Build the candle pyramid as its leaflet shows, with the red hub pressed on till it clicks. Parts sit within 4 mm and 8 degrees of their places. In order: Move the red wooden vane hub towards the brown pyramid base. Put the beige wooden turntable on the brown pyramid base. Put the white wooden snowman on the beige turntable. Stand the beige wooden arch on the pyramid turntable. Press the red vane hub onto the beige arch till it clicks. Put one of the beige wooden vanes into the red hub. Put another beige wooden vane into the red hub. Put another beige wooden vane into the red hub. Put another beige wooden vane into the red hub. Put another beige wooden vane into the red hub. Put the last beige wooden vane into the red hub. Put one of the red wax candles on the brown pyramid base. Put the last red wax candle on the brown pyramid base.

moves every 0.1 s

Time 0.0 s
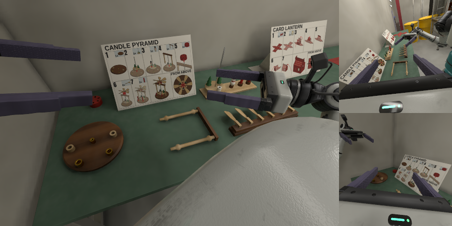C547 R529564341408511538539510592128e596597252 L458540313582532547546511412128e422580243

R500500500500500500466
R496501504499500501500 L503502499501501500500e498502497
R489503509498500503500 L508505496503502501500e495506492
R478506517496499507500 L515509493507504502500e493511486
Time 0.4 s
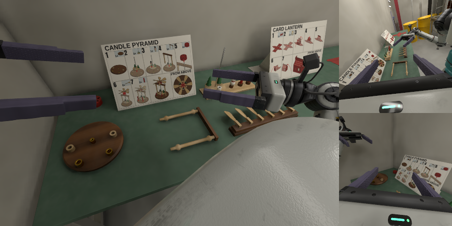C547 R525565344408509537538513592113e596597254 L460541311583531547544515412128e421581241

R468508525494499510500 L523513489511506503500e496516483
R462509531493499511500 L528516486512508503500e505520484
R459510532492499511500 L530516484513509503500e514521488
R457510531492498511500 L526512483514509503500
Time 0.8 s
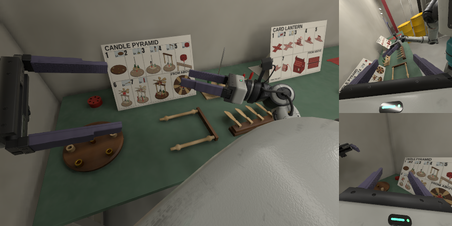C547 R508569356406497534532529590094e590602266 L473548305587527542533534412128e423589234

R456509530493498511500 L520505483514509504500
R454508528493499510500 L515498484513508504500
R453508526494499508500 L513495484513507504500
R451507523495499507500 L510495487511505504500
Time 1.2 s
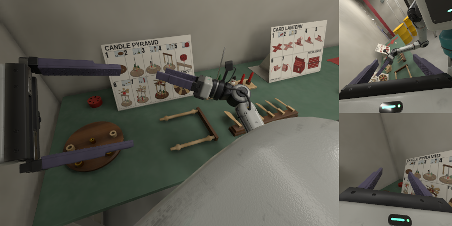C547 R488573368406486532524541588094e578607279 L479547298589524538521553418128e426593232

R450505520495498506500 L506496491507503503500
R448504518495498505500e462505523 L503498495504502501500
R448503516496499505500
R447503514497500504500
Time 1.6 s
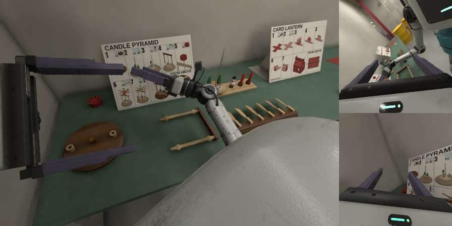C547 R465574376407480530517549586094e561609289 L480546297590524537518558420128e426594232

R446502512497500503500 L500499500
R446501510498500503500
R446500508498500503500 L500500500
R445500507498501503500
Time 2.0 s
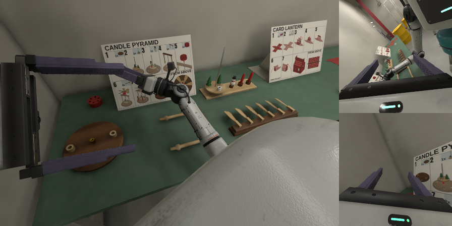C547 R442574380407477530514552584094e544608296 L480546297590524537518557420128e426593232

R445500506498502503500
R445501505498503502500
R445501504498504502500e453488498
R445503503497506501500e452486493
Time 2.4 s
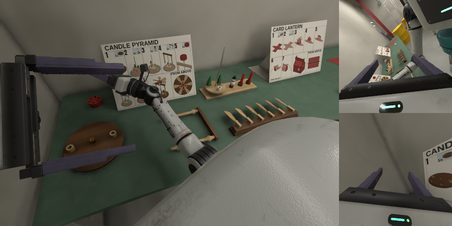C547 R418574382410474535516555582094e524603298 L480546297590524537518557420128e426593232

R446507503496509500500
R448512503495511498500
R451518504494513495500
R458523504493514491500
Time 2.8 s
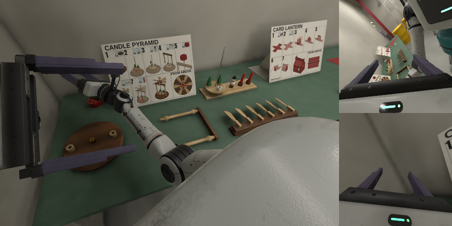C547 R396580383416481551531559574094e505595293 L480546297590524537518557420128e426593232

R467526503492513488500e486485506
R479518504494510490500e506490524
R492515505496507492500e517492535
R497517504497505492500e515492530
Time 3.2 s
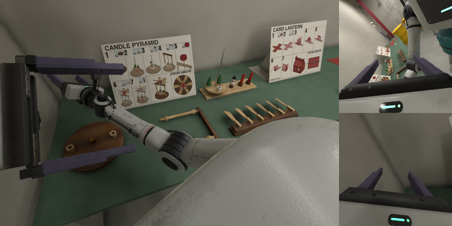C547 R389588384422497563550559564094e504590301 L480546297590524537518557420128e426594232

R497517502497503492500
R495512501498503493500
R497511503498504490500
R499515504497504486500
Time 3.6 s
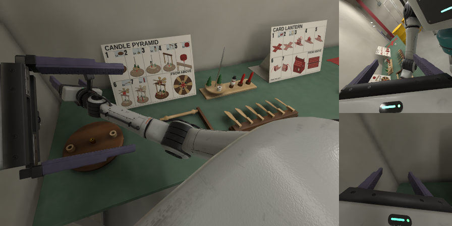C547 R388593386427509567561553559094e505586307 L480546297590524537518557420128e426593232

R503516505497504482500
R506514504497504481500
R510511504498503481500
R513509504498501481500
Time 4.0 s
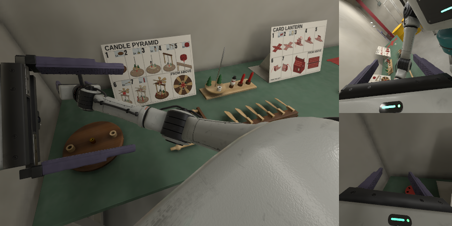C547 R391599388436531571577535554094e505580313 L480546297590524537518557420128e426593232

R516508504499501481500
R518506504500500481500
R519505503500500481500
R521504504501500482500
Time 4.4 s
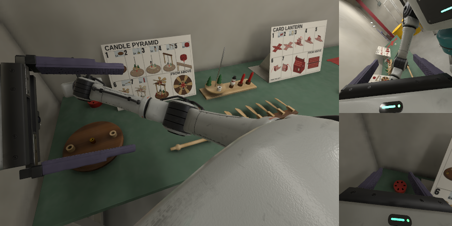C547 R399602389448547571584512554094e506576317 L480546297590524537518557420128e426593232

R517503503501500486500
R513503503500500490500
R507501501500500494500
hold
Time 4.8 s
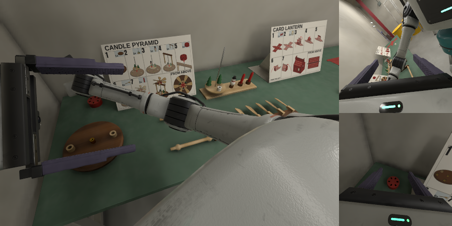C547 R404603390454553571584500554094e507574319 L480546297590524537518557420128e426593232

hold
hold
R500503500 L500503500
R500509500e499509500 L500509500e501509500
R500518500e499517500 L500518500e501518501
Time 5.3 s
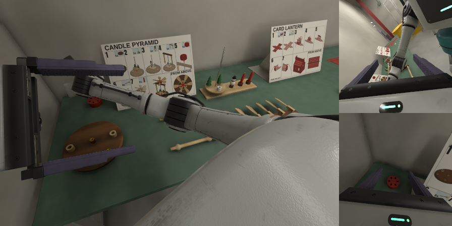C547 R404603390454553571584500554094e506574319 L480547297590524537518557420128e426594232

R500525500e499522499 L500524500e501523500
R500525501e500522499 L500525500e501523498
R500522500e500521499 L500522500e500521499
R499519500e500520500 L500520500e500520500
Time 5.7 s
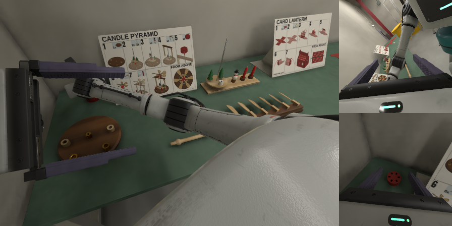C547 R404605390454553571584500554094e506574319 L480548297590524537518557420128e427595231

R499517500e499519501 L500517500e499519502
R500512500e500517501 L500512500e498515505
hold
hold
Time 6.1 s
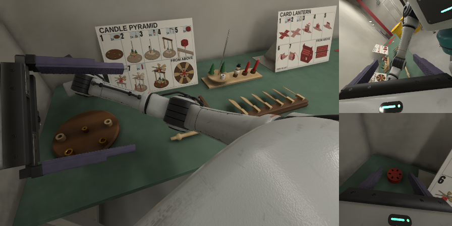C547 R404602390454553571584500554094e506574319 L480546297590524537518557420128e426593232

hold
hold
hold
R498507502
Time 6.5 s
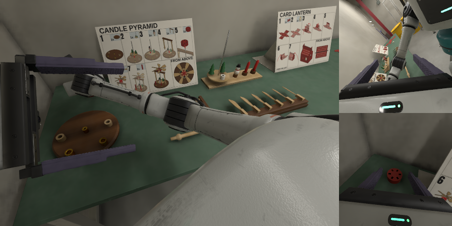C547 R404602390454553571584500554094e506574319 L480546297590524537518557420128e426593232

R496513505
R494518508
R493520510
R494518508
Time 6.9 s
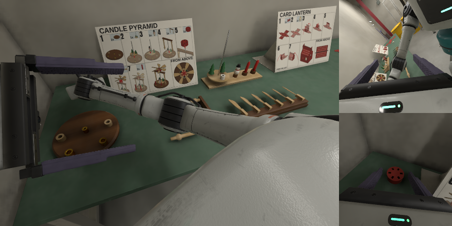C547 R402610394454553571584500554094e502572317 L480546297590524537518557420128e426593232

R496513506
R498507503
hold
hold
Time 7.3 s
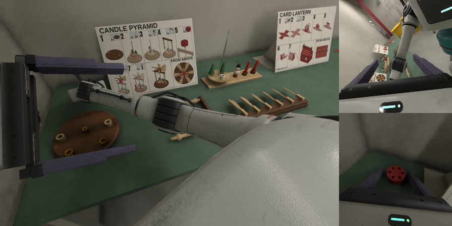C547 R401613395454553571584500554094e499571315 L480546297590524537518557420128e426593232

R500500500500500499460
R500500500500500499460
R500500500500500500460
hold
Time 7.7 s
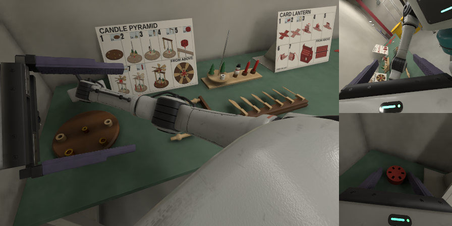C547 R401613395455553571584500554094e499570315 L480546297590524537518557420128e426593232

hold
R500500500500500500460
R500500500500500500490
R500500500500500500490
R500499500500500500490
R500492500
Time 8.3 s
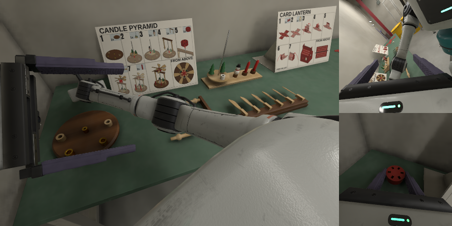C547 R401613395454553571584500554065e499570315 L480546297590524537518557420128e426593232

R502484499
R510479490
R520479481
R528483475
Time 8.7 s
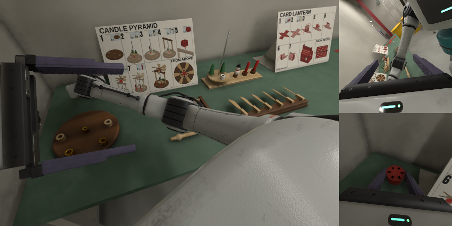C547 R405605391454553571584500554065e507575319 L480546297590524537518557420128e426593232

R530488472
R524492476
R516495485
R508498493
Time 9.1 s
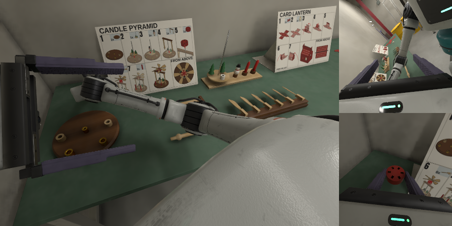C547 R415601381454553571584500554065e519581321 L480546297590524537518557420128e426593232

hold
hold
hold
R500496499e499497499 L500496500e500496500
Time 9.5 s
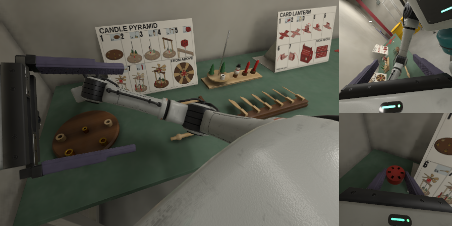C547 R416601381455553571584500554065e519582321 L480546297590524537518557420128e426594232

R500489499e500490499 L500489500e500489500
R500482500e500482500 L500482500e500482500
R500476500e499478501 L500477500e499478501
R500473500e499477501 L500474500e499476503
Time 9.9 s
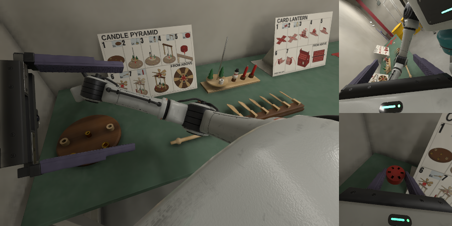C547 R416600380454553571584500554065e519583321 L480545297590524537518557420128e426594233

R500476500e499478500 L500476500e500478502
R500479500e500479500 L500479500e500479500
R500480500e500479500 L500479500e500479500
R500480500e500479500 L500479500e500479500
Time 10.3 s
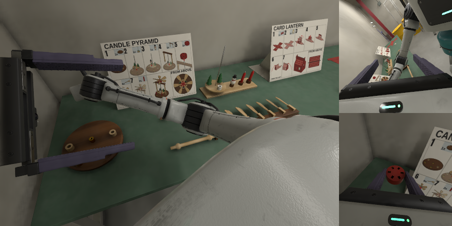C547 R416599380454553571584500554065e519582321 L480544297590524537518557420128e426594233

R501480500e500479500 L500480500e500480499
R501480500e500480500 L500481500e500480499
R500484500e500481499 L500484500e501482497
R500491500e500486499 L500491500e502488496
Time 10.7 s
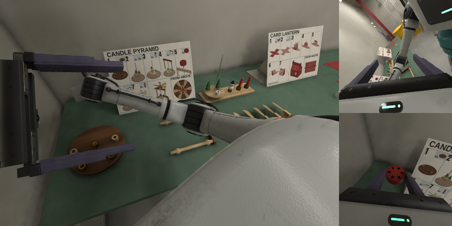C547 R416600381455553571584500554065e519583321 L480546297590524537518557420128e426594233

hold
L500500500
hold
hold
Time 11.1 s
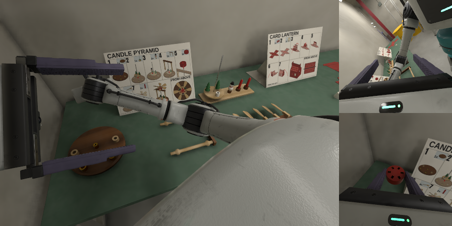C547 R416601380455553571584500554065e519582321 L480546297590524537518557420128e427594232

hold
B496500504
B484500517
B468499533
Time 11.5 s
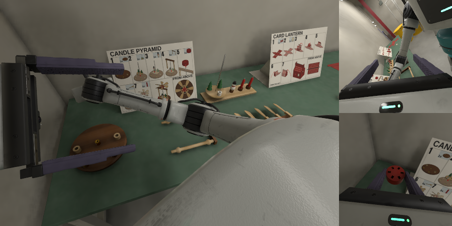C547 R416602380455554571584500554065e520582321 L480546297590524537518557420128e426593234

R500496497 L501498496 B455498547
R499496497 B448498555
R499499499 B447498555
B454498548
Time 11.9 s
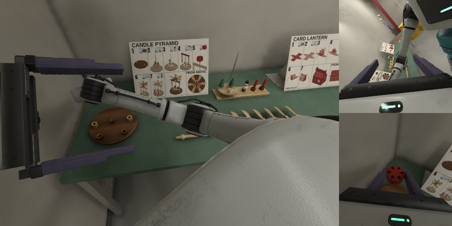C547 R416601380455553572584499554065e519582323 L480546297590524537518557420128e425594236

B466498536
B482499519
R500503503
R501502503
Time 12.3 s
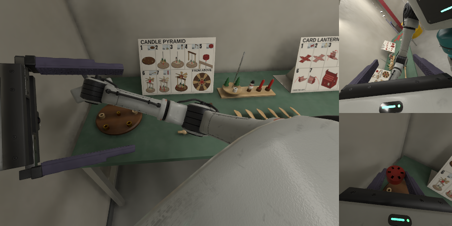C547 R416601381455553572584500554065e519582321 L480546297590524538518557420128e427594232

L500501501
hold
hold
hold
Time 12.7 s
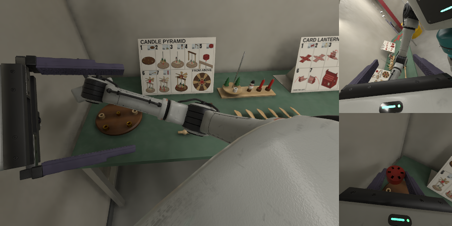C547 R416601381454553571584500554065e519582321 L480546297590524537518557420128e427594232

R501501500
R507503499500498500500
R515506499500495500500
R527512499500492500500
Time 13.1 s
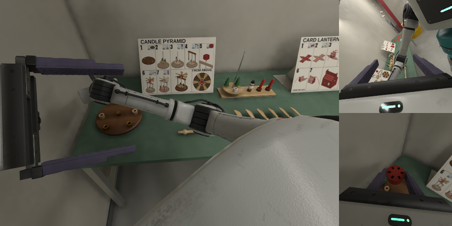C547 R421603380451553569581500558065e524583322 L480546297590524537518557420128e427594232

R536517498500491500500
R542520496500492500500
R544520496500495500500
R545521496500499500500
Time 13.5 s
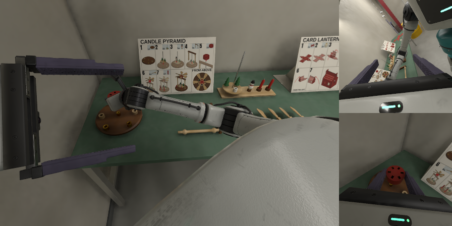C547 R439611379444553564575500566065e547587324 L480546297590524537518557420128e426594232

R546522496500503500500
R547523496500506500500
R547522496500509500500
R548521495500512500500e528509482
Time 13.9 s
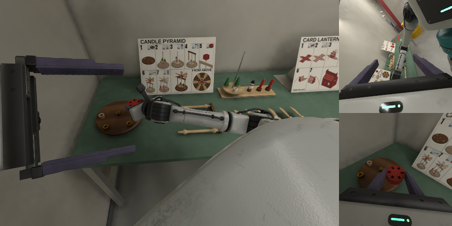C547 R460621377451553569582500558065e566589319 L480546297590524537518557420128e426594232

R548520495500515500500
R546518494500516500500
R543516494500517499500
R538516495500516499500
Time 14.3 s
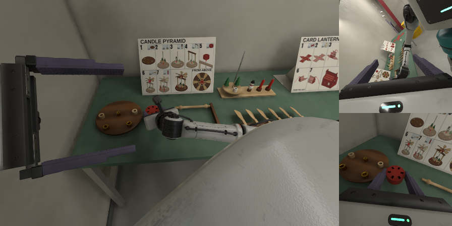C547 R479629374468553579593500538065e575593312 L480546297590524537518557420128e426594232

R531517495500514500500
R521519496500510500500
R512520498500506500500
R505519499
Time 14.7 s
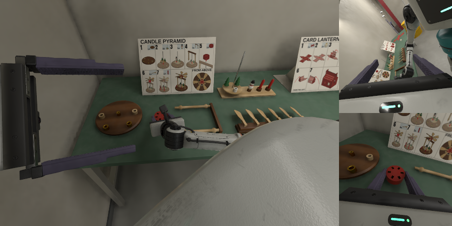C547 R487637373478553582597500525065e576596306 L480546297590524537518557420128e427594232

R501515499
R500509500
hold
hold
R500500500500500500525
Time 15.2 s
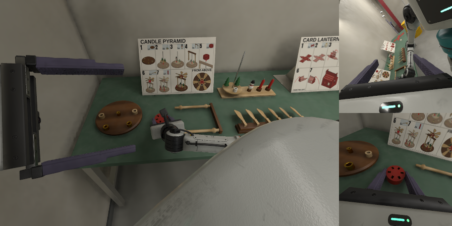C547 R488640373478553582597500525065e576597305 L480546297590524537518557420128e426594232

hold
hold
hold
R500499499
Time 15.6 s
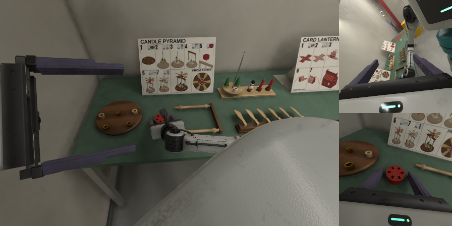C547 R488640373478553582597500525090e576597305 L480546297590524537518557420128e426594232

R501492497
R502483496500501500460
R507471496499506500460
R511463498499511500460
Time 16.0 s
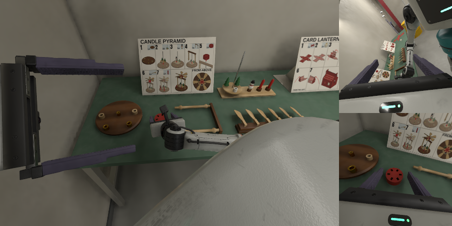C547 R489633371481553582598500522090e576596306 L480546297590524537518557420128e426594232

R514462500499515500500
R517463503500518499500
R522463506499519499469
R528461509499519500500e480501508 L500502500
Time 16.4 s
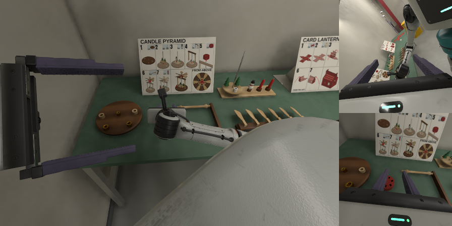C547 R497616372502555584600500498050e568597309 L480546297590524537518557420128e427594232

R534463513499516500500e490496509 L498510501499498501500
R537467517499513500500 L496520502497496503500
R540471521499510500500 L492534504495494506500
R542475523498507500500 L489547505493492507500
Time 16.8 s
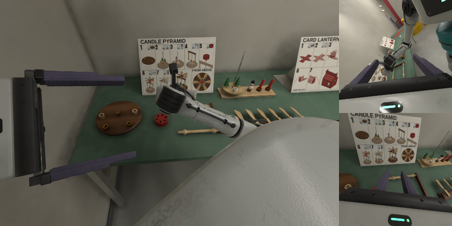C547 R512602379518556581598501478040e568594313 L478555298586530541520555419128e426597227

R543478524498504500500 L488553504492490508500
R544482525499502500500 L488555502491490508500
R544485526499501500500e532483498 L488556500491491508500e503514473
R544487526499500500500e531484494 L488557497491492508500
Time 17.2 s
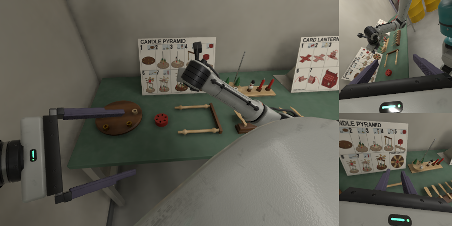C547 R531593391521559578597500474040e581586315 L473579299576544548526547416128e426603215

R544490526499499500500e532483492 L488556491489493508500
R545493526499499500500e530484489 L489554485489494506500
R545498526498498500500e526488486 L490552481489496504500
R545502526498497500500e522492484 L491551478490496503500
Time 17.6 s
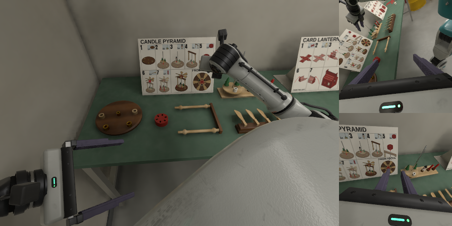C547 R551591402519561577597500477040e594580310 L468603293567558546530536411128e427608201

R545508525499497500500e518497483 L491550477491496502500
R545512523499496500500e514500483 L489549477492495501500
R544517522499495500500e511502483 L486549478494493502500
R542521521499495500500e508502486 L483549479495492505500
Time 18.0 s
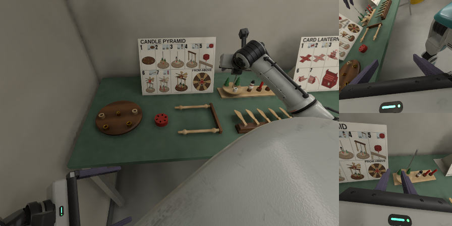C547 R570596413513563577599500483040e601579303 L464624283562565544537526411128e430610184

R540523520499495500500e506501490 L482547480495492506500
R537521518499496500500e505499494 L481543482495492507500
R528516513499497500500e503498498 L485532486497493506500
R518511508499498499500 L490521490498495504500
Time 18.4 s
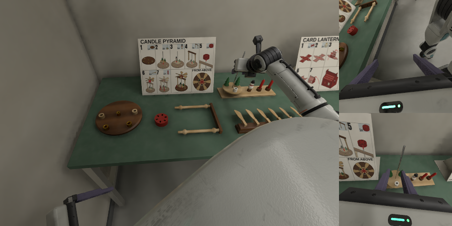C547 R586604420508564576599500489040e603578300 L456642275551572547544525414128e433610171

R508505504 L495510495
hold
R500501500500500500500
L500500500
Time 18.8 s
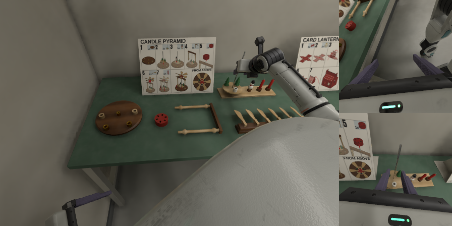C547 R588605422508565576600499490040e604578300 L455645274549574547546524415128e434609169

hold
R500501501
R500504505
R500508510
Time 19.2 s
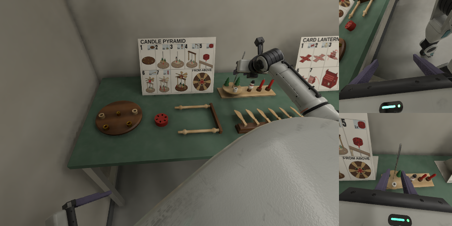C547 R588606422508565576600499490040e603578301 L455645274549574547546524414128e434610169

R501513514
R501515517
R501513515
R500509511
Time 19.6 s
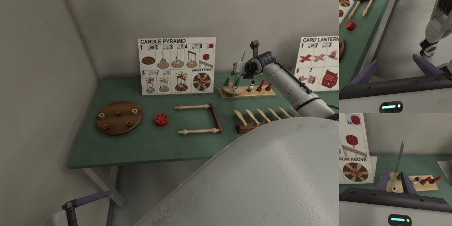C547 R589612429508565576600499490040e601577305 L455645274549574547546524414128e434610169

R500505505
R500501502
hold
R500500500500500500460
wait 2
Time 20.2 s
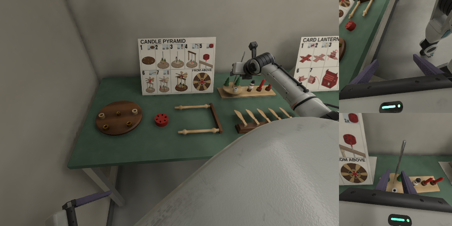C547 R588613430508565576600500490040e600576306 L455645274549574547546524414128e434610169

hold
hold
hold
hold
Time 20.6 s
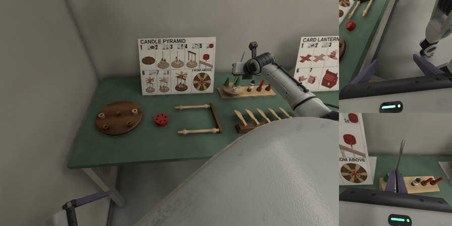C547 R589613430508565576600499490005e600576306 L455645274549574547546524414128e434610169

hold
R500499500
R500492500
R497484499
R486480494 L500500500
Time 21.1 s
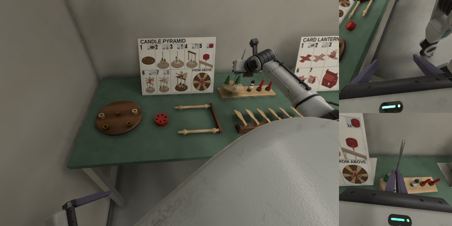C547 R588609430509564576599498490005e601575306 L455645274549574547546524414128e434609169

R473483487500499501500e500504496
R462489481500498501500e498509494
R456495479501498500500e496510495
R452498478501498500500e494510497
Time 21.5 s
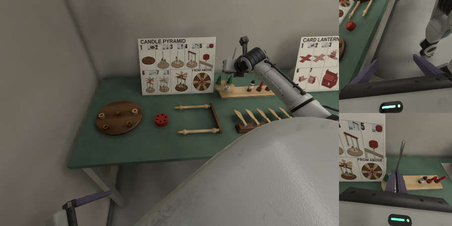C547 R571605422506564577600499492005e600578305 L455645274549574547546524414128e434610169

R451498479e492509501
R450498480500498501500e489508505
R450498481e487508507
R450498481500498500500e483509510
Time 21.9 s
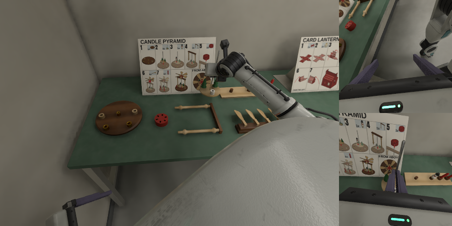C547 R549604413505563577600500494005e595582307 L455645274549574547546524414128e434610169

R449498482500498500500e480510511
R449497484500498501500e475510513
R449497484500498501500e471511513
R448497485e467511513
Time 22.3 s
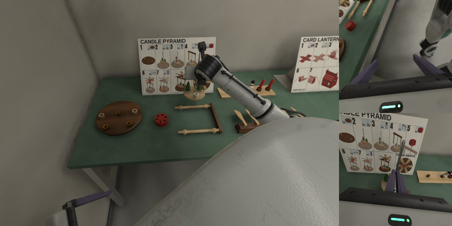C547 R527603405503563577600500497005e584586312 L455645274549574547546524414128e434610169

R448497486500498500500e463511513
R448497488e460510512
R448497488500498501500e458509510
R448497488500498501500
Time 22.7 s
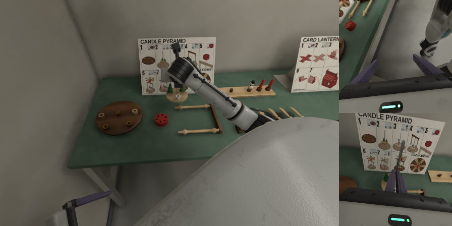C547 R504602400501563577600500499005e567591317 L455645274549574547546524414128e434609169

R448497487
R448498487500499500500
R448498487
R448499487500498501500
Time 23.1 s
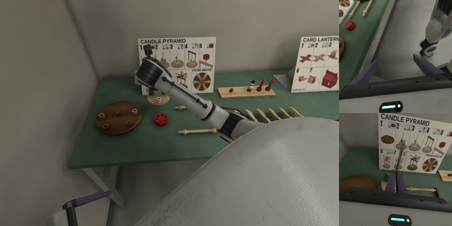C547 R481601394500563577600500500005e547591320 L455645274549574547546524414128e434610169

R449500487
R449501486e455497494
R448501486
R448502485
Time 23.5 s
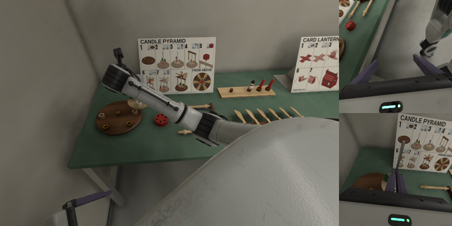C547 R459601388499563577600500501005e528590318 L455645274549574547546524414128e434610169

R449503485
R451504485
R456503487
R466502490
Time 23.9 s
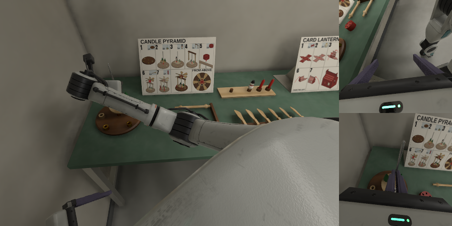C547 R439603382499563577600500501005e510584314 L455645274549574547546524414128e434610169

R478501493
R490501497
R497500499
hold
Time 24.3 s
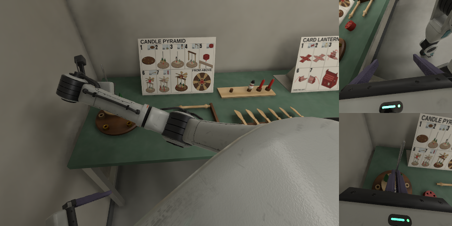C547 R434603381499563577600501501005e505582312 L455645274549574547546524414128e434610169

hold
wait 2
R500503500500499499500
R500506500
R501508500501498500500
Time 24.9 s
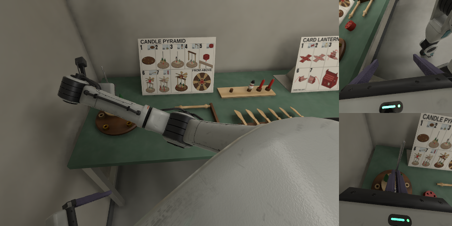C547 R435605381498563577600500502005e506582312 L455645274549574547546524414128e434610169

R501507499
R500505499500499500500
R499504500
R499505500
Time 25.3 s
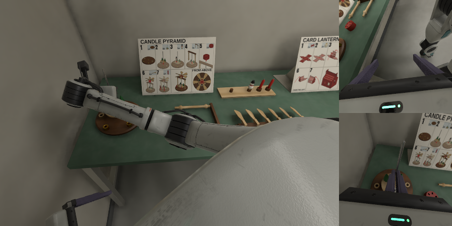C547 R435607381497563578600500504005e507584312 L455645274549574547546524414128e434610169

R500505500
hold
hold
R500500500
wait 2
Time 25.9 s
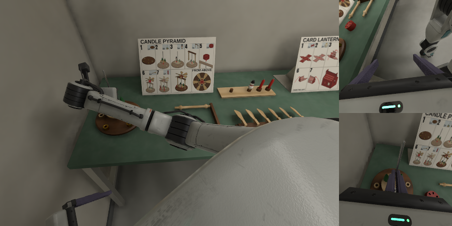C547 R435609381497563577600500504005e508584311 L455645274549574547546524414128e434610169

R500502499
R500505499
R500506500
R500505500500500500530
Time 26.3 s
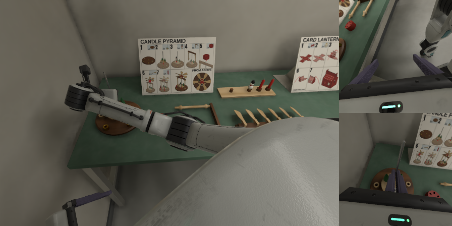C547 R435611381497563578600500504005e508585311 L455645274549574547546524414128e434610169

R500503500
hold
hold
hold
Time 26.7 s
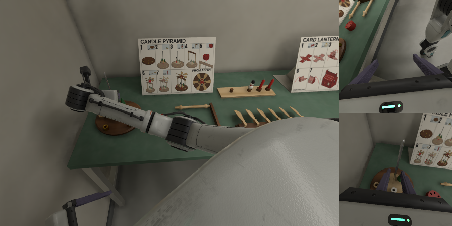C547 R435611381497563578600500504035e508585311 L455645274549574547546524414128e434610169

hold
R500499499
R501494492
R502488484500500500515
R508481478
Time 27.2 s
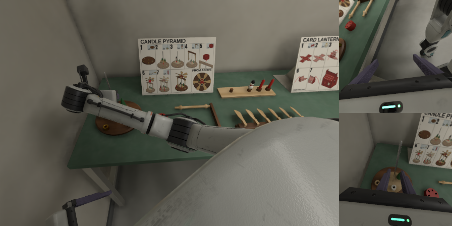C547 R435608376497563578600500504035e508586310 L455645274549574547546524414128e434610169

R518476476500499500500
R535480484500498500500
R549487495500498499500
R556491503500498499500e545516508
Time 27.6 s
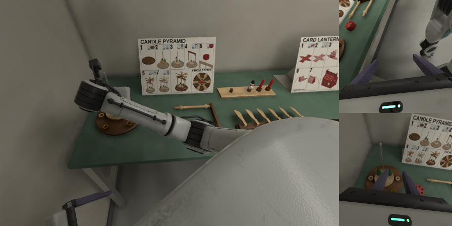C547 R452600371494563578600500508050e520591313 L455645274549574547546524414128e434610169

R557492505500498499500
R557493506
R557494508500500499500
R556496510
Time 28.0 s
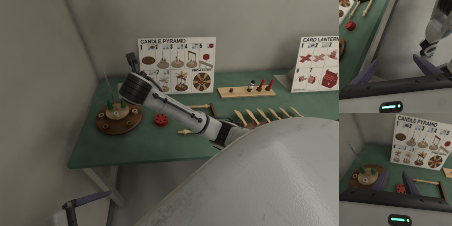C547 R476597373492563578600500510050e541595315 L455645274549574547546524414128e434610169

R556497511500500500500
R556498512e553498496
R556499513e552495492
R555499515499501499500e551492490
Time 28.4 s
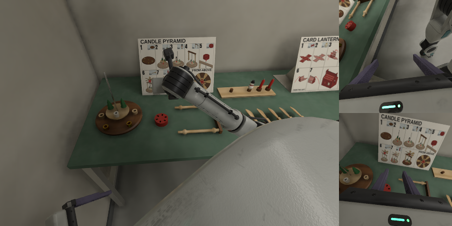C547 R500596379492563577599500510050e565595314 L455645274549574547546524414128e434610169

R555500516e551488488
R555501516500502499500e550487485
R555502517e545487481
R554502518500503500500
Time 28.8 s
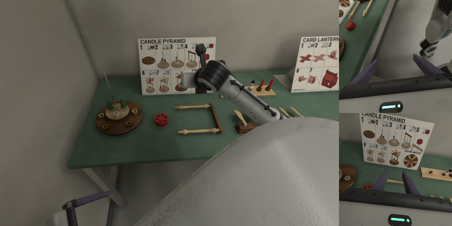C547 R524597386493563577600500509050e587589307 L455645274549574547546524414128e434610169

R554503518500503500500
R553505519500503499500e525494476
R554506520500504499500e518499476
R554508520501505500500e514501477
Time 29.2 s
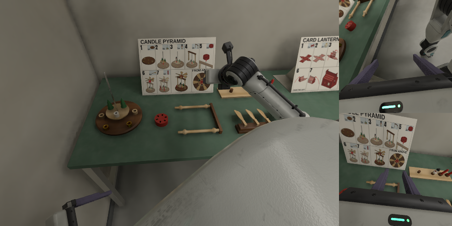C547 R548599395497563577600500504050e599586297 L455645274549574547546524414128e434610169

R553510519501505500500e511501480
R553512519501505499500e508501483
R552513520501505499500e505500487
R551516520501505499500e503501490
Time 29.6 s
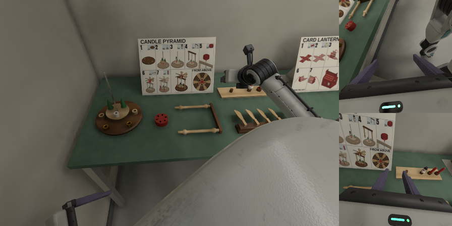C547 R570604403502563578600500497050e603586289 L455645274549574547546524414128e434610169

R551519520501506500500
R550522520502507500500
R548524520503508499500
R547526520503508499500e494505503
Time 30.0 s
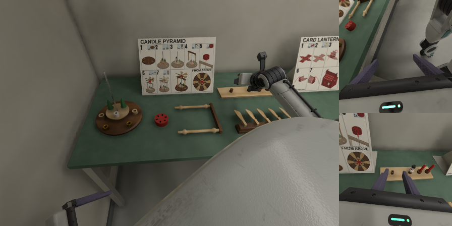C547 R592614412511560579599500487050e603586287 L455645274549574547546524414128e434610169

R545528520502508500500e492506507
R543528519502508500500e497498511
R540525518502508499500e501492513
R531519514502506499500
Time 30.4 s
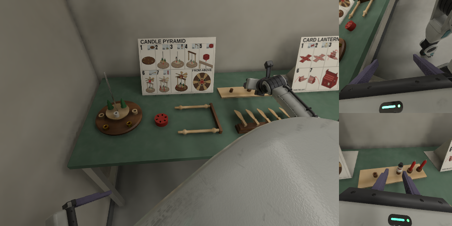C547 R611626420520558579597500476050e602585292 L455645274549574547546524414128e434609169

R520512509502504499500
R509505504
R502502501
hold
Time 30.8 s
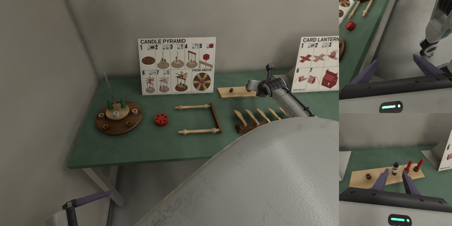C547 R614628422522557579596500474050e601585294 L455645274549574547546524414128e434610169

hold
hold
hold
R501503505
R502507511
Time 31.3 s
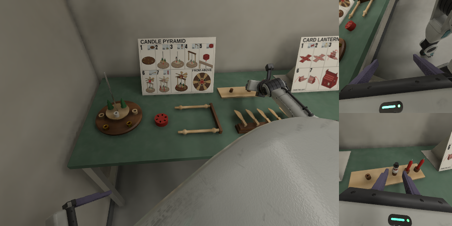C547 R615629424522557579596499473050e601585295 L455645274549574547546524414128e434610169

R503511516
R504513517
R503510515
R503507511
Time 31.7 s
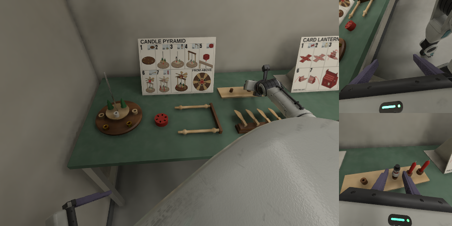C547 R616634430522557579596500474050e597584302 L455645274549574547546524414128e434610169

R502503506
hold
hold
R500500499500500501460
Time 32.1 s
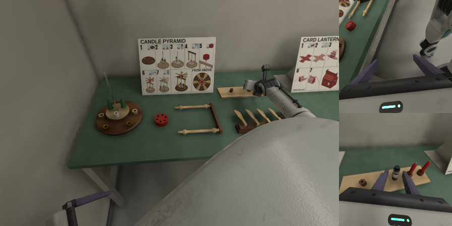C547 R616634431522557579596500473050e596583304 L455645274549574547546524414128e434610169

R500501500500500501460
R500500500500500500460
R500500500500500500460
R500500500500500500490
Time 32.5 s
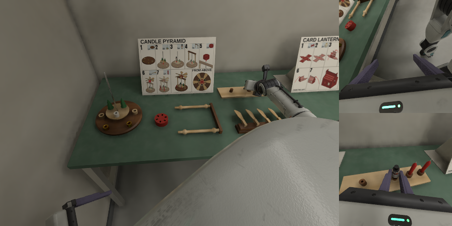C547 R616634431522557579596500474026e597583304 L455645274549574547546524414128e434610169

R500500500500500500490
R500498500500500500490
R500491500
R498483499
R490477493500499500500
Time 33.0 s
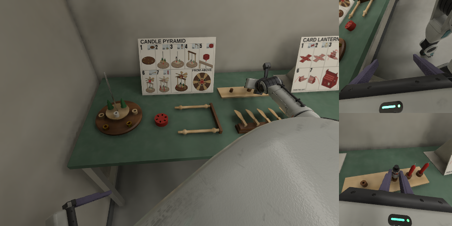C547 R616631431522557579596500474025e598582303 L455645274549574547546524414128e434610169

R479474487500497500500
R469475481499495500500
R461478477499494500500
R457481475500494500500
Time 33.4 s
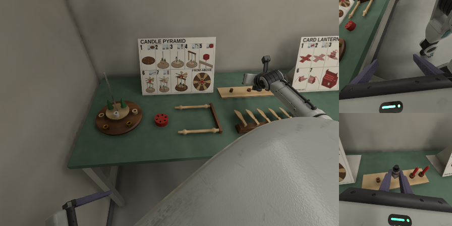C547 R603620423517558580598500480025e604582295 L455645274549574547546524414128e434610169

R456482475500494500500e503507482
R455482475499494500500e501507486
R453483475499494500500e500505489
R453485476500494500500e500504492
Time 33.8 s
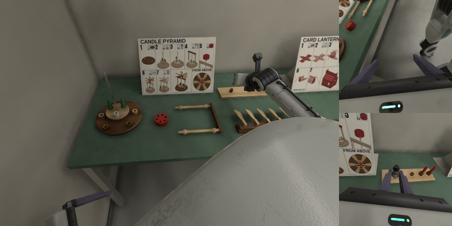C547 R584612412510558581599499488025e605584288 L455645274549574547546524414128e434610169

R452487476500494500500e498504496
R451489477499495501500e496505500
R450489478499495501500e495504504
R450490478499495500500e494504507
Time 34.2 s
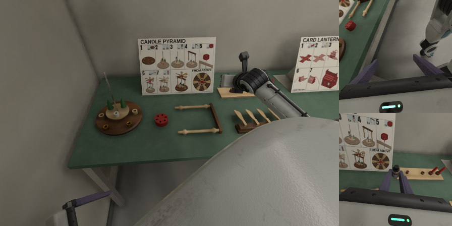C547 R563606402504558581600500496025e603586288 L455645274549574547546524414128e434610169

R450491479500495500500e492504511
R450493479500495500500e489504514
R449494480499495500500e486505517
R449496481499496501500e482506520
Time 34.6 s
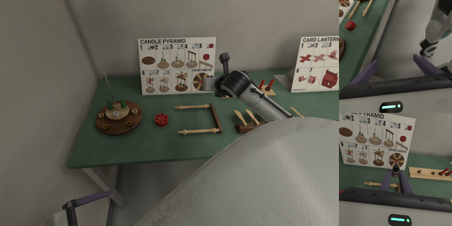C547 R541603392498558581600499503025e598588294 L455645274549574547546524414128e434610169

R449497482499497501500e477508522
R449498482499497500500e471511521
R448499482500496500500e466513519
R448501483e462515516
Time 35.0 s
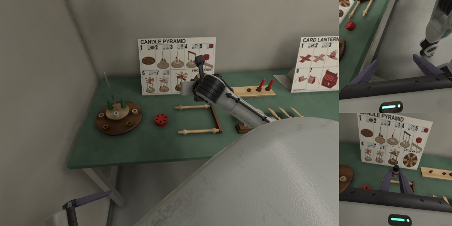C547 R519602384495559581600499507025e586593303 L455645274549574547546524414128e434610169

R449501484499498500500e457515514
R448501485499498500500e453513511
R448502485e452512508
R448504487e451510505
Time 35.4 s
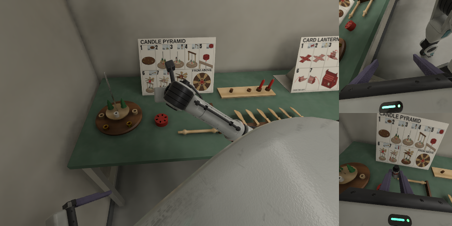C547 R496603377493559580600499509025e565599308 L455645274549574547546524414128e434610169

R448505488500500501500e450507503
R448505489500501501500e449504500
R448506490500503500500
R449509493500504500500
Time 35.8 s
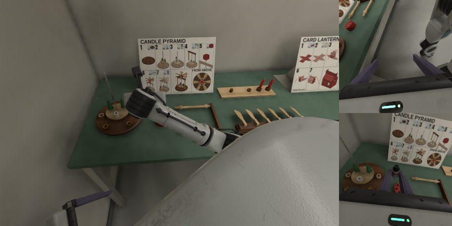C547 R474605373496559581600499506025e542601308 L455645274549574547546524414128e434610169

R449511495500505501500
R450513498500507501500
R451514500500509501500
R453515501500510501500
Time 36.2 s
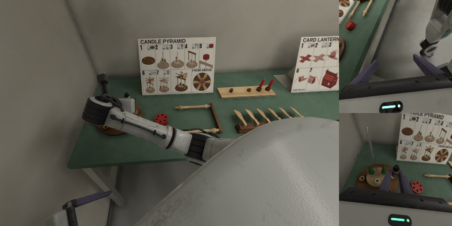C547 R452610371505559581600499495025e518596305 L455645274549574547546524414128e434610169

R457515501500509501500
R468512500500506501500
R480508500499503501500
R491505501499501501500
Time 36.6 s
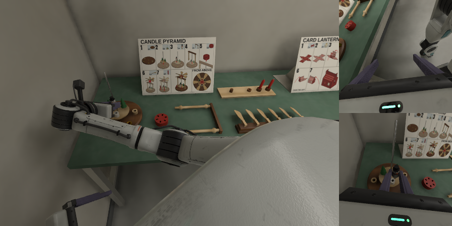C547 R437615371513559580599499484025e501587301 L455645274549574547546524414128e434610169

R497502501
R500501500500500500500
hold
R500502500
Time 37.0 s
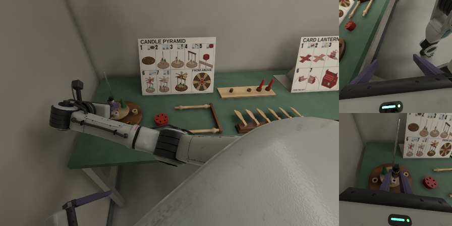C547 R437615372513559580599500484025e500586301 L455645274549574547546524414128e434610169

R500506500500500501500
R500509500500500502500
R501510500500500503500
R500509500
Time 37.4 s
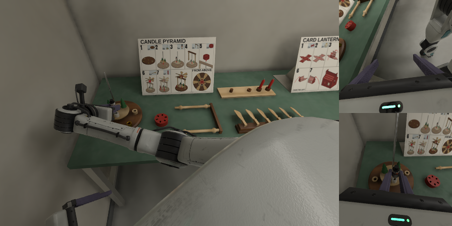C547 R437619372512559580599503484025e501588301 L455645274549574547546524414128e434610169

R500507500500500501500
R500506500
R500506500
R500506500
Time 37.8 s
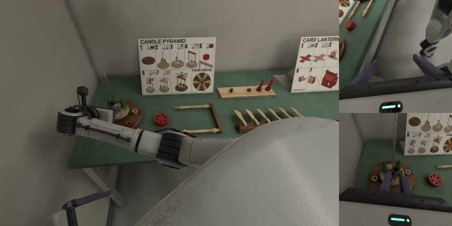C547 R437621372511559580599503484025e502588300 L455645274549574547546524414128e434610169

hold
hold
R500503501500500500500
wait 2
R500499501
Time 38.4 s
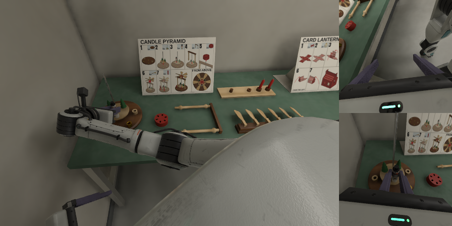C547 R436621371512559580599503483025e501588300 L455645274549574547546524414128e434610170

R501495501
R501491501
R500490500
R500494500
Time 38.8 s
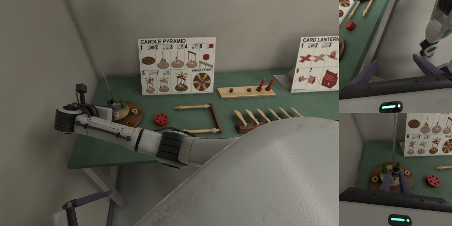C547 R437618371511559580599503484025e502588301 L455645274549574547546524414128e434610169

hold
hold
R499502499501500500500
R499504499502500500500
R500505498503500500500
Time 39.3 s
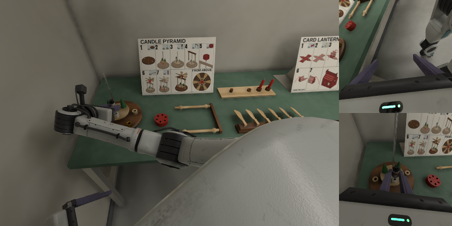C547 R436619371512558581599503484025e502588300 L455645274549574547546524414128e434610169

R500505498
R500504499
R500504500
R500505500
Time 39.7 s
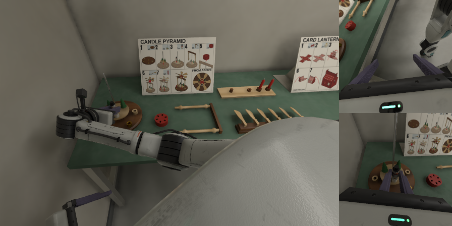C547 R437621371512556582599504484025e502589299 L455645274549574547546524414128e434610169

R500505500
R499503500
hold
R500500500
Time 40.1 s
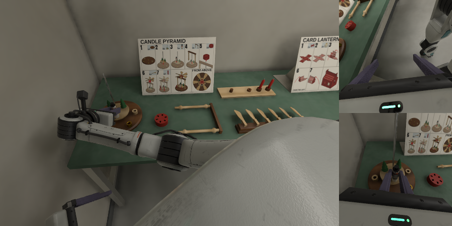C547 R436622371511556582599504484025e502589299 L455645274549574547546524414128e434610169

hold
hold
R500503500
R500506500501501500520
R500505500
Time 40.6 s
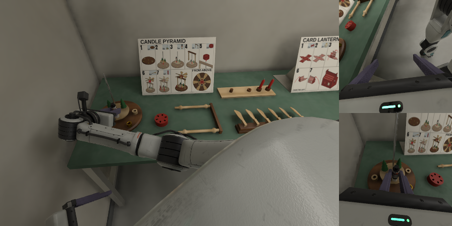C547 R437624371512556582598504483025e502589299 L455645274549574547546524414128e434610169

R500501500500500500500
hold
R500499499
R499495492
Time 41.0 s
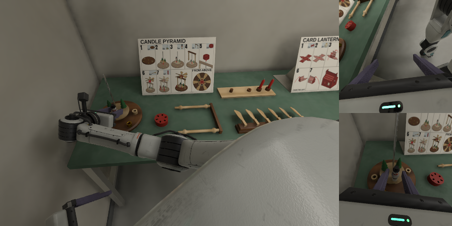C547 R436624371512556582598504483045e502589299 L455645274549574547546524414128e434610169

R498489484
R500480475500499500500
R505473471500499500494
R520469481499497500500
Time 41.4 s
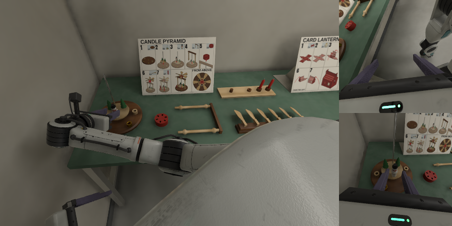C547 R437615361510556582599504485045e503592297 L455645274549574547546524414128e434610169

R536469495498495499500
R545471504497494498500
R547473507497495498500e535512513
R549478508498495499500e532515501
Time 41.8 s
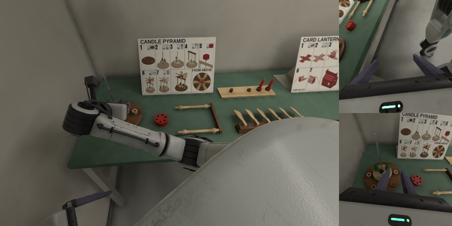C547 R454603360503559580600503494039e518598302 L455645274549574547546524414128e434610169

R551483510498496499500e533516496
R554489513498497498500e537511501
R554495515498497498500e542508506
R553501515498497499500e546507504
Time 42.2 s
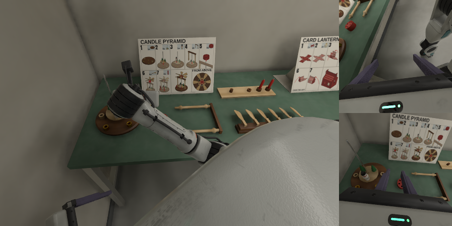C547 R476598365498562578600502501039e535604302 L455645274549574547546524414128e434610169

R552506516498498499500
R552510516498498499500
R551513516498498499500
R551515513498499500500e550500486
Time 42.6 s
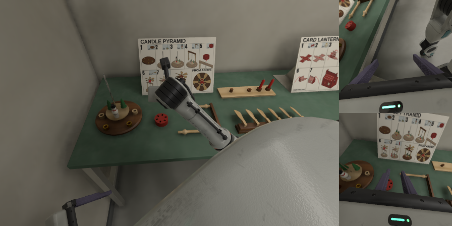C547 R499602372496565576600501505039e557605301 L455645274549574547546524414128e434610169

R551517510498499500500e549499479
R551519505499499499500e550496473
R551520501e550493468
R550522496e547491461
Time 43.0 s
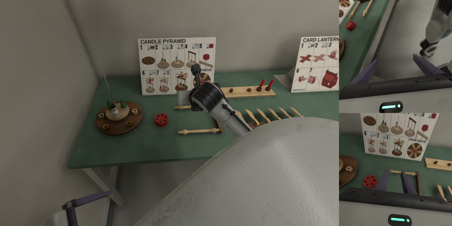C547 R521610375495566575600501506039e579603290 L455645274549574547546524414128e434610169

R548524492500500499500e543490454
R546525487501500499500e538487448
R545526483e532485444
R543526481501500500500e526482445
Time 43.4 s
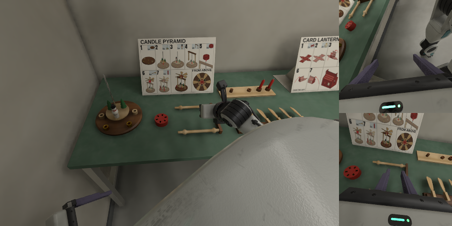C547 R542621370494566575600501507039e596598268 L455645274549574547546524414128e434610169

R540524482e520481450
R531519487501500499500e512485464
R520512492e506490478
R509506496e502495489
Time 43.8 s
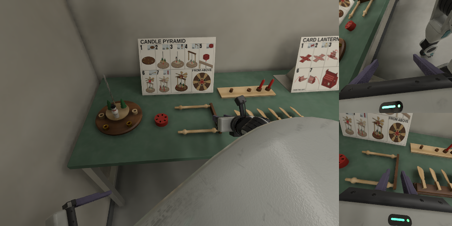C547 R555628364494565576600500508039e603591252 L455645274549574547546524414128e434610169

Re500499497
hold
R500500500
R500501501
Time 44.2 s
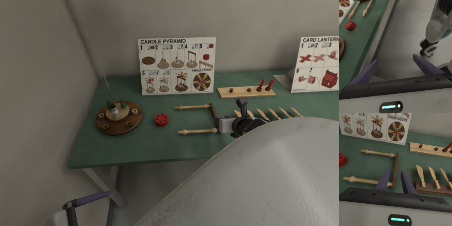C547 R556629364495565576600500507039e603590251 L455645274549574547546524414128e434610169

R500506503
R499513506
R498518509
R499521511
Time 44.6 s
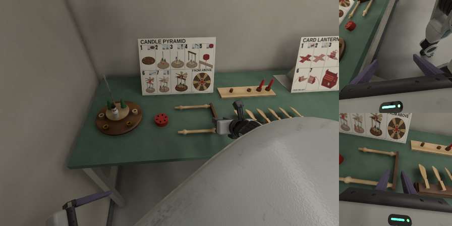C547 R555635367495565576600500507039e601592253 L455645274549574547546524414128e434610169

R499519510
R499514507
R500507504
R500502501
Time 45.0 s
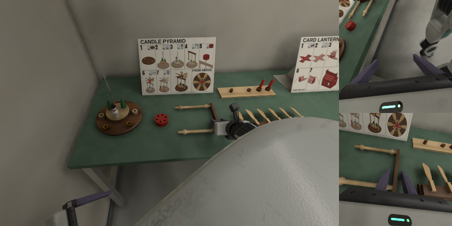C547 R555640369495565576600500507039e600594255 L455645274549574547546524414128e434610169

hold
R500500500500500500460
hold
hold
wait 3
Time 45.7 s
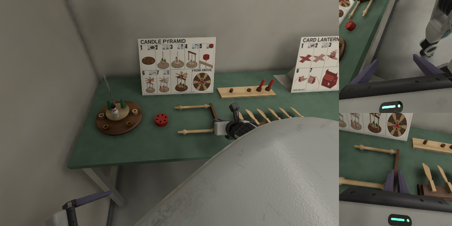C547 R555640369495565576600500507011e600594255 L455645274549574547546524414128e434610169

R500498499
R500491499
R498481501501500500500
R490472505504496498500e503499506
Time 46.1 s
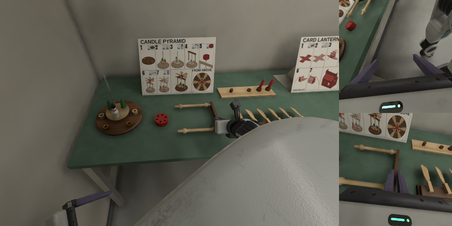C547 R555636369495564576600500507011e601593256 L455645274549574547546524414128e434610169

R480467508507493495500
R473466511510490493500
R468466513511488493500
R466467514511488493500
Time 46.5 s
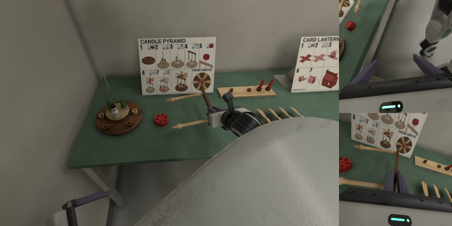C547 R544622374489555583597488520011e601593262 L455645274549574547546524414128e434610169

R464467514512488492500e497502523
R463469513512487492500e495503523
R462470513512487492500
R461471513512488491500
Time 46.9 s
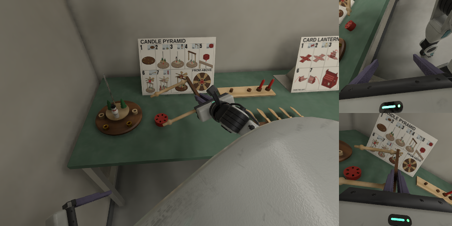C547 R528608380479541589589471534011e600594274 L455645274549574547546524414128e434610169

R460472513512488491500e499491539
R459473512512488491500e498489540
R457474512513488492500e492492537
R455476512513489492500e489490540
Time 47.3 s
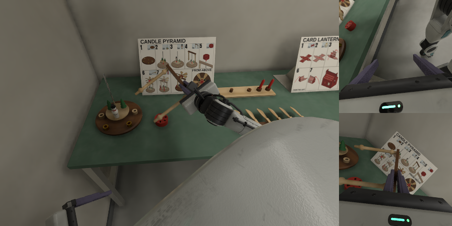C547 R510596385469528591577452541011e597592290 L455645274549574547546524414128e434610169

R453478512513489491500e485490540
R452480512513489491500e482489539
R452481511512489491500e479492534
R453483508512489491500e479491530
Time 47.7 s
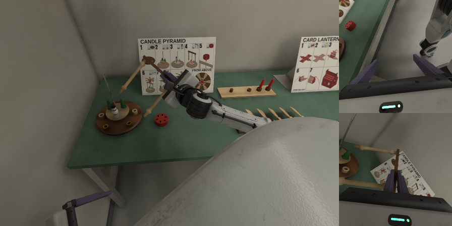C547 R489587391458515589563434541011e588588307 L455645274549574547546524414128e434610169

R455485506513489491500e481488528
R458486503513489491500e484487525
R461488501512489491500e486487522
R464489498512488490500e489484520
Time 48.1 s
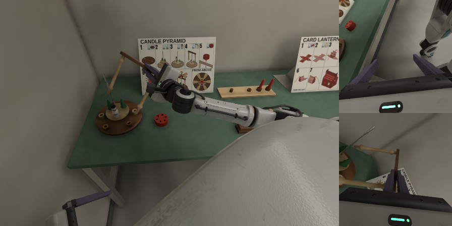C547 R471581392446505584546419535011e580583318 L455645274549574547546524414128e434610169

R467490495512488490500e492481519
R470492492512488491500e493483516
R473493491511488491500e495484513
R475494488511488491500e497484511
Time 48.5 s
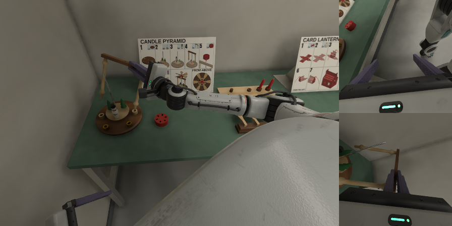C547 R457577390432500574528407525011e577576325 L455645274549574547546524414128e434610169

R478495486511488491500e498482511
R479496485512488491500e498481512
R480496485511488491500e498480512
R481496486511488491500e497481510
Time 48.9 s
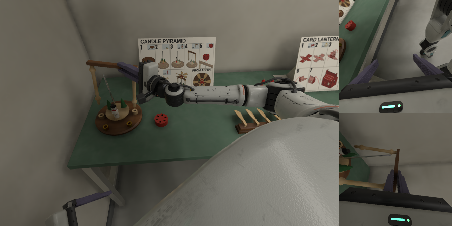C547 R448575383420498560511401512011e576568330 L455645274549574547546524414128e434610169

R483496486510489491500e496484508
R487498489508492493500e497488506
R492499493505495496500e497491505
R496499497
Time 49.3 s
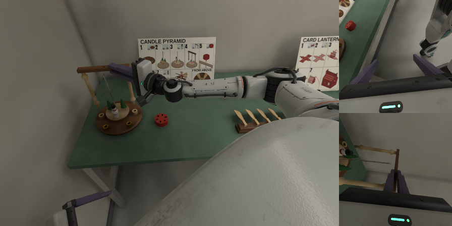C547 R442574379413500549500400500011e574562333 L455645274549574547546524414128e434610169

hold
R499499500500499500500
hold
hold
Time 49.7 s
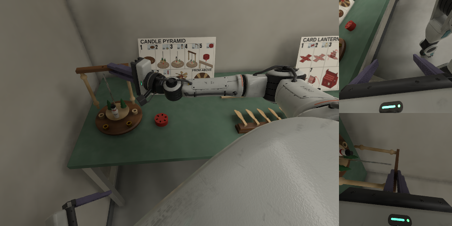C547 R442574379412500548500400500011e574562333 L455645274549574547546524414128e434610169

R498503497
R496506494500501500500
R497506495e496498502
R499505498e498496502
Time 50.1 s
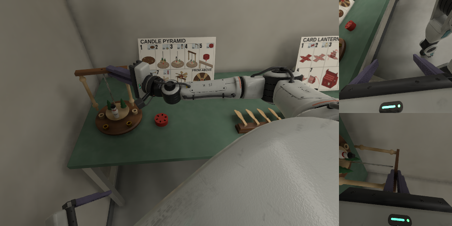C547 R441576377413500549500400500011e573562334 L455645274549574547546524414128e434610169

R500504501
R500504501
R500505500
R500506499
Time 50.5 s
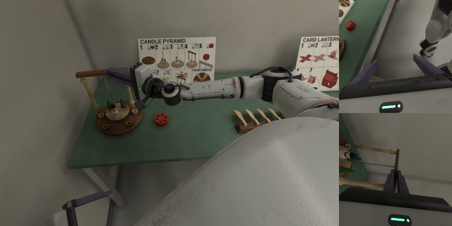C547 R441578377413500549500400500011e572562334 L455645274549574547546524414128e434610169

hold
R500501500
hold
hold
R500504502
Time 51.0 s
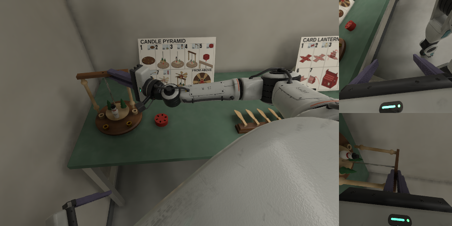C547 R441579377413500549500400500011e572563333 L455645274549574547546524414128e434610169

R501509504
R501511504
R501510503
R500507503
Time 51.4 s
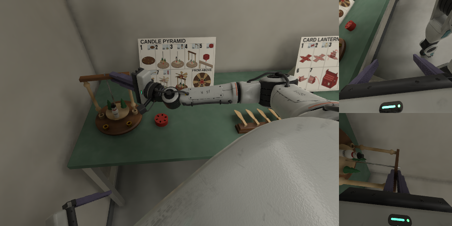C547 R441584379413500549500400500011e572566333 L455645274549574547546524414128e434610169

R500504501
R500503500
R500502500
R500502500
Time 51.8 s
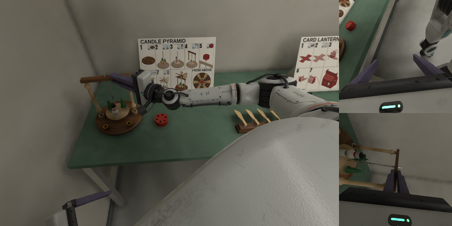C547 R441585379413500549500400500011e572567332 L455645274549574547546524414128e434610169

R500503500
R500504500
R500505500
hold
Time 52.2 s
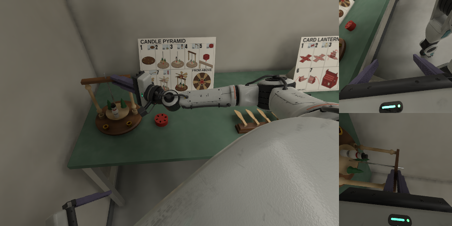C547 R441587379413500549500400500011e571568332 L455645274549574547546524414128e434610169

hold
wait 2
R500500500
R500502500
R500506499
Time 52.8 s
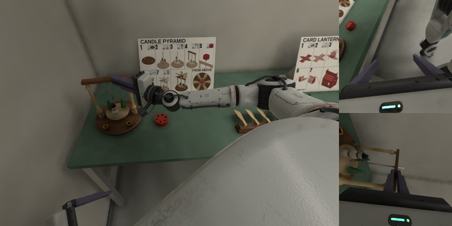C547 R441587379413500549500400500011e571568332 L455645274549574547546524414128e434610169

R500507499500500500519
hold
hold
hold
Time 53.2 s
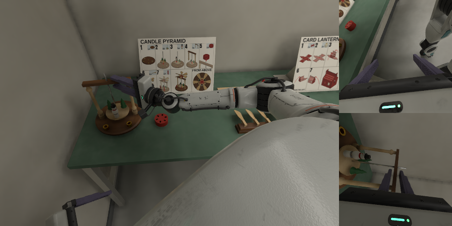C547 R441589379413500549500400500030e571569331 L455645274549574547546524414128e434610169

hold
hold
R504500498
R512500494
R518500488500498500540
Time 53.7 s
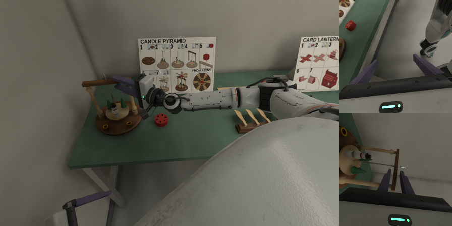C547 R443589377413501549500400500030e573568331 L455645274549574547546524414128e434610169

R521499480500495500540
R512498476499491500540
R496495476498486500540
R485496478498483500540e499498501
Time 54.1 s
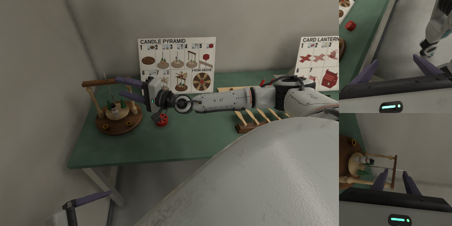C547 R448588368407501537500400502064e581566329 L455645274549574547546524414128e434610169

R484501479498483498532e493491507
R486504477497484497500e491482512
R489510472497484494500e490475514
R494518467497485491500e492477511
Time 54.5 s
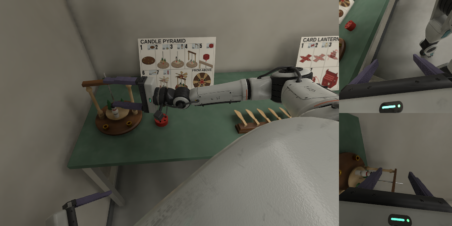C547 R442590358401507513494400504096e577559333 L455645274549574547546524414128e434610169

R500525464496492489500e502494501
R503527464496498489500
R501518472496501493500
R502507486497504497500
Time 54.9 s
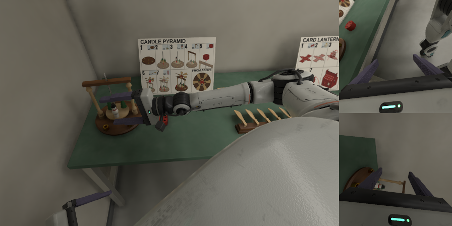C547 R442600344402521507480403509096e579564330 L455645274549574547546524414128e434610169

R507503497497506499500
R508502499497506499500
R506501499497506499500
R508502502495508500500
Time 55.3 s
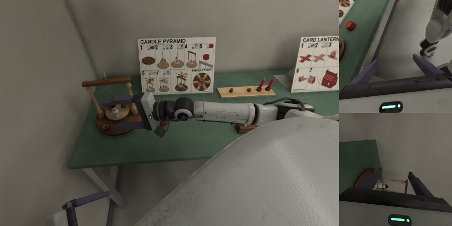C547 R445601342404524514478404516096e583580319 L455645274549574547546524414128e434610169

R512503505492511500500
R515504508489513500500
R517506511487514500500
R517509513486513499500
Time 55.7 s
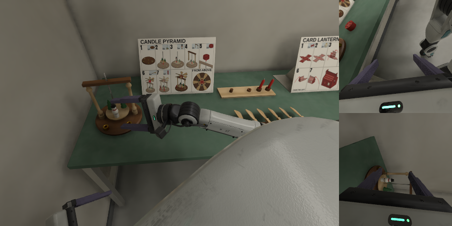C547 R451603346408528527482408534096e585592306 L455645274549574547546524414128e434610169

R517511515486512499500
R517513516486512498500
R517515516486511498500
R518515516485510498500
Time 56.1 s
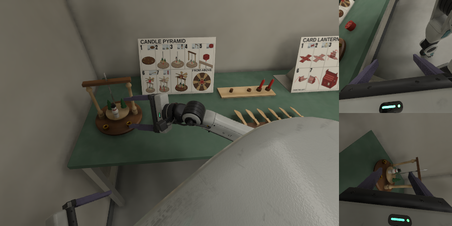C547 R459608352414537535488418556096e585596299 L455645274549574547546524414128e434610169

R519517516484510498500
R519517515485510498500
R518517514485509497500
R519516514484509497500
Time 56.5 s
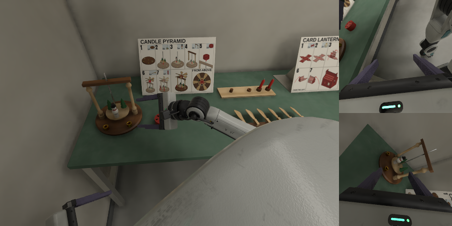C547 R467616359421548537495434575096e585596298 L455645274549574547546524414128e434610169

R520515514484509498500
R520514512484509499500
R520513510484508499500e506491508
R520511509484508499500
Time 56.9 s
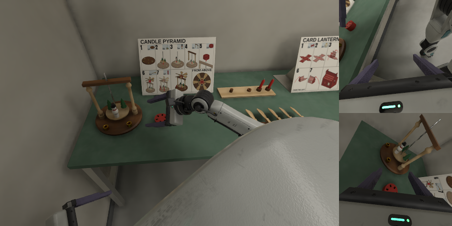C547 R476622364426559534504454589096e587594300 L455645274549574547546524414128e434610169

R519510509483507499500
R519509508483507499500
R519507507483507500500
R519508506484507500500
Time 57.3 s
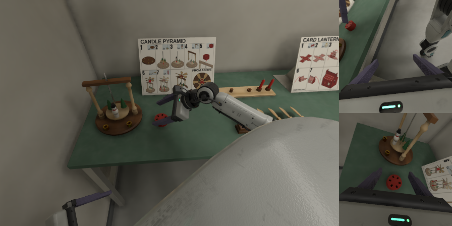C547 R484626368430567525514479597096e589590303 L455645274549574547546524414128e434610169

R518507506485507500500
R515506504486506499500
R511503503490504499500
R507502502495502500500
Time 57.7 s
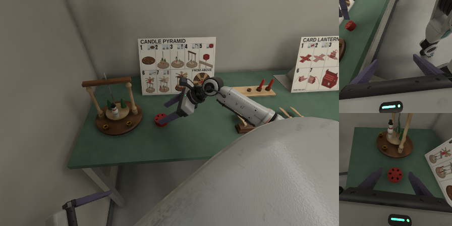C547 R490628370432572517523498597096e589588306 L455645274549574547546524414128e434610169

R503501501498501500500
hold
hold
hold
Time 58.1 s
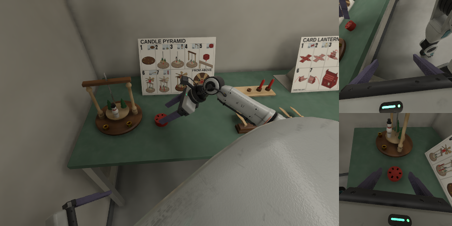C547 R491628370433572516524500597096e589588306 L455645274549574547546524414128e434610169

R497507500
R494514501
R491520502
R490522503
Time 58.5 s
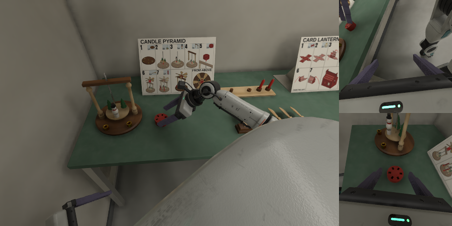C547 R488635370433572516523500597096e587590306 L455645274549574547546524414128e434610169

R491520501
R493515501
R496508501
hold
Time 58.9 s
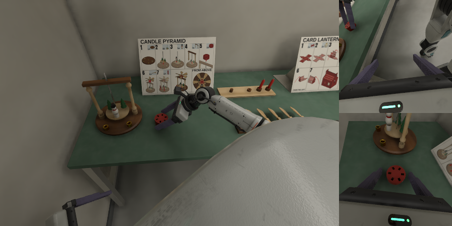C547 R486640371433572516523500597096e583593305 L455645274549574547546524414128e434610169

hold
R501500500500500500460
R501500500500500500460
R500500500500500500460
R500499500500500500460
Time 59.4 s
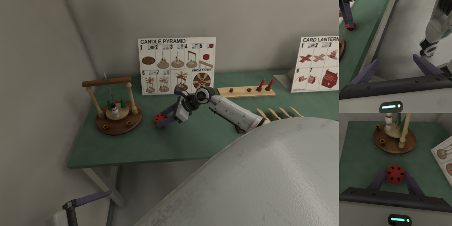C547 R486640371433572516523500597065e583593305 L455645274549574547546524414128e434610169

R500500500500500500460
R500500500500500500490
R500499500500500500490
R500492500500500500490
R499483500e501498502
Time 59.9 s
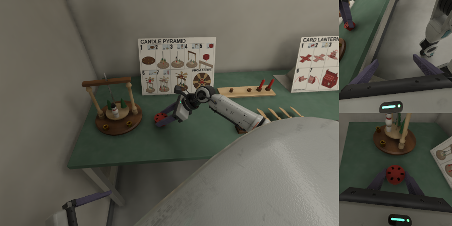C547 R486638371433572517524500597065e584592306 L455645274549574547546524414128e434610169

R496473497500501500500
R492466494500502501500
R487460492500504501500
R482456489500504500500
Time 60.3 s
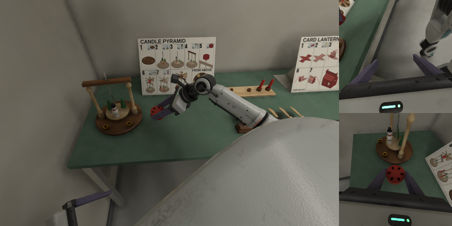C547 R482622368433571520528500596065e584590308 L455645274549574547546524414128e434610169

R480455488500504500500
R479455489500503500500e483497515
R478456490499502500500
R478456492499502500500
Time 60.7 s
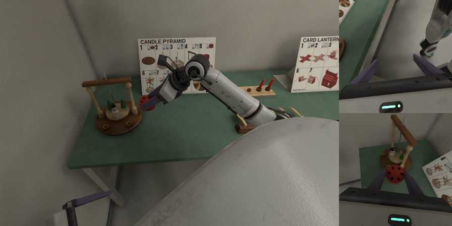C547 R472603363434572522532500595065e577588315 L455645274549574547546524414128e434610169

R476456496500502500500
R473457500500502500500
R471460506500502500500
R469464512500503501500
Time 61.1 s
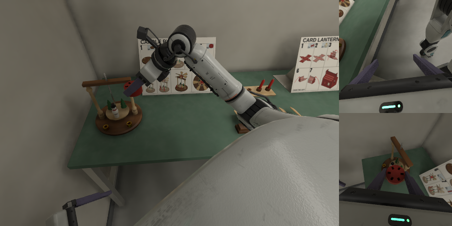C547 R461585365436572525536500593065e562583326 L455645274549574547546524414128e434610169

R469467515500503501500e457485517
R471472517
R478479513501501501500
R486487509501502501500
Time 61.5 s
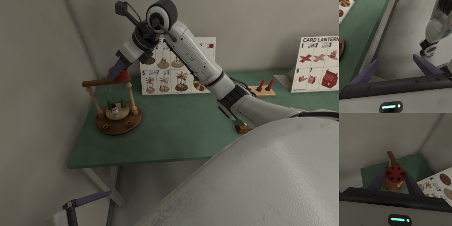C547 R450574371436572527538500592065e546575332 L455645274549574547546524414128e434610169

R494494504
hold
hold
hold
hold
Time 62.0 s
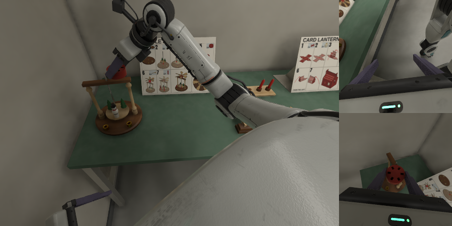C547 R449573371436572527539500592065e544575332 L455645274549574547546524414128e434610169

R494500503
R488500505
R482500508
R478501509
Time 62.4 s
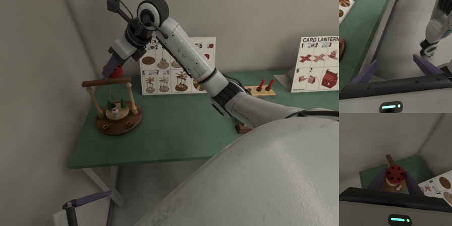C547 R444573373436572527539500592065e540573333 L455645274549574547546524414128e434610169

R477500510
R478500510
R482500508
R487501506
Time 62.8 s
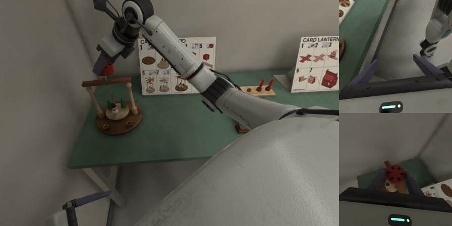C547 R435574377436572527539500592065e533570333 L455645274549574547546524414128e434610169

R493501503
R498502501
R500503500
R500503500
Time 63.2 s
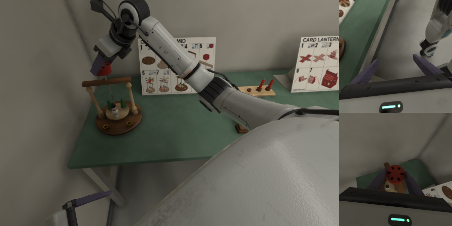C547 R433575378436572527539500592065e531570333 L455645274549574547546524414128e434610169

R500503500
R500503500
R501503500
R501504500
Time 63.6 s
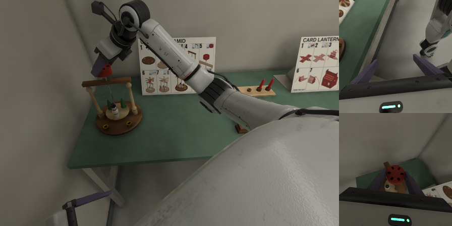C547 R433576378436572527539500592065e532570333 L455645274549574547546524414128e434610169

R500503500
hold
hold
hold
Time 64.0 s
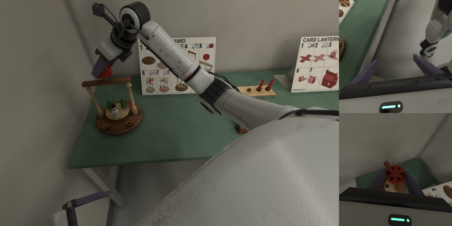C547 R433577378436572527539500592065e532571333 L455645274549574547546524414128e434610169

R500506500
R500511500
R500511500
R500508500
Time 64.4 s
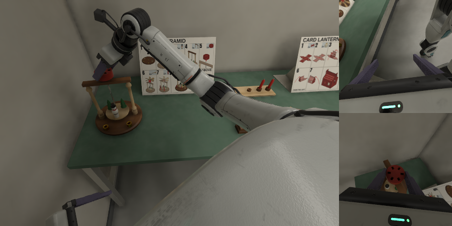C547 R433580378436571528539500592065e533572332 L455645274549574547546524414128e434610169

hold
R500504500499500499500
R500500500e496500499
R500496499
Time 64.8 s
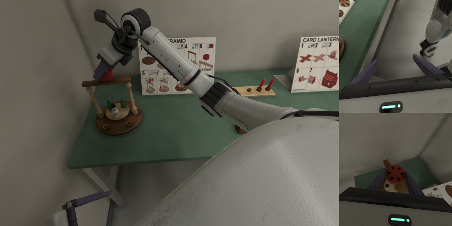C547 R433580378436572527539500592065e533573332 L455645274549574547546524414128e434610169

R500495499
hold
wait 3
R500501500
R500503500500500500525
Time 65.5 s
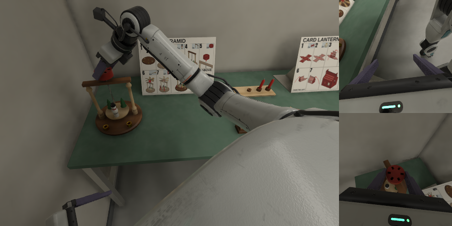C547 R433579378436572527539500592065e532572332 L455645274549574547546524414128e434610169

hold
hold
hold
hold
hold
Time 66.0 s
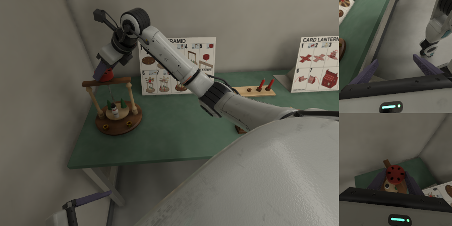C547 R433580378436572527539500592065e532573332 L455645274549574547546524414128e434610169

hold
hold
R501499500
R502492499
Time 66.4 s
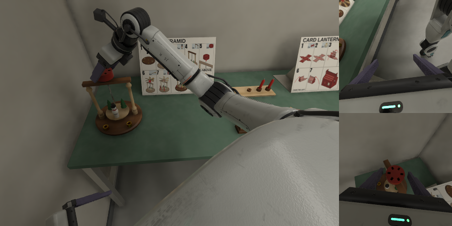C547 R433580378436572527539500592090e532573332 L455645274549574547546524414128e434610169

R506482498500500500460
R518472496500501500460
R530467495500502500460
R540469495499503500500
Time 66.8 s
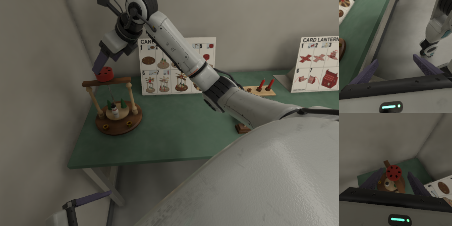C547 R440569377436572529541500591086e536569334 L455645274549574547546524414128e434610169

R547474496499504500460e525496505
R552484498500505499468e531501502
R555495499500506499500e538505498
R556505501499507499500e543509494
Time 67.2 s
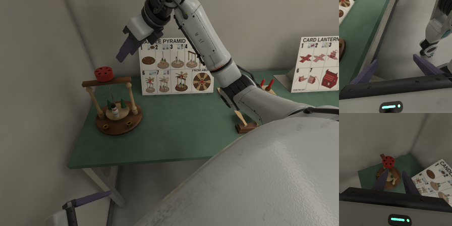C547 R462561376439571534548499588048e550569335 L455645274549574547546524414128e434610169

R555513502499507500500e545512489
R553519503499508500500
R552522504499508499500
R551525504499508499500
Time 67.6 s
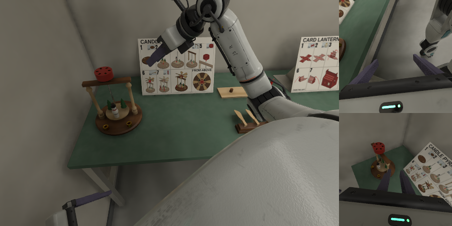C547 R485568377443572540557500582032e570575329 L455645274549574547546524414128e434610169

R551527505500509499500e540516471
R550529504500509499500e533519467
R549529503500509499500e528521465
R548529501500510499500e522522462
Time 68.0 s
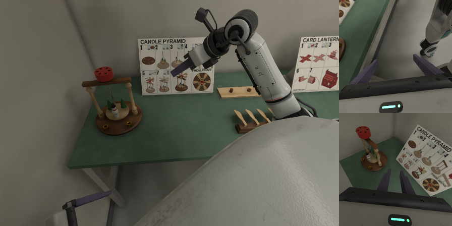C547 R507580379448571547568500574032e586583314 L455645274549574547546524414128e434610169

R548530500499511499500e516523460
R549530498499511499500e512523457
R550530495500511499500
R550530493500512499500
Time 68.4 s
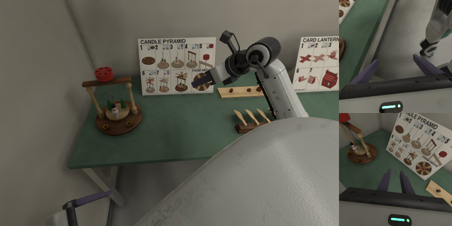C547 R528593378456571555578500562032e592593295 L455645274549574547546524414128e434610169

R549529491499513499500
R548529488499514499500
R548529485500514500500
R547529482500514500500
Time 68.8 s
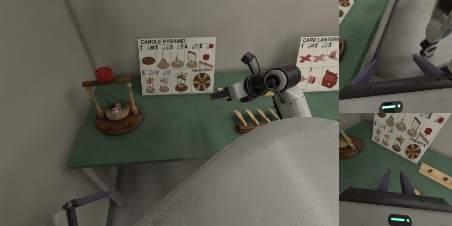C547 R550605373468572562589500546032e593600273 L455645274549574547546524414128e434610169

R546528480500515499500
R546527479500515499500
R546527479500515500500
R544527479499515500500
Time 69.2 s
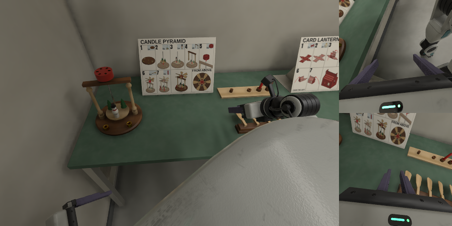C547 R570617364482571568597500525032e588602251 L455645274549574547546524414128e434610169

R541525480499513499500
R531518485500510499500e486501476
R520512490500507500500e488502486
R510506495
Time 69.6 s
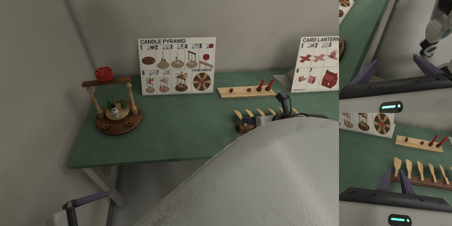C547 R584625357493572569600500510032e582602240 L455645274549574547546524414128e434610169

hold
hold
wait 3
R499500501
hold
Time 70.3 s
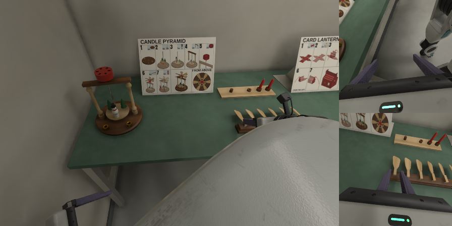C547 R584625357494572569600500509032e582602240 L455645274549574547546524414128e434610169

hold
hold
R500504505
R499509509
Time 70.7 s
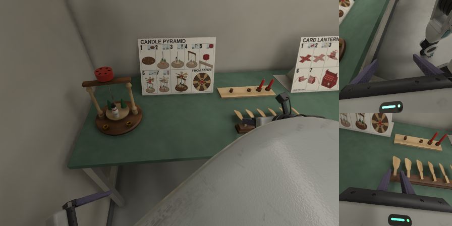C547 R584627358494572569600500509032e582603240 L455645274549574547546524414128e434610169

R498513513
R499515515
R499514513
R499510510
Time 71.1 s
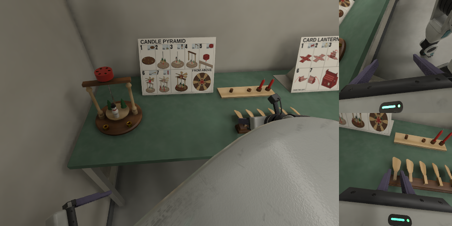C547 R583633364494572569600500509032e581605245 L455645274549574547546524414128e434610169

R499505505
hold
R500500500500501500500
R500500500500501500468
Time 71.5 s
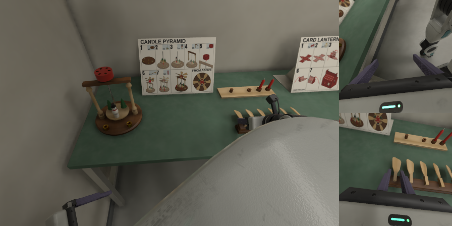C547 R583633365494572569600500508032e580605246 L455645274549574547546524414128e434610169

hold
hold
hold
hold
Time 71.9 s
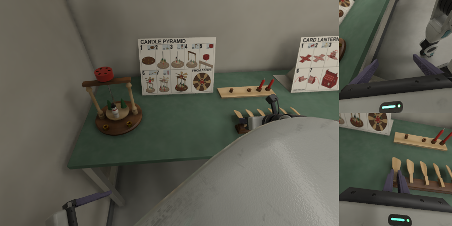C547 R583633365494572569600500508011e580605246 L455645274549574547546524414128e434610169

hold
R500499500
R500492500
R499482502
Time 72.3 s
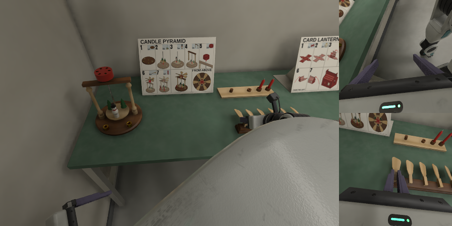C547 R583631365494572569600500508011e581605246 L455645274549574547546524414128e434610169

R491475504500497500500
R481470507500495500500
R471468510500493500500
R463468513500490500500
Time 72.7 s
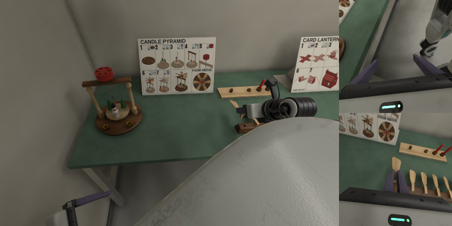C547 R574618368489572569599500516011e585604254 L455645274549574547546524414128e434610169

R459468513500489500500
R458468513500489501500
R457468512500490501500
R456469512501491501500
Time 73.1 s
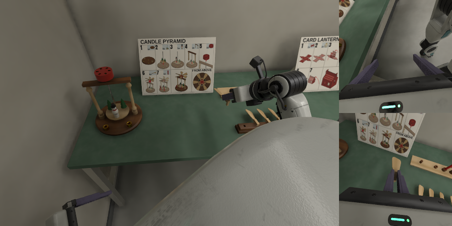C547 R555604374478572566595500531011e589602271 L455645274549574547546524414128e434610169

R456470511501491500500
R455471510500491500500
R454472509500492501500e493488547
R454473509500493501500
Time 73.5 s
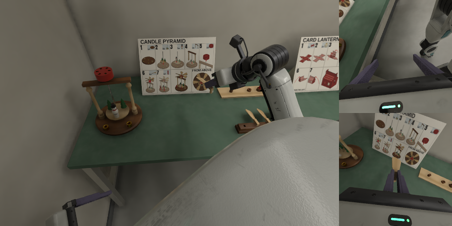C547 R535591378470572563591500542011e589597291 L455645274549574547546524414128e434610169

R453474508501494501500
R452475507501495501500
R451476506501496501500e493472542
R451478505501496501500e490470540
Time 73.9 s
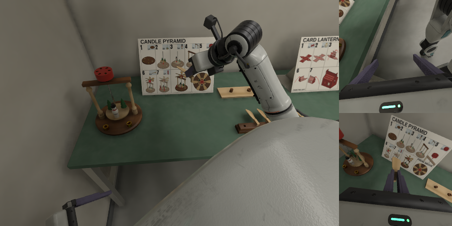C547 R515581381467571562588499548011e584587311 L455645274549574547546524414128e434610169

R450479504e483472537
R448480503500497502500e476473535
R448482503e472475531
R448484502501499502500e467478527
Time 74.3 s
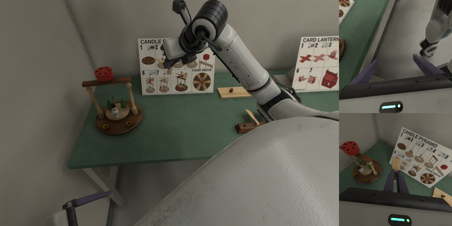C547 R493573383465571561587500550011e574575327 L455645274549574547546524414128e434610169

R446485501501499502500e465478524
R446486501501498501500e460481520
R445487501501497501500e458484515
R445489501501497502500e458484511
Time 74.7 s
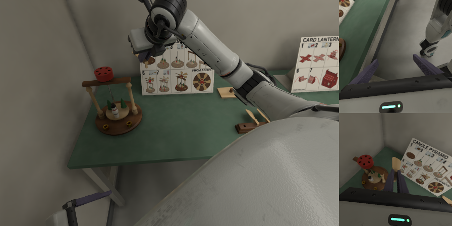C547 R470567383464570562586499551011e557566336 L455645274549574547546524414128e434610169

R444491502501496502500e457488507
R443494502501495501500
R443498501501494501500
R443502501501493501500
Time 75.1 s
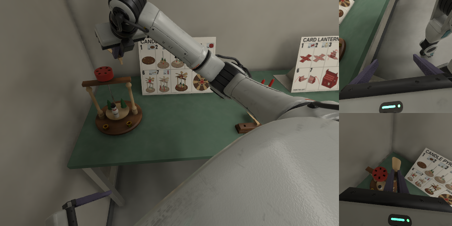C547 R447565384460569560582499557011e538561338 L455645274549574547546524414128e434610169

R446505501501492501500
R450505501501492502500
R461504500500493502500
R474503499500495501500
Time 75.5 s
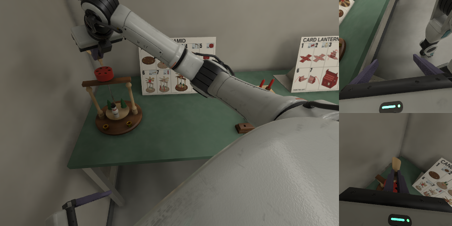C547 R429567385454569556577500564011e525558336 L455645274549574547546524414128e434610169

R486502499
hold
hold
hold
R500503501
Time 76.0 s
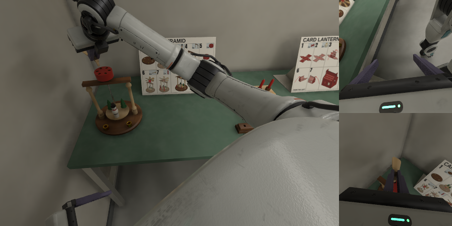C547 R427567385452568555576500565011e523558335 L455645274549574547546524414128e434610169

R501505502501501500500
R502506502
R502506502500501501500
R501505502
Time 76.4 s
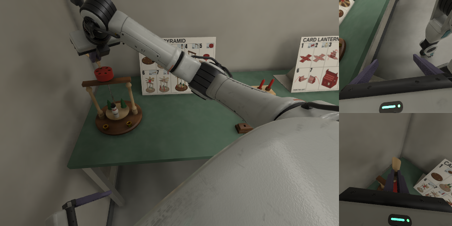C547 R427569386453568556577500564011e524559335 L455645274549574547546524414128e434610169

R501504501
R500505500
R500505500
R500504500
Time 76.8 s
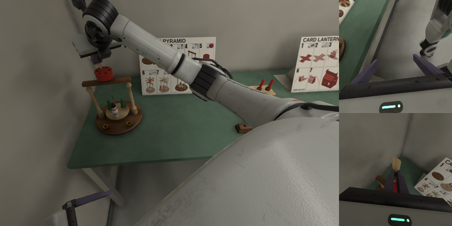C547 R427571386453568556577500564011e524560335 L455645274549574547546524414128e434610169

hold
hold
hold
R497501498500492500500
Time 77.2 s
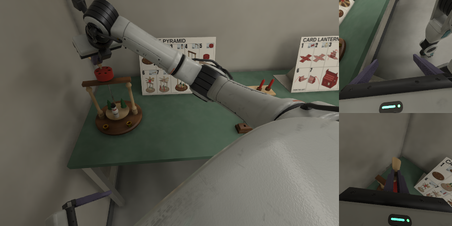C547 R427572386452568556576500565011e525561335 L455645274549574547546524414128e434610169

R495503496500485500500
R496504495500482500500
R496504494500482500500
R495504494500482500500
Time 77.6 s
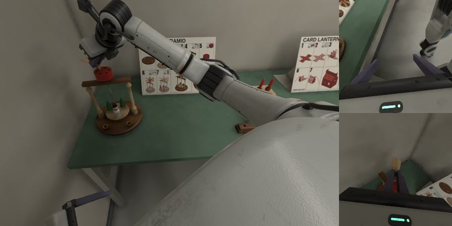C547 R425573384439568541556500583011e530562336 L455645274549574547546524414128e434610169

R496504494500482500500
R497502494500482500500
R497501494500482500500
R497501493500482499500
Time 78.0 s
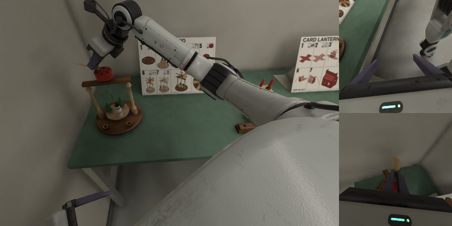C547 R424574381430568523531500595011e532561337 L455645274549574547546524414128e434610169

R498501493500482499500
R498501493500482500500
R498501494500482500500
R499501494500482500500
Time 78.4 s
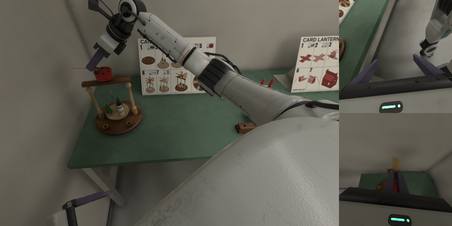C547 R423574378427568503504500600011e530558337 L455645274549574547546524414128e434610169

R500501493500482500500
R500501493500482500500
R500501494501483500500
R500501495501489500500
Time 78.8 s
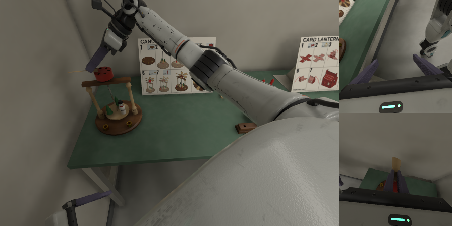C547 R423574375428568485479500598011e524553337 L455645274549574547546524414128e434610169

R500501497500495499515
R500501500500498499514
hold
R500501500
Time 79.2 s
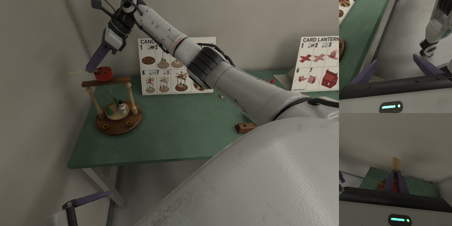C547 R423574375429569483476500597019e522551336 L455645274549574547546524414128e434610169

hold
hold
hold
hold
hold
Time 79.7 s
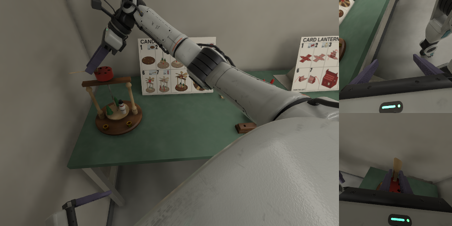C547 R423574375429569483476500597025e522551336 L455645274549574547546524414128e434610169

R502490501
R506480499500500501507
R518474489498497504500
R531474477497494508500
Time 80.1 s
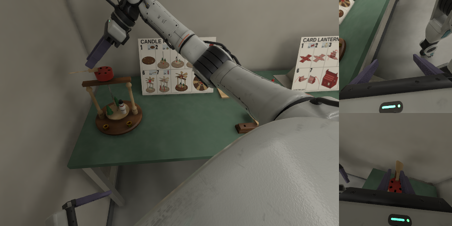C547 R429566372427565480474500596032e526551338 L455645274549574547546524414128e434610169

R540476471496493510500e543529502
R543479467496493510500
R544481467496494510500
R546483469496495509500
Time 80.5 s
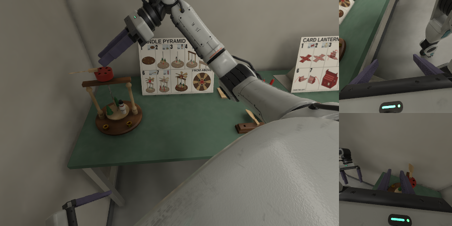C547 R447557358420553471466500594032e546563338 L455645274549574547546524414128e434610169

R548486472496497508500
R549488474496499508500
R550491476497501507500
R551494479497503506500e555512476
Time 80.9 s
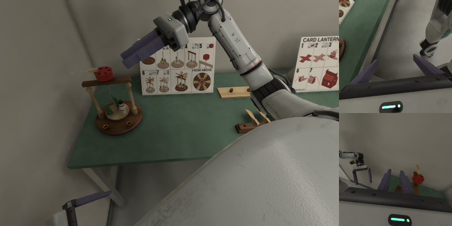C547 R469552348414542471468500595032e569569332 L455645274549574547546524414128e434610169

R551497483497506504500e553510471
R549500486498508503500e549510467
R549503489499509502500e539514464
R549505492499511501500e527522461
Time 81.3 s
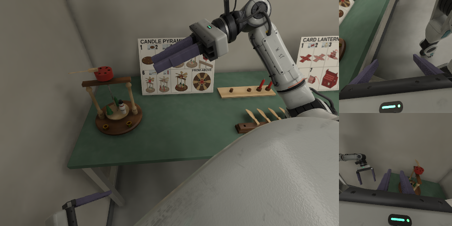C547 R490552342409538482481501598032e590575317 L455645274549574547546524414128e434610169

R550508496499514499500e518527459
R553513499499516498500
R554516502499518497500
R552517504498519496500
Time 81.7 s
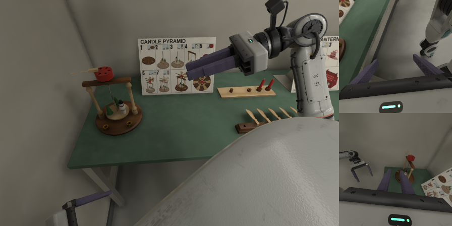C547 R513558342408540506507502600032e596588298 L455645274549574547546524414128e434610169

R550519504498519496500
R550521505498519496500
R549522506498519496500
R547524506498519496500
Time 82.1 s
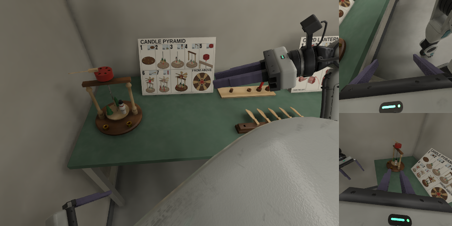C547 R534566344416544530535503594032e596596282 L455645274549574547546524414128e434610169

R546526507497519496500
R545528507496519496500
R543530507496519495500e503501459
R542531508496519495500e503499459
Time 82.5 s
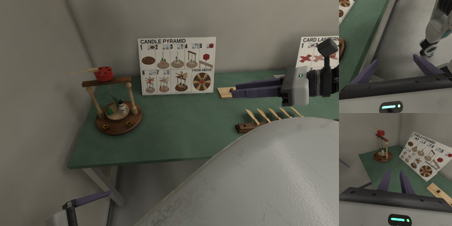C547 R553579347430551550560504580032e594599265 L455645274549574547546524414128e434609169

R541531508496519496500
R539533509496519496500
R537535508496519496500
R535536508495519496500
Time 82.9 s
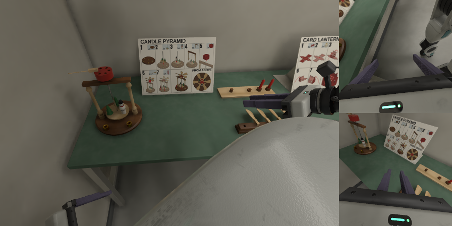C547 R570593351449558564580505559032e590601253 L455645274549574547546524414128e434610169

R534537509495519496500
R534538509495518496500
R534537508495518496500
R534537508494519496500
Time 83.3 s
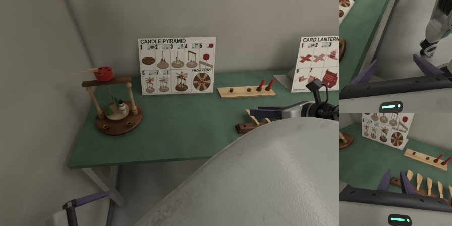C547 R584610355471566570594504535032e584603247 L455645274549574547546524414128e434610169

R533536507495519496500e484508498
R532535507495518496500e483508501
R526529505496514497500e487506503
R519520504497510497500
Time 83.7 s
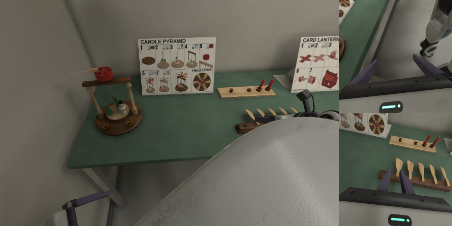C547 R597623358491571570599501512032e578606247 L455645274549574547546524414128e434609169

R511512502498506498500
hold
R500500500500501500500
hold
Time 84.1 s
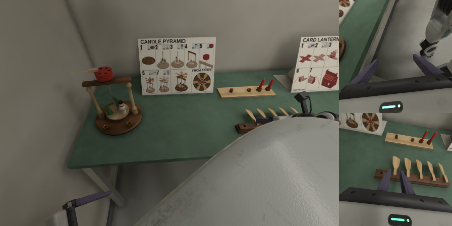C547 R599625358494572569600500508032e577607247 L455645274549574547546524414128e434610169

hold
R500503502
R499507507
R499511512
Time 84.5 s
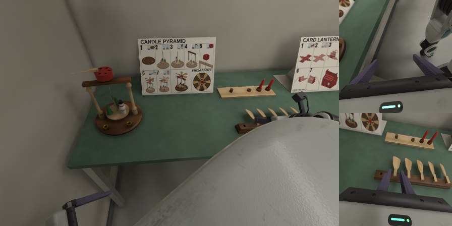C547 R598627360494572569600500508032e577607248 L455645274549574547546524414128e434610169

R499515514
R498515514
R498512511
R499507507
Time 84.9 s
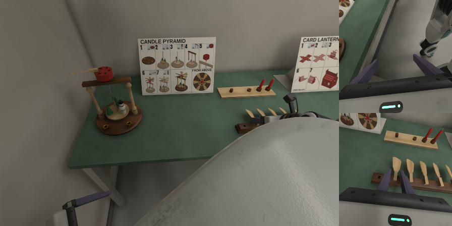C547 R598633365494572569600500509032e576608252 L455645274549574547546524414128e434610169

hold
hold
R500499500500500500468
R500500500
hold
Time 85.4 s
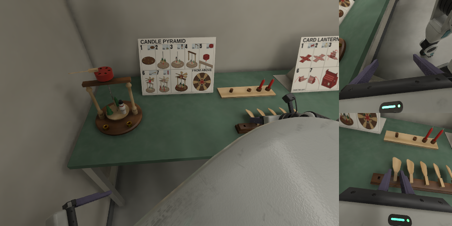C547 R598633366494572569600500509019e576608253 L455645274549574547546524414128e434610169

hold
hold
hold
R500498500
R500491500
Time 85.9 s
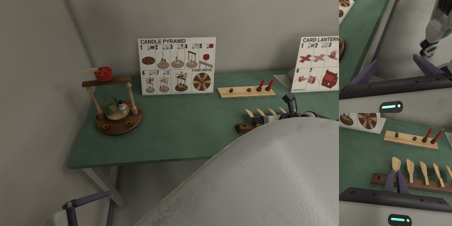C547 R598633366494572569600500508011e576608253 L455645274549574547546524414128e434610169

R498481501
R490473504500498500500
R479469507501496501500
R469468510501494501500e505500519
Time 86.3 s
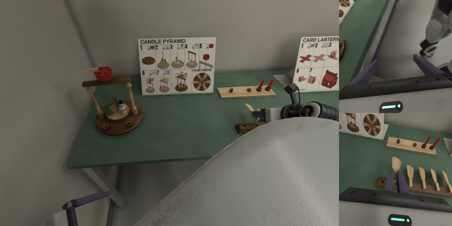C547 R593623367492572569599500511011e579607256 L455645274549574547546524414128e434610169

R462467512500493500500
R459467512500492500500
R458467511501492501500
R456468511501492501500
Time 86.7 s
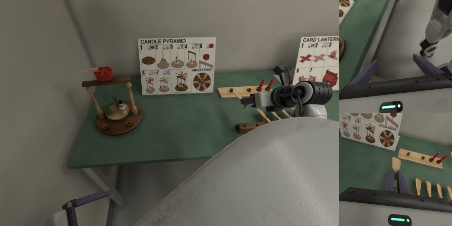C547 R576608372485571569598500522011e582607267 L455645274549574547546524414128e434610169

R455469511500493500500
R455471510500493501500e500494538
R454471510501493501500e501491537
R454472510501494501500e512483535
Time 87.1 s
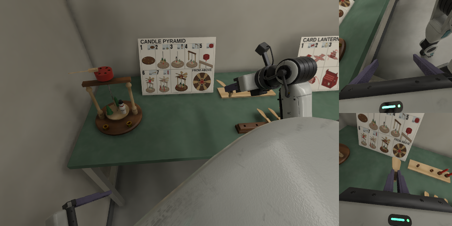C547 R556595377478571567595500532011e584603283 L455645274549574547546524414128e434610169

R453474509501494501500e515477536
R452475508500494501500e514474538
R450476507500494501500e506474540
R449478507501495501500e505469540
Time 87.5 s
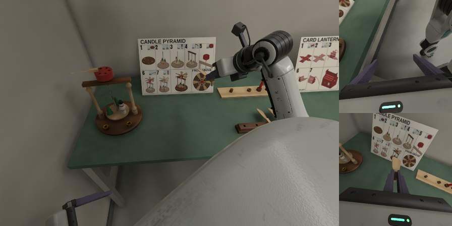C547 R535584380472571565592500539011e589592300 L455645274549574547546524414128e434610169

R449479507501495501500e503466540
R449481506500496501500e492470540
R448483505500496501500e479477538
R446484504e475476536
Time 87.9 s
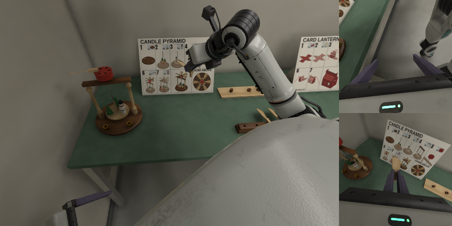C547 R513576383470571564590499543011e585579318 L455645274549574547546524414128e434610169

R446485504501497502500e470480531
R446485504501496502500e466482527
R445487503500496502500e462484524
R445488503500496501500e460483522
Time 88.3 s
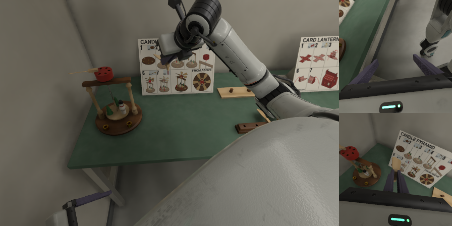C547 R491570384467570563589500546011e570570331 L455645274549574547546524414128e434610169

R444489502501496501500e456488517
R443490502501495501500e457488513
R443491502501495501500e459486510
R443494501500494502500
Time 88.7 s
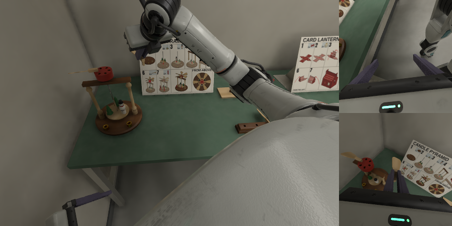C547 R467566386464570562586499551011e552563337 L455645274549574547546524414128e434610169

R443497500500493502500
R442500499501493501500
R443502499501493501500
R445503498501492501500
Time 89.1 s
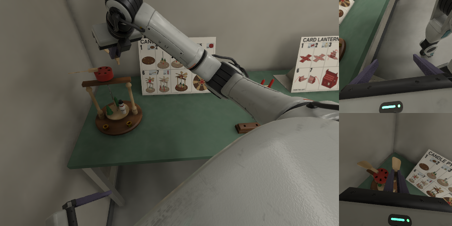C547 R444566386458570558581500559011e534560337 L455645274549574547546524414128e434610169

R450504498501492501500
R461503498501494501500
R474502498501496501500
R487501498
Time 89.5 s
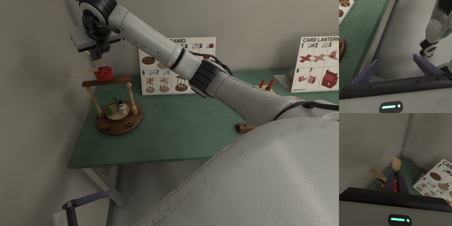C547 R427567385453569555576500565011e523558335 L455645274549574547546524414128e434610169

hold
hold
hold
R500503501
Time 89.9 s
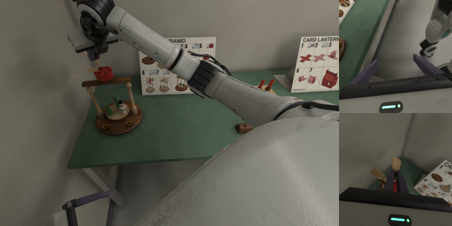C547 R426567385452569555576500566011e522558335 L455645274549574547546524414128e434610169

R501505503
R502506503500501500500
R502506502
R501505501
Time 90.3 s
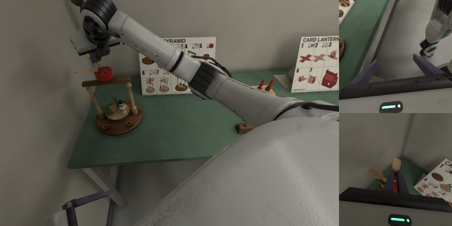C547 R427570386453569555576500565011e523559335 L455645274549574547546524414128e434610169

R500504501
R500504501
R500505500
R500504500
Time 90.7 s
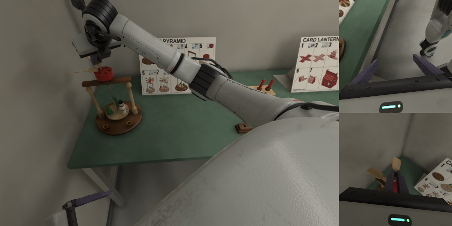C547 R427572386453569555576500565011e524560335 L455645274549574547546524414128e434610169

hold
hold
R498502498500493500500
R496503496500485500500
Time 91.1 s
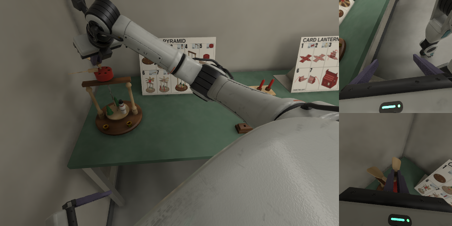C547 R426572386449569552571499570011e525560335 L455645274549574547546524414128e434610169

R495504495500482501500
R495503494500482501500
R496504493500482500500
R497504494500482500500
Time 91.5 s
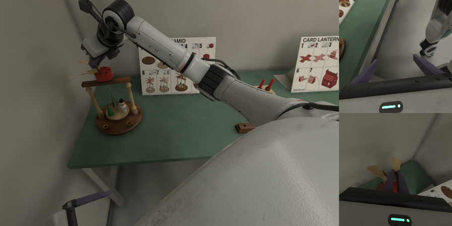C547 R424574383437568536550500587011e530562336 L455645274549574547546524414128e434610169

R497503494500482500500
R497501494500482500500
R497501493500482500500
R498501493500482500500
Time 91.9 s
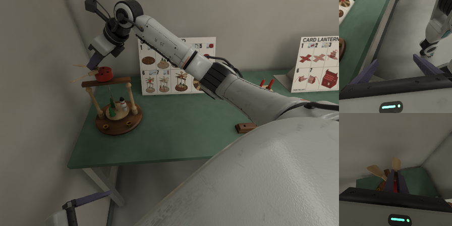C547 R423574380429568518524500597011e531560337 L455645274549574547546524414128e434610169

R498501493500482500500
R499501494500482499500
R499501493500482499500
R499501493500482500500
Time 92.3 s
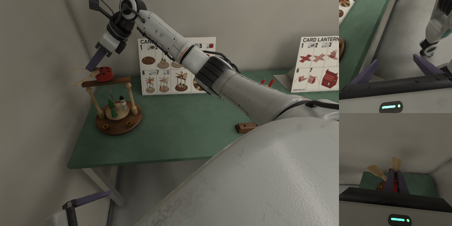C547 R423574377427568498497500600011e528557337 L455645274549574547546524414128e434610169

R500501493501482500500
R501501494501483500500
R501501496500489500500
R500501498500495500515
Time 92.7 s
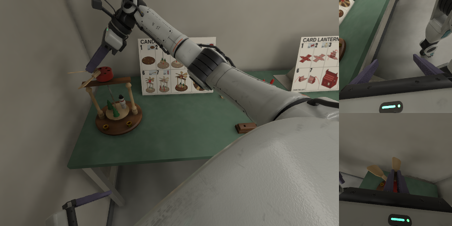C547 R423574375429568483476500597011e523551337 L455645274549574547546524414128e434610169

R500501499500498500514
hold
hold
hold
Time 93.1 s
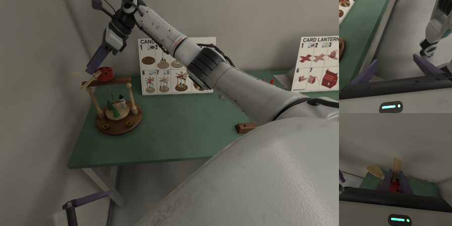C547 R423575375429568482475500597025e522551336 L455645274549574547546524414128e434610169

hold
hold
hold
hold
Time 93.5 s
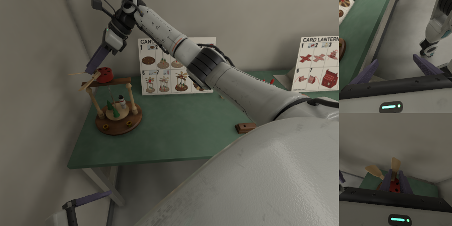C547 R423574375429568482475500597025e522551336 L455645274549574547546524414128e434610169

R502490501
R506481499500500500507
R515474487499497502500
R525472474498494505500e527515505
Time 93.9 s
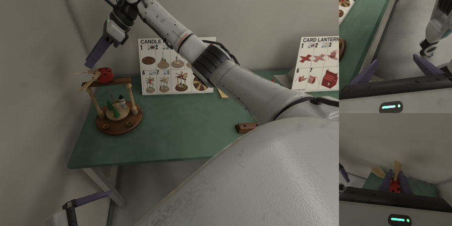C547 R428566371428566480473500596025e525550338 L455645274549574547546524414128e434610169

R533474466498493506500e534522504
R536477462497493507500
R537479461496493507500
R538480462496493507500
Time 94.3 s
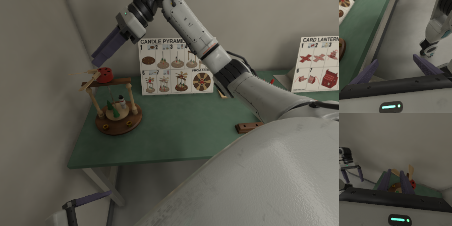C547 R443556355424558471464500593032e541560338 L455645274549574547546524414128e434610169

R540482464497495506500
R543484466497497505500
R545486469497499505500e543514490
R547489472497500505500
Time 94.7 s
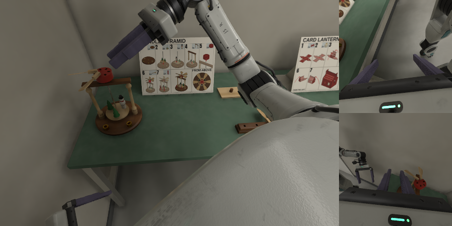C547 R462549341420550468462500593032e560566336 L455645274549574547546524414128e434610169

R548493475497503504500
R549496478498505503500
R549499481498507502500e552508471
R548501485498509501500e542514467
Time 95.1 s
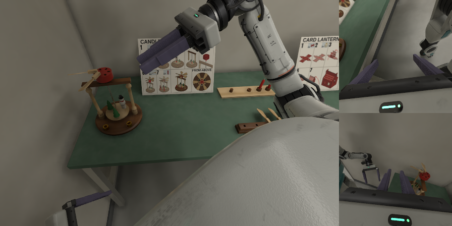C547 R483547333415546475472500596032e583570325 L455645274549574547546524414128e434610169

R548505490499511500500e529523465
R550508493499513499500e517530464
R552512497499516498500
R552515501499518497500
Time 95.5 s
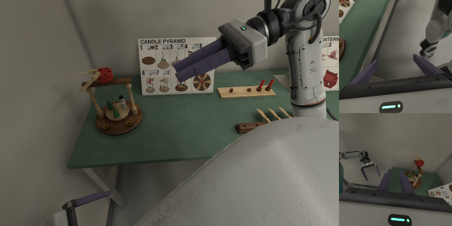C547 R505551330411546495494501600032e592583309 L455645274549574547546524414128e434610169

R552518503499518497500e505526462
R552519505499518497500e514517456
R551521506498519497500e522509449
R550522507498519496500e524503443
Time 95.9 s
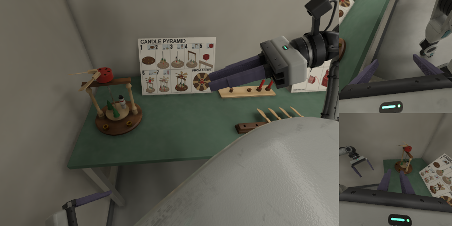C547 R527559332415549518522502597032e597592290 L455645274549574547546524414128e434609169

R550524508498519496500e519501442
R550525509498519496500e513499442
R549527511498519497500e504501448
R548528512498519497500
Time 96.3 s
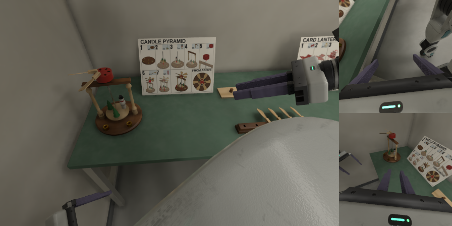C547 R548570337426553540549503587032e602592265 L455645274549574547546524414128e434609169

R547531512497519496500
R546532513497519496500
R546533514497519497500
R545535514496519497500
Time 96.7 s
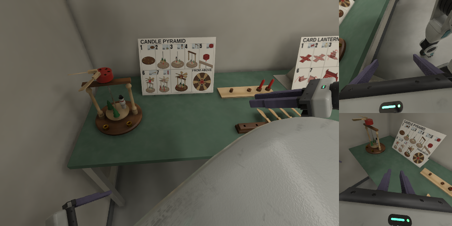C547 R569584343442558557572504570032e597596252 L455645274549574547546524414128e434610169

R543537515496518496500
R542538517496518496500
R542538517496519497500
R542539516496519497500
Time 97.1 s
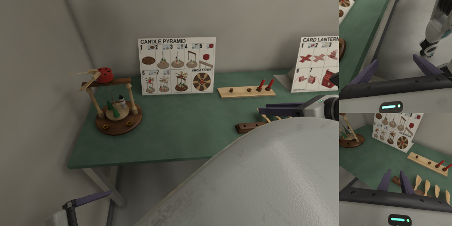C547 R587601350461565566588504547032e592599247 L455645274549574547546524414128e434610169

R542539516496519496500
R542538517496519496500e488508503
R540537516497519497500e489509507
R538536515497518497500e491508508
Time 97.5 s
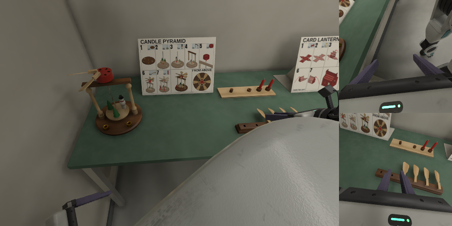C547 R605618356483570570598502522032e587602247 L455645274549574547546524414128e434609169

R531528512497514497500e494506508
R522519509498510498500
R511510505499506499500
R504503502
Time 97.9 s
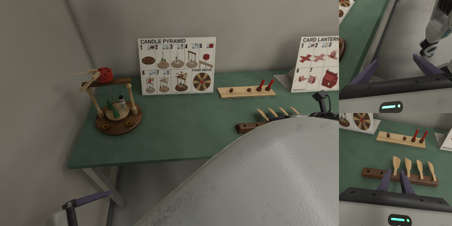C547 R613625359493572569600500509032e585603250 L455645274549574547546524414128e434610169

hold
hold
R499504504
R498509509
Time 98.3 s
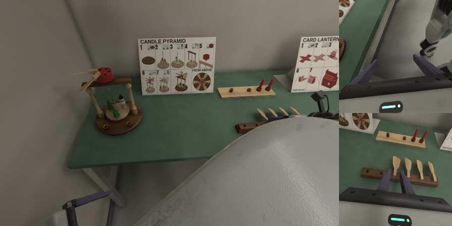C547 R613627361494572569600500509032e585604251 L455645274549574547546524414128e434610169

R498513514
R499515515
R498513513
R499510509500501500500
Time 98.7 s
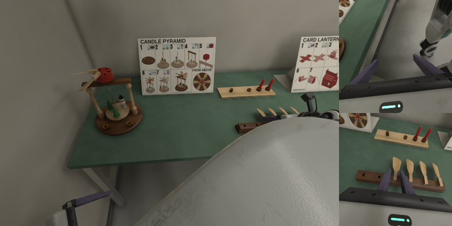C547 R612633366494572569600500509032e585605255 L455645274549574547546524414128e434610169

R499505505
hold
R500500500
R500500500500500500468
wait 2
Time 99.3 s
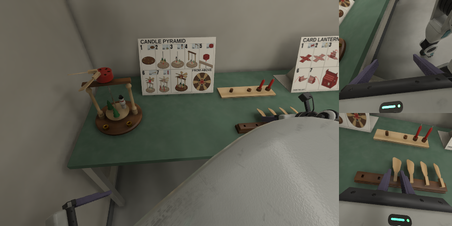C547 R612633367494572569600500508032e584605256 L455645274549574547546524414128e434610169

hold
hold
hold
R500499500
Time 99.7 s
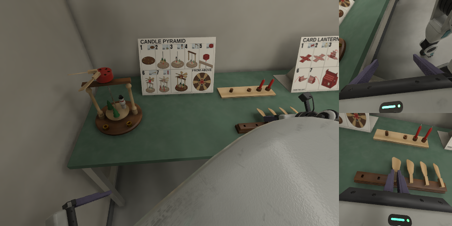C547 R612633367494572569600500508011e584605256 L455645274549574547546524414128e434610169

R500492500
R498483501
R489475504500499500500
R478471506500498500500e502499509
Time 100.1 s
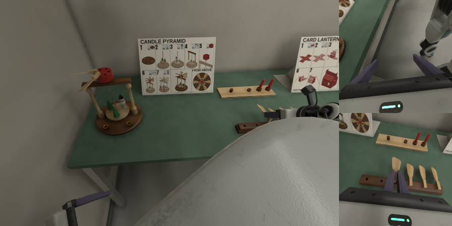C547 R609625368493572569600500509011e586604257 L455645274549574547546524414128e434610169

R468471509500496500500e500501512
R460472511500495500500
R455472511500495500500
R454472510501495500500
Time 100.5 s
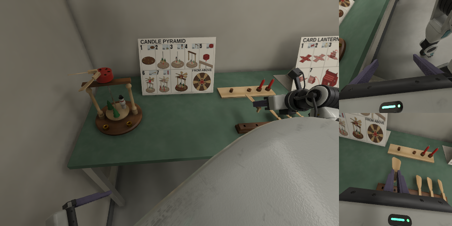C547 R591613373489572569599499516011e587604263 L455645274549574547546524414128e434610169

R454474510501495501500
R453474510500494501500
R453475509500494501500
R452475509500495501500
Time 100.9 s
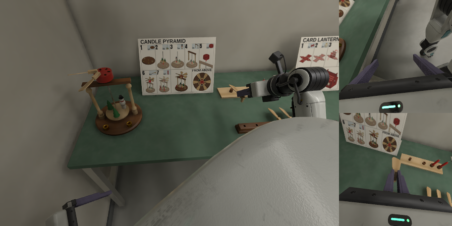C547 R571602377484571568597500523011e588603273 L455645274549574547546524414128e434610169

R451475509500495501500e497496533
R452476508501495500500e495494535
R452477507501495500500e498491535
R451477506500495501500e509481535
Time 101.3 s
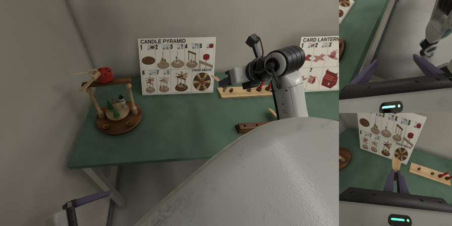C547 R550591380479571567595500530011e587600288 L455645274549574547546524414128e434610169

R450478506500494501500e510476536
R449479505501494501500e510471537
R448480505501495501500e504472538
R448481504500495501500e495473540
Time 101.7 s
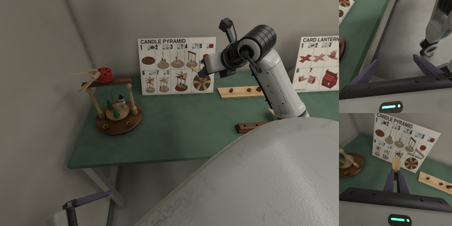C547 R527582382475571566593499536011e590588305 L455645274549574547546524414128e434610169

R448481503500494501500e494467539
R448482503501494501500e489470536
R448483502501495502500e474480533
R447483502500495502500e467485531
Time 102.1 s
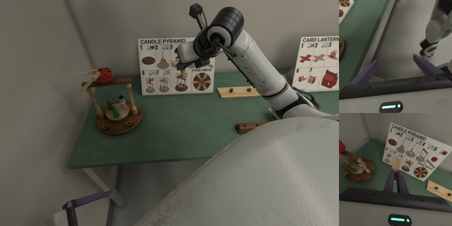C547 R505575383470570565591499542011e584576322 L455645274549574547546524414128e434610169

R446484502500494502500e463487527
R445485502500494502500e461486524
R445486501501494501500e459486521
R444487501501494501500e460485518
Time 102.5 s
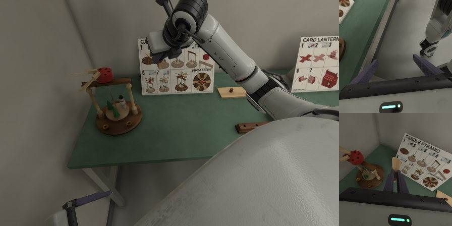C547 R483568384466570562587499549011e566569333 L455645274549574547546524414128e434609169

R444489501501494501500e460486514
R444491500501494501500e458490509
R443494500501494502500
R442496499500493502500
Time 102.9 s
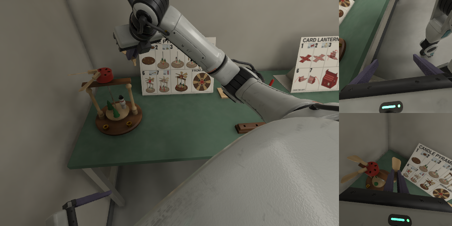C547 R459566384460569560583500555011e548564337 L455645274549574547546524414128e434610169

R443500498500493501500
R443502498501493501500
R445504498501493501500
R449504498501494501500
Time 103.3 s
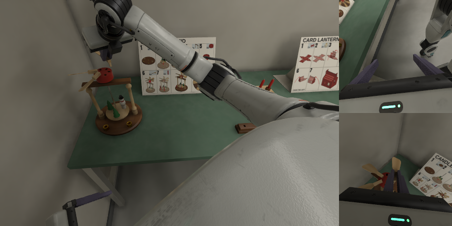C547 R436567384455569556578500562011e531561336 L455645274549574547546524414128e434610169

R461503498501495501500
R474502497501496501500
R487501498
R495500499
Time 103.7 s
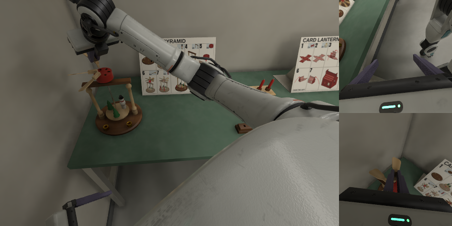C547 R427567383453568555576499565011e523559334 L455645274549574547546524414128e434610169

hold
hold
R500502501501500500500
R501505502502500501500
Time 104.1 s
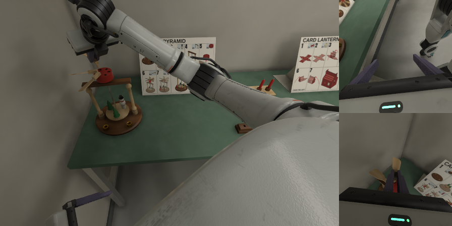C547 R427568383452568556576499566011e523560334 L455645274549574547546524414128e434610169

R502506502502501501500e508500503
R502505501502501501500e508497504
R501503501
R500505500
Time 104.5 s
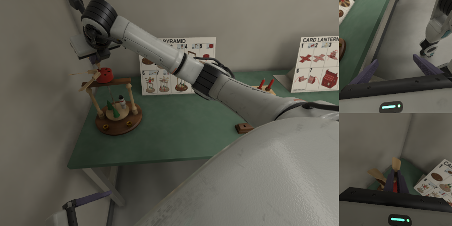C547 R427570384452566558576499565011e526560335 L455645274549574547546524414128e434610169

R500506501
R500506501
hold
hold
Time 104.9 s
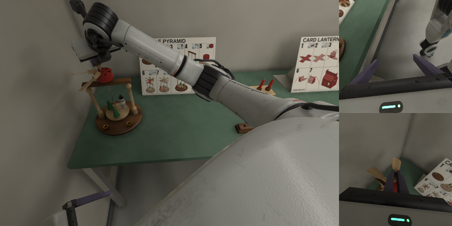C547 R427572384452566558576499565011e526561335 L455645274549574547546524414128e434610169

hold
R498502498500492499500
R495503496500485499500
R495504496499482499500
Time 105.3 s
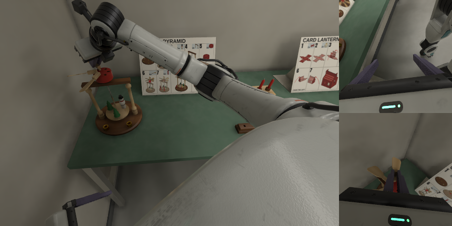C547 R426573383445566550566498575011e528561336 L455645274549574547546524414128e434610169

R495504496499482499500
R495504496499482500500
R496504495500482500500
R497503495500482500500
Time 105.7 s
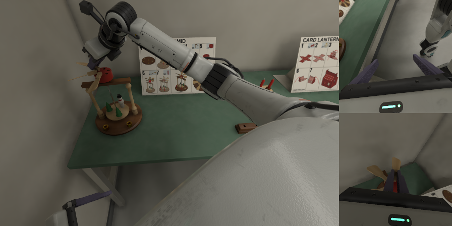C547 R424574381434567533543498590011e533561337 L455645274549574547546524414128e434610169

R497501494500482500500
R497501494499482499500
R498501495499482499500
R498501495500482500500
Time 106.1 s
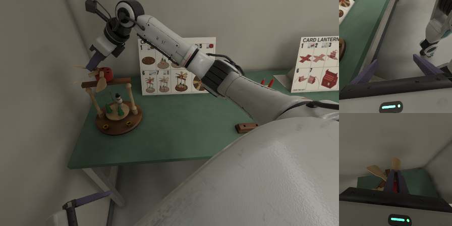C547 R423574379428568513517499599011e533559337 L455645274549574547546524414128e434610169

R499501494500482500500
R499501493500482499500
R499501494500482499500
R500501495500482500500
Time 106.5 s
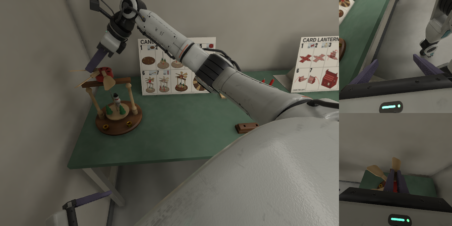C547 R423574376427568493490499599011e528555337 L455645274549574547546524414128e434610169

R500501495500484500500
R500501496500489500500
R500501498500494500515
R500501500500498500514
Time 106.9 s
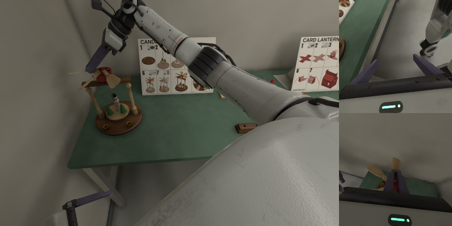C547 R423574374429568482475500597011e523551337 L455645274549574547546524414128e434610169

hold
R500501500
hold
hold
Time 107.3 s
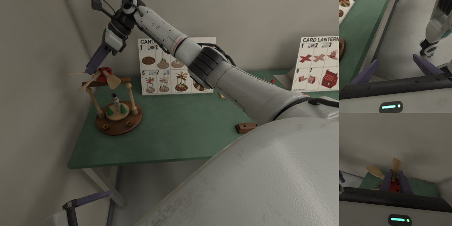C547 R423575374429568482475500597025e523551337 L455645274549574547546524414128e434610169

hold
hold
R502491501
R505481499500500501507
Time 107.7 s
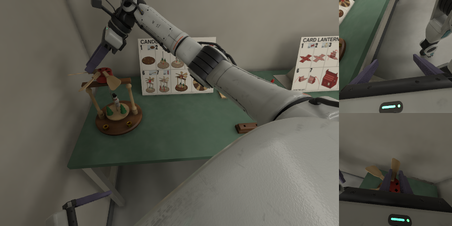C547 R424572375429568482475500597025e523550337 L455645274549574547546524414128e434610169

R514475489498497506500
R523474478495494511500
R529476472493493515500
R531478469493493516500
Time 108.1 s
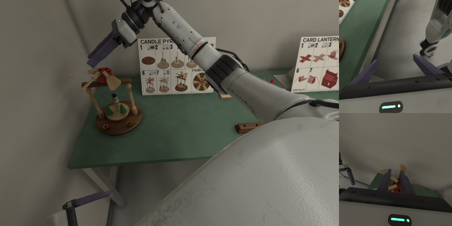C547 R434561365420553472468501595032e535557338 L455645274549574547546524414128e434610169

R535480467493493516500e540534493
R539481467493494516500e541535488
R543484469494496515500
R547486472494498513500
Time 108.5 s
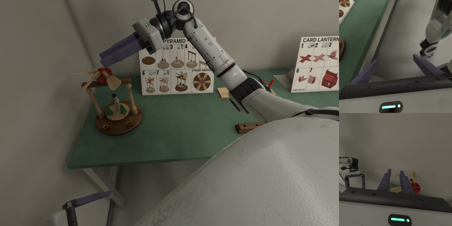C547 R451554352412532464462501593032e554571334 L455645274549574547546524414128e434610169

R549489476495501510500
R551493479496503507500
R552497483497506505500
R552500486498508502500e553508466
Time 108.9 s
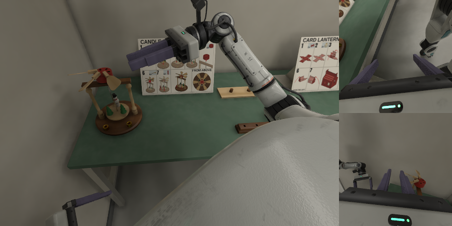C547 R473551344407522470470502595032e579577323 L455645274549574547546524414128e434610169

R553503490499510499500e546508462
R554506493499512497500e537511458
R554509497500513495500
R554512500500515494500
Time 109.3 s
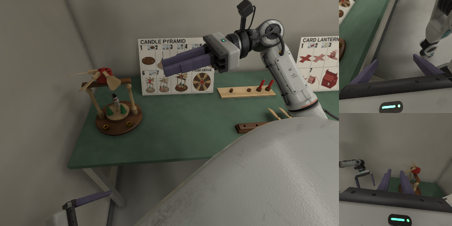C547 R497554341404526489489503599032e596583305 L455645274549574547546524414128e434610169

R555515502499516493500
R555517503499516493500
R555519504499516493500
R554521505498517493500
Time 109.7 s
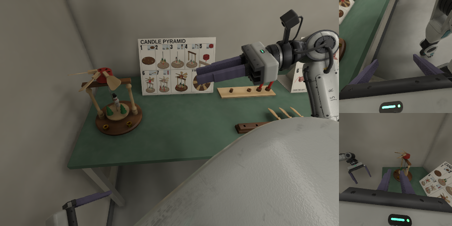C547 R520561342407535512515504599032e601590286 L455645274549574547546524414128e434610169

R554523507497518493500
R554524507497518493500
R554526508497518493500
R554528508496518494500
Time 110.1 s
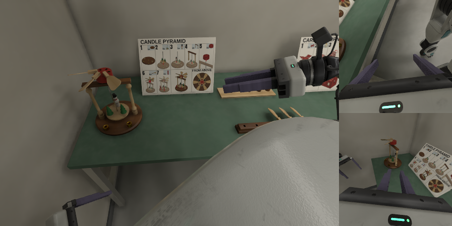C547 R543571346417545535541505591032e601594270 L455645274549574547546524414128e434610169

R554529509496518494500
R553530509496518494500
R551531509496518495500
R551531509496518495500
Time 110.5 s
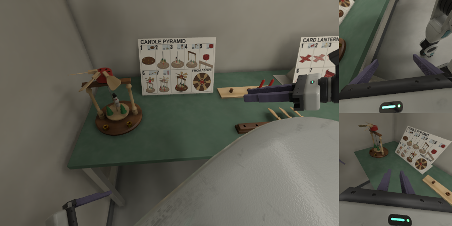C547 R566585349433553552564507577032e599595258 L455645274549574547546524414128e434610169

R550531510496518495500
R550533510495519495500
R550533510495519496500
R549533509495518496500
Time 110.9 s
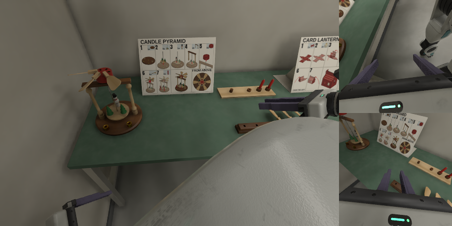C547 R588599354452560564583507556032e597596251 L455645274549574547546524414128e434610169

R549533509496518495500
R549534509496519495500e494505497
R549533508495519496500e494505500
R549533508495518496500
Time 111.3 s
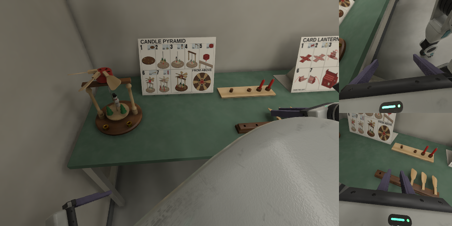C547 R609613357474567569595504531032e595597249 L455645274549574547546524414128e434610169

R547532508496518496500
R543529508496517496500
R533522506497513497500
R522514504498508498500
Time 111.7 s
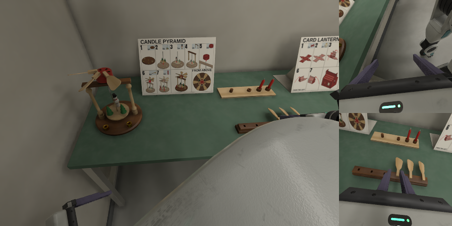C547 R626625360492572569599501510032e594598251 L455645274549574547546524414128e434610169

R510507502499504498500
R503501501
hold
hold
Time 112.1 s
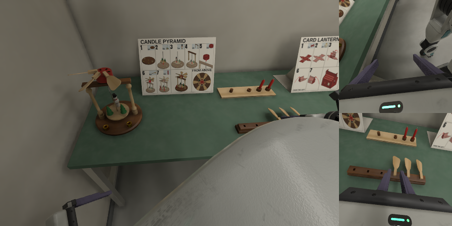C547 R627625360494572569600500508032e594598252 L455645274549574547546524414128e434610169

R499504504
R499509509
R499514513
R498516515e496506513
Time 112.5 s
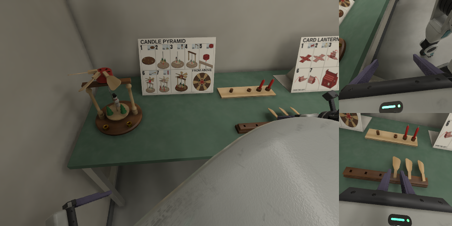C547 R627630365494572569600500508032e594599254 L455645274549574547546524414128e434610169

R498514513
R499509510
R500504505
R500502501
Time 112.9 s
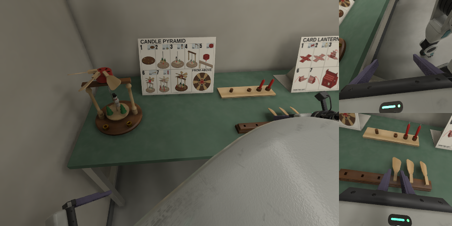C547 R627633368494572569600500508032e593600258 L455645274549574547546524414128e434610169

hold
R500500500500500500468
R500500500
hold
hold
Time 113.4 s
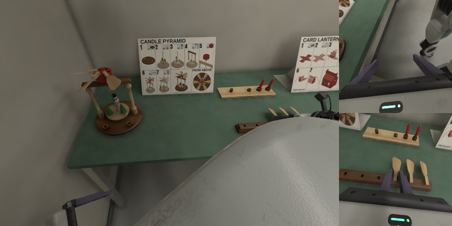C547 R627633368495572569600500508013e593600258 L455645274549574547546524414128e434610169

hold
hold
R500498500
R500491500
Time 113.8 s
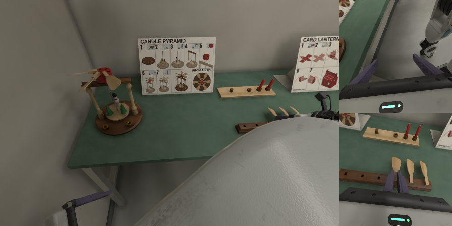C547 R627633368494572569600500508011e593600258 L455645274549574547546524414128e434610169

R498482501
R488477504
R477474508
R466475511500501500500
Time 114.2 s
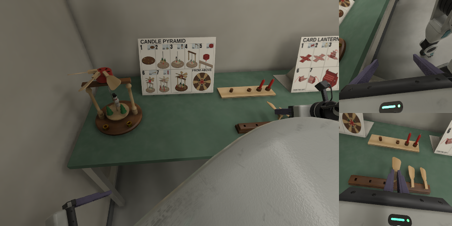C547 R620622370495572569600499508011e595599259 L455645274549574547546524414128e434610169

R457476512e493506510
R453477513500501501500
R453478512
R452478511
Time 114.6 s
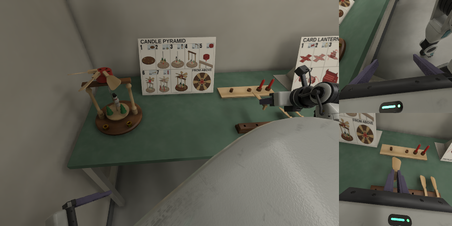C547 R600613376496572569600500506011e592601264 L455645274549574547546524414128e434610169

R452477510501499500500
R452477510501498500500
R451478509
R451478508500497501500
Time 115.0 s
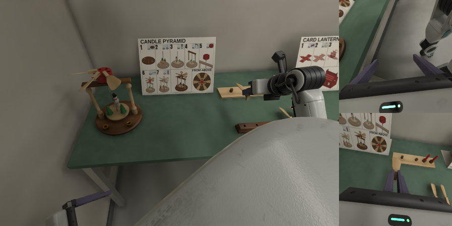C547 R578603380495572570600500508011e591601273 L455645274549574547546524414128e434610169

R451478507500496501500e495497531
R450478505500496501500
R450477505501495500500
R450477504501495500500e508481534
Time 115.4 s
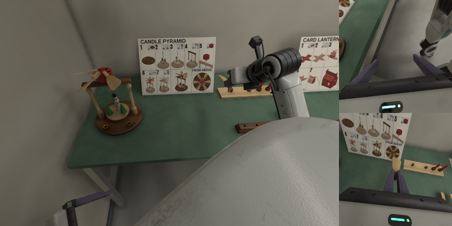C547 R557593382491571570599500514011e589599287 L455645274549574547546524414128e434610169

R450477504500494501500e517471536
R449478502500493501500e513468538
R448478501500492501500e508466539
R448478501501492501500e505463539
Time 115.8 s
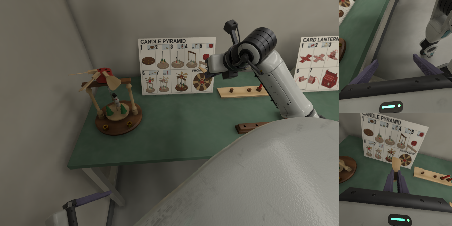C547 R534583383484571569597499523011e595585304 L455645274549574547546524414128e434610169

R448478500501492502500
R448479500500492502500
R447480500500491501500
R447481500500491501500
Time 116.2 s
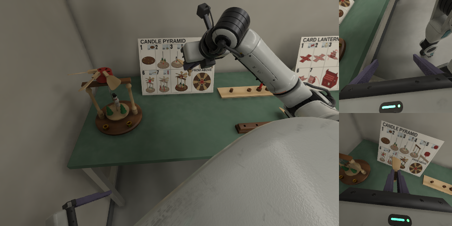C547 R513574383477570567594499533011e589571321 L455645274549574547546524414128e434610169

R446481500501491502500e462490528
R444483500501491502500e459492525
R444485500501492501500e459489523
R444487500501492501500e457493518
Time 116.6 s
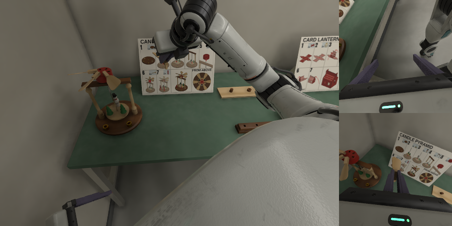C547 R489567383470570565590499543011e572566332 L455645274549574547546524414128e434610169

R443488499501491501500e458491515
R442491499500491501500e460490512
R443494500500492501500e459491509
R443498501501493501500
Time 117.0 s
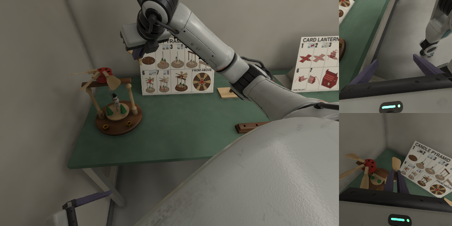C547 R465564383462570561585500553011e553562338 L455645274549574547546524414128e434609169

R443501501501493501500
R443503500501493501500
R443504500501493501500
R445505500500493501500
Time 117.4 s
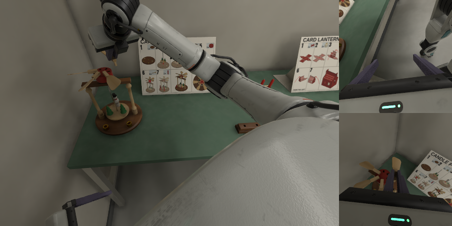C547 R441566383457569558580499560011e535560338 L455645274549574547546524414128e434610169

R449504500500493502500
R461503500501495502500
R475502500501496501500
R487501499
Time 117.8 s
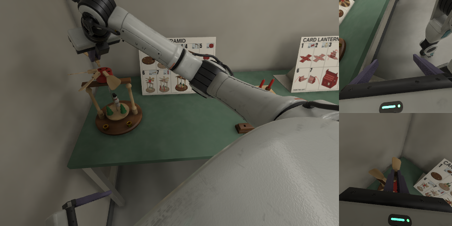C547 R427567383452569555576500565011e524558335 L455645274549574547546524414128e434610169

hold
hold
hold
R501502501501501500500
R502504502502501501500
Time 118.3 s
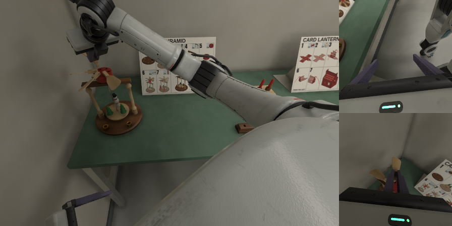C547 R427567383452568556576500565011e524558335 L455645274549574547546524414128e434610169

R502505501503501501500
R502505501503500501500
R501504501
R501504501
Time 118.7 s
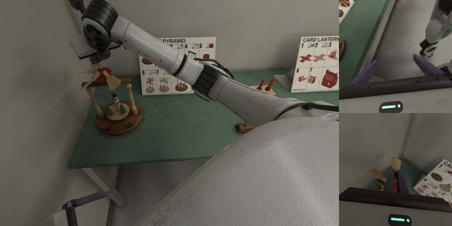C547 R427570384452565558576498565011e526561335 L455645274549574547546524414128e434610169

R500505500
R500505500
R500503500
R500501500
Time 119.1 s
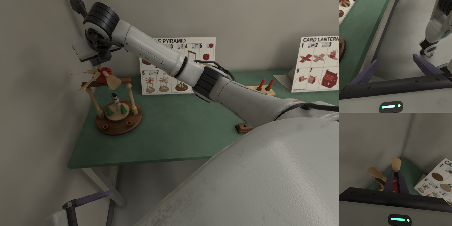C547 R428571384452565558576498565011e526562335 L455645274549574547546524414128e434610169

hold
hold
R498502499500493500500
R495504497500485500500
R495504496499482499500
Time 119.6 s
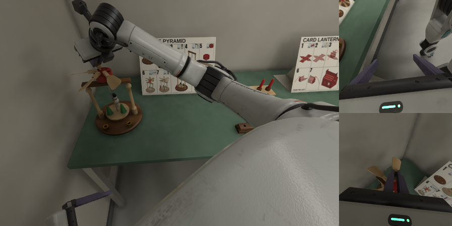C547 R427572383446565553569498573011e529562336 L455645274549574547546524414128e434610169

R496504496499482499500
R496504495499482500500
R496504495499482500500
R496503495500482499500
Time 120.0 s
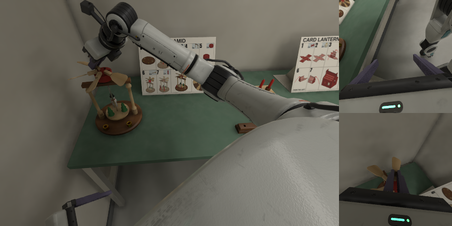C547 R425574381434567535546499589011e533562337 L455645274549574547546524414128e434610169

R497501495500482499500
R498501495500482500500
R498501496500482500500
R498501495499482499500
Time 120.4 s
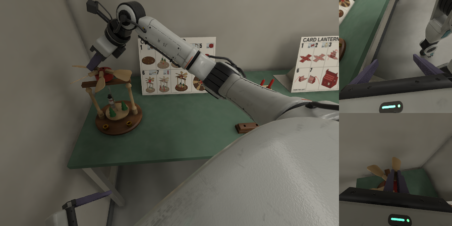C547 R424574379428567516521499598011e533560337 L455645274549574547546524414128e434610169

R499501494499482499500
R499501494500482500500
R500501494500482500500
R500501495500482500500
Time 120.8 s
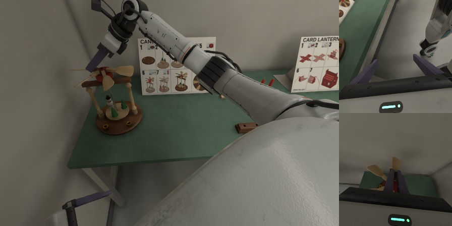C547 R423574376426567495493500600011e529556337 L455645274549574547546524414128e434610169

R500501495500483500500
R500501496500489499500
R501501498500495499514
R500501499501498500500
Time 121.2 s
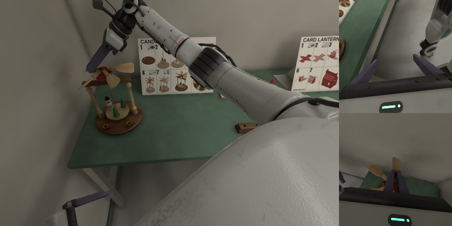C547 R424574375429568482476500597011e523551337 L455645274549574547546524414128e434610169

hold
R500501501500500500500
hold
hold
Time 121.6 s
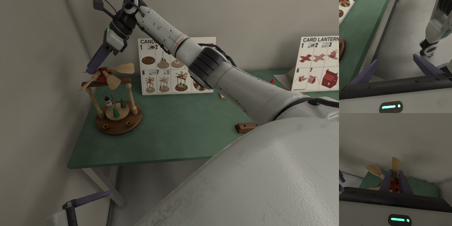C547 R424575375429568482475500597025e523551337 L455645274549574547546524414128e434610169

hold
R500499500
hold
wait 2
R502491501
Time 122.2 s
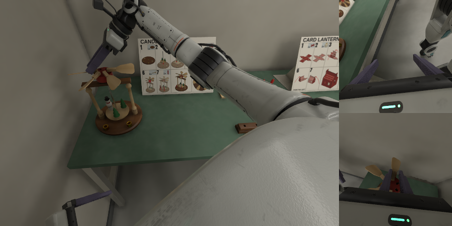C547 R424574375429568482475500597025e523551337 L455645274549574547546524414128e434610169

R506481499500500500507
R519475490499497502500
R532475480498494505500
R541477474497492506500e538521503
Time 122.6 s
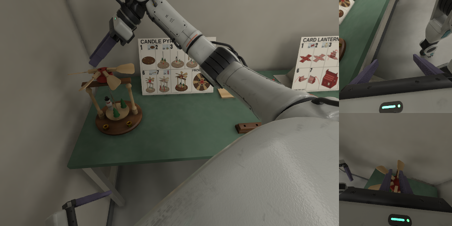C547 R434563369427564477470500595030e531552339 L455645274549574547546524414128e434610169

R545479471496492506500e539520501
R546482470496492506500
R547484471497493506500
R548485473497495506500
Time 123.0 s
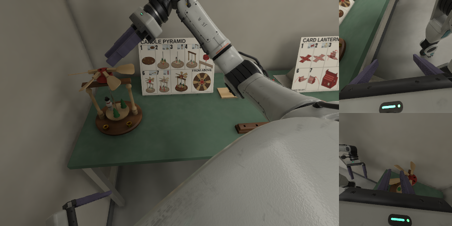C547 R454556357424556468461500592032e549560339 L455645274549574547546524414128e434610169

R549486475497496505500
R551488477497497505500
R552490479497499504500
R552493481498502504500e553505480
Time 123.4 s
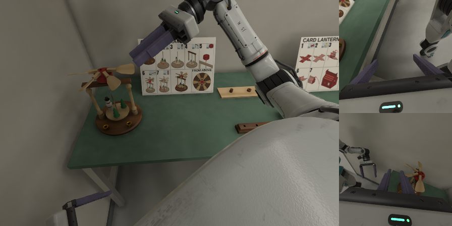C547 R476551348420549465460501592032e571564333 L455645274549574547546524414128e434609169

R552495483498503503500e554503474
R550497485498504502500e546505472
R548498488499505502500e535512471
R548501490499507501500e523523470
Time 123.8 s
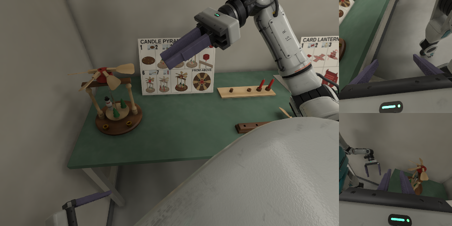C547 R497549342416546472468500595032e591567321 L455645274549574547546524414128e434609169

R550503492499509501500
R552506494499511500500
R554509497499514499500e512525466
R555511499499515498500e520516460
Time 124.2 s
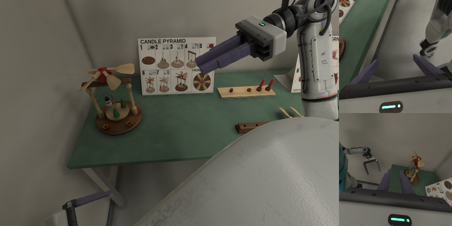C547 R520552340411545489488501599032e596580307 L455645274549574547546524414128e434609169

R556513501499516498500e525508455
R556514502499517498500e524505452
R555516503499518498500e522502449
R555518504499518498500e521498447
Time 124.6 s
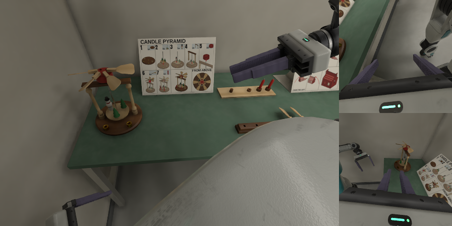C547 R544558341412547511514502599032e606584286 L455645274549574547546524414128e434610169

R555519506500519497500e517495447
R555521506499519497500e508500455
R555523507499519497500e499506465
R553525508498519497500
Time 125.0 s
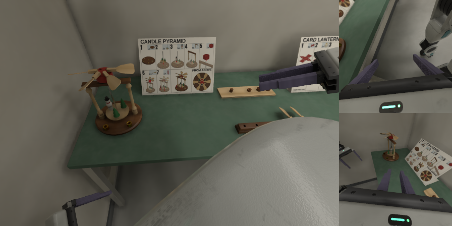C547 R568567344421550535541502591032e610584267 L455645274549574547546524414128e434610169

R552526508498519498500
R551529508498519498500
R550531509498520497500
R549532510497520497500
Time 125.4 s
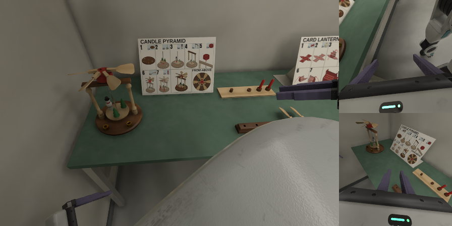C547 R589580347435553555566503575032e606588257 L455645274549574547546524414128e434610169

R547533511497519497500
R546536512497519497500
R545538512496519497500
R544539512496519497500
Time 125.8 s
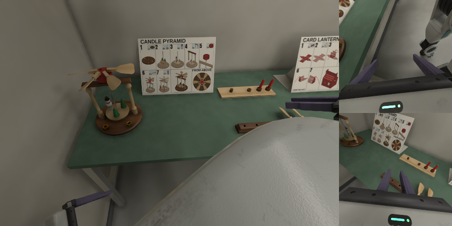C547 R610596352455559567584503554032e603590252 L455645274549574547546524414128e434610169

R543539512497520497500
R543539512497520497500
R543539512496519497500e491509504
R542539512496519497500
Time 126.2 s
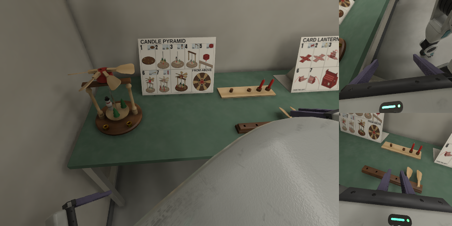C547 R629613357477564574596502528032e600593251 L455645274549574547546524414128e434610169

R541537511497518497500
R533530509497515498500
R523521507498511498500
R513511505499507499500
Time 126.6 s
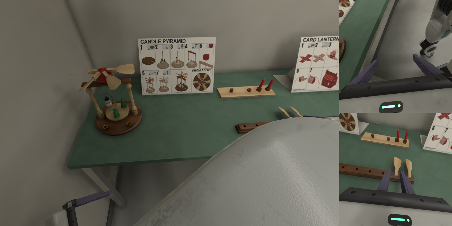C547 R641625361493567574600500509032e598595254 L455645274549574547546524414128e434610169

R505504502
hold
hold
hold
R499503504
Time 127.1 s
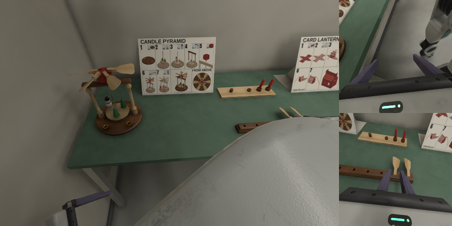C547 R642626361494567574600500507032e598595255 L455645274549574547546524414128e434610169

R499508509
R499513515500499500500
R499515517
R499512514
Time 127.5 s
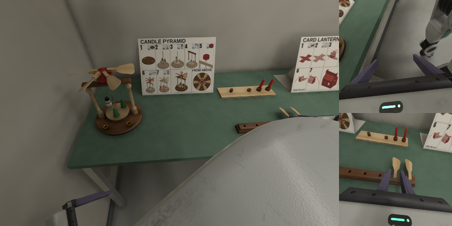C547 R641631367494567574600500508032e598596259 L455645274549574547546524414128e434610169

R499509510
R499505505
hold
hold
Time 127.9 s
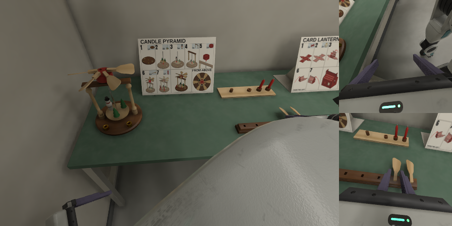C547 R641633369494567574600500508032e598596261 L455645274549574547546524414128e434610169

R500499500500500500468
hold
hold
hold
hold
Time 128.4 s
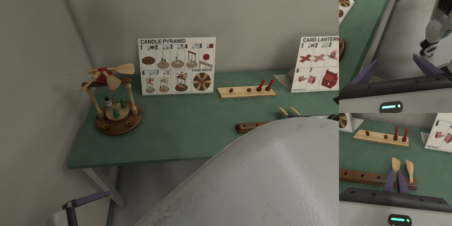C547 R641633369494567574600500508011e598596261 L455645274549574547546524414128e434610169

hold
hold
hold
R500491501e500500502
R497482502
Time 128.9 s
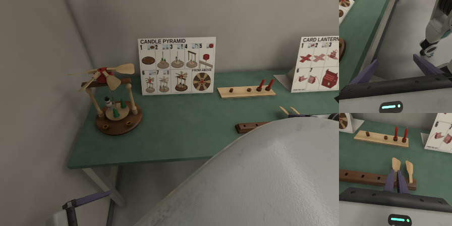C547 R641631369494567574600500508011e598596262 L455645274549574547546524414128e434610169

R487475507501499500500
R475473512
R464475516502499500500
R456478519502498500500e491507504
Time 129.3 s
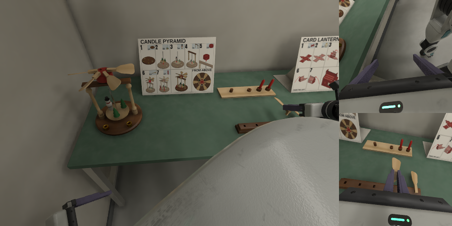C547 R629620375493565575600500509011e598596262 L455645274549574547546524414128e434610169

R452479520502498501500e490508508
R451478519502498501500e492506509
R452478518502497501500e494505511
R452478518502497501500
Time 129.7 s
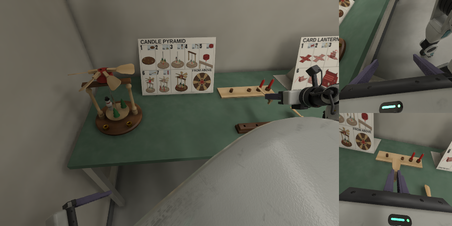C547 R608610383490563577599500513011e594599266 L455645274549574547546524414128e434609169

R451478518502498500500
R450478517502498500500
R450479515502497501500
R450478514502497501500
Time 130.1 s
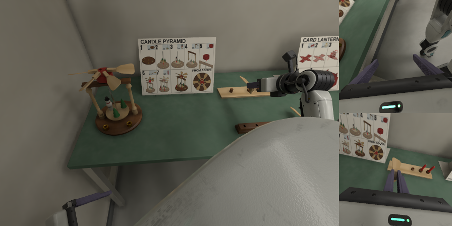C547 R586601390488561578599500516011e592600273 L455645274549574547546524414128e434610169

R450479513501497501500
R450478513501497500500
R449478511501497500500
R449478510501497500500e491496531
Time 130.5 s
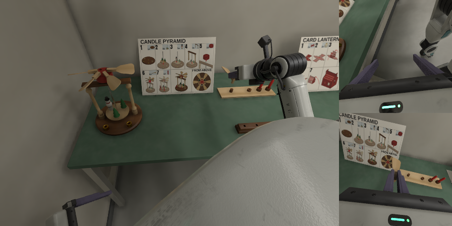C547 R563591395485560578598500519011e591599285 L455645274549574547546524414128e434610169

R449479509501496501500
R448479508501496501500
R448478506500496500500
R448478505500496500500
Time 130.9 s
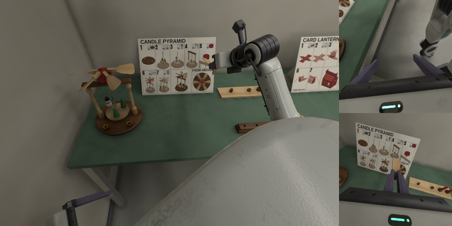C547 R541582398481560578597499524011e586595300 L455645274549574547546524414128e434610169

R448478504500496501500
R448479502500496501500
R447478501500496500500e482479535
R446478500500495500500e489469536
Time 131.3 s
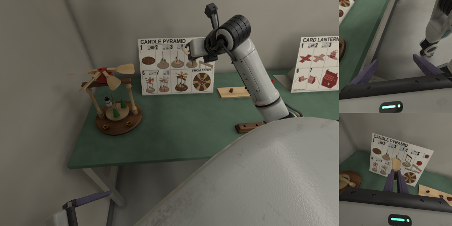C547 R518572399477560577596499529011e579586316 L455645274549574547546524414128e434610169

R447480499499495501500e488467533
R447482498499495501500e479471530
R445483497499494501500e473475526
R445484496499494501500e467478523
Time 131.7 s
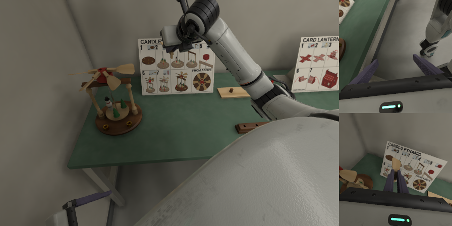C547 R495565398473561574594500535011e570573330 L455645274549574547546524414128e434610169

R444485495500494501500e466480519
R443488494500493501500e466479516
R442491493499492500500e465481513
R442494492499492500500
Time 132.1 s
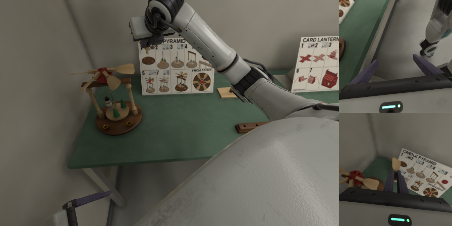C547 R471559396467562571590499543011e555564337 L455645274549574547546524414128e434609169

R442498489499491501500
R442502487500491501500
R444508485500490500500
R445513483500490500500
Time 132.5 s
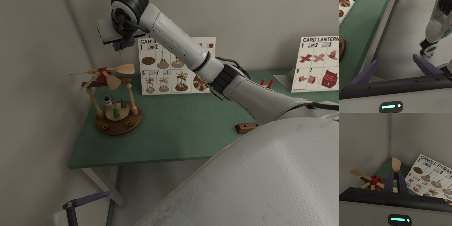C547 R447561390458563565584499555011e538562337 L455645274549574547546524414128e434610169

R448514482499490500500
R452514483499490500500e478497496
R463511487500492500500e486494498
R476507491500495501500
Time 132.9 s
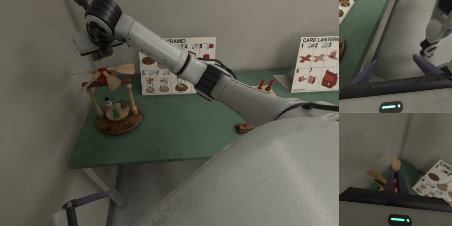C547 R429567384451563560577499564011e528561336 L455645274549574547546524414128e434610169

R488503495
hold
R500500500500499500500
hold
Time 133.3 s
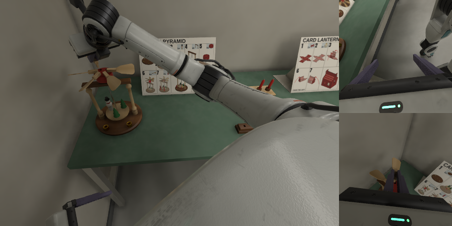C547 R427567383449563559575500566011e526561335 L455645274549574547546524414128e434610169

hold
R501502501501501500500
R503504501502502501500
R503505501502502501500
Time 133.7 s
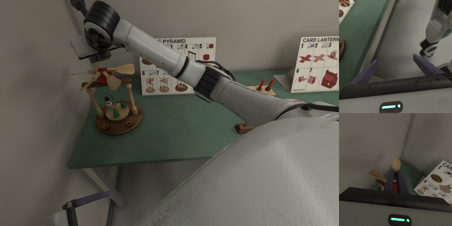C547 R427568383449561561576499564011e527562335 L455645274549574547546524414128e434610169

R503505501502501500500
R501505501
R500504500
R500505500
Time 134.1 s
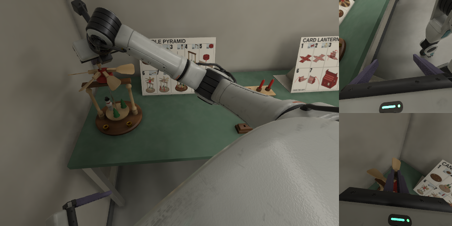C547 R428570384450561562577498564011e528563335 L455645274549574547546524414128e434610169

R500506500
hold
hold
hold
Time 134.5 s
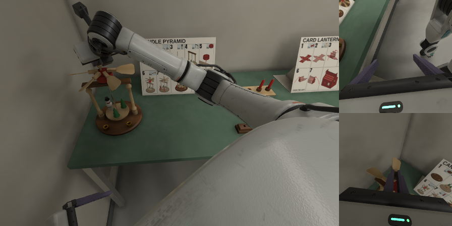C547 R428572384450561562577498564011e528564335 L455645274549574547546524414128e434610169

R498502499500492500500
R495504497500485500500
R496504496499482500500
R495504496499481499500
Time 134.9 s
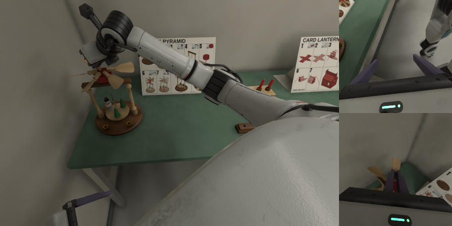C547 R426573383438561549561498579011e533565336 L455645274549574547546524414128e434610169

R496504496500481499500
R496504496500482500500
R497503495499482500500
R497502495499482499500
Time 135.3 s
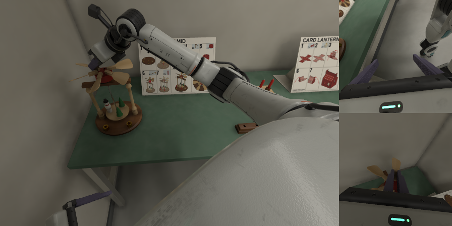C547 R425574381428562530537499593011e538564337 L455645274549574547546524414128e434610169

R497501494500482499500
R498501494500482500500
R499501495500482500500
R499501495500482499500
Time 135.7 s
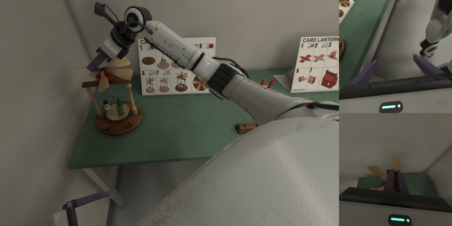C547 R424574378422562509511499599011e537561337 L455645274549574547546524414128e434610169

R499501494500481499500
R499501494499481499500
R500501494500482500500
R501501495500483500500
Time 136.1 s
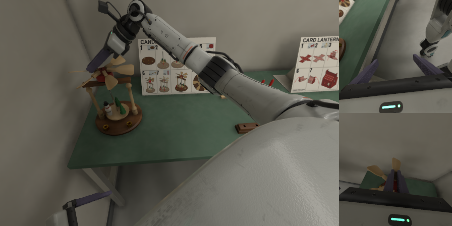C547 R424574375423562487483499599011e530557338 L455645274549574547546524414128e434610169

R501501496500489500500
R500501498500495500515
R500501500500498499514
hold
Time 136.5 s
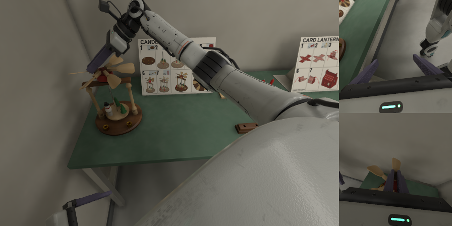C547 R424574375425563480475500597011e526553337 L455645274549574547546524414128e434610169

hold
hold
hold
hold
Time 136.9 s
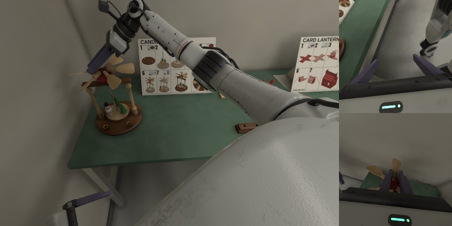C547 R424574375425563480475500597025e526553337 L455645274549574547546524414128e434610169

hold
hold
R502491500
R505482502500500502507
R513476508499500507500
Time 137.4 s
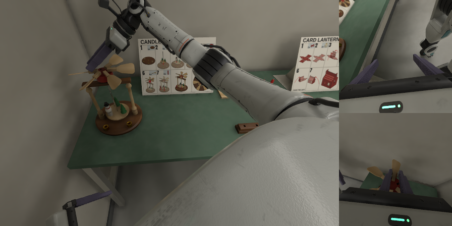C547 R425571375424562480475500597025e527552338 L455645274549574547546524414128e434610169

R521476515497500513500
R526479519495500517500
R529482519495500518500
R536486518496501517500
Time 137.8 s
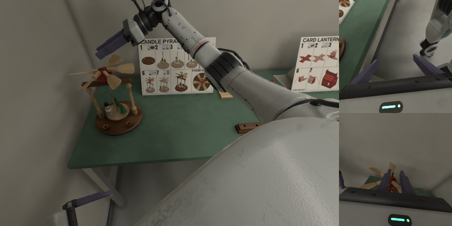C547 R435561382412542478475500597032e536556339 L455645274549574547546524414128e434610169

R544490515497503515500
R550494512497506511500
R553498508497507508500e546526490
R553502505498507506500
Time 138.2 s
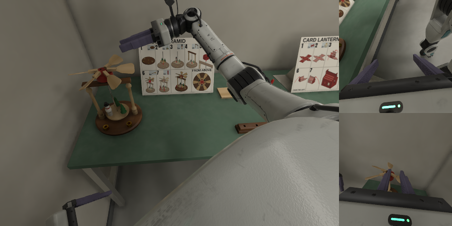C547 R456558388405525484483500599032e554566336 L455645274549574547546524414128e434610169

R553505503499507505500
R553507501499508503500
R553508500499508501500
R553509499499508501500
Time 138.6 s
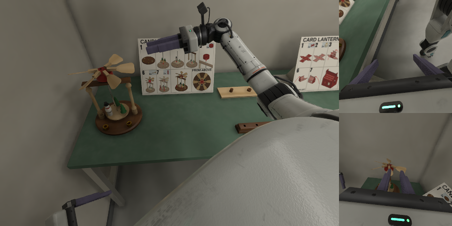C547 R480561389402521496496501600032e576572328 L455645274549574547546524414128e434610169

R553510499499508500500
R553511498499508499500e538503472
R553511497499508499500
R553513497499508499500
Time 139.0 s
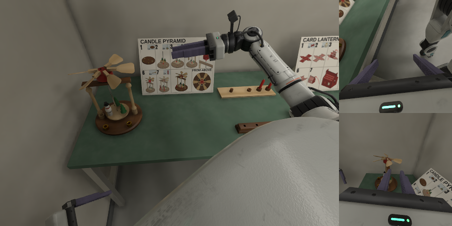C547 R503565388403521509509502600032e594573315 L455645274549574547546524414128e434610169

R553513497499509498500
R553514496499509497500
R554514496499509497500
R554515497498510498500
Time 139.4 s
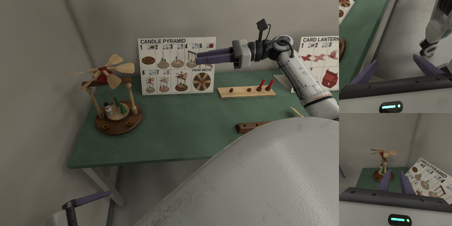C547 R526570386406525522523502597032e603577301 L455645274549574547546524414128e434610169

R554516497498511498500
R554517496498511497500
R554518495498511497500
R554519494497511497500
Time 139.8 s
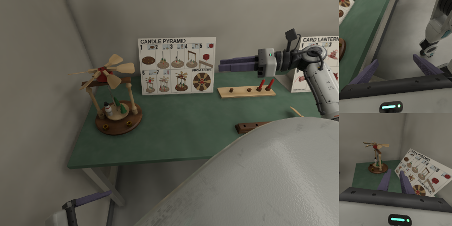C547 R550576385411529537539502592032e607581289 L455645274549574547546524414128e434610169

R554520494497512497500
R555521494497512497500
R554521493496512497500
R553521493496513496500
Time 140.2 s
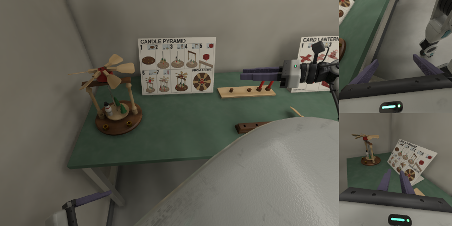C547 R573584382421534550555504584032e609583278 L455645274549574547546524414128e434610169

R553521492496514496500
R553522491496514496500
R552523491495514496500
R551524490495515496500
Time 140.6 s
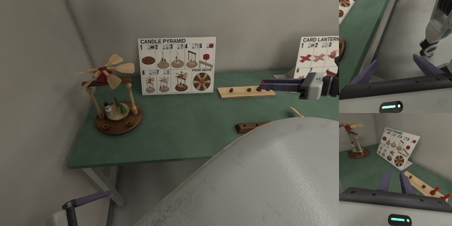C547 R596594378435542563571505570032e610583269 L455645274549574547546524414128e434610169

R551525489495516496500
R551526488494516496500
R550527487493517496500
R550528487493517496500
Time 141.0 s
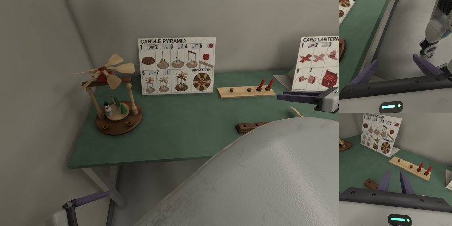C547 R618605373454551572586506550032e611582260 L455645274549574547546524414128e434610169

R550527487494517495500
R550527486494517495500e498500489
R550527485493517495500e498500492
R548526486494516496500
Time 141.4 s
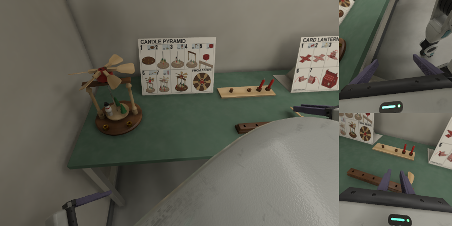C547 R640617367477561576596504527032e611582256 L455645274549574547546524414128e434610169

R544524487494515496500
R534519490495512496500
R522511494497508497500
R511505497
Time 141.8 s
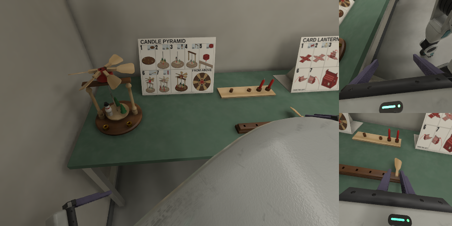C547 R655625362493567574600500509032e611581255 L455645274549574547546524414128e434610169

hold
R500500500
hold
R499501500
R499504504
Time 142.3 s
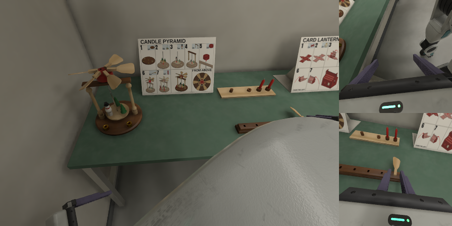C547 R656626362494567574600500509032e611581255 L455645274549574547546524414128e434610169

R499508510
R499513515
R499515516
R499513514
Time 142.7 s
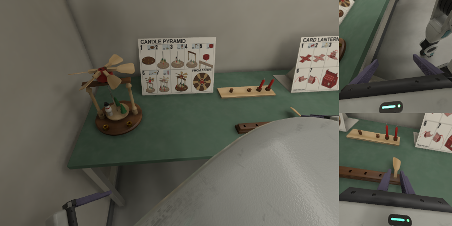C547 R656631367494567574600500509032e611582261 L455645274549574547546524414128e434610169

R499509510
R500504506
hold
hold
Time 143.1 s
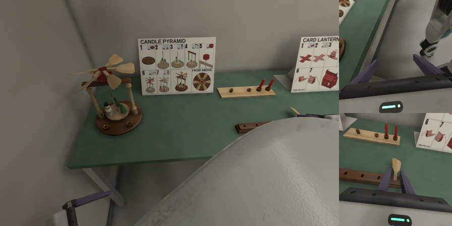C547 R656633370494567574600500509032e611583264 L455645274549574547546524414128e434610169

R500500499500500500468
hold
R500500500
hold
hold
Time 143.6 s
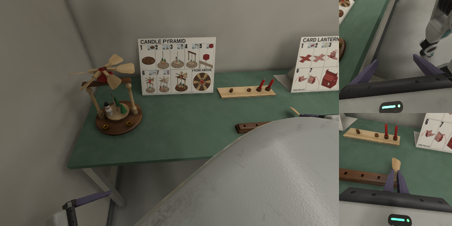C547 R656633370494567574600500509011e611583264 L455645274549574547546524414128e434610169

hold
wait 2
R500492501
R497483502
R486476504501501500500
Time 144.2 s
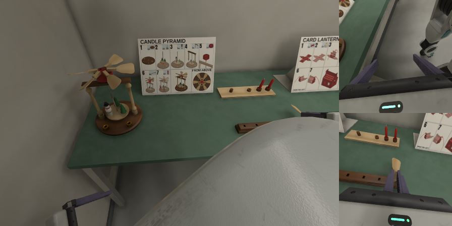C547 R654628371494567574600499508011e612581263 L455645274549574547546524414128e434610169

R472476506502501501500e497503484
R461480506502501501500e493507482
R453483508503501501500
R449484508504501500500
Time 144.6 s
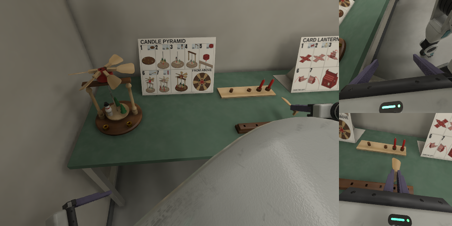C547 R637620374496564577600499506011e609583255 L455645274549574547546524414128e434610169

R448484508503500501500
R448484508503500501500
R447484508503500501500
R447484507503500501500
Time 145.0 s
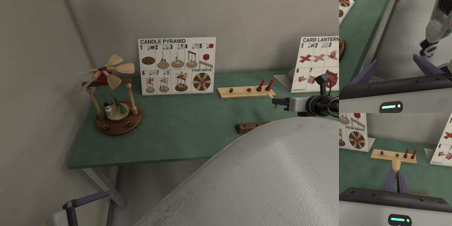C547 R614613377496560580600500505011e606587251 L455645274549574547546524414128e434610169

R448483507503499501500
R448483507
R448483507502499500500
R448483506503498500500
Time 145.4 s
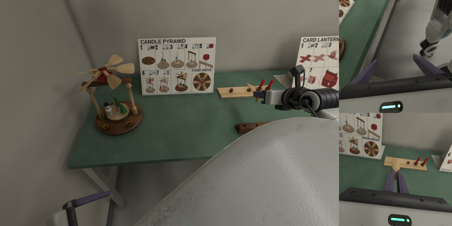C547 R591605380496557582600500506011e602592254 L455645274549574547546524414128e434610169

R448482506
R448482506502498501500
R448482505502498501500
R449481504501497500500
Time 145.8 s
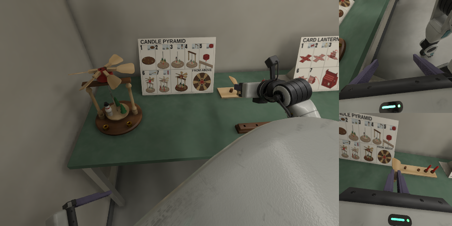C547 R568597382493555583600500508011e597597263 L455645274549574547546524414128e434610169

R448481504501496500500
R448481504501496501500
R448480504501496501500
R448479503501495500500
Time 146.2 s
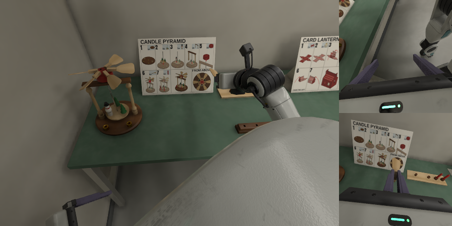C547 R546588384488553584599500514011e593598280 L455645274549574547546524414128e434610169

R448479503501495500500
R448479502500494501500
R448479502500493501500
R448478501500493500500e485480548
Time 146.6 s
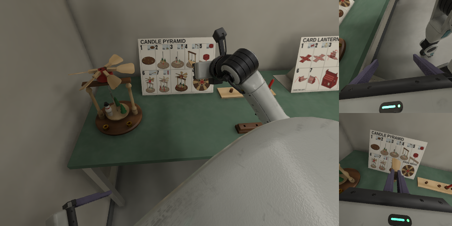C547 R523579384482553583598500522011e586594300 L455645274549574547546524414128e434610169

R448477500500493500500e492467550
R448478500500492501500e493459548
R448480500499491501500e484466541
R447481500499491501500e474472535
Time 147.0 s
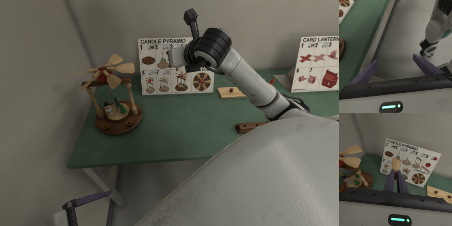C547 R501570385474553580595500532011e580579321 L455645274549574547546524414128e434610169

R445481500499491501500e468475531
R445482500499491500500e464478527
R445484499499491500500e460483521
R443486499499491500500e460484517
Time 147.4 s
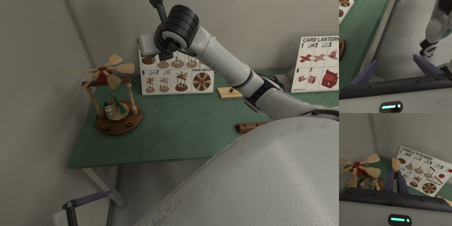C547 R478562385465555576591499542011e564570333 L455645274549574547546524414128e434610169

R442488499498491500500e461484514
R442491499498491500500
R442496499498490500500
R442503498497490499500
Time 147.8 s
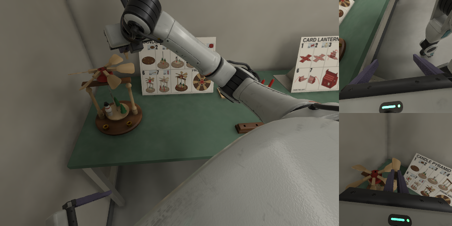C547 R453559385457558570585499553011e546564337 L455645274549574547546524414128e434610169

R443509498497490499500
R445512499497490499500
R449513499497491499500
R461511498497493499500
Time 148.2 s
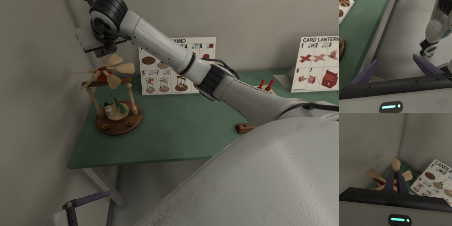C547 R432564385451562561578499563011e530561336 L455645274549574547546524414128e434610169

R474508498498495500500
R486504498
hold
R499501499
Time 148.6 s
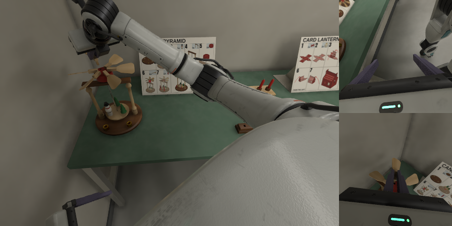C547 R427565384449563559576500565011e525561335 L455645274549574547546524414128e434610169

hold
hold
hold
R501503500501500500500
R502507500
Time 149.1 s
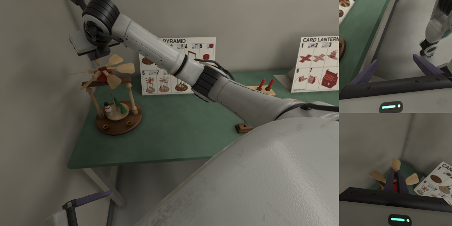C547 R427567384449562559576499565011e526561335 L455645274549574547546524414128e434610169

R502509501502500501500
R502508501
R501506501501500501500
R500504501
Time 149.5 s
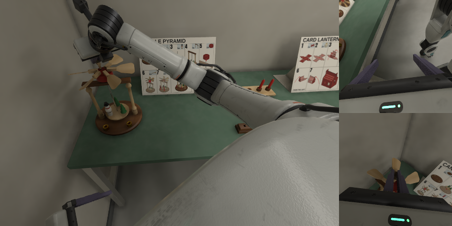C547 R428570385448561561576499565011e528564335 L455645274549574547546524414128e434610169

R500505500
R500506500
hold
hold
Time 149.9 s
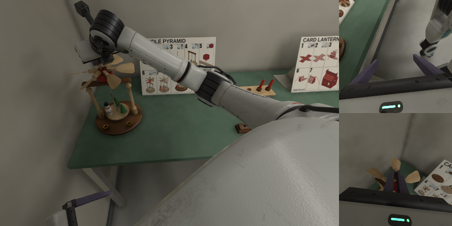C547 R428571385448561561576499565011e529565334 L455645274549574547546524414128e434610169

hold
hold
R498502498500493500500
R495504496500485499500
R495504496500482500500
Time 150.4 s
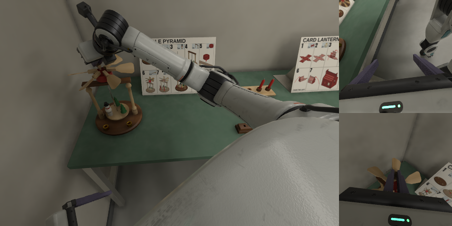C547 R427572384443561555568499573011e531565335 L455645274549574547546524414128e434610169

R496504496500481500500
R496504495500481500500
R496504494499482499500
R497503494499482499500
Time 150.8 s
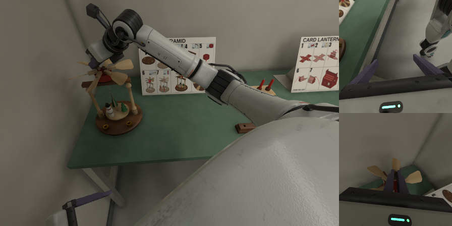C547 R425574382430562536546499589011e536565336 L455645274549574547546524414128e434610169

R497501495500482500500
R498501495500482500500
R498501494500482500500
R498501494500482499500
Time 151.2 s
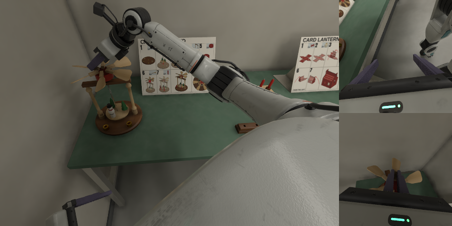C547 R424574379423561516520500598011e537563337 L455645274549574547546524414128e434610169

R499501494500482499500
R500501494500482500500
R500501494500482500500
R500501494500482499500
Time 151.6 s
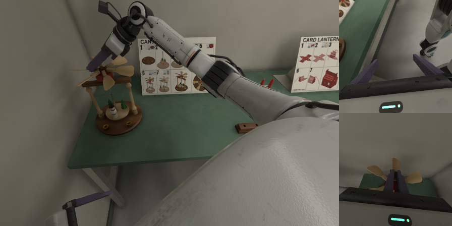C547 R424574377422562494492500600011e532559337 L455645274549574547546524414128e434610169

R500501494500483499500
R500501496500489500500
R500501498501495500500
R500501499501498500500
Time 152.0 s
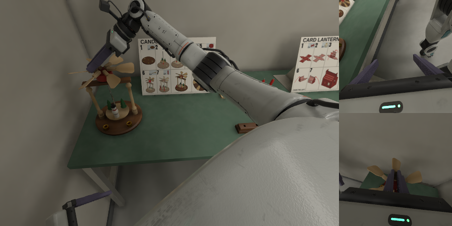C547 R424574375424562480475500597011e526554337 L455645274549574547546524414128e434610169

R500501500
hold
hold
R500500502
R500501503499500500500
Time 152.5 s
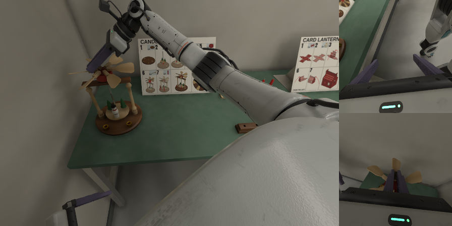C547 R424574375424562480474500597011e526554337 L455645274549574547546524414128e434610169

hold
R500501501499500500515
R500501501500501500514
hold
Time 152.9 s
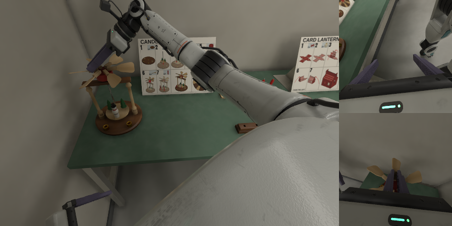C547 R424574375424562480475501597021e525553337 L455645274549574547546524414128e434610169

R500500500500500500500
hold
hold
hold
hold
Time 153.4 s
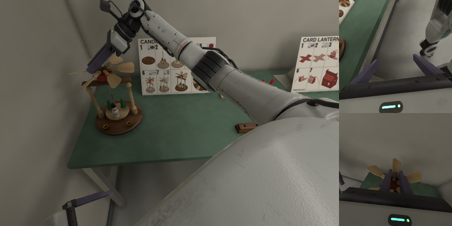C547 R424574375424562480475501597025e525553337 L455645274549574547546524414128e434610169

hold
hold
R500500500500500500475
hold
hold
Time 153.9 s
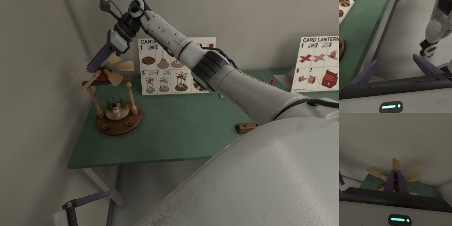C547 R424574375424562480475501597011e525553337 L455645274549574547546524414128e434610169

hold
hold
R500500501
R500500502
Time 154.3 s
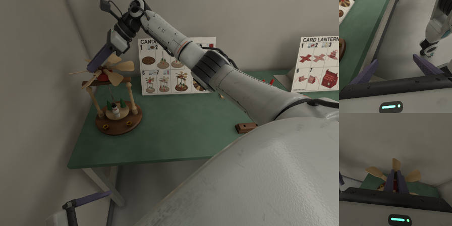C547 R424574376424562480475501597011e525553337 L455645274549574547546524414128e434610169

hold
hold
R500500499
R500500498
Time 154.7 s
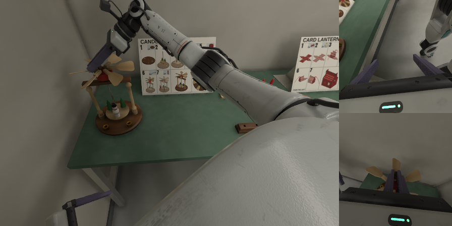C547 R424574375424562480475501597011e525553337 L455645274549574547546524414128e434610169

hold
R500500500500500500514
hold
hold
hold
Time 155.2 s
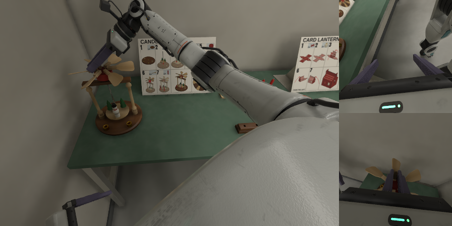C547 R424574375424562480475501597024e525553337 L455645274549574547546524414128e434610169

hold
hold
hold
hold
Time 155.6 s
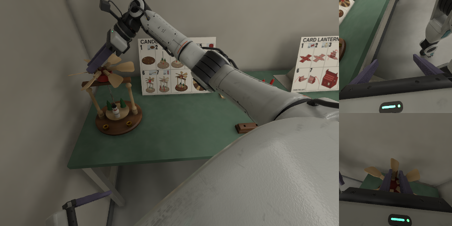C547 R424574375424562480475501597025e525553337 L455645274549574547546524414128e434610169

hold
hold
hold
R501500499500499500500
R501500498500498500500
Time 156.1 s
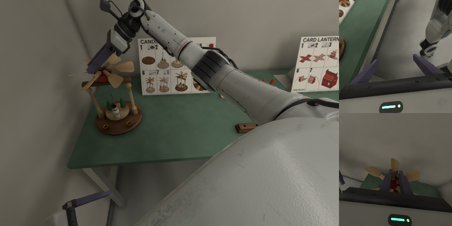C547 R424574375424562479474501596025e525553337 L455645274549574547546524414128e434610169

R500500497500498500500
R500500497500498500500
hold
hold
R500500500500500500475
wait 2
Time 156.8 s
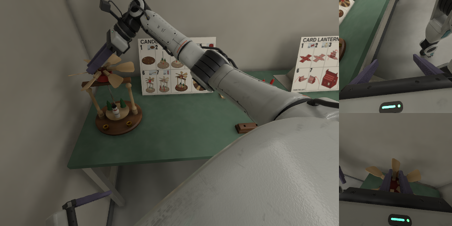C547 R424574374425562477471501596025e525553337 L455645274549574547546524414128e434610169

hold
hold
hold
hold
hold
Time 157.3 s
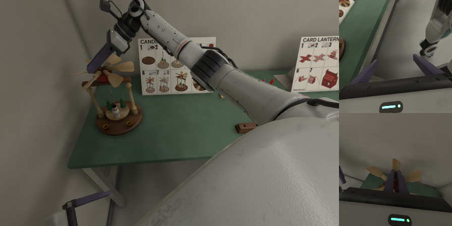C547 R424574374425562477471501596011e525553337 L455645274549574547546524414128e434610169

R500500501500501500500
hold
R500500501500501500500
R500500502500502500500
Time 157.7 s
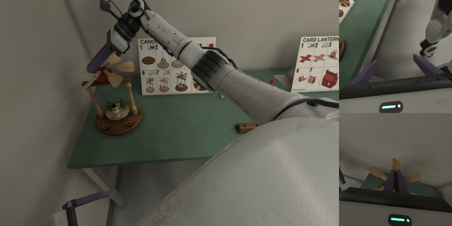C547 R424574374424562478473501596011e525553337 L455645274549574547546524414128e434610169

hold
R500500501
hold
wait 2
R500500500500501500500
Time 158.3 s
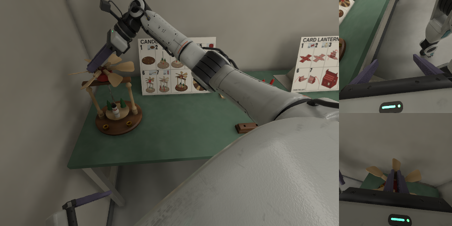C547 R424574375424562479474501597011e525553337 L455645274549574547546524414128e434610169

hold
hold
hold
R499500501500501500500
R499500501500502500500
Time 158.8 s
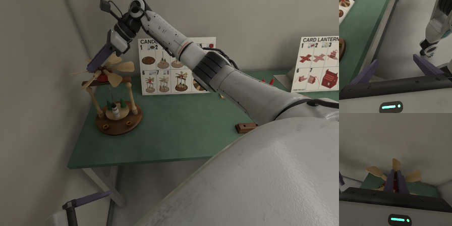C547 R424574375424562480475501597011e526554337 L455645274549574547546524414128e434610169

R500500501500503500500
R500500501500503500500
R500500501500503500500
hold
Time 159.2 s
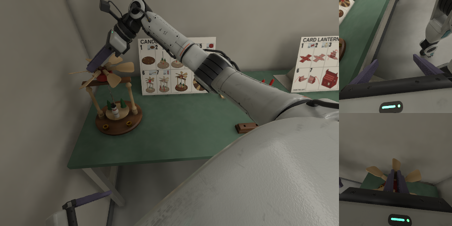C547 R424574375423562484480501598011e528555337 L455645274549574547546524414128e434610169

hold
hold
R500500500500500500514
hold
hold
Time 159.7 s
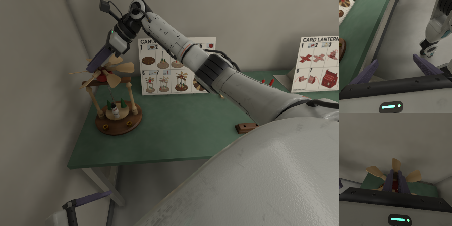C547 R424574375423562484480501598024e528555337 L455645274549574547546524414128e434610169

hold
hold
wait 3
R502491501
R505482504501500501513
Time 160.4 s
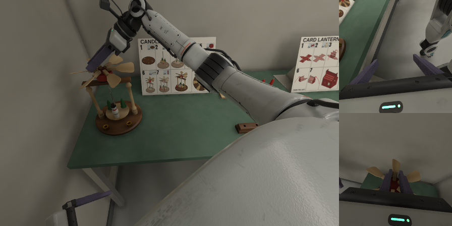C547 R424571376423561484480501598025e528555337 L455645274549574547546524414128e434610169

R514480517503503506500
R523483531505505511500
R528487540507506514500
R529490542508507516500
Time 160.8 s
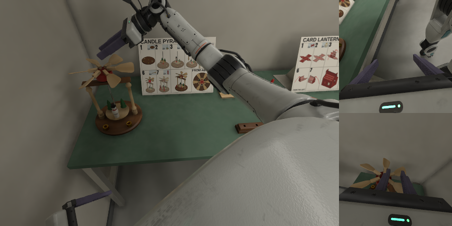C547 R434564390413549495489489599038e537557339 L455645274549574547546524414128e434610169

R530493543508508516500e524519497
R533495544508509515500e521519495
R536498543508511513500
R537500541508512512500
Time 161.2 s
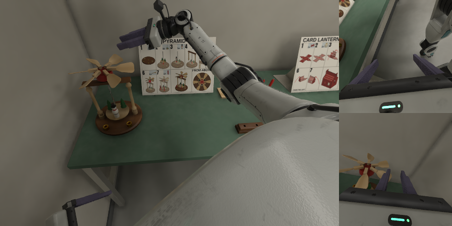C547 R449563408405529513507477597038e547564337 L455645274549574547546524414128e434610169

R539502540508513511500
R542505538508514510500
R544507536508515509500
R546507534508516508500
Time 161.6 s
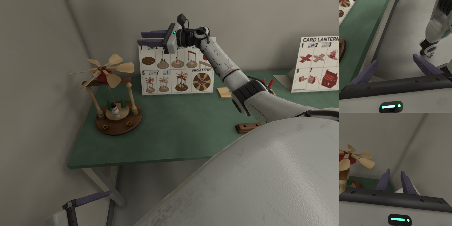C547 R468565425407512536531468590038e556572333 L455645274549574547546524414128e434610169

R547508531507517507500
R548509529506517507500
R550510526506517506500e510521483
R551511523505518505500
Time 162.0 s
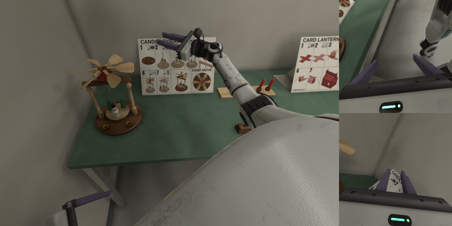C547 R490569437419499559555464575038e563581327 L455645274549574547546524414128e434610169

R552511519505518505500
R552512516504518505500
R553512513504518505500
R554512510503519505500
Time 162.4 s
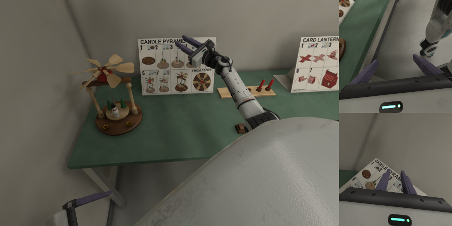C547 R513574443438490578576465555038e567589319 L455645274549574547546524414128e434610169

R555513507502519505500
R555513504501519505500
R555515500501518504500
R555516497500518505500
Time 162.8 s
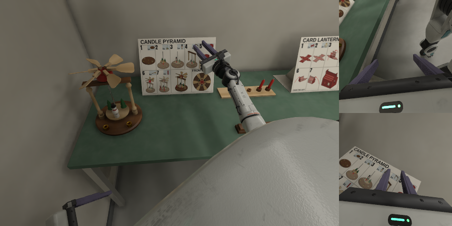C547 R537580445463485592590470532038e569597309 L455645274549574547546524414128e434610169

R555517495499519506500
R554518492498519506500
R552520489496518505500
R552522488496518506500
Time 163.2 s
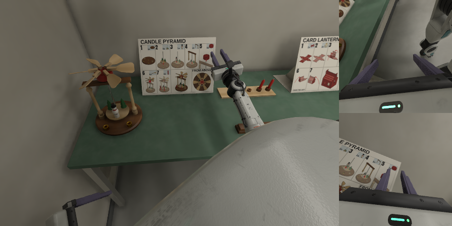C547 R561588441490487599597478507038e572602300 L455645274549574547546524414128e434610169

R550523486495517506500
R547527484493517506500
R546528483492517506500
R544530482491516507500
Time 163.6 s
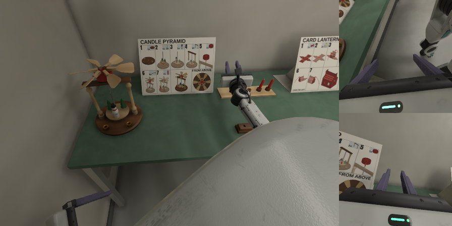C547 R582600434516498599598487483038e582600294 L455645274549574547546524414128e434610169

R542530481491515507500
R540532481490515506500
R538532481488514506500
R535531482488514506500
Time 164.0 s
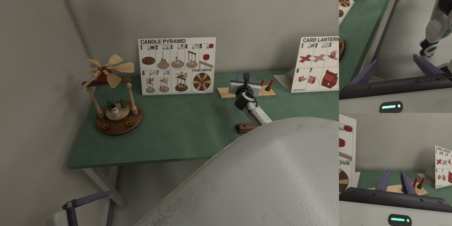C547 R599614425536516592593492465038e588599290 L455645274549574547546524414128e434610169

R534530483487513506500
R533529486487512507500e505495504
R532524490486511508500e505493510
R531519494486511509500e507488516
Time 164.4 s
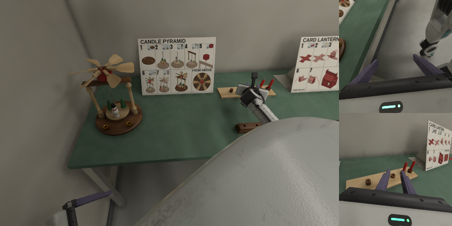C547 R613625420549538579586493450038e590596291 L455645274549574547546524414128e434609169

R533508503488509510500e509481523
R533498512491507512500e509476528
R526492513494505510500e506479525
R517492510496503507500
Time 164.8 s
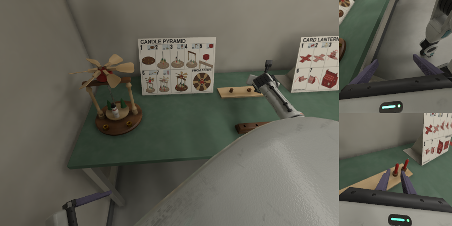C547 R626625424549554568582499442038e593588302 L455645274549574547546524414128e434610169

R508495505
hold
R500500500500500500500
hold
R500500501
R503503505
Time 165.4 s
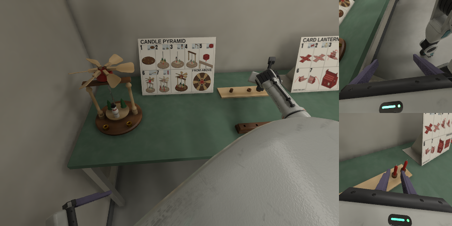C547 R627624425548556568582500442038e594586304 L455645274549574547546524414128e434610169

R506507509
R509511513
R511513515
R509511513
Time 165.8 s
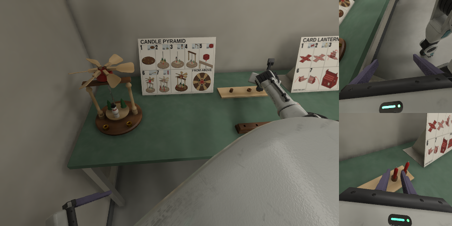C547 R631629431548556568581500442038e591583310 L455645274549574547546524414128e434610169

R507508510
hold
hold
R500500500
R500501500500500500462
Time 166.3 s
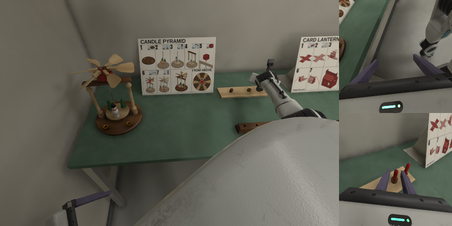C547 R633630433548556568582500442038e588581314 L455645274549574547546524414128e434610169

hold
hold
hold
hold
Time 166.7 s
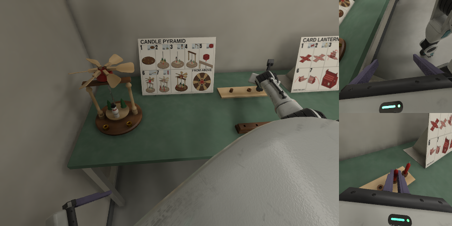C547 R633630433548556568582500442013e588581314 L455645274549574547546524414128e434610169

hold
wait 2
R500491500
R498482499
R489477493
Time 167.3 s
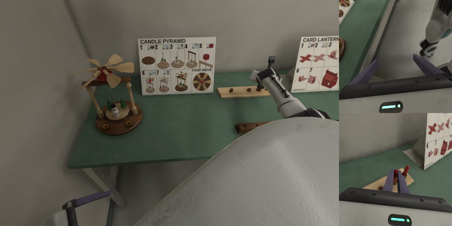C547 R632626432548556568582500442013e590581313 L455645274549574547546524414128e434610169

R477478486499499501500e511508481
R466482479499498500500e509514476
R460486475500497500500e507515474
R457488473500497500500e504515476
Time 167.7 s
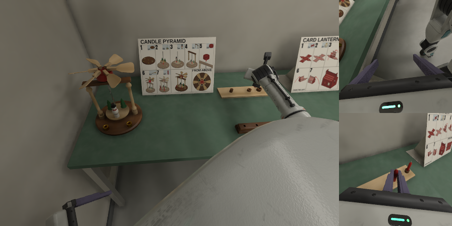C547 R616618423545556569584500445013e594586303 L455645274549574547546524414128e434610169

R455489473499497500500e501513479
R454490473499497500500e499512482
R454490473499496501500e498511485
R453491473499496501500
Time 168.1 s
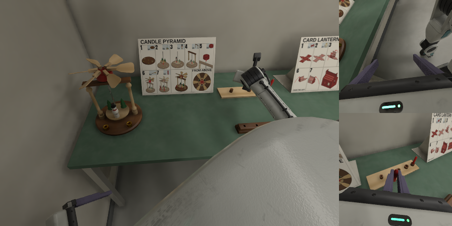C547 R597613411541557571587500450013e594591295 L455645274549574547546524414128e434609169

R453492473500496500500
R453492474500495500500
R452493474499495500500e492509494
R451494475499495500500
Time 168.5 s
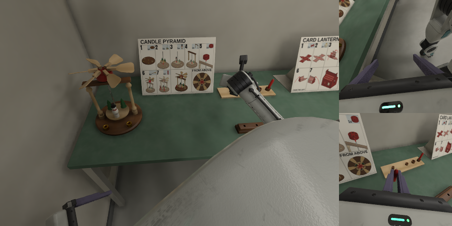C547 R576609399536557574590500456013e592595291 L455645274549574547546524414128e434610169

R451495476500495500500
R451496476500494500500
R450496475500493501500e487509501
R450497476500493501500e484510502
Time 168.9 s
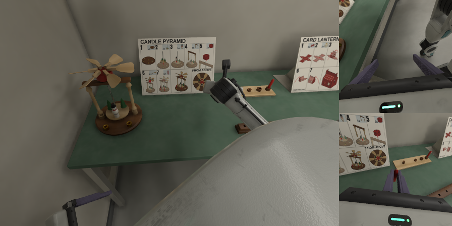C547 R555607388529557577594500465013e588598291 L455645274549574547546524414128e434609169

R449498477500493500500e482509504
R449499477500492500500e481508505
R449500478500492500500e480509505
R449502478500491500500e478509504
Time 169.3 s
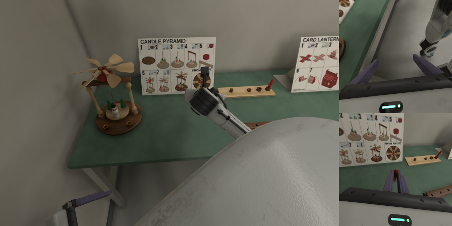C547 R533607378520556580597500475013e580602292 L455645274549574547546524414128e434610169

R449502479500491500500e476509503
R448503480500491501500
R447504481500491501500
R448505481500490500500
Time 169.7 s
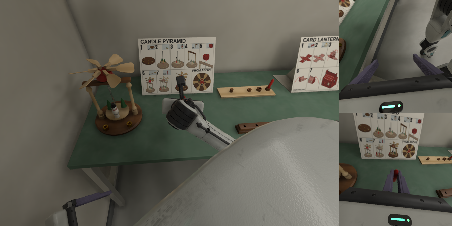C547 R510609369509556582599500489013e568606294 L455645274549574547546524414128e434610169

R447504483500489500500
R446505485500489501500
R446506486500490501500e469505499
R445507487500489500500e469504498
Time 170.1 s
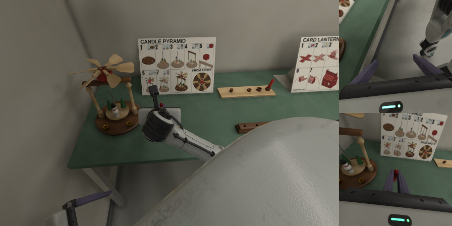C547 R487611362497556583600500504013e556608294 L455645274549574547546524414128e434610169

R445507489500489500500
R445508492500488500500
R445509495500488501500
R444510497499488501500
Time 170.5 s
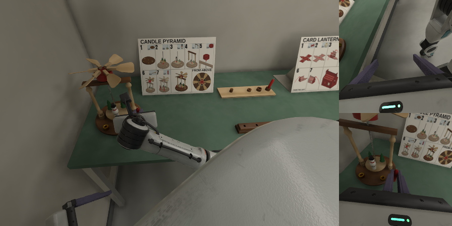C547 R462615359483556581598500520013e543608295 L455645274549574547546524414128e434610169

R444510499499488501500
R445511501500487501500
R445512502500487501500
R447511501500488500500
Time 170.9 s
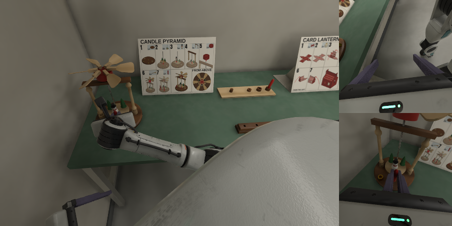C547 R438619359469556577593500537013e531605298 L455645274549574547546524414128e434610169

R451510501500489500500e476492503
R464508501499491501500e483494501
R477505501499494501500
R489502501
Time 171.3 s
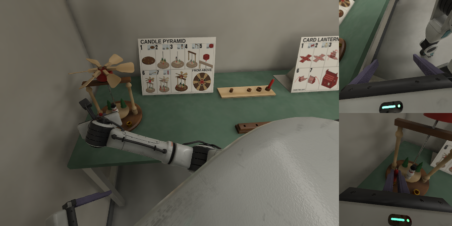C547 R424622359461556573588500547013e523602299 L455645274549574547546524414128e434610169

hold
hold
hold
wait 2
R501501501
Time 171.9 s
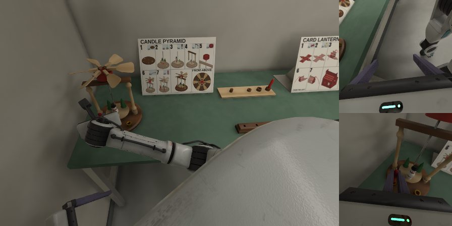C547 R424622359461556573588500547013e523602299 L455645274549574547546524414128e434610169

hold
hold
hold
R500504499500499500500
R500507498
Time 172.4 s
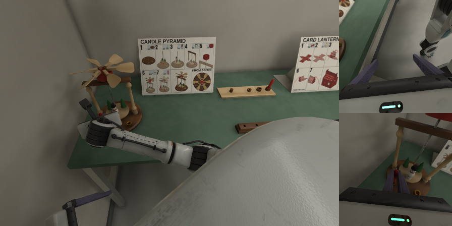C547 R424623359460556573588500548013e523602299 L455645274549574547546524414128e434610169

R501507498
R500505499
R500505500
R500505500
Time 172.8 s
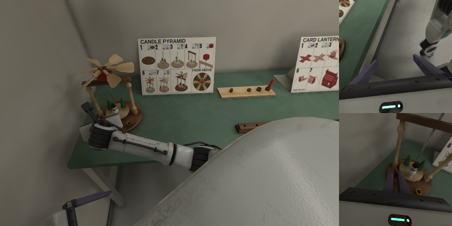C547 R424625359460556573588500548013e524603298 L455645274549574547546524414128e434610169

R500504500
hold
hold
hold
R500504500
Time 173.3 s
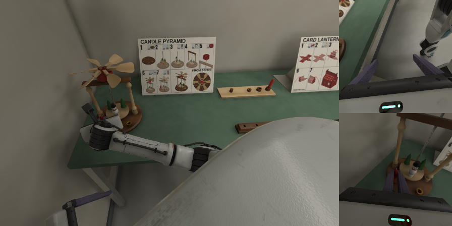C547 R424626359460556572588500548013e524603298 L455645274549574547546524414128e434610169

R500508500500500500521
R500507500
hold
hold
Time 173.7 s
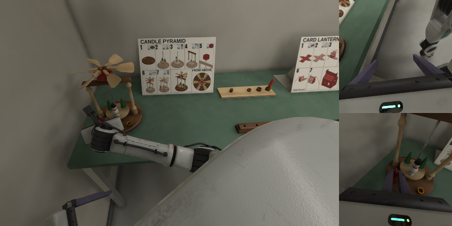C547 R424629359460556572588500548027e524603298 L455645274549574547546524414128e434610169

hold
hold
R501500498
R504497492
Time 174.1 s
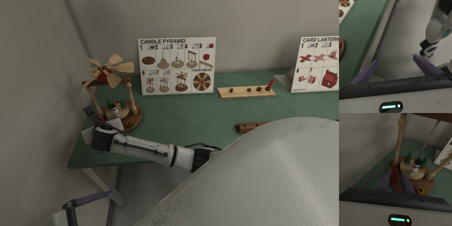C547 R425629358460556572588500548034e524603298 L455645274549574547546524414128e434610169

R510493487500501500504
R522487486500505500500
R535483489500509500500
R545480500500514500500
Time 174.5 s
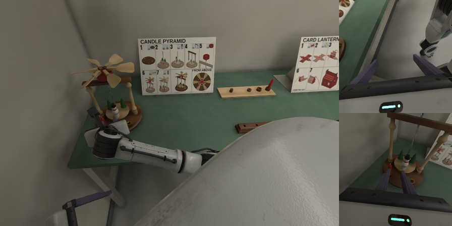C547 R436623353466556576592501540038e529606295 L455645274549574547546524414128e434610169

R552481511500518500500
R554482515500519500500e510504496
R555482516500519499500
R555484516500518499500
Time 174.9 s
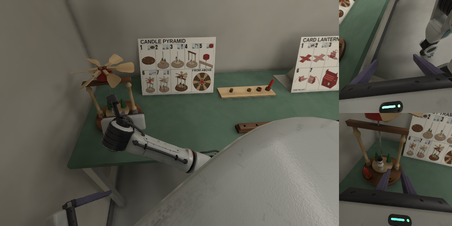C547 R459615359488556582599500515038e535608294 L455645274549574547546524414128e434610169

R555485516501518499500
R556486516501517499500
R556487516500516500500
R556488516500516500500e514501501
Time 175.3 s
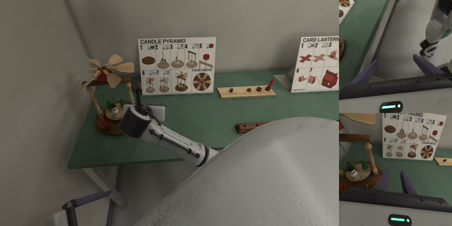C547 R483609366507556583600501491038e541608296 L455645274549574547546524414128e434610169

R555489515500515499500e508505490
R554491515500514499500e502508480
R554492516500513500500e499508478
R555494516500512499500e506505487
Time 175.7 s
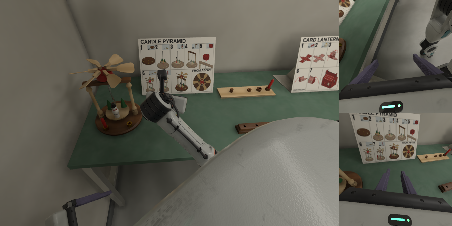C547 R507605373523557579596501471038e544610289 L455645274549574547546524414128e434610169

R555496516501511499500e516501498
R554497517501510499500e522499503
R554498516500509500500e523499503
R553500516500508500500e524498502
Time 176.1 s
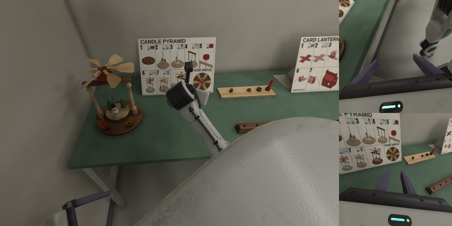C547 R530604380534556575591500458038e552610289 L455645274549574547546524414128e434609169

R553501517500507500500e525498501
R552502518500506500500e524497500
R552503517500505499500e524496499
R552504517500505499500e523496498
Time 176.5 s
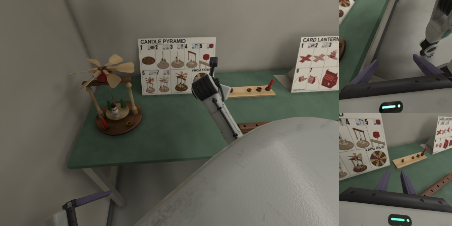C547 R553605388541556572587500451038e563609290 L455645274549574547546524414128e434610169

R551505518500505500500
R551505519500504500500
R551506519500504500500e527491501
R550507519501504500500
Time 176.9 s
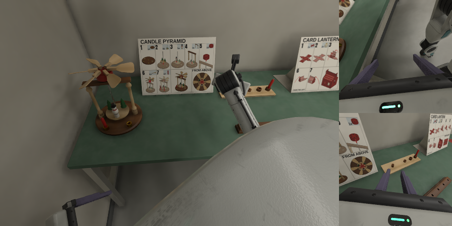C547 R576608396545556569584500445038e573606290 L455645274549574547546524414128e434610169

R550508519501503499500
R549509520500502499500
R549509521500502500500
R549510521e512491506
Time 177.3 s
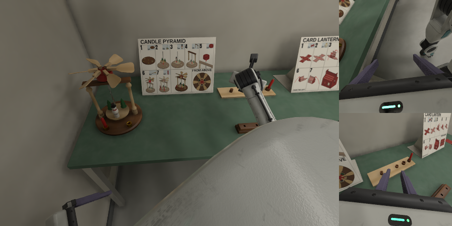C547 R598612405548556568582500442038e582602292 L455645274549574547546524414128e434610169

R548512521500501500500
R547513522
R547513523
R546514523
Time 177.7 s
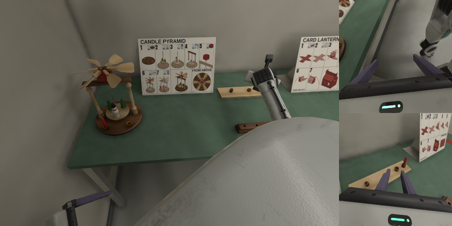C547 R619617415548556567581500442038e587596296 L455645274549574547546524414128e434610169

R546514522e508485516
R544513522e506484519
R540513520e505482520
R531509515e503484517
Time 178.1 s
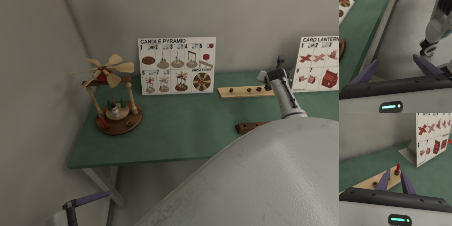C547 R637623424548556567581500441038e590588304 L455645274549574547546524414128e434610169

R520506510
R509504505
hold
hold
hold
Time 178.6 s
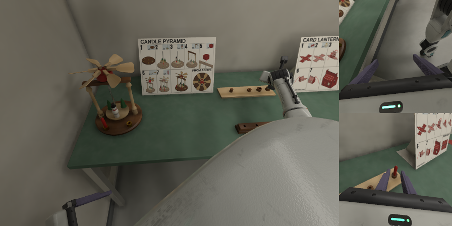C547 R641624426548556567581500442038e591585308 L455645274549574547546524414128e434610169

hold
hold
R499500500
hold
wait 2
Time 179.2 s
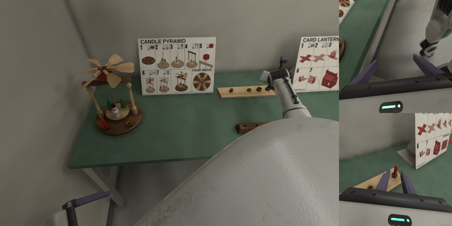C547 R641624426548556567581500442038e591585308 L455645274549574547546524414128e434610169

R503504504
R506508508
R509510513
R510512515
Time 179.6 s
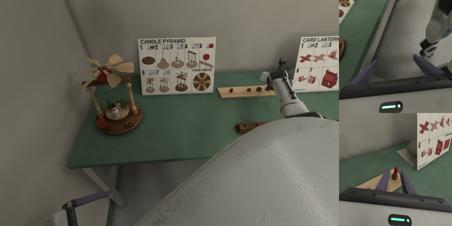C547 R644628430548556567581500442038e589582313 L455645274549574547546524414128e434610169

R509510514
R507508509
R504504504
R501501501
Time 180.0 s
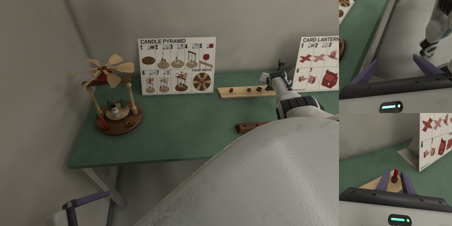C547 R646631434548556567581500442038e585575321 L455645274549574547546524414128e434610169

hold
R500500500500500500462
R500500500
hold
hold
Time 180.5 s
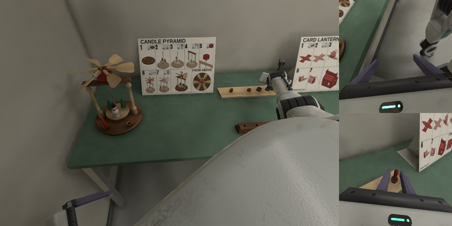C547 R646630434548556567581500442023e585575321 L455645274549574547546524414128e434610169

hold
hold
R500499500
R500491500
R498483499500499500500
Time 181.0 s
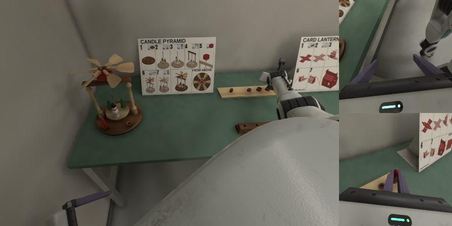C547 R646629434548556567581500442013e586575320 L455645274549574547546524414128e434610169

R486481496500496500500
R472483492500493500500
R460487487500490500500e511525466
R452491484500488500500e508525464
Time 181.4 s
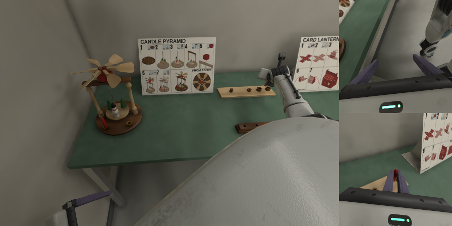C547 R635621430542556572587500450013e592584309 L455645274549574547546524414128e434610169

R448494482500487500500
R447496482500486500500e515509468
R446497483500486501500e516503472
R444498483500485501500e511504476
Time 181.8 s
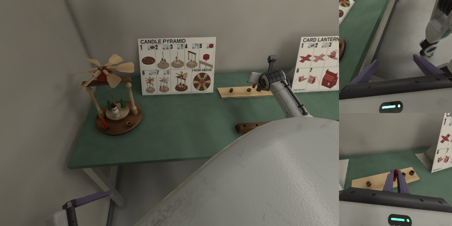C547 R613619423527555579595500468013e597589295 L455645274549574547546524414128e434610169

R444498482500485501500e506505479
R445497482500486500500e509499482
R445498483499486500500e514492487
R444499483499485500500
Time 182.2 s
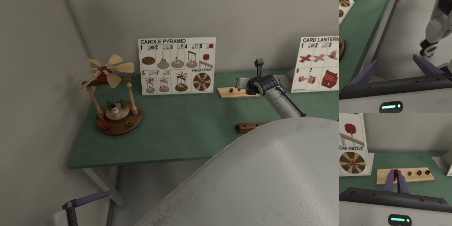C547 R589617414510556582599499488013e601589287 L455645274549574547546524414128e434610169

R444500482500485501500
R445500481500485501500
R445500482500485500500e502499496
R444500482500485500500e500500499
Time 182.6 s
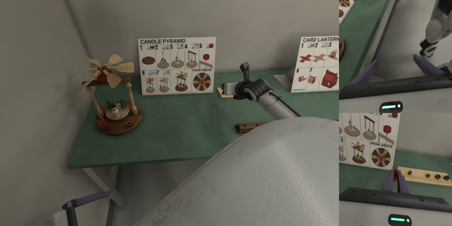C547 R565617406492556583599499510013e603588284 L455645274549574547546524414128e434610169

R444500482499485501500e505493504
R445500481499485501500e509486509
R446502481499485500500
R445502481500485500500
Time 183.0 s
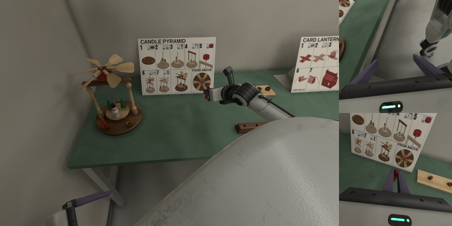C547 R541618398474557578595500531013e605585287 L455645274549574547546524414128e434610169

R445500481500486500500
R446501480500486500500e492502513
R447501480500487501500e489505514
R447502480499487501500e487505515
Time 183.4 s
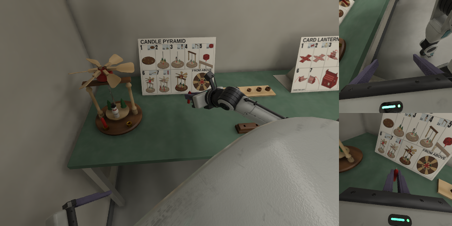C547 R517618389459556572587499550013e602586292 L455645274549574547546524414128e434610169

R447502480499488500500e484506517
R446502480500488500500e482507517
R446502480500489501500e483503521
R447503480500490501500
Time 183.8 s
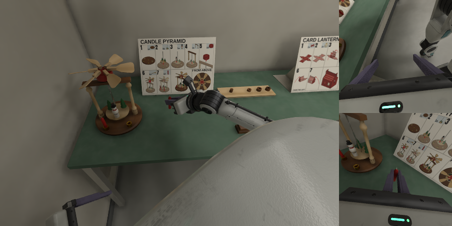C547 R493619380447557564577500564013e594589300 L455645274549574547546524414128e434610169

R449504480500490500500
R448504479500491500500
R448503479500492501500e464519506
R449503480500493501500e464515507
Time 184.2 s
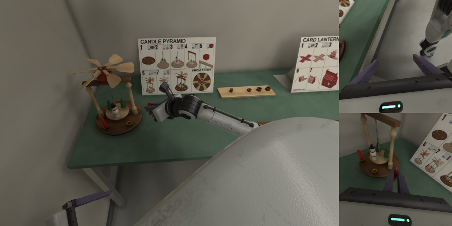C547 R471621371440556556568500573013e580595305 L455645274549574547546524414128e434610169

R451504481500494500500e467507511
R454504482500494500500e467506509
R464503485500495501500
R477501490500497501500
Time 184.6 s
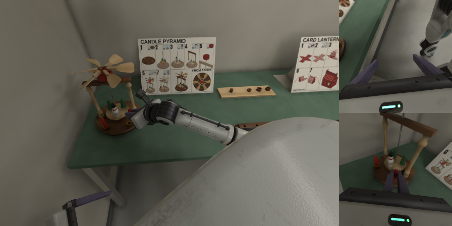C547 R451622364435556551562500579013e566599308 L455645274549574547546524414128e434610169

R489500495
hold
hold
hold
hold
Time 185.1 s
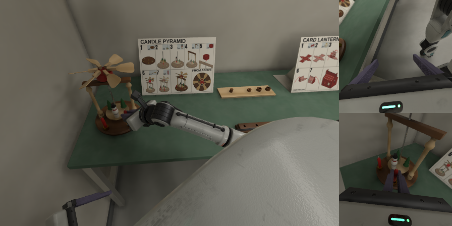C547 R449622362434556550561500579013e564599308 L455645274549574547546524414128e434610169

hold
R500500501
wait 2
R501499500
hold
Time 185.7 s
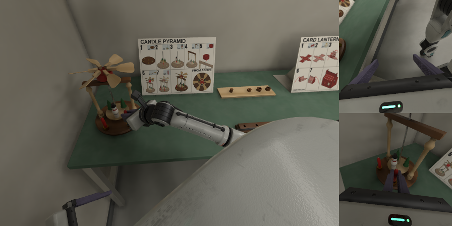C547 R449622363434556551561500579013e564599308 L455645274549574547546524414128e434610169

R500500500
R500504500499500499500
R501507500
R501507500
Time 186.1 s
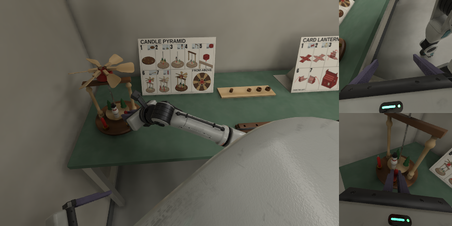C547 R449624363435557550561500579013e564599308 L455645274549574547546524414128e434610169

R501505500
R500505500
R500506500
hold
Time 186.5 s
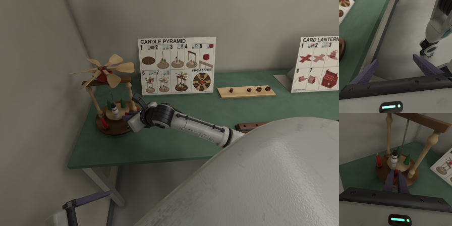C547 R449626363434556550561500579013e564600308 L455645274549574547546524414128e434610169

hold
hold
R500505500
R500509500500500500521
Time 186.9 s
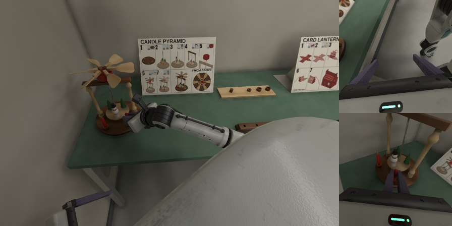C547 R449627363435557550561500579013e564600307 L455645274549574547546524414128e434610169

R500507500
hold
hold
hold
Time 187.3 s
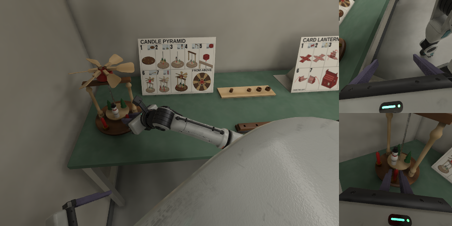C547 R449629363434557550561500579034e564600307 L455645274549574547546524414128e434610169

hold
R501499499
R505497496
R512494492
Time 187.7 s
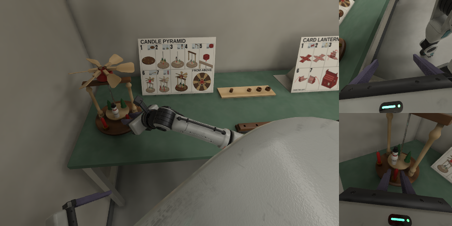C547 R451628362434556550561500579034e565600307 L455645274549574547546524414128e434610169

R523490491500501500500e521497494
R532486493500503500540e528495492
R539485501500507500540e530492492
R543486511500510500540e529491493
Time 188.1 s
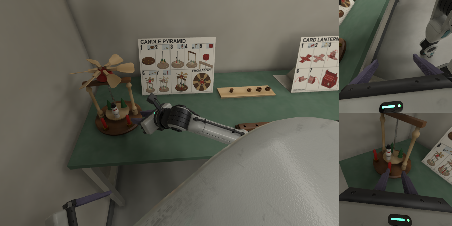C547 R465622360438556555566500575053e577598304 L455645274549574547546524414128e434610169

R545487517500512500540e526490493
R544487519500512500537e524490494
R541488520500510500500e523487497
R536490519500507500500e521484500
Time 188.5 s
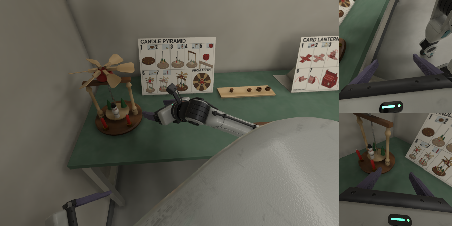C547 R484617369447556563577501564100e588592301 L455645274549574547546524414128e434610169

R526492515500504500500e516486500
R516495509500503500500e510491500
R508498505e504496501
Re501499501
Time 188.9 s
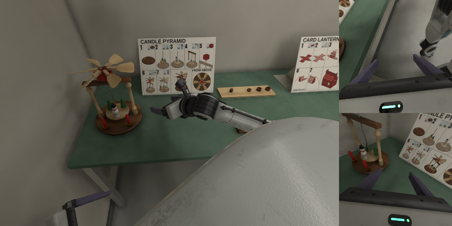C547 R490615372449556565579501561100e594588302 L455645274549574547546524414128e434609169

hold
hold
hold
hold
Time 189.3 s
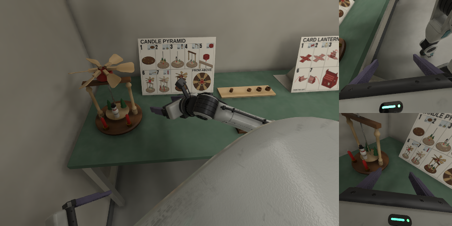C547 R490615372449556565579500561100e594588302 L455645274549574547546524414128e434610169

hold
hold
hold
hold
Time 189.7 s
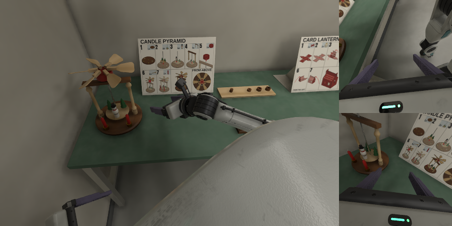C547 R490615372449556565579500561100e593588302 L455645274549574547546524414128e434610169

done
